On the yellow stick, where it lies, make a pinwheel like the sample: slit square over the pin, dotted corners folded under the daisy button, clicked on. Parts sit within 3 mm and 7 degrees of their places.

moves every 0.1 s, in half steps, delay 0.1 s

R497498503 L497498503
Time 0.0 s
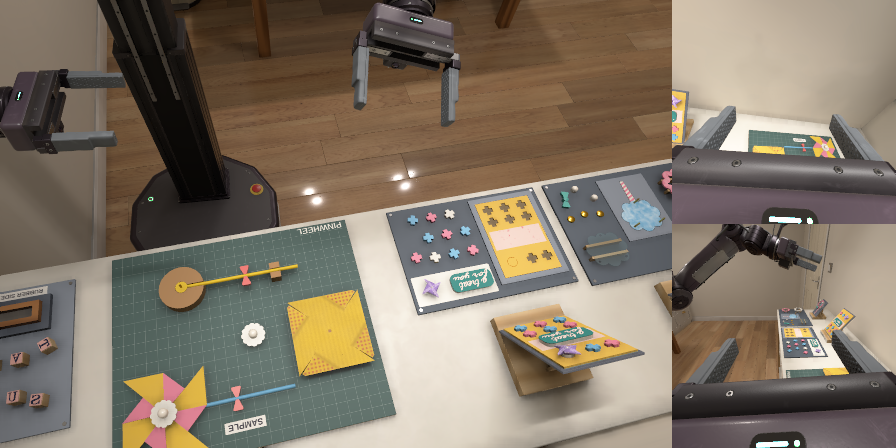C562 R429626363599507514515489402110e319638412 L526610349495529404403474497110e496632465

R497502503 L497500503
R497512501e501512498 L497510503e501512498
R497524501e502526496 L497522501e503526497
R499534502e502538496 L497534501e503536497
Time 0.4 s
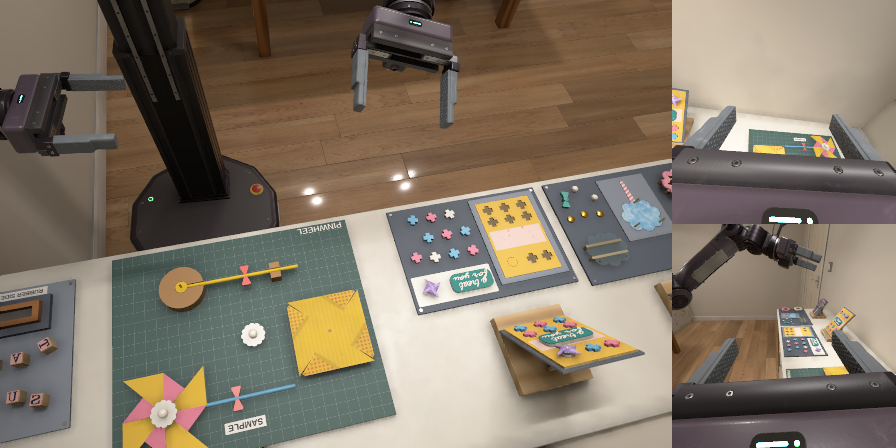C562 R429628363599507514515489402110e319639412 L526612349495529405404474497110e496633466

R499542502e501540498 L497542501e498542499
R497548503e500542500 L497548503e495544502
R497546503e500542500 L497546503e497542501
R497542503e501542498 L497540503e501542498
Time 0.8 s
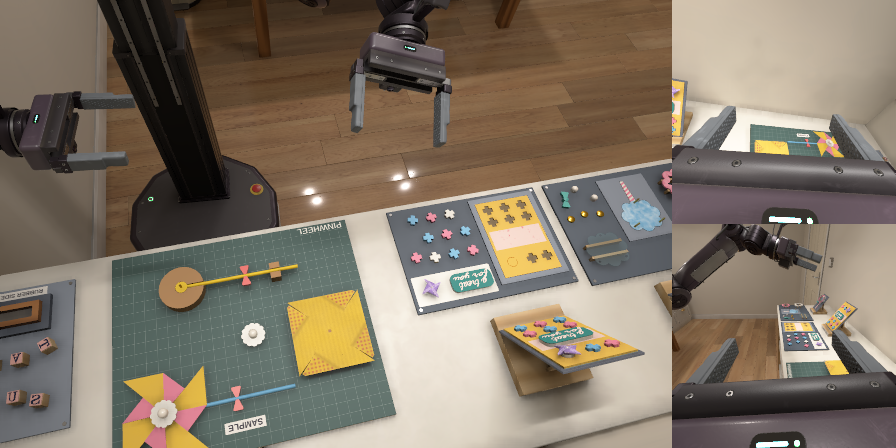C562 R429638363599507514515489402110e319648413 L526622349495529405404474497110e495642466

R497538503e501542498 L499538502e503540499
R497538501e501540498 L499538502e503540499
R499540502e501540498 L497540503e501540498
R499540502e501540498 L497538503e501540498
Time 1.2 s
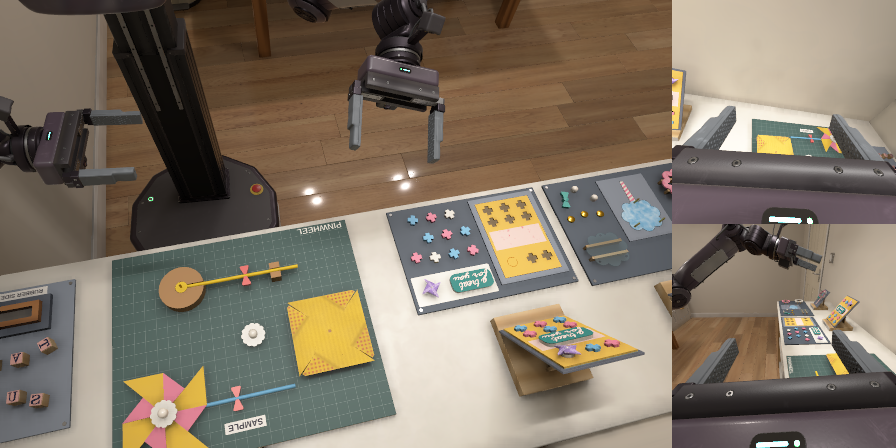C562 R429647363599507514515489402110e319657413 L526632349495529405404474497110e495651466

R497540503e501540498 L497538503e501540498
R497538503e501540498 L497538501e503540499
R497536501e501540498 L497536501e503540497
R497536501e502540496 L498536504e503540497
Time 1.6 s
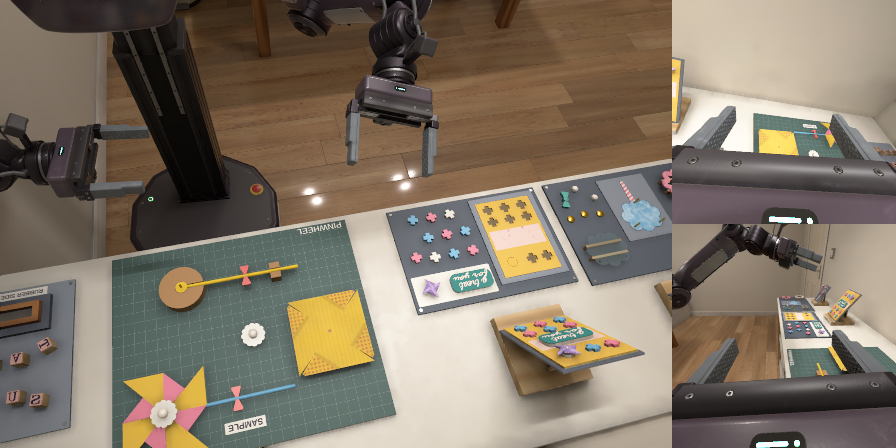C562 R429657363599507514515489402110e319666413 L526641349495529405404474497110e495660466

R497538501e501542498 L498536504e503540499
R497540503e501542498 L497540501e501540498
R498538504e501540498 L497536501e503540499
R499528502e502540494 L497526501e508538497
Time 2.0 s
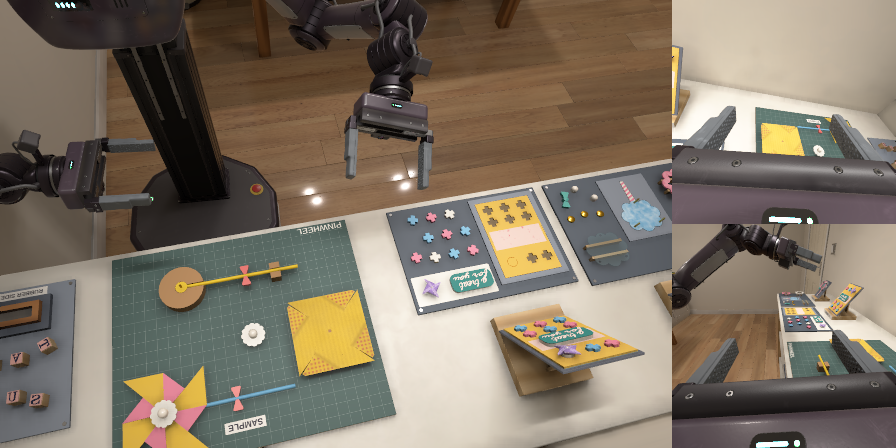C562 R429665363599507514515489402110e319675413 L526650349495529405404474497110e495670466

R497514501e502528494 L497514503e509524495
hold
hold
hold
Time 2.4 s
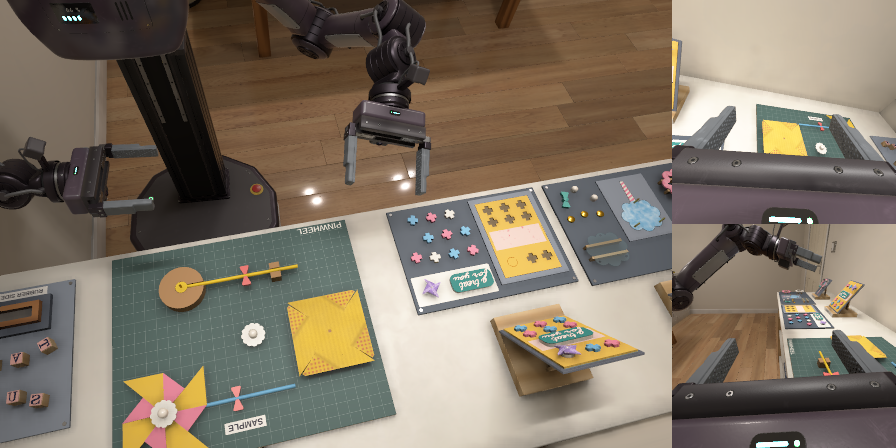C562 R429668363599507514515489402110e319681412 L526652349495529405404474497110e496675465

B501505502
B504515506
B508528511
B512539515
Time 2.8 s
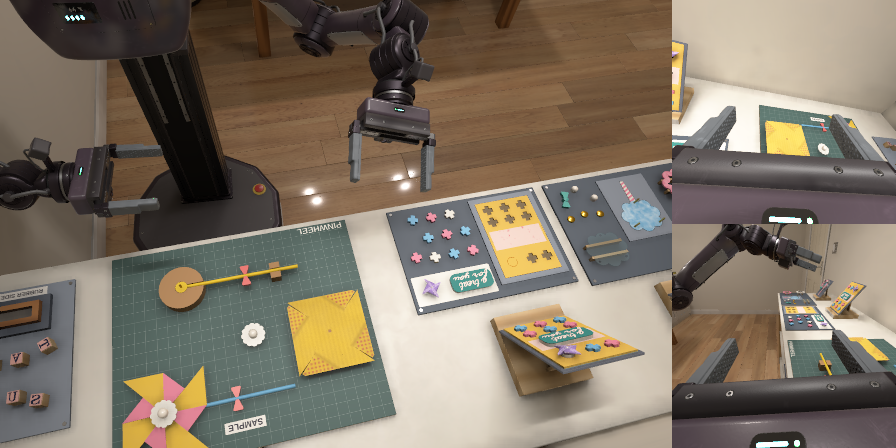C562 R433668363599506515516489402110e322681411 L529652350496529404403475496110e499675466

B514548518
B515552520
B515554521
L496496505 B514553520
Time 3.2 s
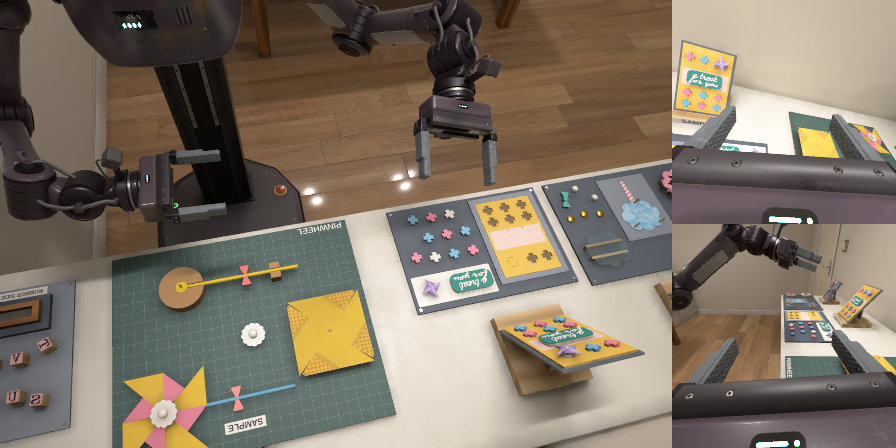C562 R462668362598507521522489403110e345681404 L559653354501529404404474490110e519675468

B513549519
B511541516
B509531512
B506519508
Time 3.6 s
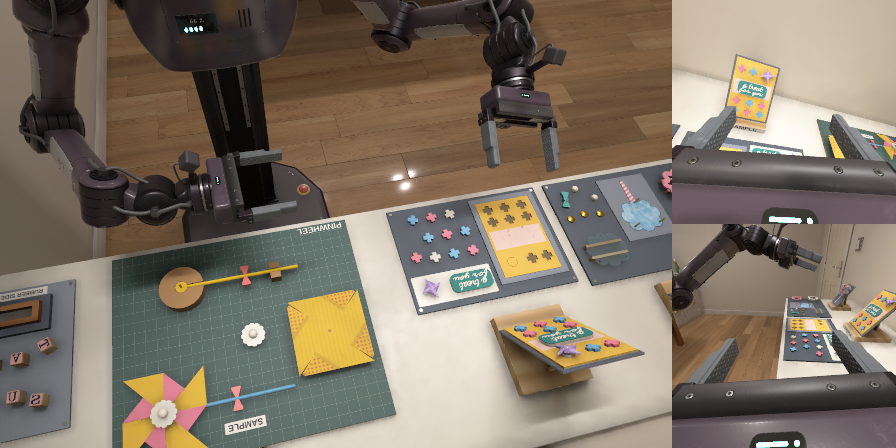C562 R488668363596507526527489404110e370681399 L586653361507529405405474485110e540675472

B502508503
hold
hold
hold
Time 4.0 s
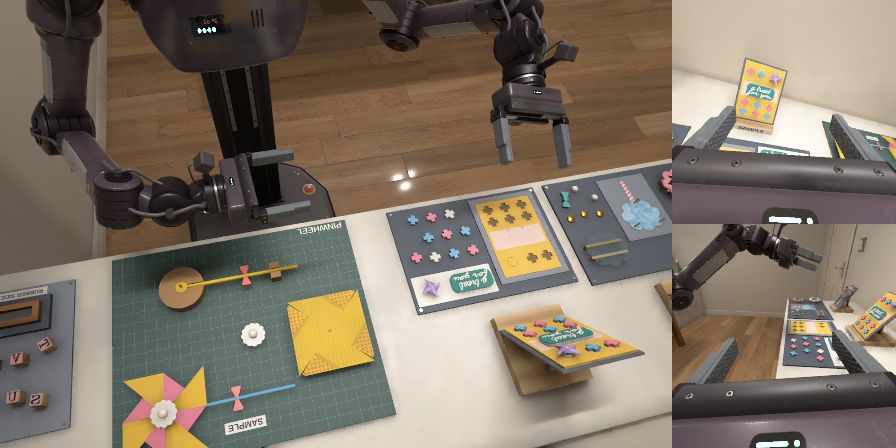C562 R491668363596507527528489405110e376681398 L589652362507529405405474485110e545675474

hold
hold
R499500502
hold
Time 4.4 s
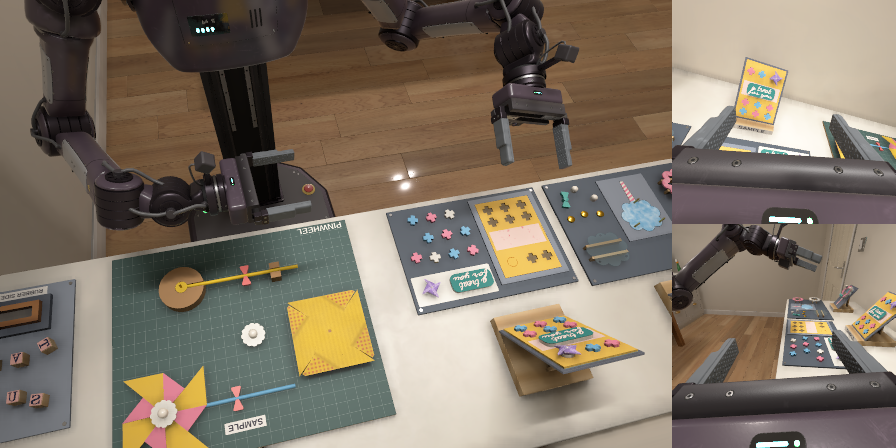C562 R492668363596507527528489405110e376681398 L590653362507529405405474484110e545675474

hold
hold
R475504491502508510460 L473512493503502514460
R450508480505516519460 L446528483504506530500
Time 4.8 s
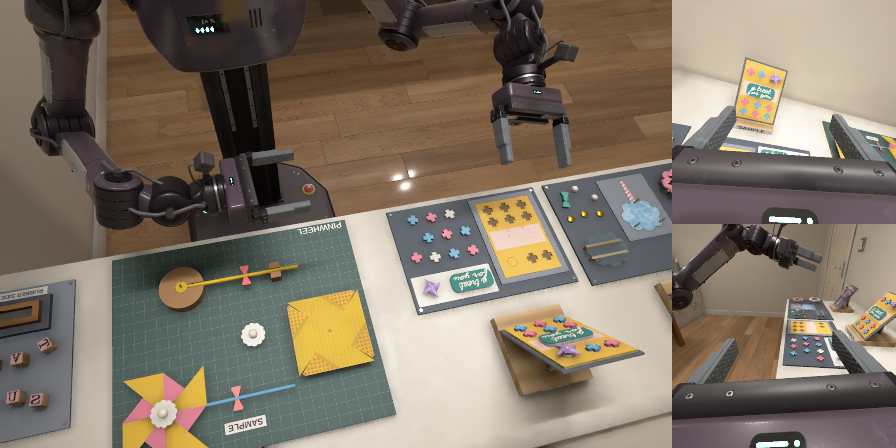C562 R491669363596508526527490404110e376681398 L589653362507530405405473484110e545675474

R421512470508524527460 L418540473507510544500
R402518464509530534500e433472528 L399552467511512555500
R395522461509532539460e434466526 L393556465511512559500
R397524462509532539460e437462519 L395558465511512559500
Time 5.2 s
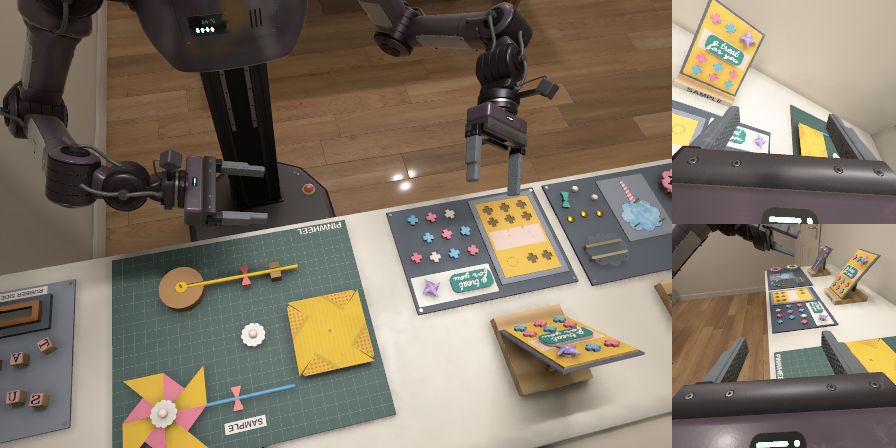C562 R473672356595529508509500400078e364676403 L570663355488535407420441488094e543677471

R397526462509532539460e441458516 L397558466511512559500e487510490
R395530461509532539460e432444510 L399560467511512559500e486510492
R394534463509532539460e430432505 L401560468511512559500
R395538465510532537472e442436503 L401560466509512559500
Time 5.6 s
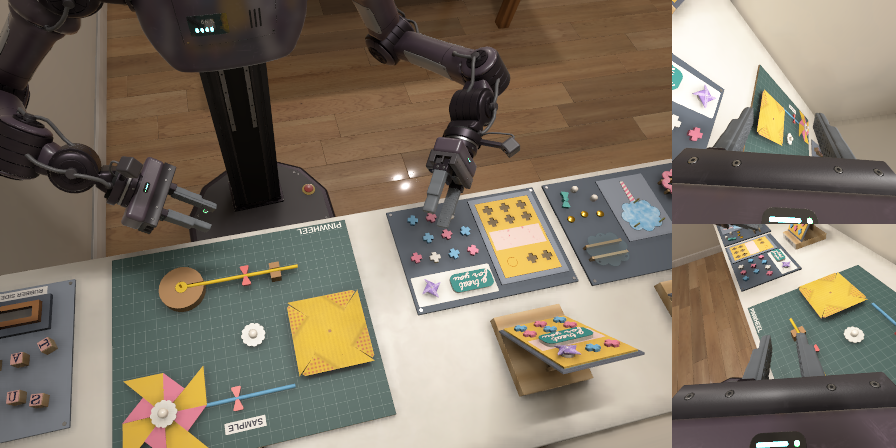C562 R450678347582556489483506402021e349666406 L548676347464531412454412488070e538680468

R399546467510534537500e448430499 L406564466509512554500
R403554467509532539500e459436493 L412568466508510547500
R420558474508528536500 L428566471503506528500
R442560483507526529500 L443564475
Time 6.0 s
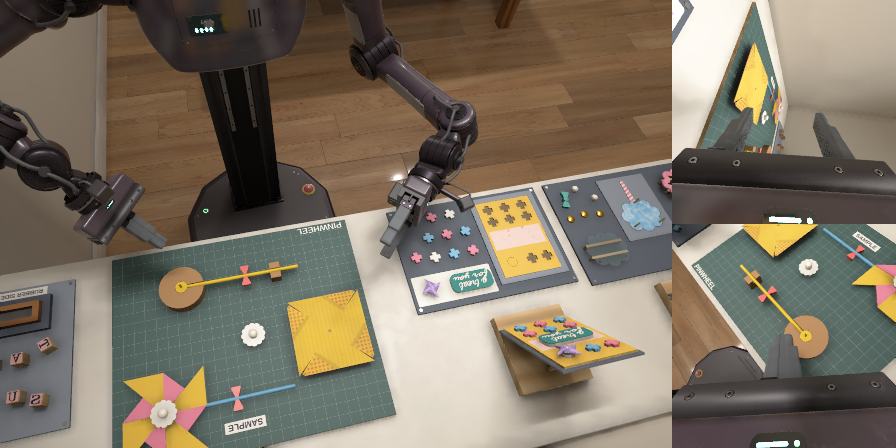C562 R429689339559578477458504409000e338651406 L527691339448519417489402484070e530685461

R464552493506520522500 L464554482
R483538499504512517500 L482540490
R495520502500506509500 L494522498
hold
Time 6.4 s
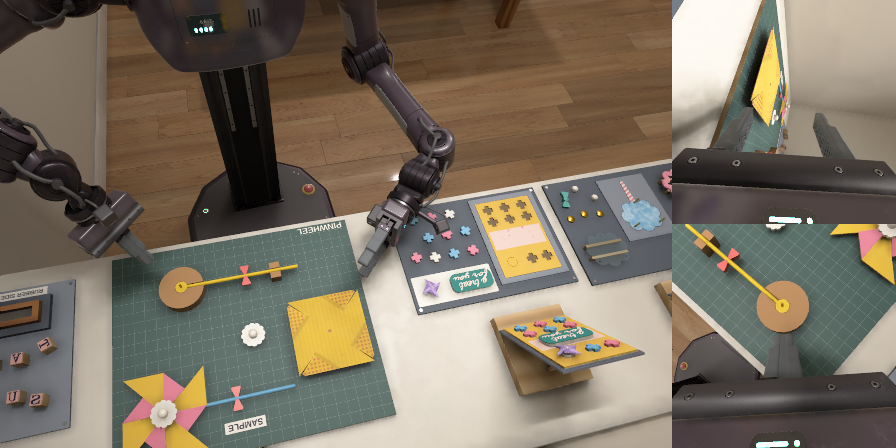C562 R422700337543586473447500415000e337649404 L520702335447518417490402485070e525686459

hold
hold
hold
L499498502502500501500
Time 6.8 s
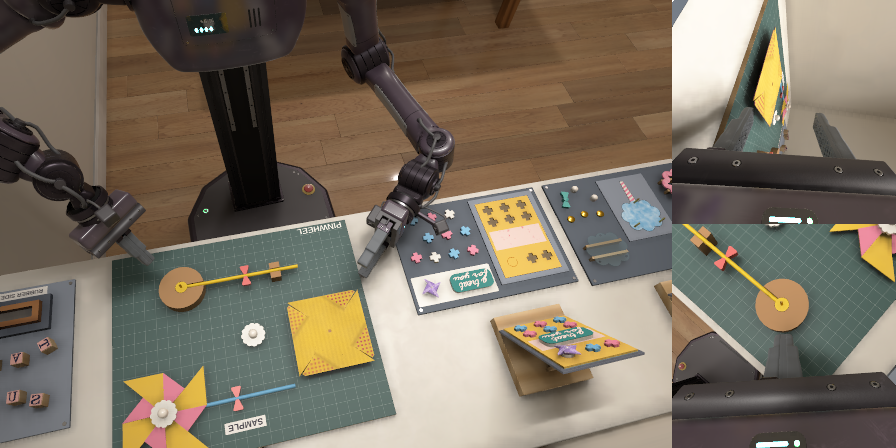C562 R422700337543586473446500416000e337649404 L520702335447519417489402485070e525686459

hold
R501498503 L501498503
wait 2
R501498503
hold
L499506497
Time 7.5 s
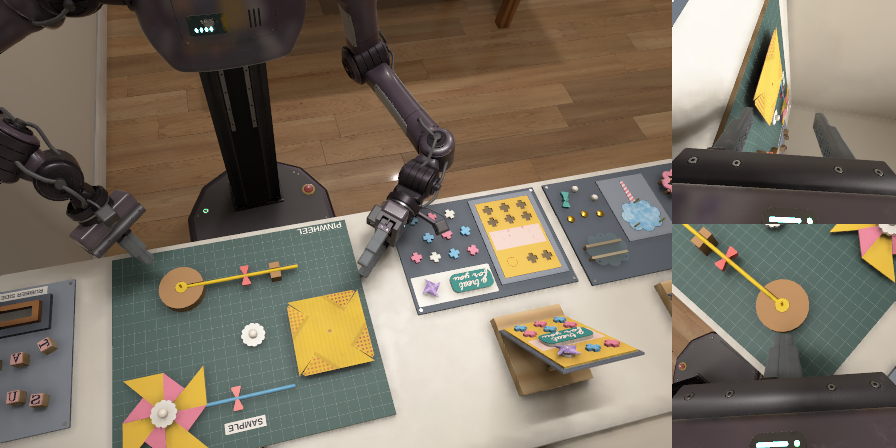C562 R422700337543586473446500416000e337649404 L520702335447519417490402484070e525686459

L498516488
L496518483
L491514481
L485506478
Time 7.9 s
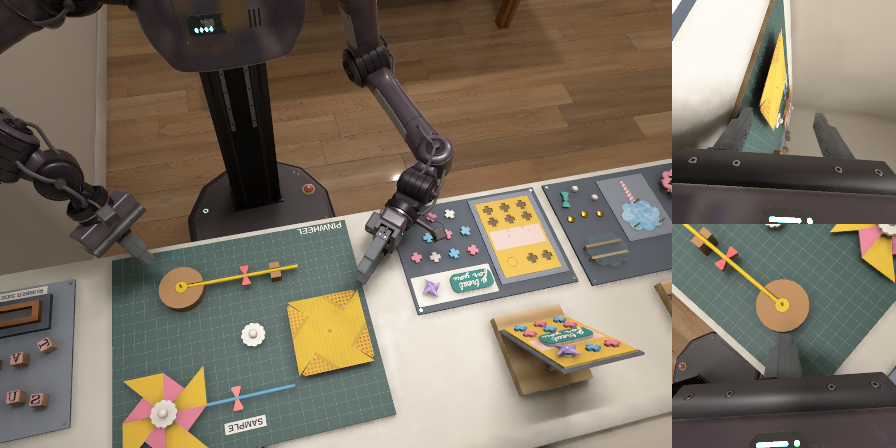C562 R422700337543586473446500416000e337649404 L520705332447519417490402484070e525686457

L481502474
L482498472e488506473
L485498478
L490498487
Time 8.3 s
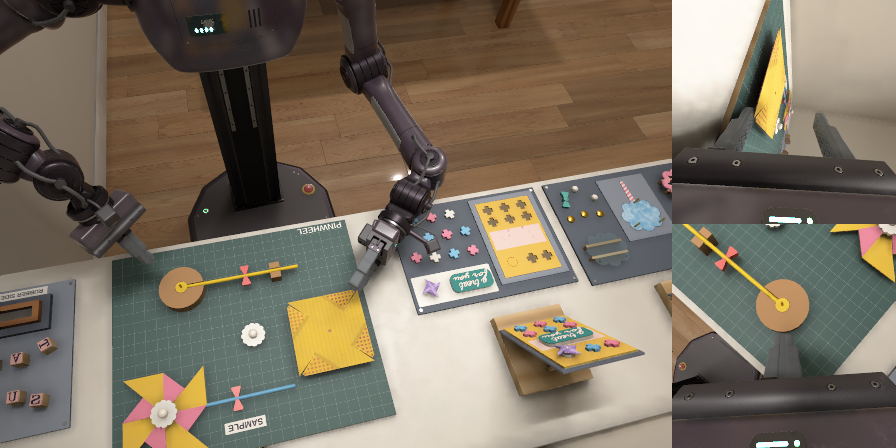C562 R422700337543586473446500416000e337649404 L516706326447519417490402484070e524687452

hold
hold
L501500503498500499460
L501498503498500499460
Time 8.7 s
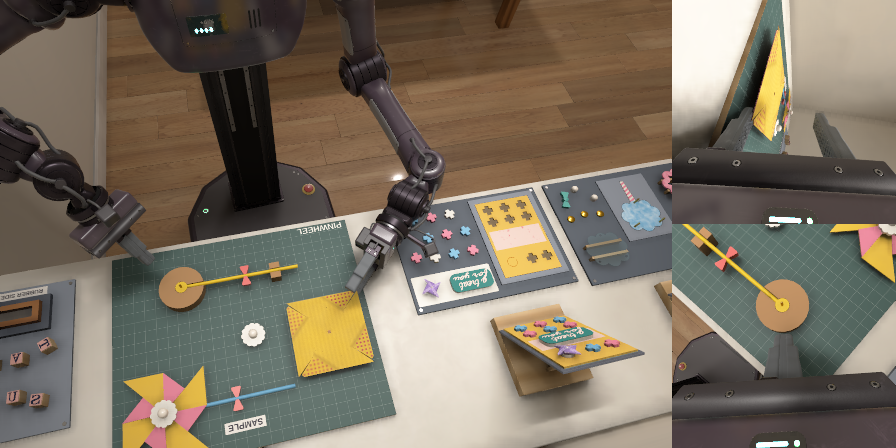C562 R422700337543586473446500416000e337649404 L515706325447519417490402484070e523687450

L499498502500500500460
hold
L501500503500500500460
L501498503500500500460
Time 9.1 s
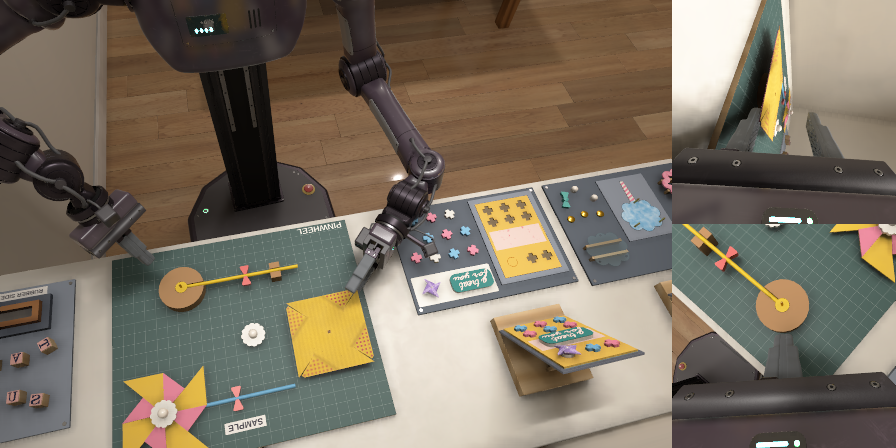C562 R422700337543586473446500416000e337649404 L515706324447519417489402484046e523687450

L501498503500500500461
hold
hold
hold
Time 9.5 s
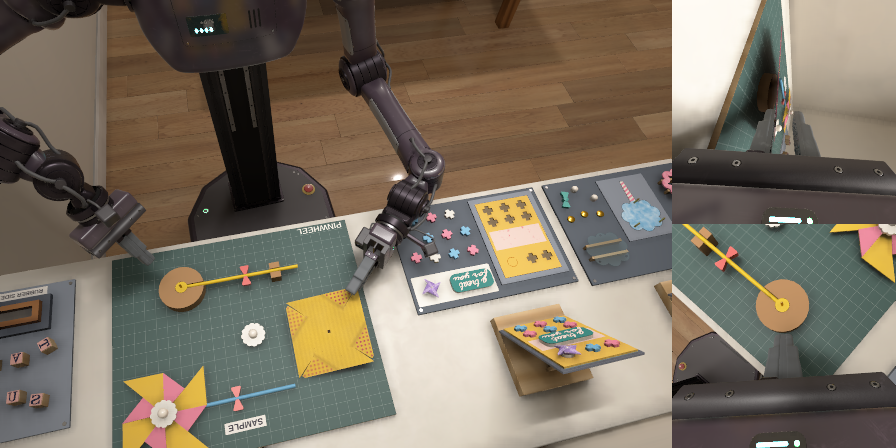C562 R422700337543586473446500416000e337649404 L515706325447519417489402484013e523687450

hold
hold
hold
hold
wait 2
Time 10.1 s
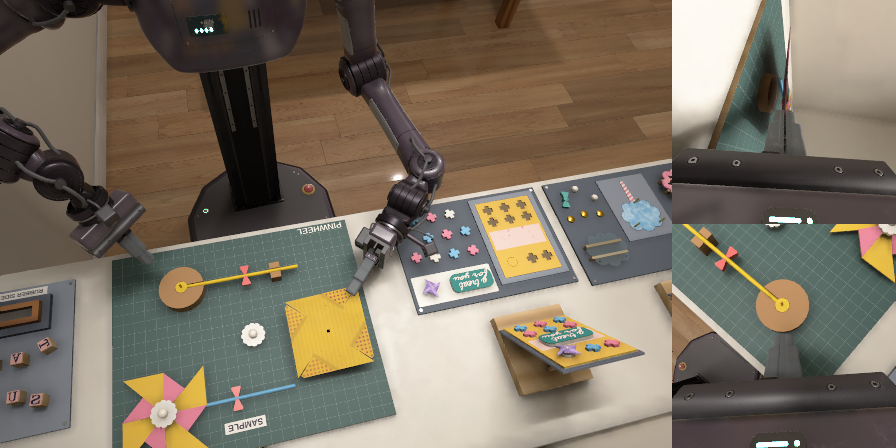C562 R422700337543586473446500416000e337649404 L515706325447519417489402484000e523687450

L503498503
hold
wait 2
L491484505
L479466508
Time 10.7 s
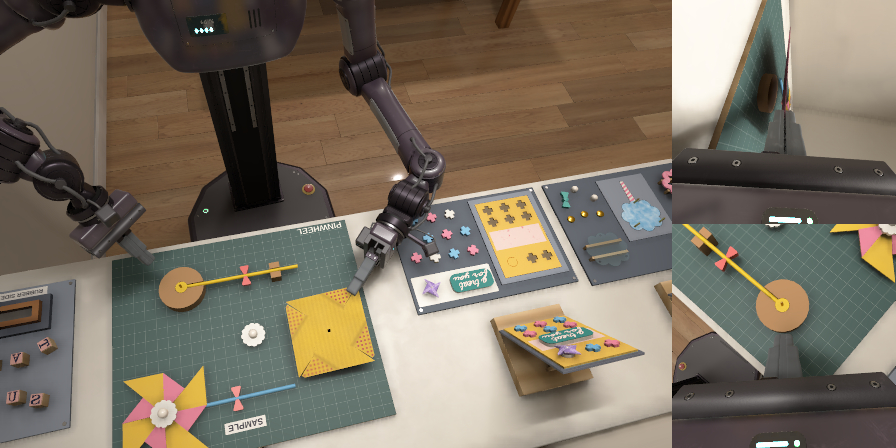C562 R422700337543586473446500416000e337649404 L515706325447519417489402484000e523687451

L448460519
L418462528
L403470532e432500540
L399482532497500501500e426496540
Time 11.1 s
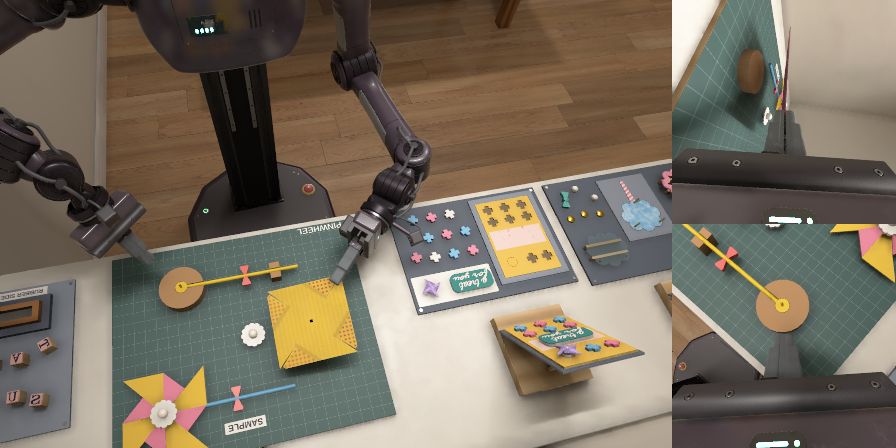C562 R422700337543586473446500416000e337649404 L504699328447519417489402484000e517688456

L399492532
L398496534
L398500534
L398504534
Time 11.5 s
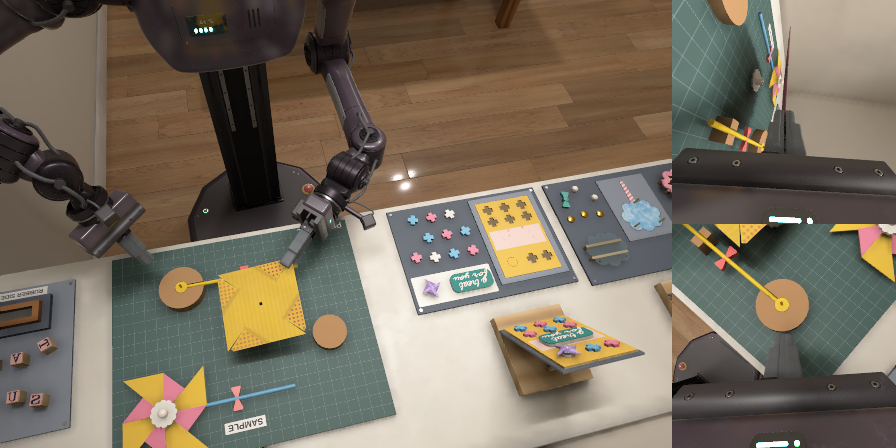C562 R422700337543586473446500416000e337649404 L481696335447519417490402485000e501686466

L401506533e462478542
R501498503 L401510533e474480539
L410512531499500502500e491486531
L425512526e495490522
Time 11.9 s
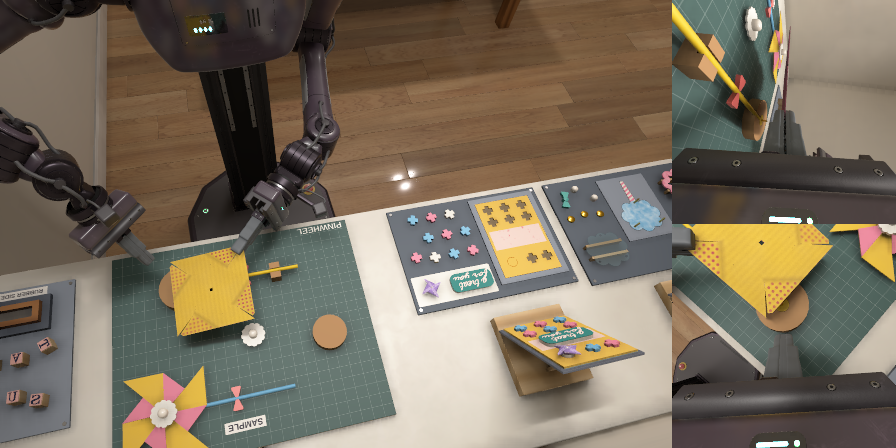C562 R422700337543586473446500416000e337649404 L459698342447518417490402485000e492681475

L446512520e493492512
L463512515e502498505
L481514509e515504500
L496514505e519508495
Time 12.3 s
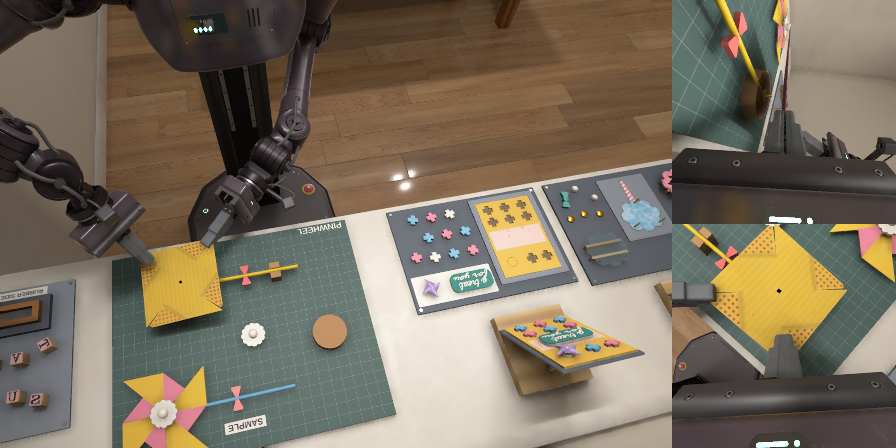C562 R422700337543586473446500416000e337649404 L445701346447518417490402485000e492679478

L504508502e512506497
Le503502497
hold
hold
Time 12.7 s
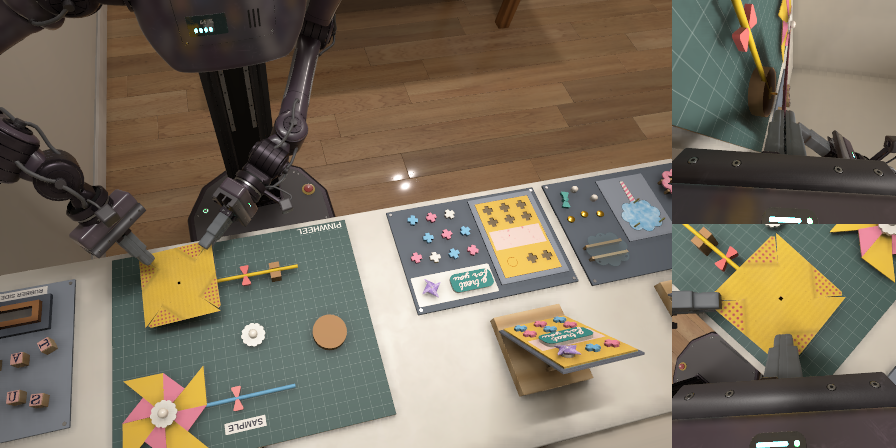C562 R422700337543586473446500416000e337649404 L445703346447518417490402485000e494680478

L501504503
L501510503500502500500
L501510503
L501508503
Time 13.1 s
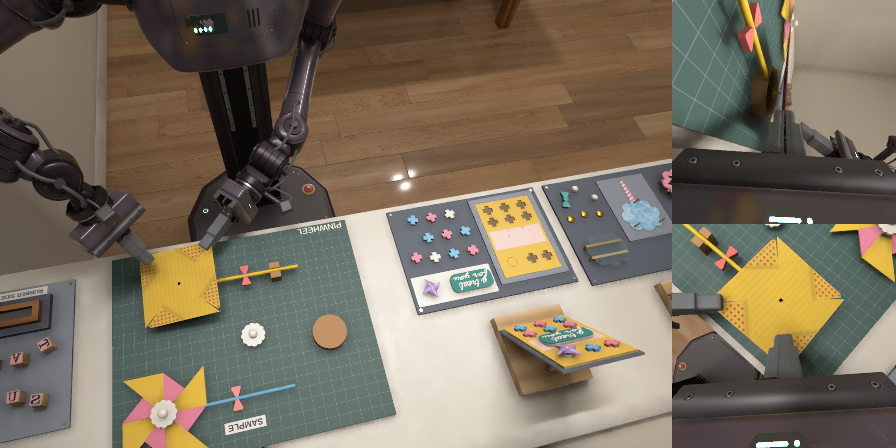C562 R422700337543586473446500416000e337649404 L445704346446518418490402485000e495681478

L501508503
L501508503
hold
hold
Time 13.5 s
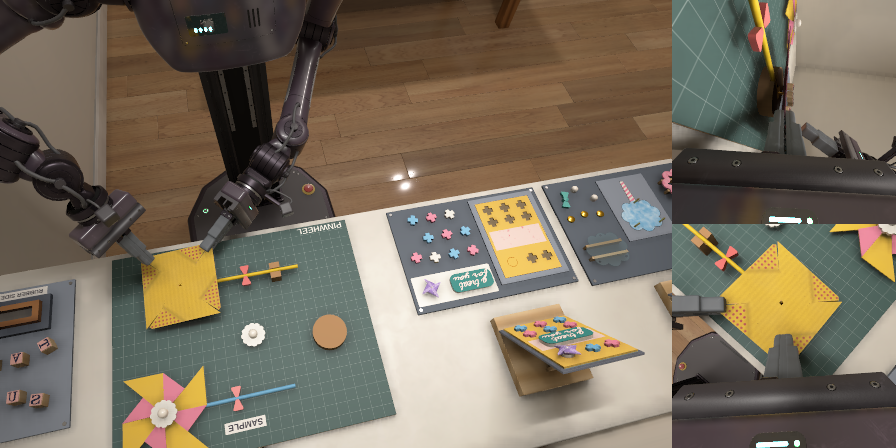C562 R422700337543586473446500416000e337649404 L445706346446518418490402485000e495681477

hold
L501498503500500500540
L501498503500500500540
L501498503500500500540
L501498503500500500540
L502500501500500500540
L502500501500500500540
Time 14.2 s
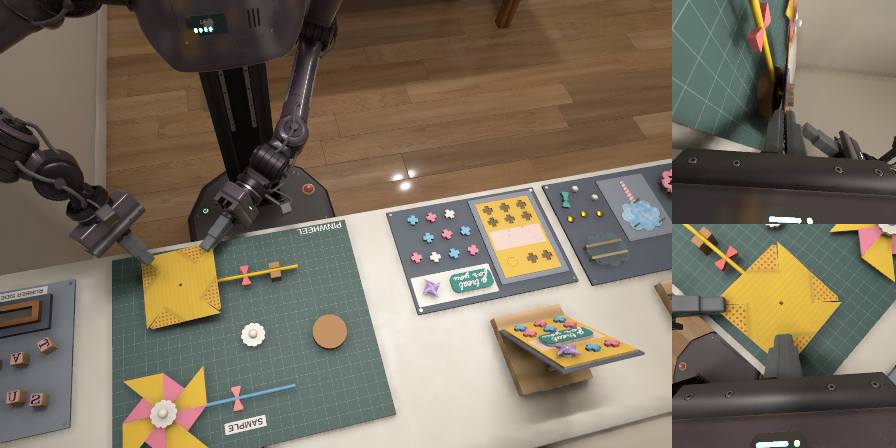C562 R422700337543586473446500416000e337649404 L445706346446518418490402485008e495681477

L501498503498500499537
hold
hold
hold
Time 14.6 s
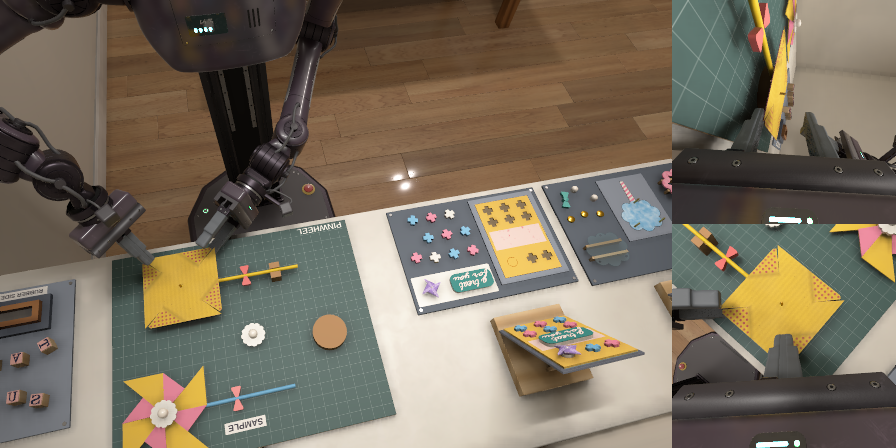C562 R422700337543586473446500416000e337649404 L445706346446518418489402485053e495681477

hold
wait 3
R507502494500496500500 L509498515
R515506485499490497500 L518498528
R521510476498484495500 L524500535
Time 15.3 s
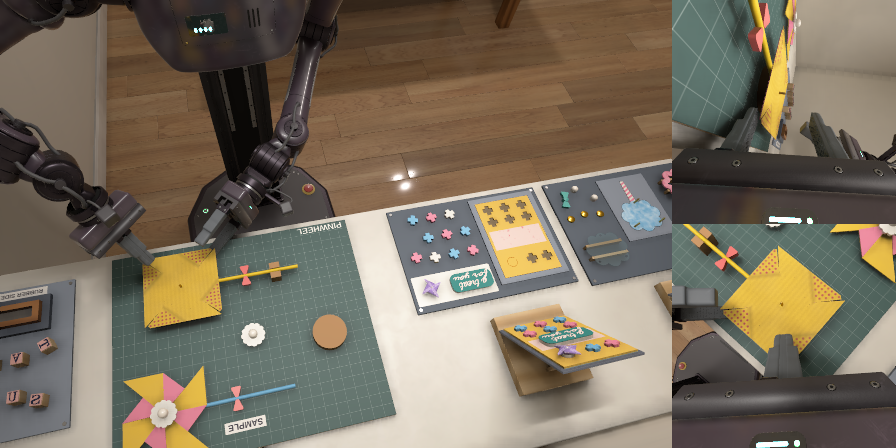C562 R422700337543586474448500415000e337649403 L445706347446518418489402485060e496680478

R525512474498482495500 L522500534
R517506481497488497500 L513500521e536500511
Le562512492
R501500503 L501498503e571514483
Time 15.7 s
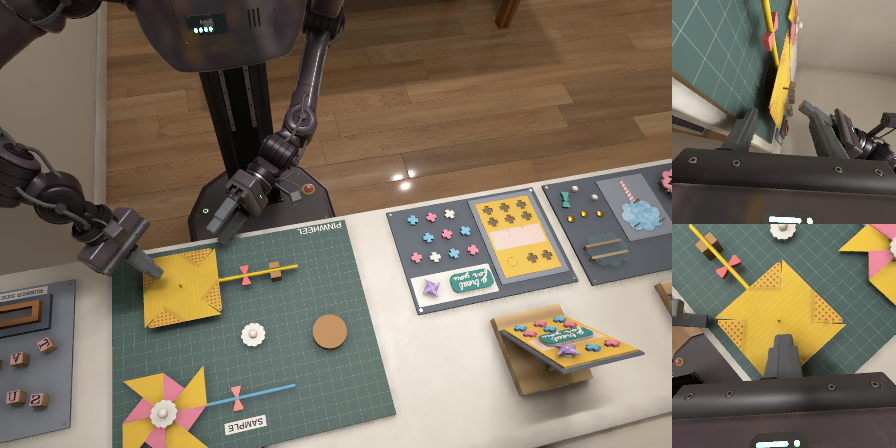C562 R427702331549584477457501410000e341652398 L449706353447518417489402485060e501679483

Le570510478
Le568508473
Le566506470
L501500503502500501460e560504467
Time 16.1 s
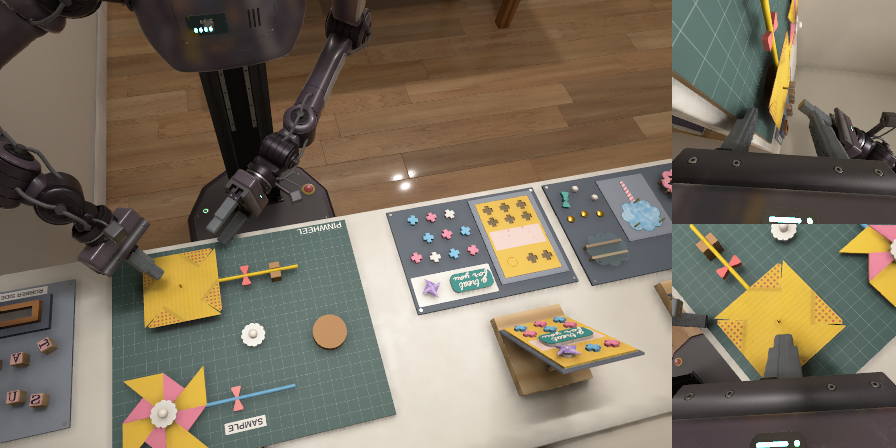C562 R427702331549584477457500410000e341652398 L449706353446518418489402485060e517681479

R508508492498492499500 L500500504513496495460e532502481
R517518481497484497500 L499498508529492484460
R517522481498482495500 L494502508543488477460
R511524490498484495500 L489508506550486471460
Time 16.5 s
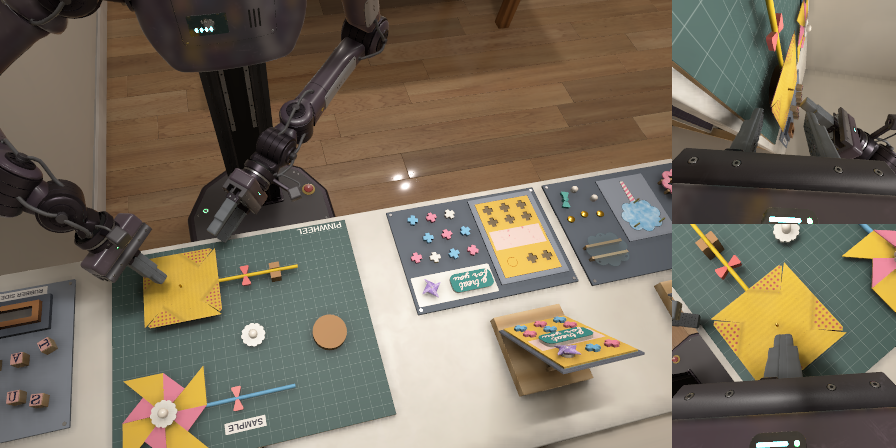C562 R428705329551584480463500407000e342654396 L449706354450530419485405474040e524682475

R505522498 L487508505551486472500
R503518503 L487508505548488475500e437524429
R501514503 L488508508544490478500e478526390
R501512503 L492508508537492481500e506520370
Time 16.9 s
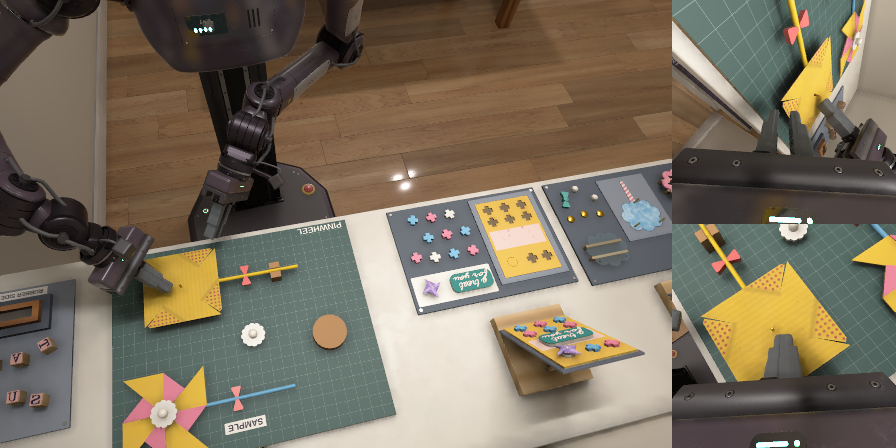C562 R430710328554582483470500405000e344656396 L446708354468566432472425440004e510686467

R503508503 L498506506525494487500
hold
hold
hold
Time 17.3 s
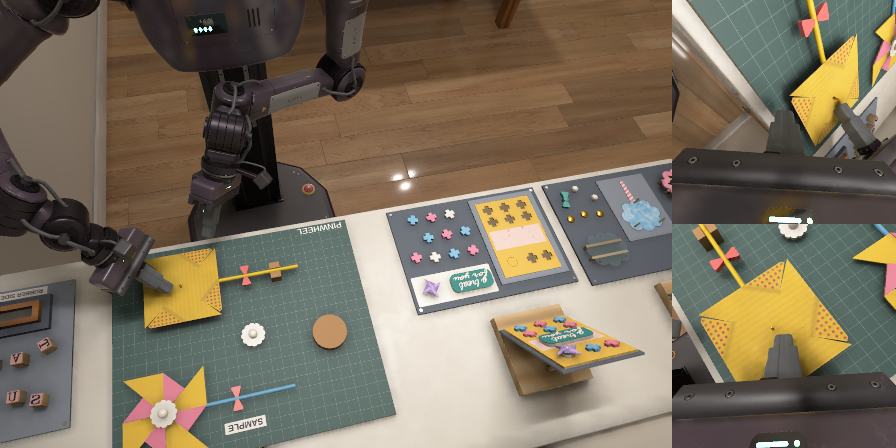C562 R430710328555582482469500405000e344656396 L445709355477581445468441426000e511688447

hold
hold
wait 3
Le510500487
Le528498475
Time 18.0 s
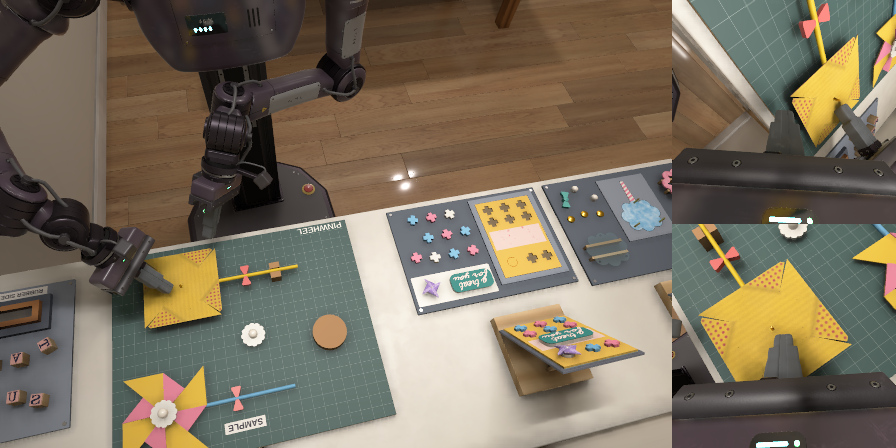C562 R430710328554582482469500405000e344656396 L445709355477581445469441426000e511688447

L503498499e541496470
L502500501500500500500e555492463
R503508503 Le546492470
Le533492479
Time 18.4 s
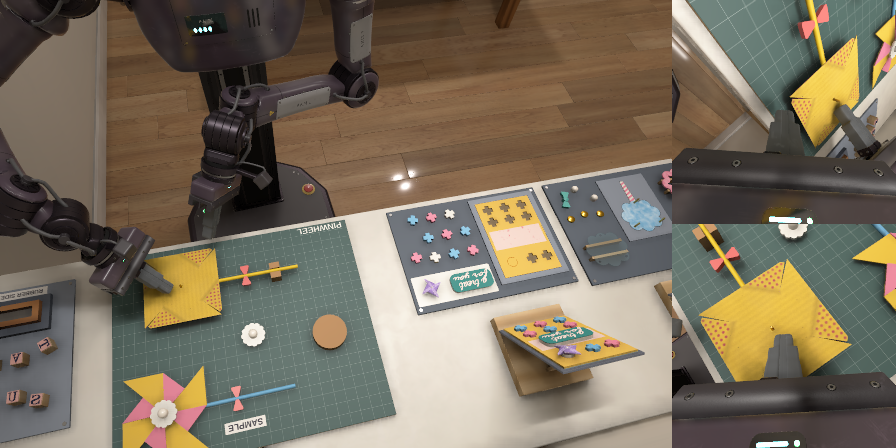C562 R430710328554582482469500405000e344656396 L445709355478581445468441426000e519688441

L500502500e526492485
L501518494e510498502
L503534488
L498526484502500501500
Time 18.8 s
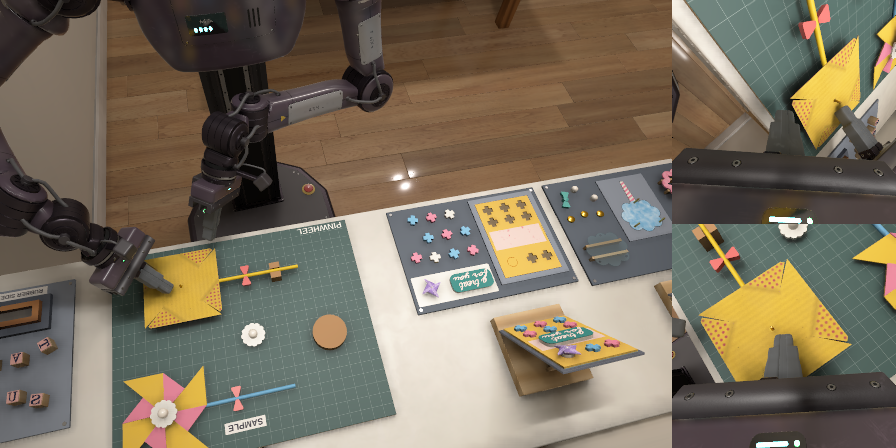C562 R430710328554582482469500405000e344656396 L445711354478581445469441426000e525686438

L493510482
L496498489
L501492498
L501482498
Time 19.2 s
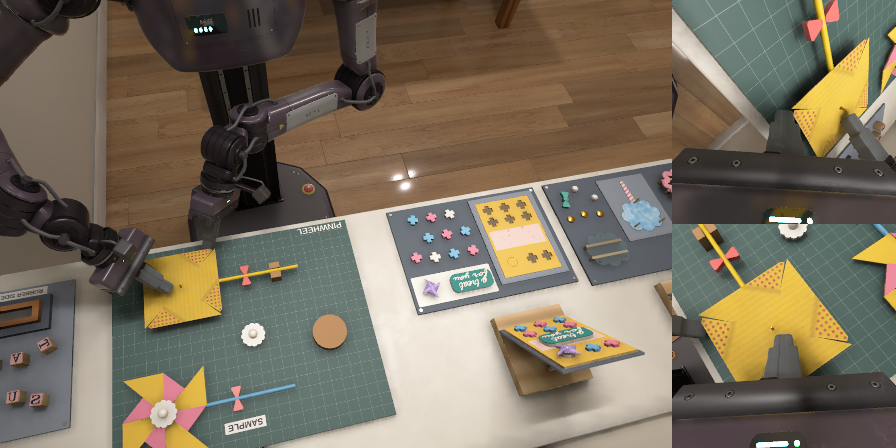C562 R430710328555582482469500405000e344656396 L444715351478581446469442425000e521687440

L499476497
L497476492
L492480488
L488478482500502500500
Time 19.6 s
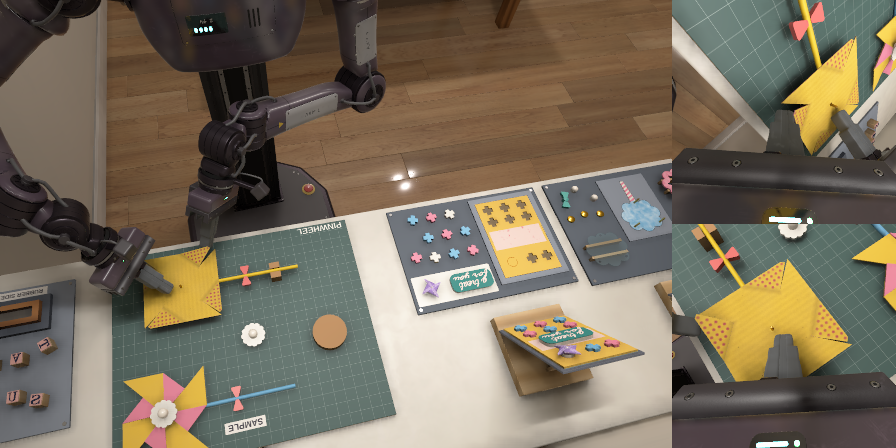C562 R430710328554582482469500405000e344656396 L444711350478581446469442425000e521687438

L486476477501506498500
L483482473503508499500
L480490470503510499500
L480502470503510499500
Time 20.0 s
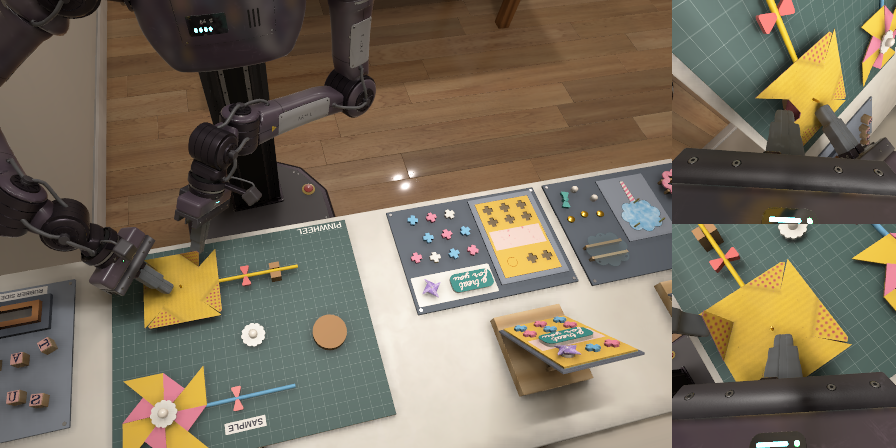C562 R430710328555582482469500405000e344656396 L440706345476582448466443426000e514687434

L483510473504508500500
L489512486506508502500
L496512498506506507500
L502518505
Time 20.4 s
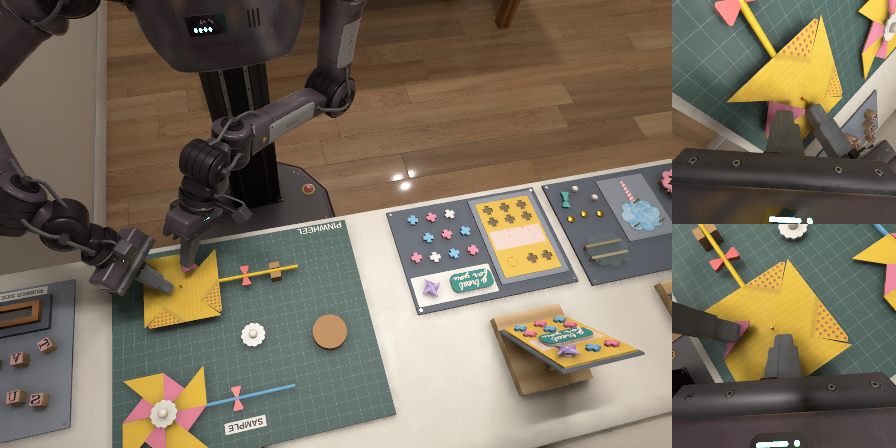C562 R430710328555582482469500405000e344656396 L436708339473584453460445426000e504687435

L504522506
L505520504
L505520504
hold
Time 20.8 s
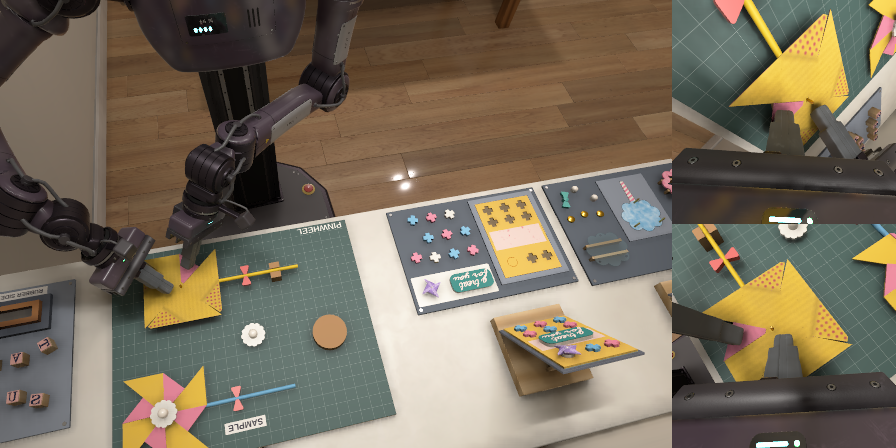C562 R430710328555582482469499405000e344656396 L436711340470583453461444427000e502687438

hold
hold
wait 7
Le509500493
Le524500484
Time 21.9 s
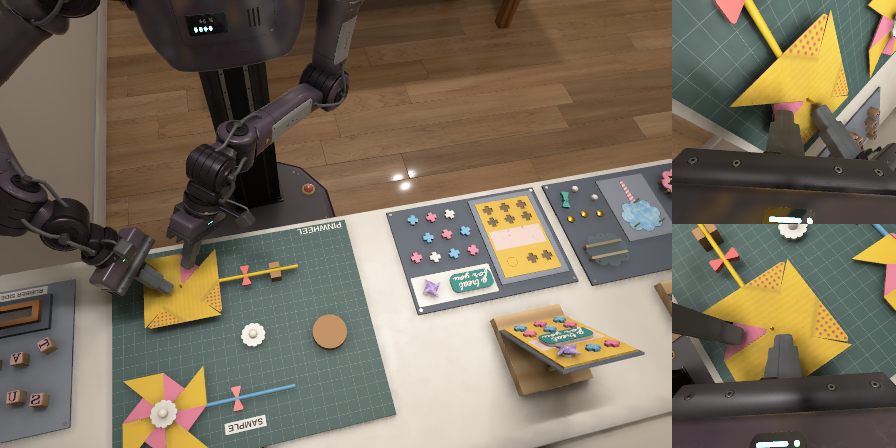C562 R430710328555582482469499405000e344657396 L436711340469583453461444427000e502687438

Le531498479
Le531498474
Le530496472
Le529494469
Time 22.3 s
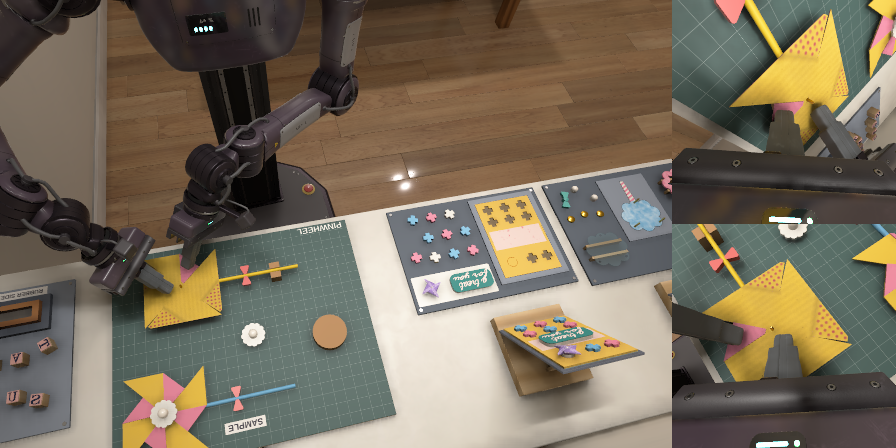C562 R430710328554582482469499405000e344656396 L436711340469583453462444427000e508687434

Le530492465
L505518504503502497500e529490463
Le531486459
Le532482457
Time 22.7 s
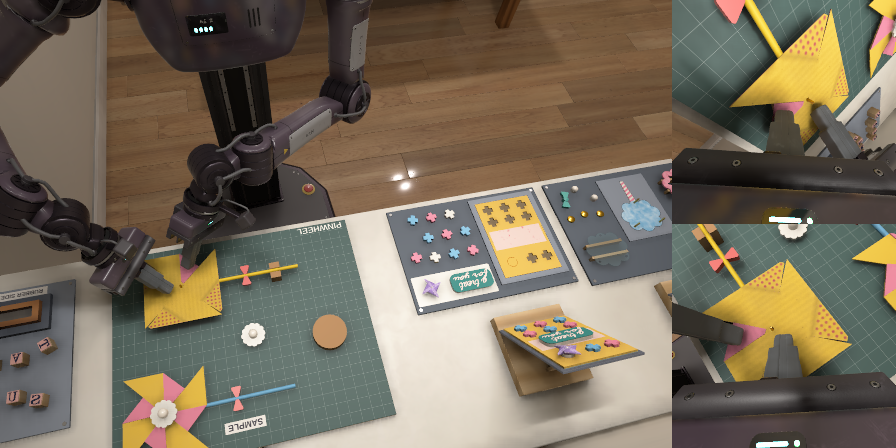C562 R430710328555582482469499405000e344657396 L436711340469583453462444427000e514686427

Le533480453
Le533476449
Le535470445
Le535464443
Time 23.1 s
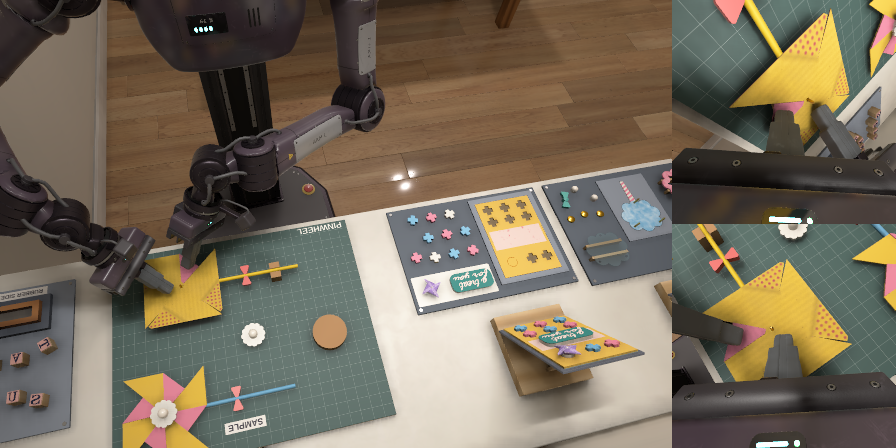C562 R430710328555582482469499405000e344656396 L436711340469583453461444427000e520681418

Le534458441
Le533452438
L503510503e522460450
L504494502e500482474
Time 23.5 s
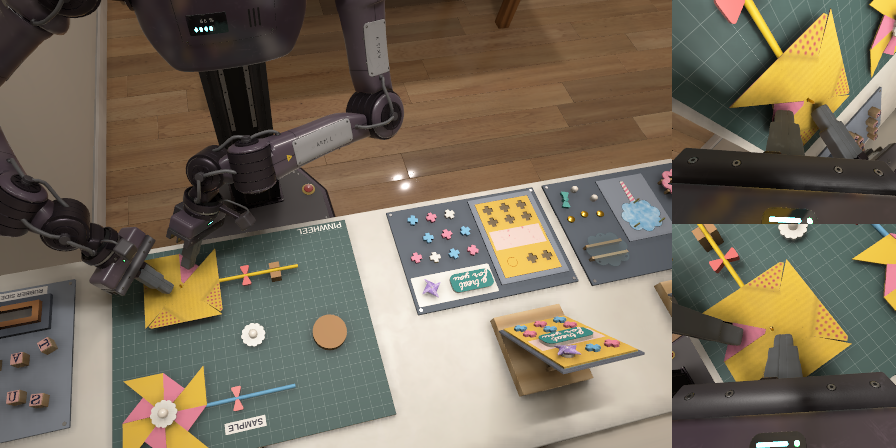C562 R430710328555582482469499405000e344656396 L436711340469583453461444427000e527673405

L508478497501508498500e497492488
L517468490498520499500e512482483
L531470479498532499500e536466478
L550480465498542499500
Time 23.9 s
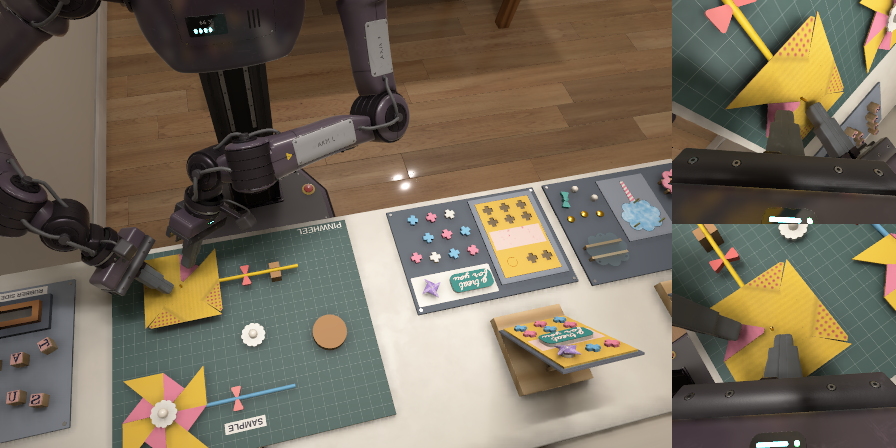C562 R430710328555582482469500405000e344657396 L438707339467583456455445429000e529669401

L560490458497550501500
L561500459496552500500
L561506461496548500500
L555510463497544501500
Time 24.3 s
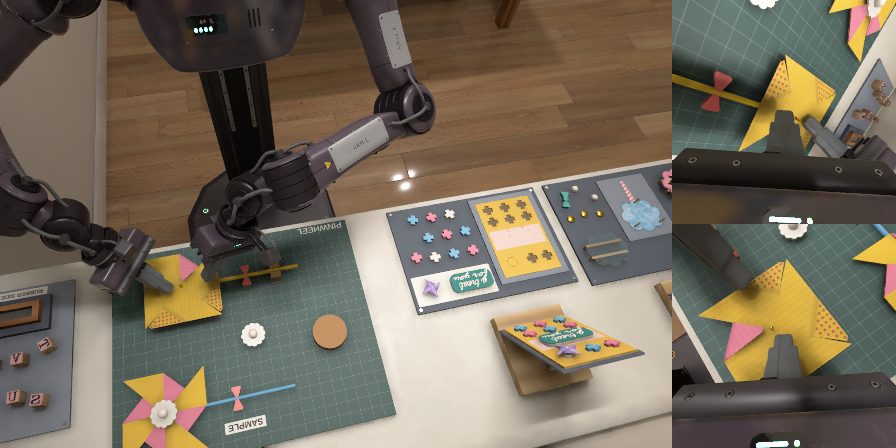C562 R430710328555582482469500405000e344656396 L450705330454583468433444451000e540661398

L544516473497538501500
L529522484497530501500
L516518494498518499500
hold
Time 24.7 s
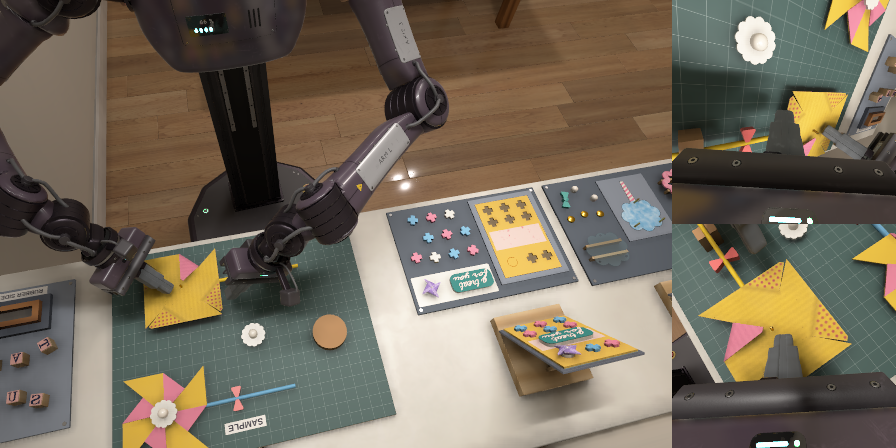C562 R430710328555582482469500405000e344656396 L459708324446582481423443473000e542656395

hold
hold
hold
hold
L501502503
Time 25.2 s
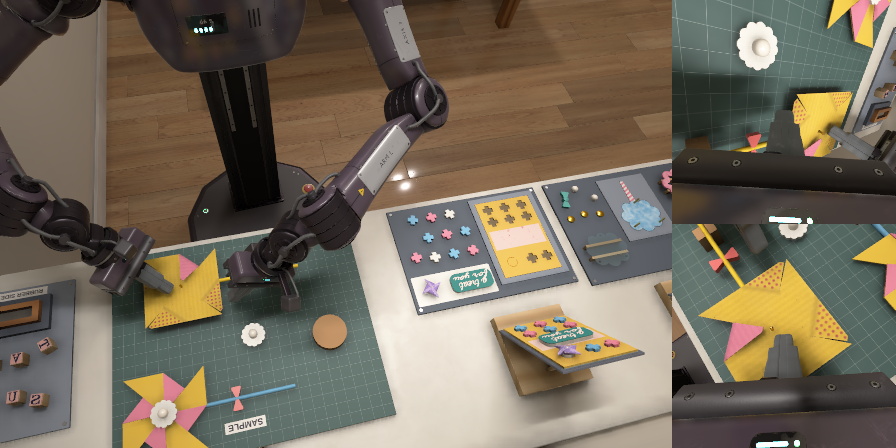C562 R430710328555582482469500405000e344656396 L460709323446582482422443475000e542655394

hold
hold
hold
L494518499
L485536495499502502500
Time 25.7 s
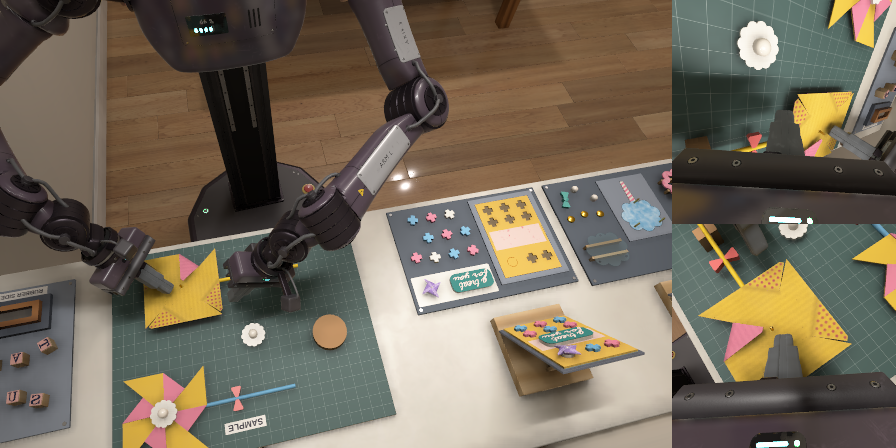C562 R430710328555582482469500405000e344656396 L460709324446582482422443475000e542655395

L479530493
L481512494500500500500
L488498497
L497494501
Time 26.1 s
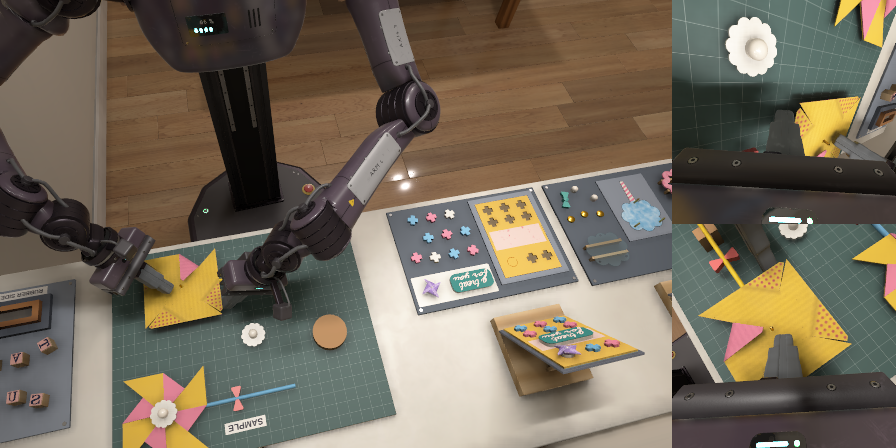C562 R430710328555582482469500405000e344656396 L456715322445582483422442476000e538657393

L498484504
L497476503
L493476506
L490478509
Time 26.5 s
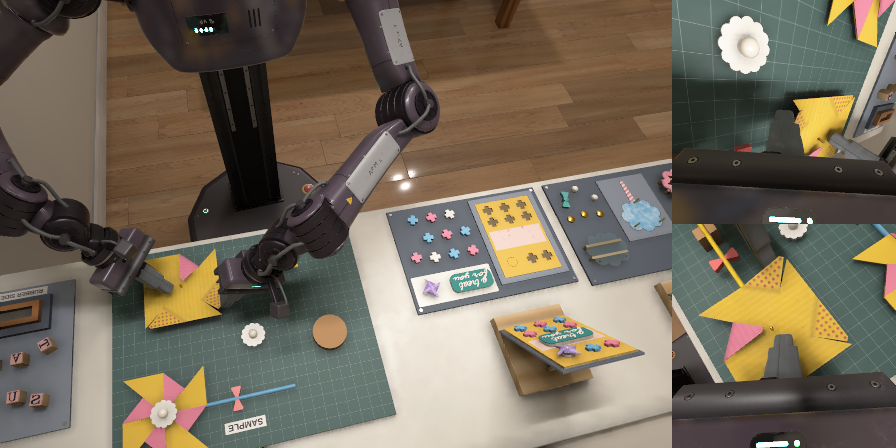C562 R430710328555582482469500405000e344656396 L455712322445582483422443476000e538656393

L484478513
L479476517501500498500
L476480520502500496500
L473488523502500496500
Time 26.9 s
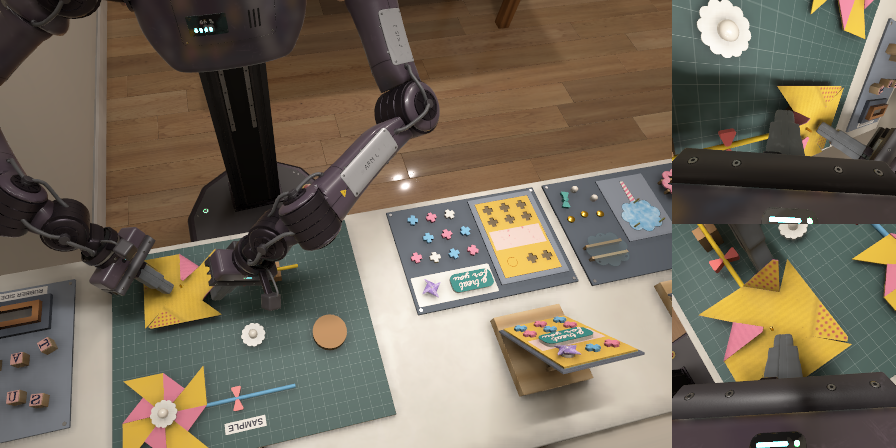C562 R430710328555582482469500405000e344656396 L452707324446582483421443475000e538655392

L473502523502500496500
L474510519502500496500
L481514503505500498500
L488514488509500500500
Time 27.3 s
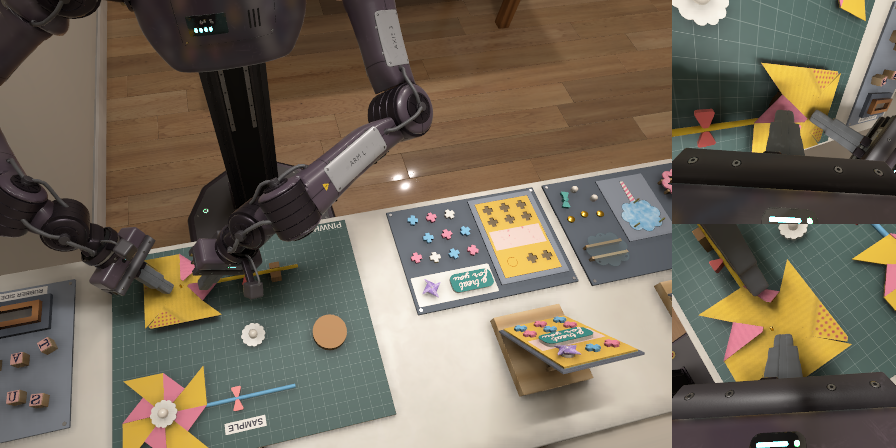C562 R430710328555582482469500405000e344656396 L445707329448584484420446475000e534656391

L494518489
L500522500
L505520504
L505520504
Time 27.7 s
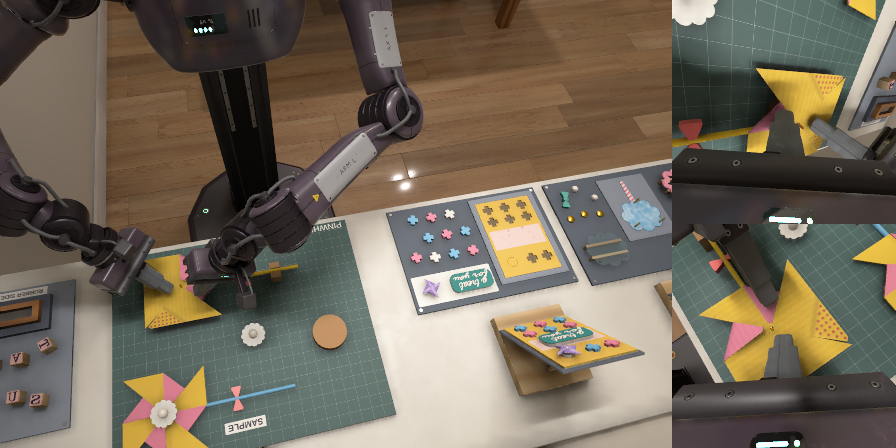C562 R430710328555582482469500405000e344656396 L443711327448585487420447473000e530655389

L505520504
hold
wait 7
L505512504
R500506504 L503506503
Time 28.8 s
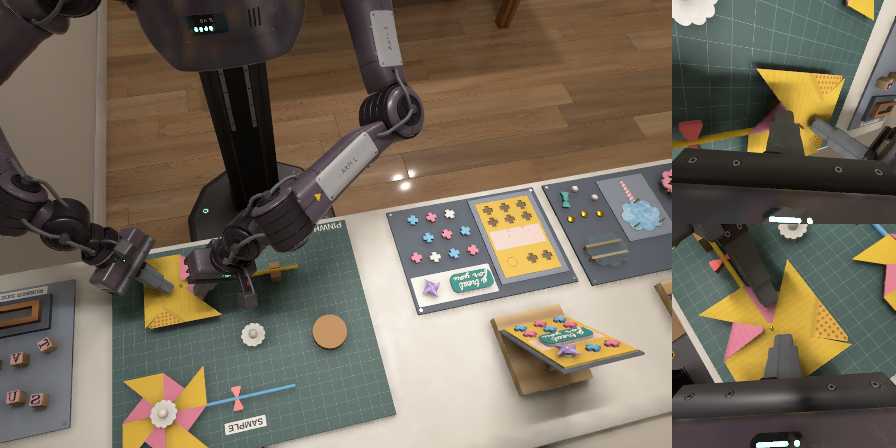C562 R430710328555582482469499405000e344656396 L443711327447584487420446473000e531655389

R500496504 L500504504493500495500
R501484503504500502500 L498502506487500494500
R499472493510502507500 L497502507490500498500
R493470482521504511500e522484429 L497504507496500498500
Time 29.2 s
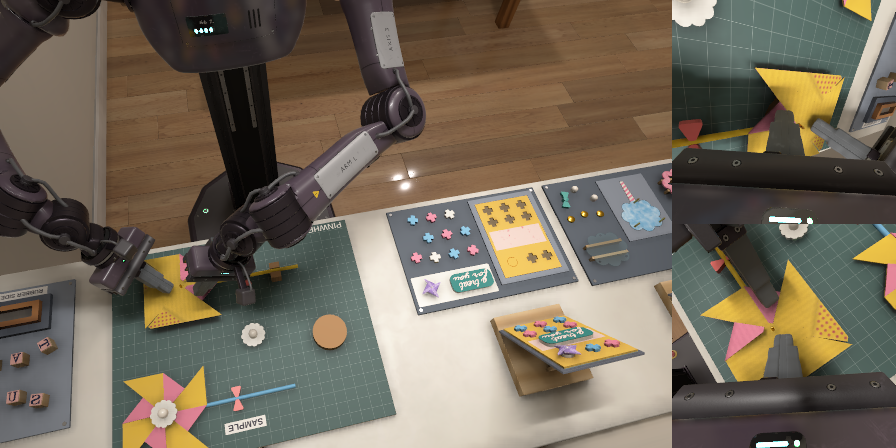C562 R430709328554582483469501405000e344656395 L443710327450585483419447476000e532656390

R490480472527506514500e534484417 L500504504
R491488466526506516500e538480418 L501504503500500500500
R495492467524504515500e531458418
R493494466525504513500e525434417
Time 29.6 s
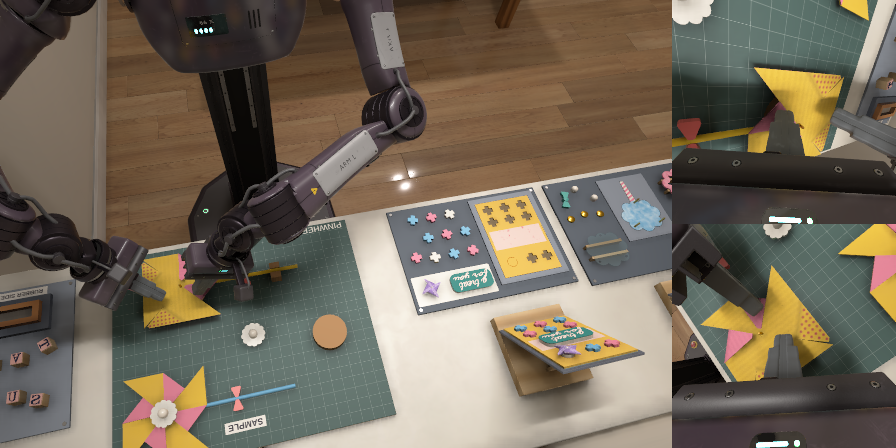C562 R428705322546589496465514407000e350652380 L443710327450585481419447476000e532656390

R489498465525506513500e531424420
R487500464526506516500e542424424
R489502465526506516500e553424427
R490506463526506516500e574430425
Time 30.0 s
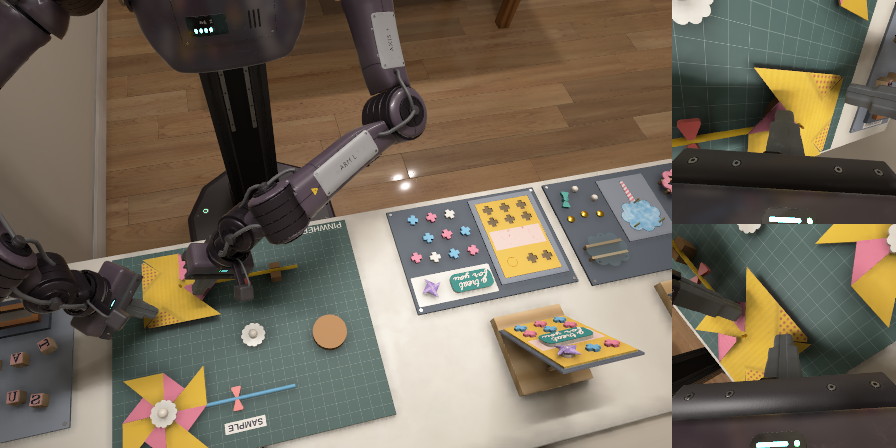C562 R426705314536592513459528413000e357637363 L443710327450585481419447476000e532656390

R488512462528506516500e600434426
R488514468526506516500e610442439
R490516478518506514500e602466455
R492512488511504509500e577486474 Le496504500
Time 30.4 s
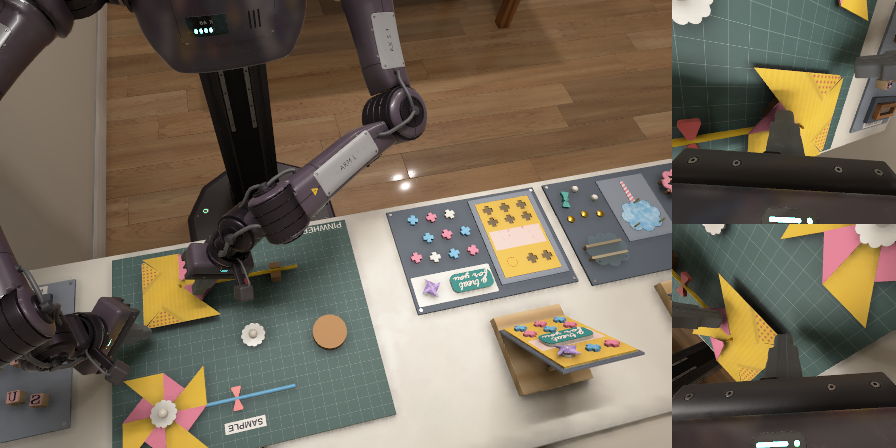C562 R424708305527591531452541423000e375622348 L443710327450585481419447476000e532656390

hold
R498500504499500502500
hold
hold
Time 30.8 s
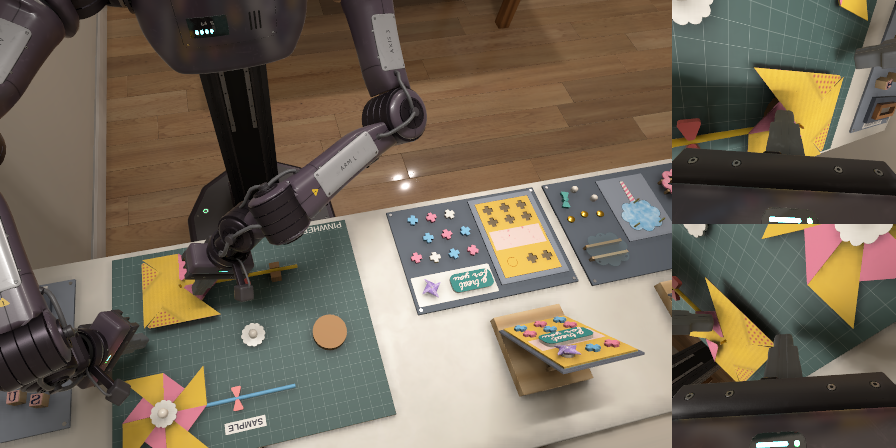C562 R423709303524591535448542426000e383620345 L443710327450585481419447476000e532657391

R502514510
R504534515e510514498
R506536520e504510500
R512520523e496502500 L502504505
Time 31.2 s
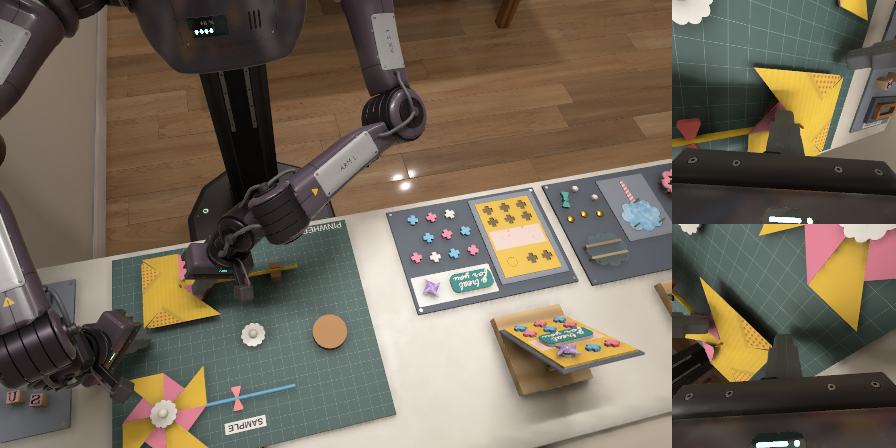C562 R423713304524591535448542425000e383621346 L443710327450585481419447476000e532657391

R510506517e496498498
R505494509e503494497
R502486505e504486500
R502478505
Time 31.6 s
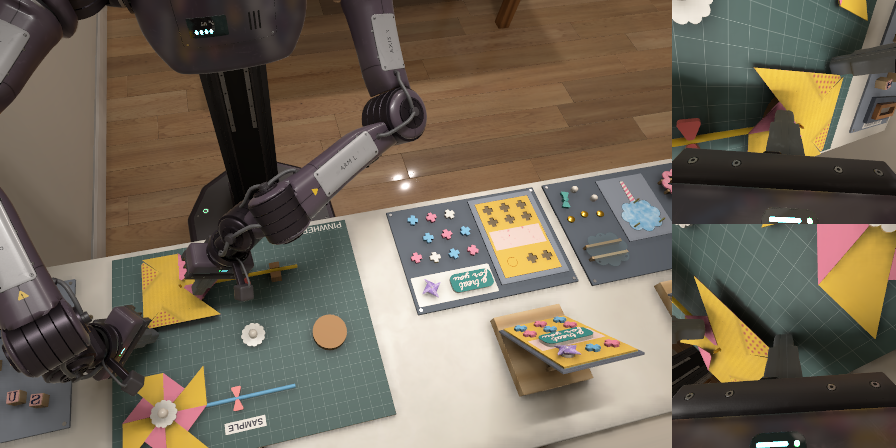C562 R424715307524591535448542425000e381621346 L443710327450584481419447476000e532657391

R505472509
R507474514
R511474520500502500500e489480500
R517474527503508499500e485474504
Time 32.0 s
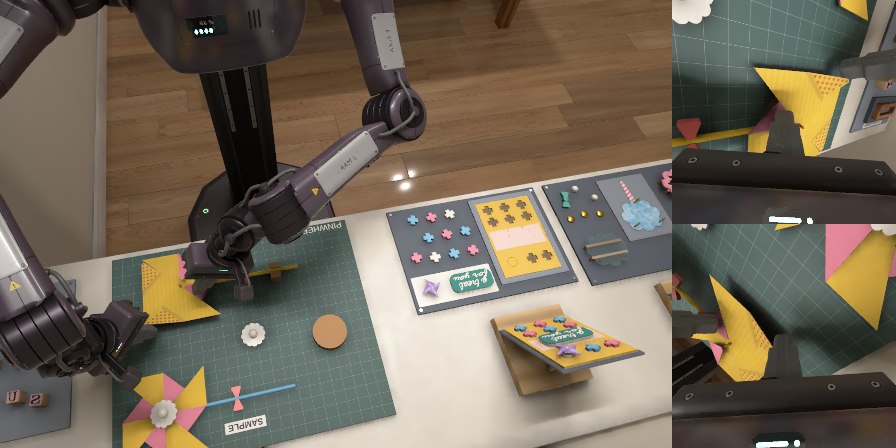C562 R425710308524591535448542425000e378617347 L443710327450585481419447476000e532657391

R519478532503512497500e475488507
R521486537503516497500e468500512
R522498540503518497500
R523506538503518497500
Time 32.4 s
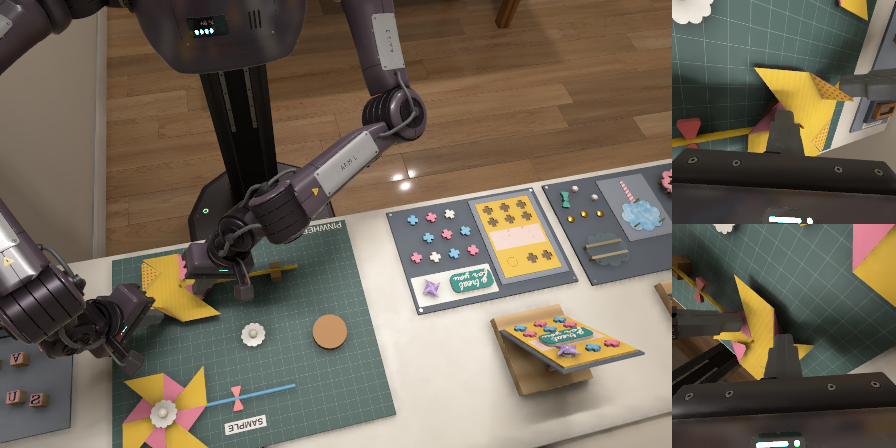C562 R429706315528590534443544431000e372614349 L443710327450584481419447476000e532657391

R520514524500516496500
R514516502497514492500
R507516494496510494500
R500520500
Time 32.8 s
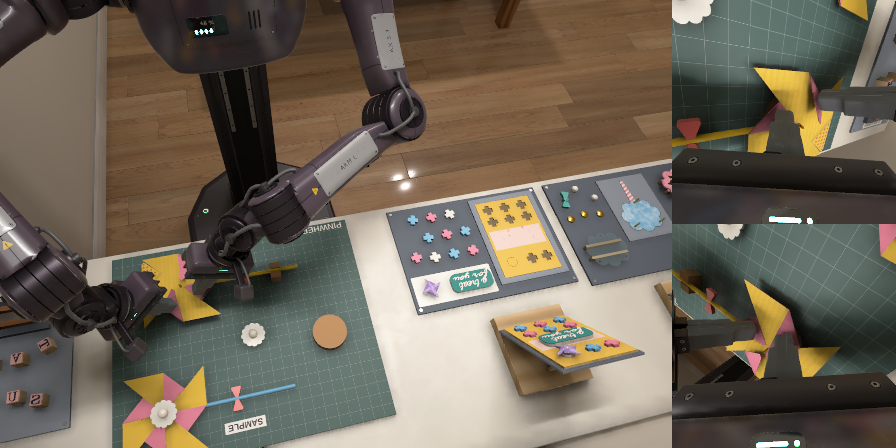C562 R433709319535588531437547438000e365617352 L443710327450584481419447476000e532657391

R500520504
R498520504
R498522504
hold
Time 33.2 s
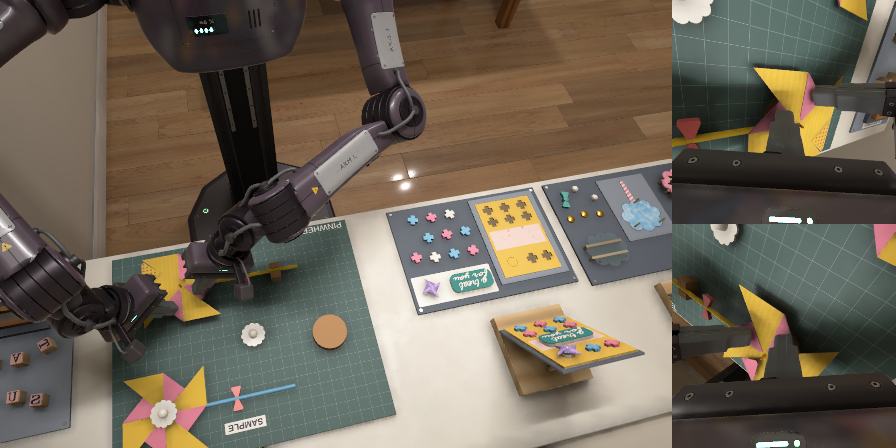C562 R433711319537588529436547439000e365618353 L443710327450584481419447476000e532657391

hold
hold
R498520504499500502500
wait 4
R498502504
R498484504499502502500
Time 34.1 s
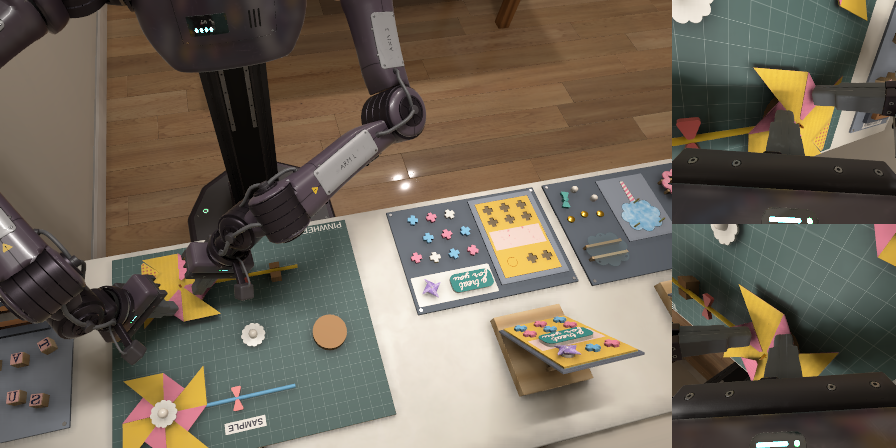C562 R433711319537588529437547439000e365619353 L443710327450584481419446476000e532657391

R493472510501514498500
R485466520500528496500
R468476534502542494500
R457484543503552493500
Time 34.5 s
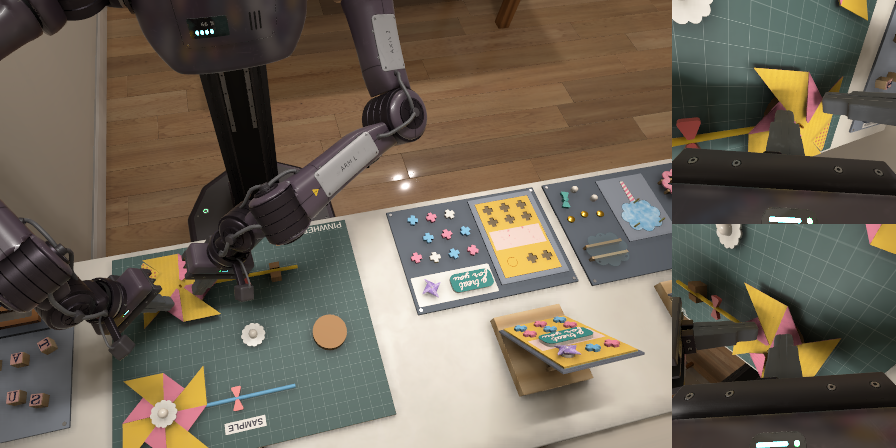C562 R431706320541587525431548447000e358618357 L443710327450584481419446476000e532657391

R452490545503556493500
R452496545505556493500
R452502545505556493500
R452506545503556493500
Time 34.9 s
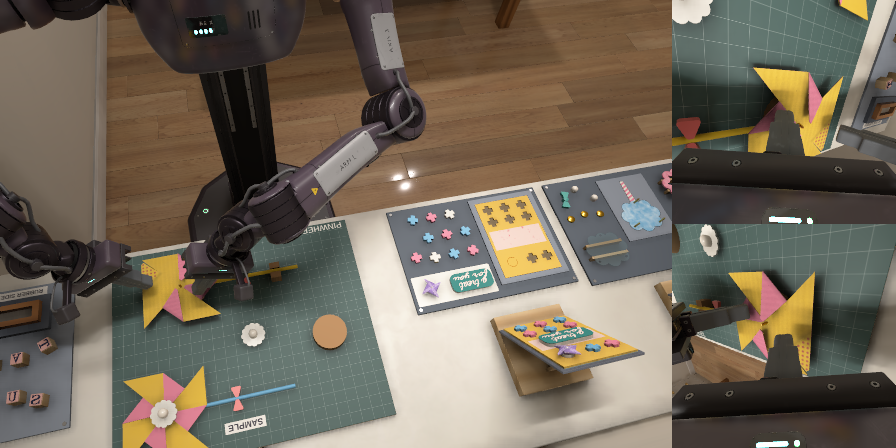C562 R421704329553585508418553480000e339618377 L443710327450585481419447476000e532657391

R456512542503552493500
R461516535503546493500
R472518525502536494500
R483518514502524496500
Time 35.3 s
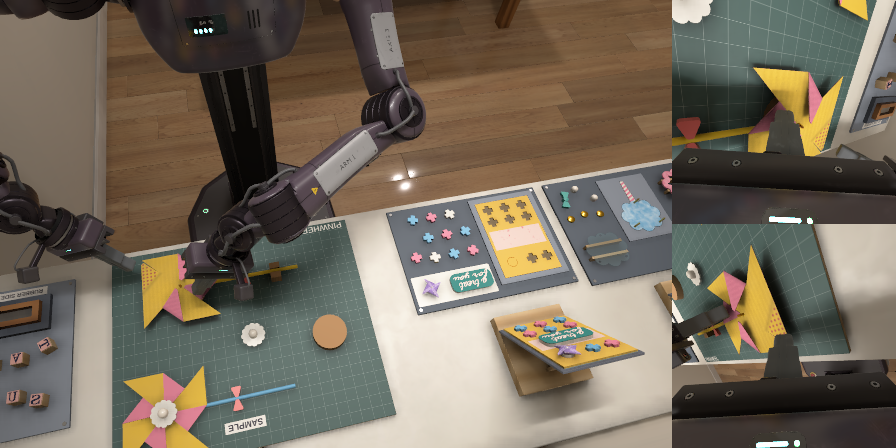C562 R411707338557582488420558515000e329614398 L443710327450584481419447476000e532657391

R494512508501512498500
R498504504
hold
hold
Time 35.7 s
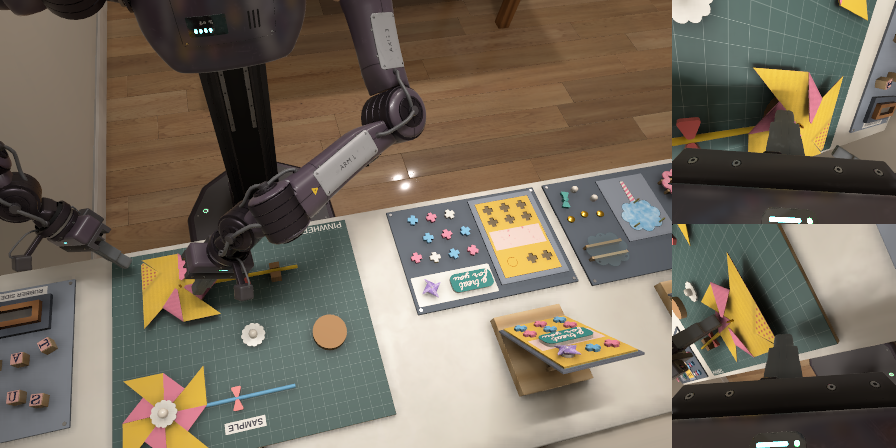C562 R408709340556581482423559524000e328613402 L443710327450584481419447476000e532657391

R507520499
R516536494
R521530492
R522512494
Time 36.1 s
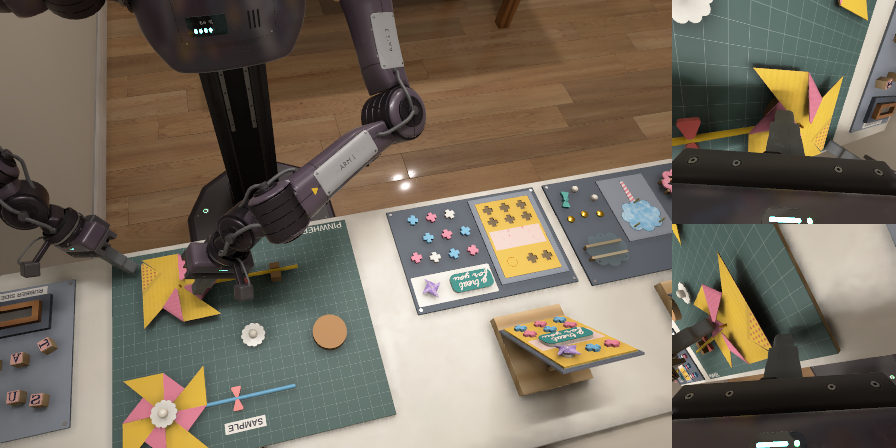C562 R410714339556581483423559524000e329615398 L443710327450584481419447476000e532657391

R513500499
R506492502
R502482501
R504476502
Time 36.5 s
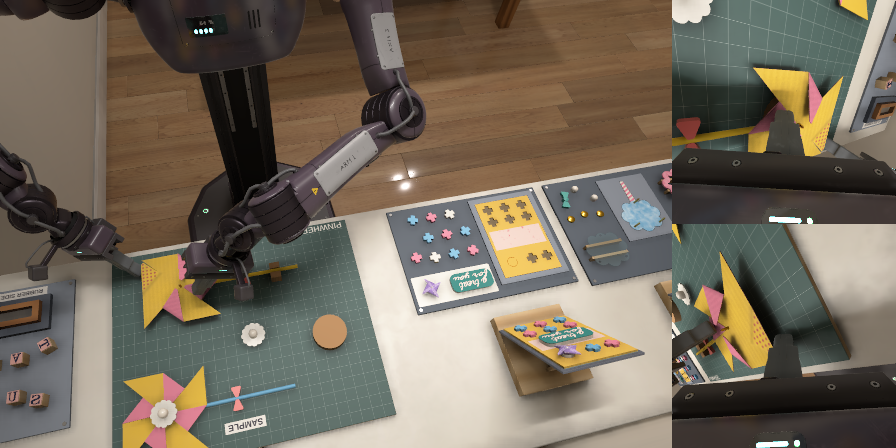C562 R413714338556581483423559524000e330616395 L443710327450584481419447476000e532657391

R508478497
R513480495500502500500
R522478490501504503500
R527476488501508503500
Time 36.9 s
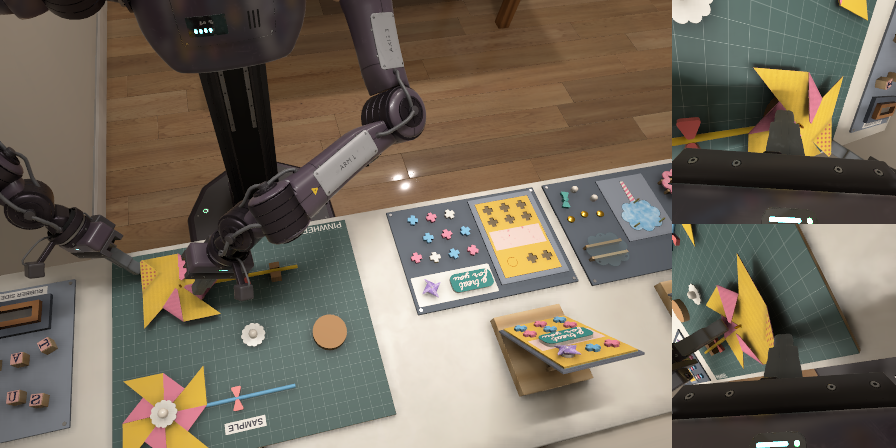C562 R414710337556581482423559525000e330615396 L443710327450585481419447476000e532657391

R531480485501510503500
R531488483501512503500
R534500482500514504500
R531510483500514504500
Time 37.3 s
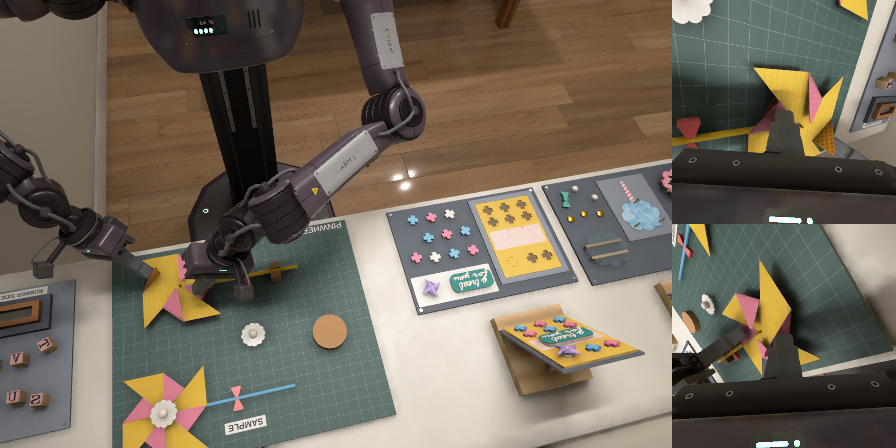C562 R421706333552582478424557532000e331617392 L443710327450584481419447476000e532657391

R517514490498512506500
R503512497493510506500
R498516504
R498522506
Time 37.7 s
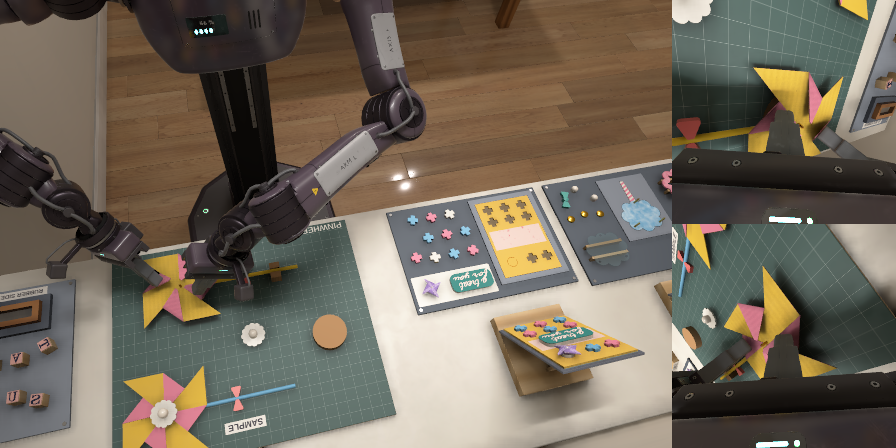C562 R424709331547584472425555537000e334619387 L443710327450584481419447476000e532657391

R498522506499500502500
R497522507501500503500
R497522507
R497522507
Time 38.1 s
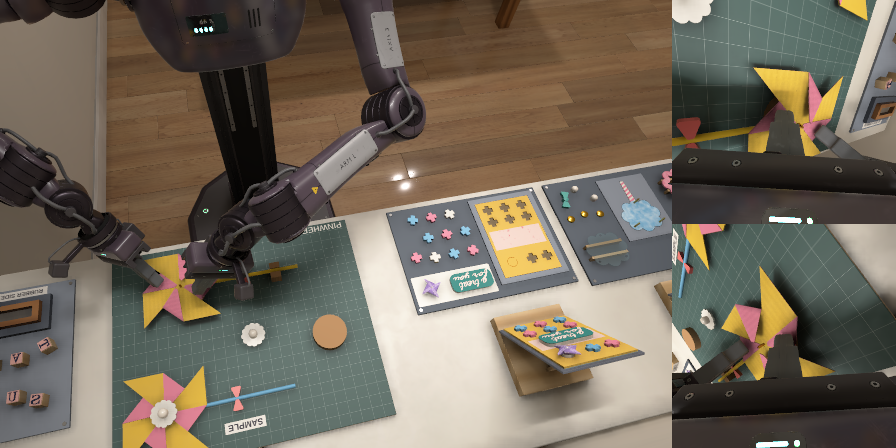C562 R424711331548583471425556536000e334619386 L443710327450584481419446476000e532657391

hold
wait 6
R498504506
R498486504 L501502503
R498476504 L503494503
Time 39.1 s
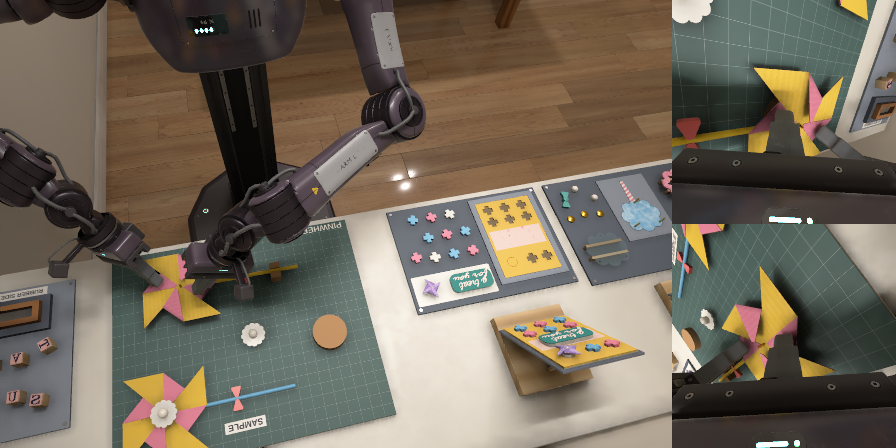C562 R424710331547583472425555537000e334619387 L443710327450584481419446476000e532657391

R495470507500500500500 L504484502499502497531
R487470514501500498500 L508472497492510492500
R479468517502500496500 L517466492486518487500
R473472521 L533470479480528480500
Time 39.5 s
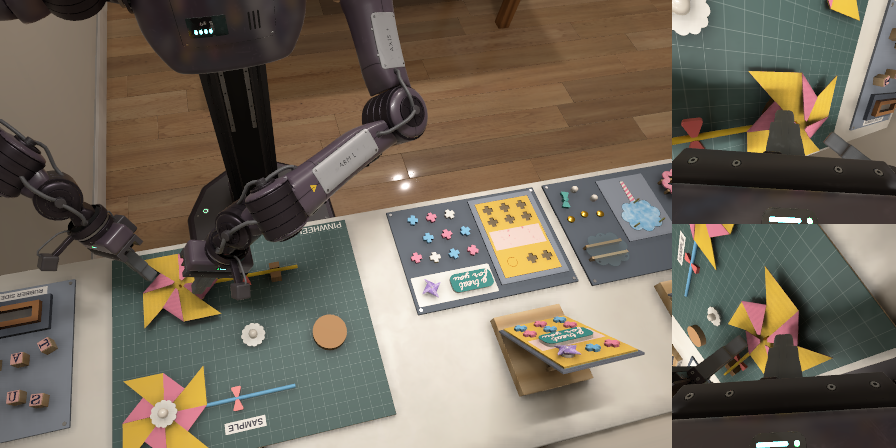C562 R422704332548583472425555537000e332617390 L444707326452586481416449482000e532655389

R468480523501500498500 L549474467476536474500
R468484523502500496500 L558482457473540471500
R466488522 L560492456473540471500
R469492521501498498500 L560498456473540473500
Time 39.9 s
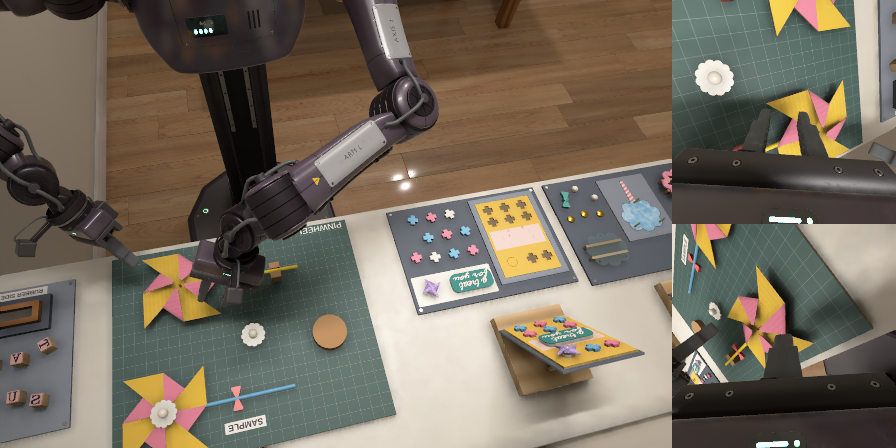C562 R414700337549583473427556538000e329613400 L454702318464590476407467515031e534646384

R474494519 L559502456474538474500
R480494515501500498500e496500524 L552508460476534474500
R486496511 L545512467479530478500
L531516479485524485500
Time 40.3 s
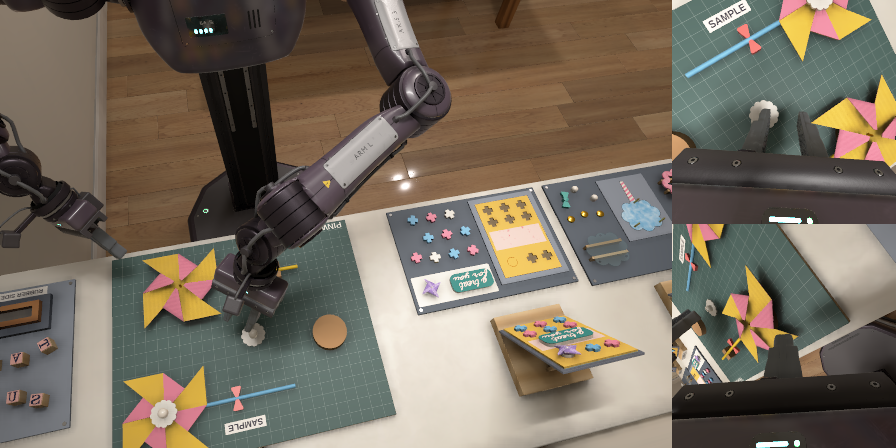C562 R409699340551582474427557538000e327611409 L466703309474591468411491545031e537639383

R500500504 L518514488490516489500
L508508497493508495500
hold
hold
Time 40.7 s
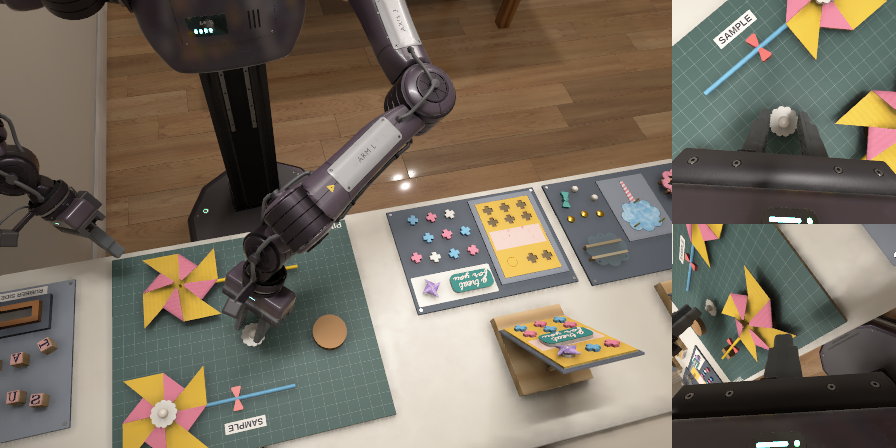C562 R408699340551582474427557538000e327611410 L469706306477591464416500554031e539637383

L501498503
hold
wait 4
L500512504
L499526506
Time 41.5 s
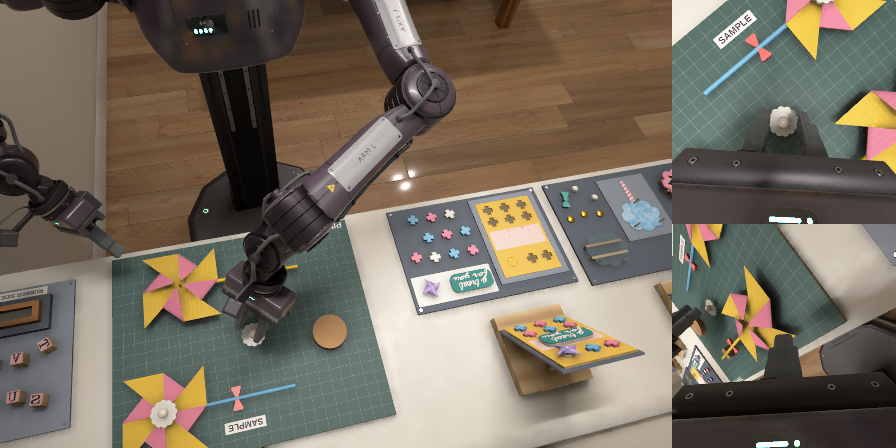C562 R408699340551582474427557538000e327611410 L469706306477590464416500554031e539638383

L499530506
L499524502
L501516503
L501508503
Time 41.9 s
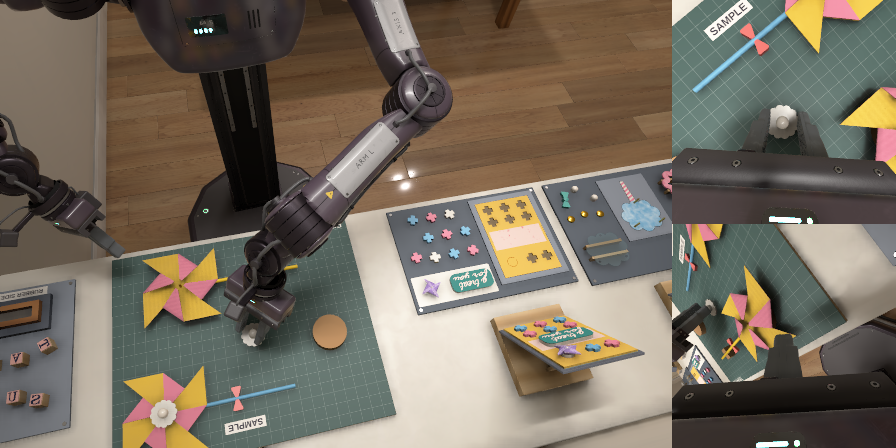C562 R408699340551582474427557538000e327611410 L469712306477591464416500554031e538640384

hold
L501500503
L501498503500500500469
hold
L501498503
hold
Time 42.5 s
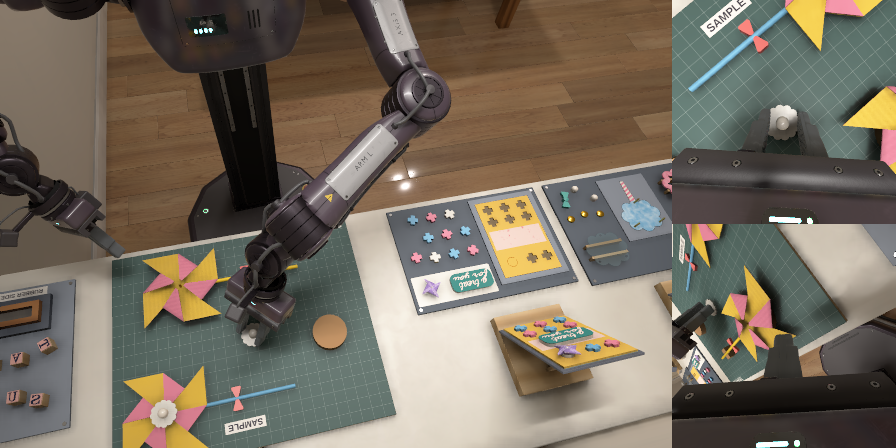C562 R408699340551582474427557538000e327611410 L469713306477591465416500554031e538641384

hold
hold
hold
hold
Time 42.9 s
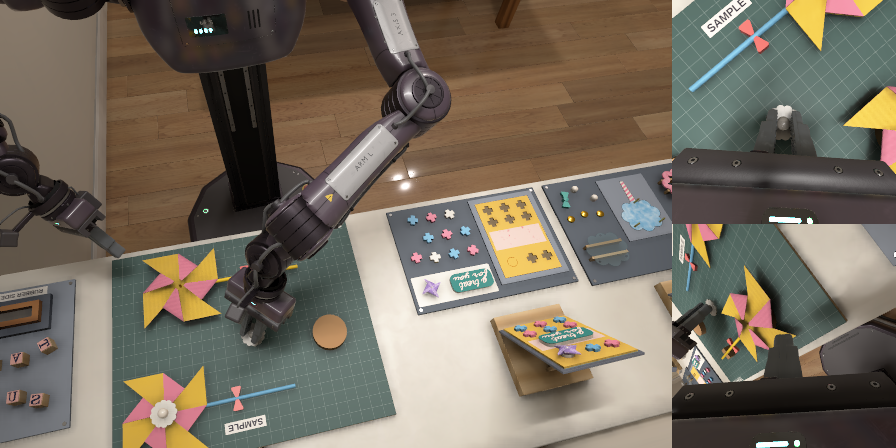C562 R409699340551582474427557538000e327611410 L469713306477591464416500554014e538641384

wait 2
L498480506
L490462509
L468446523500500500500
L449442537
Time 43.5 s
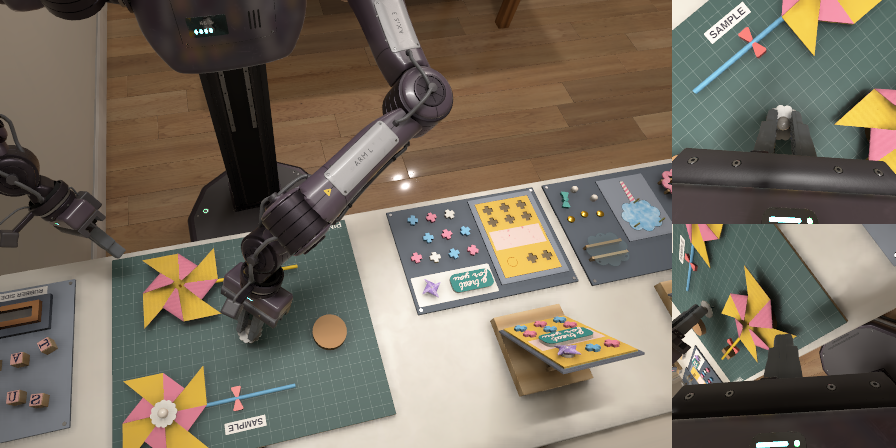C562 R409699340551582474427557538000e327611410 L467708307477591464416500554014e538639383

L435452544
L427468547
L424480550
L424488550
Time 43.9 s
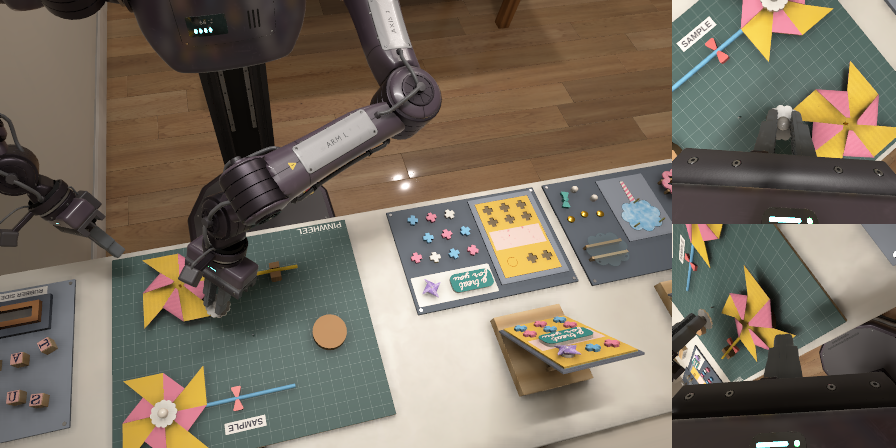C562 R408699340551582474427557538000e327611410 L452699317477591464416500554014e533637380

R501498503 L428498550
L434502546
L450506535
L466510522
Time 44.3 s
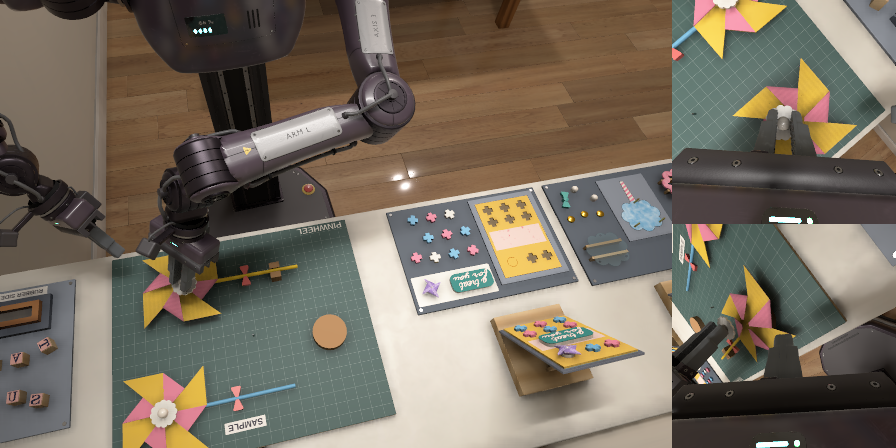C562 R408699340551582474427557538000e327611410 L436699326477591464416500554014e523638378

L484514513
L498514506
L503508503
hold
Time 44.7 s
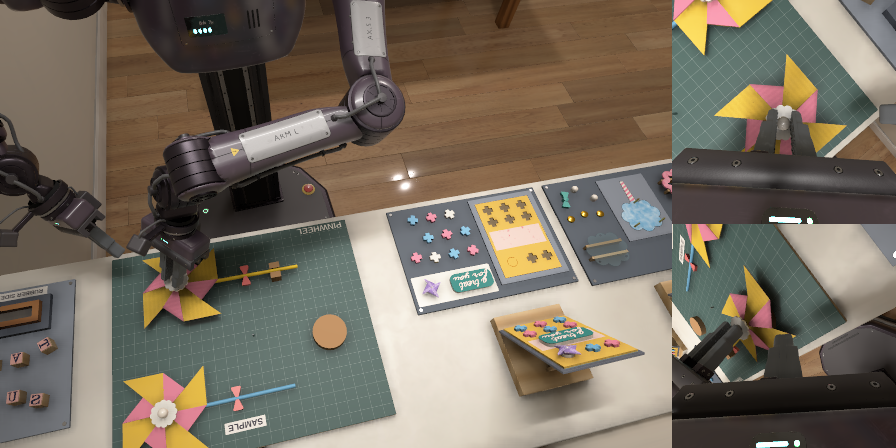C562 R408699340551582474427557538000e327611410 L433702328477591464416500554014e519640378

hold
hold
L502504501
L503508499
L504510500
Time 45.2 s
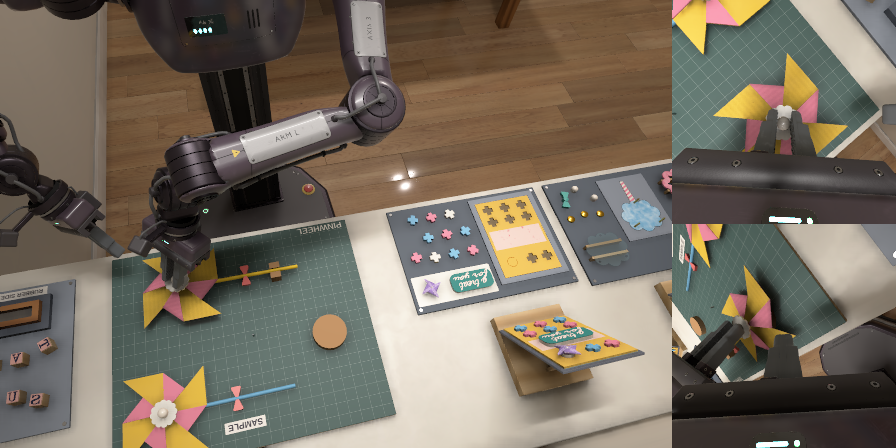C562 R408699340551582474427557538000e327611410 L433703328477591464416500554014e520640378

L504510502
L501510503
L501508503
L501508503
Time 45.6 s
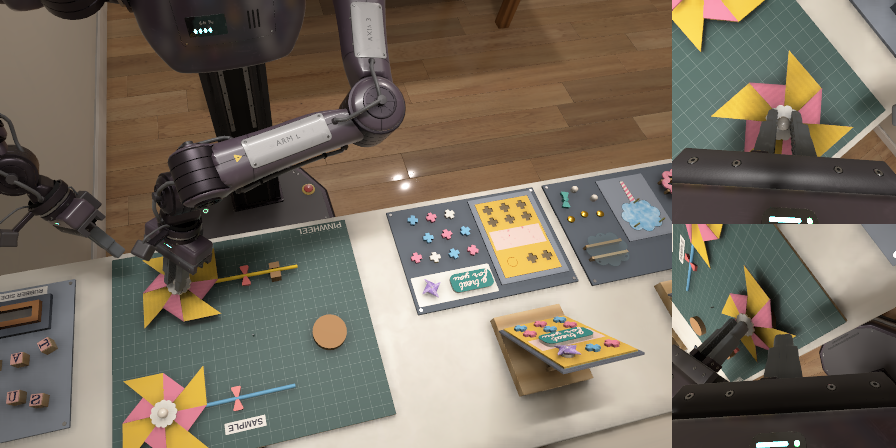C562 R408699340551582474427557538000e327611410 L434706328477591464416500554014e520641379

L501508503
L501504503
hold
hold
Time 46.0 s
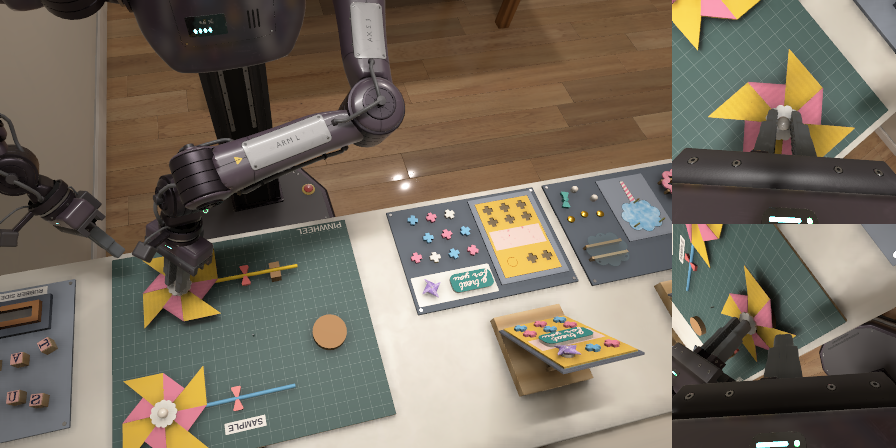C562 R408699340551582474427557538000e327611410 L433707328477591464416500554014e520642379

L503512503
L507522505
L508534508
L509542508
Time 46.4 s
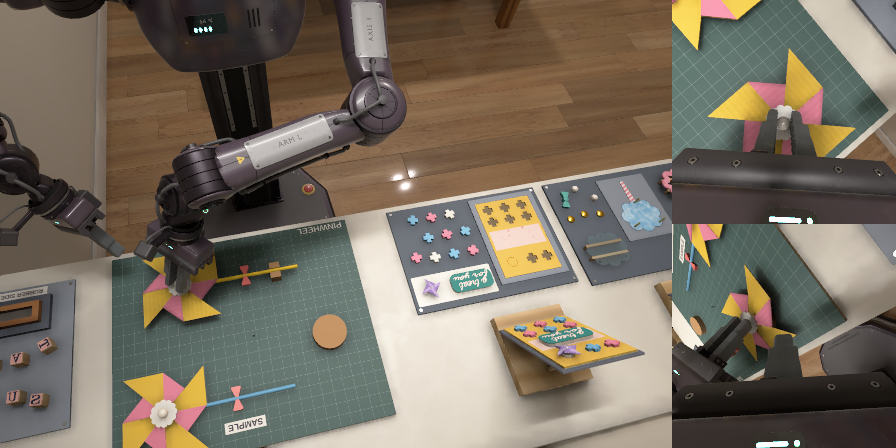C562 R408699341551582474427557538000e327611410 L434707328476590463416500554014e520642379

L509546508
L509546508
L508534508
L505522504506500496500
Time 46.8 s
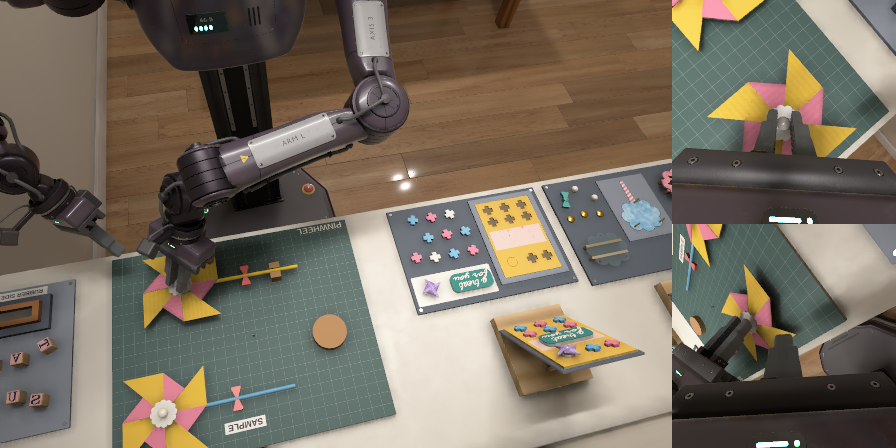C562 R408699341551582474427557538000e327611409 L434707328475589461416500554014e522643380

L503512503
L503506503
L503504503
L503504503500500500500
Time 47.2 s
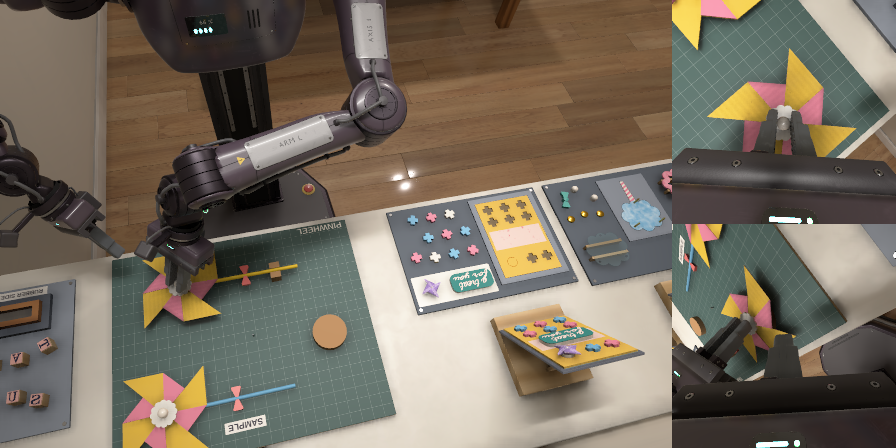C562 R408699340551582474427557538000e327611410 L434707328476590463416500554014e521642379

hold
hold
hold
L501498503
L501494503
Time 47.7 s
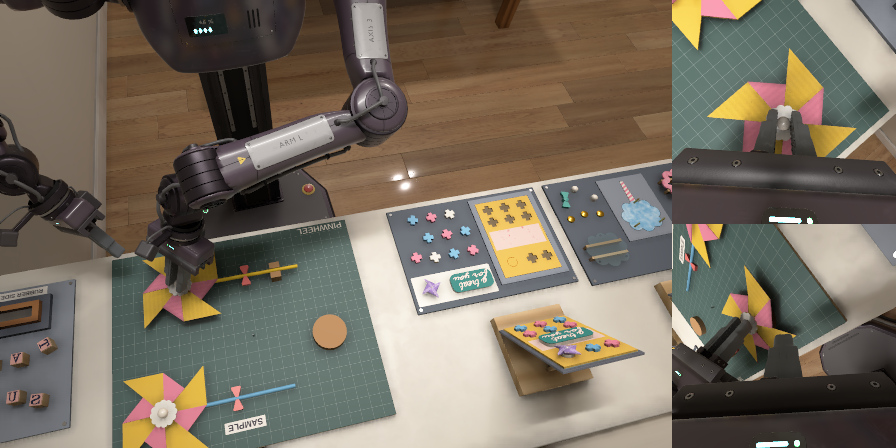C562 R408699340551582474427557538000e327611410 L434707328476590463416500554014e521642379

L501492503
hold
hold
hold
L501502503
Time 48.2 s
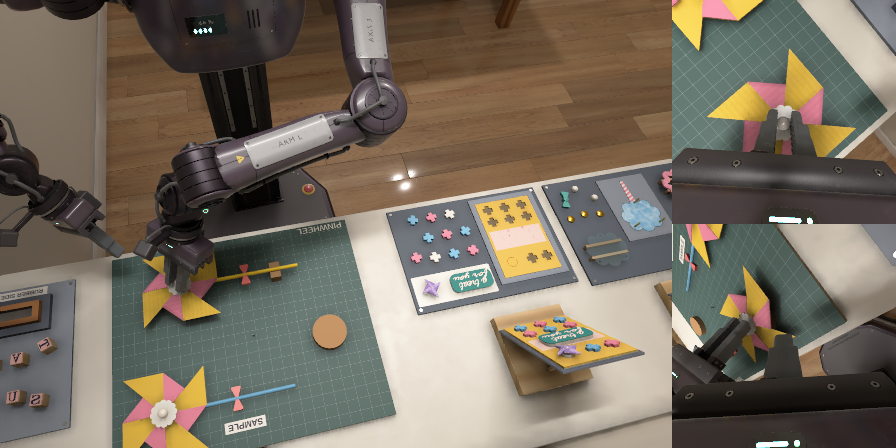C562 R408699340551582474427557538000e327611410 L434707328477590463416500554014e521642379

L501504503500500500515
hold
hold
hold
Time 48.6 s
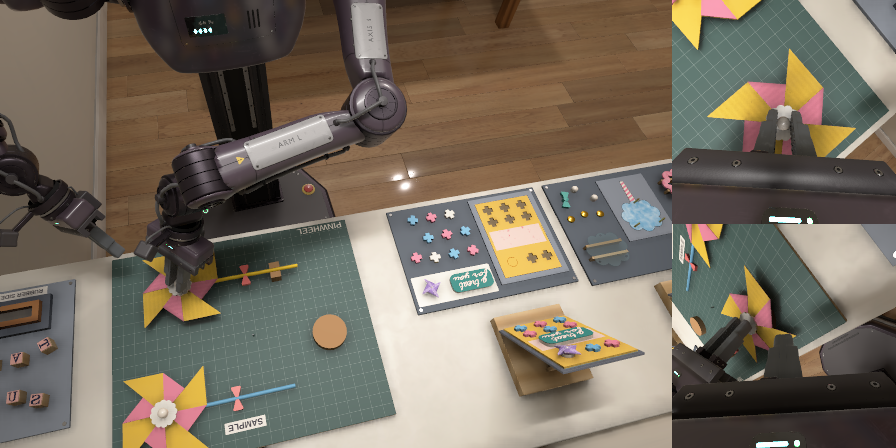C562 R408699340551582474427557538000e327611410 L434707328477590463416500554014e521642379

hold
hold
R501498503500500500540 L502496501
R498492506500500500540 L503484503
R494486508500500500540 L507468509497500501500e508500501
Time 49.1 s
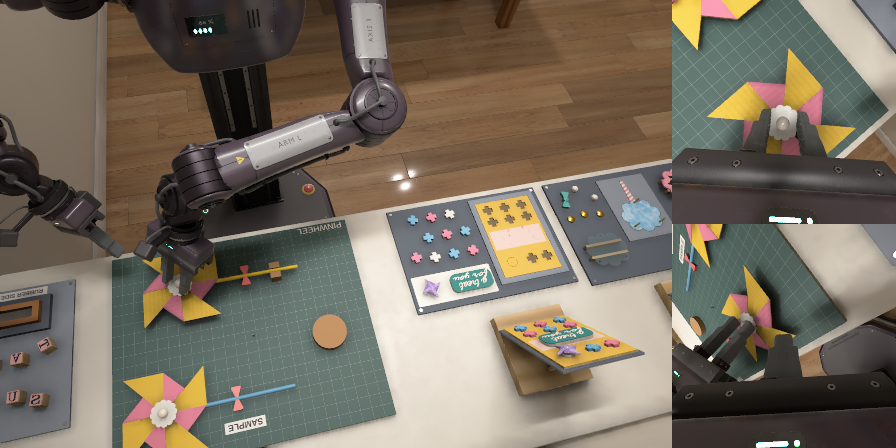C562 R408699341551582474427557538000e327611410 L434707328477590463416500554029e520642379

R493480512500500500540 L518450528497500503500e524498504
R491476516500500500540 L528438545497500503540e539488502
R491474516500500500540 L538442558495500502500e547464497
R491474516500500500540 L543452567495500502500e554440495
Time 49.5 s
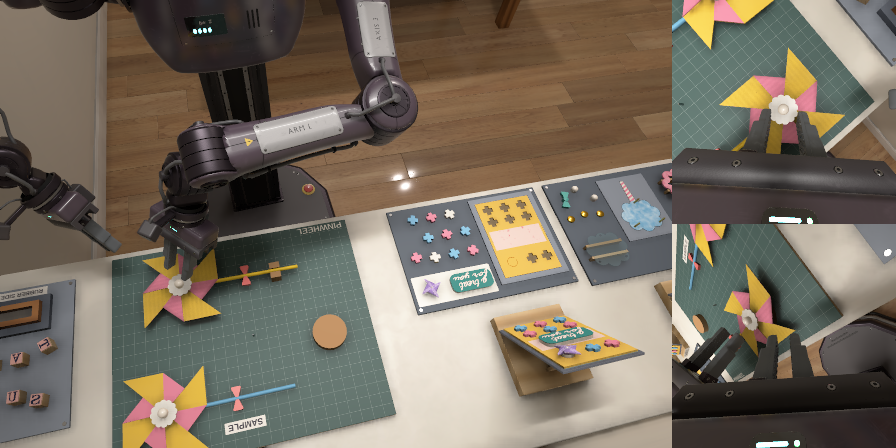C562 R406695342551582474427557538020e327610415 L437697333475589461416500554029e526641380

R490476513500500500535 L544462569e554426495
R493482512 L544470569497500501500e551422498
R494486508 L537478560497500501500e540438502
R497488507 L528486545499500502500e526450505
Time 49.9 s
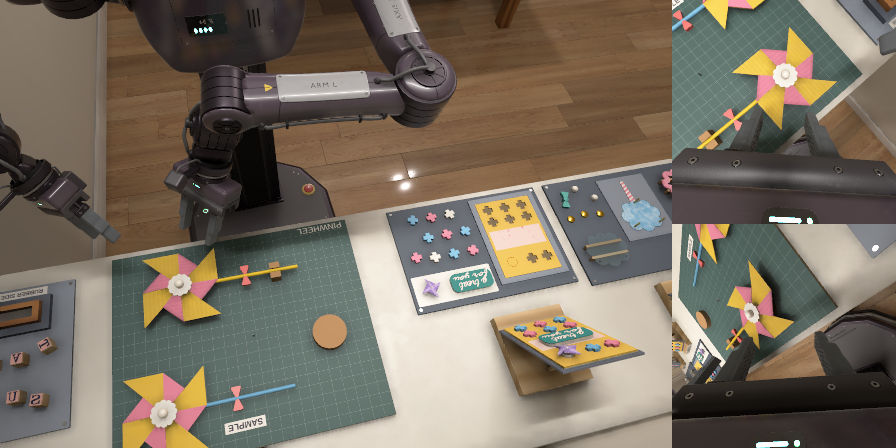C562 R404690345551582474427557538070e327609421 L446688348474587458416500554055e538626379

L516494524
hold
L501498503
hold
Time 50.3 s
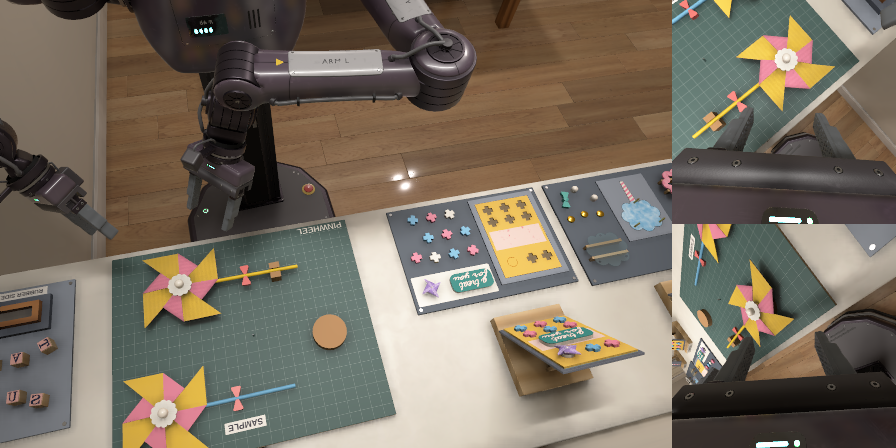C562 R404689346551582474427557538070e327609422 L450687353473586458416500554069e542620380

R501498503
hold
hold
hold
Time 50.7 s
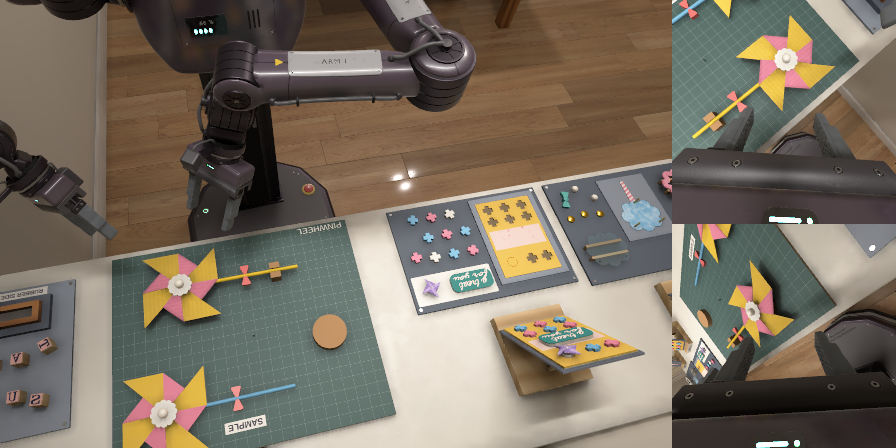C562 R404689346551582474427557538070e327609422 L450687353473587458416500554069e542620380

hold
hold
hold
hold
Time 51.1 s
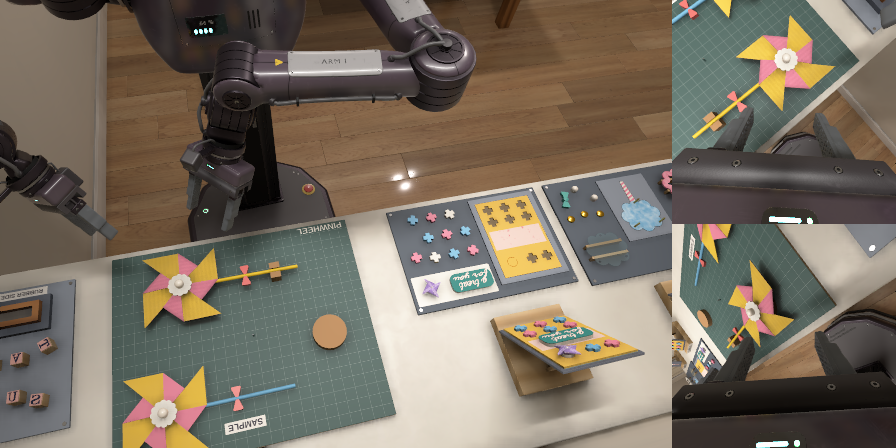C562 R404689346551582474427557538070e327609422 L450687353473587458416500554069e542620380

done
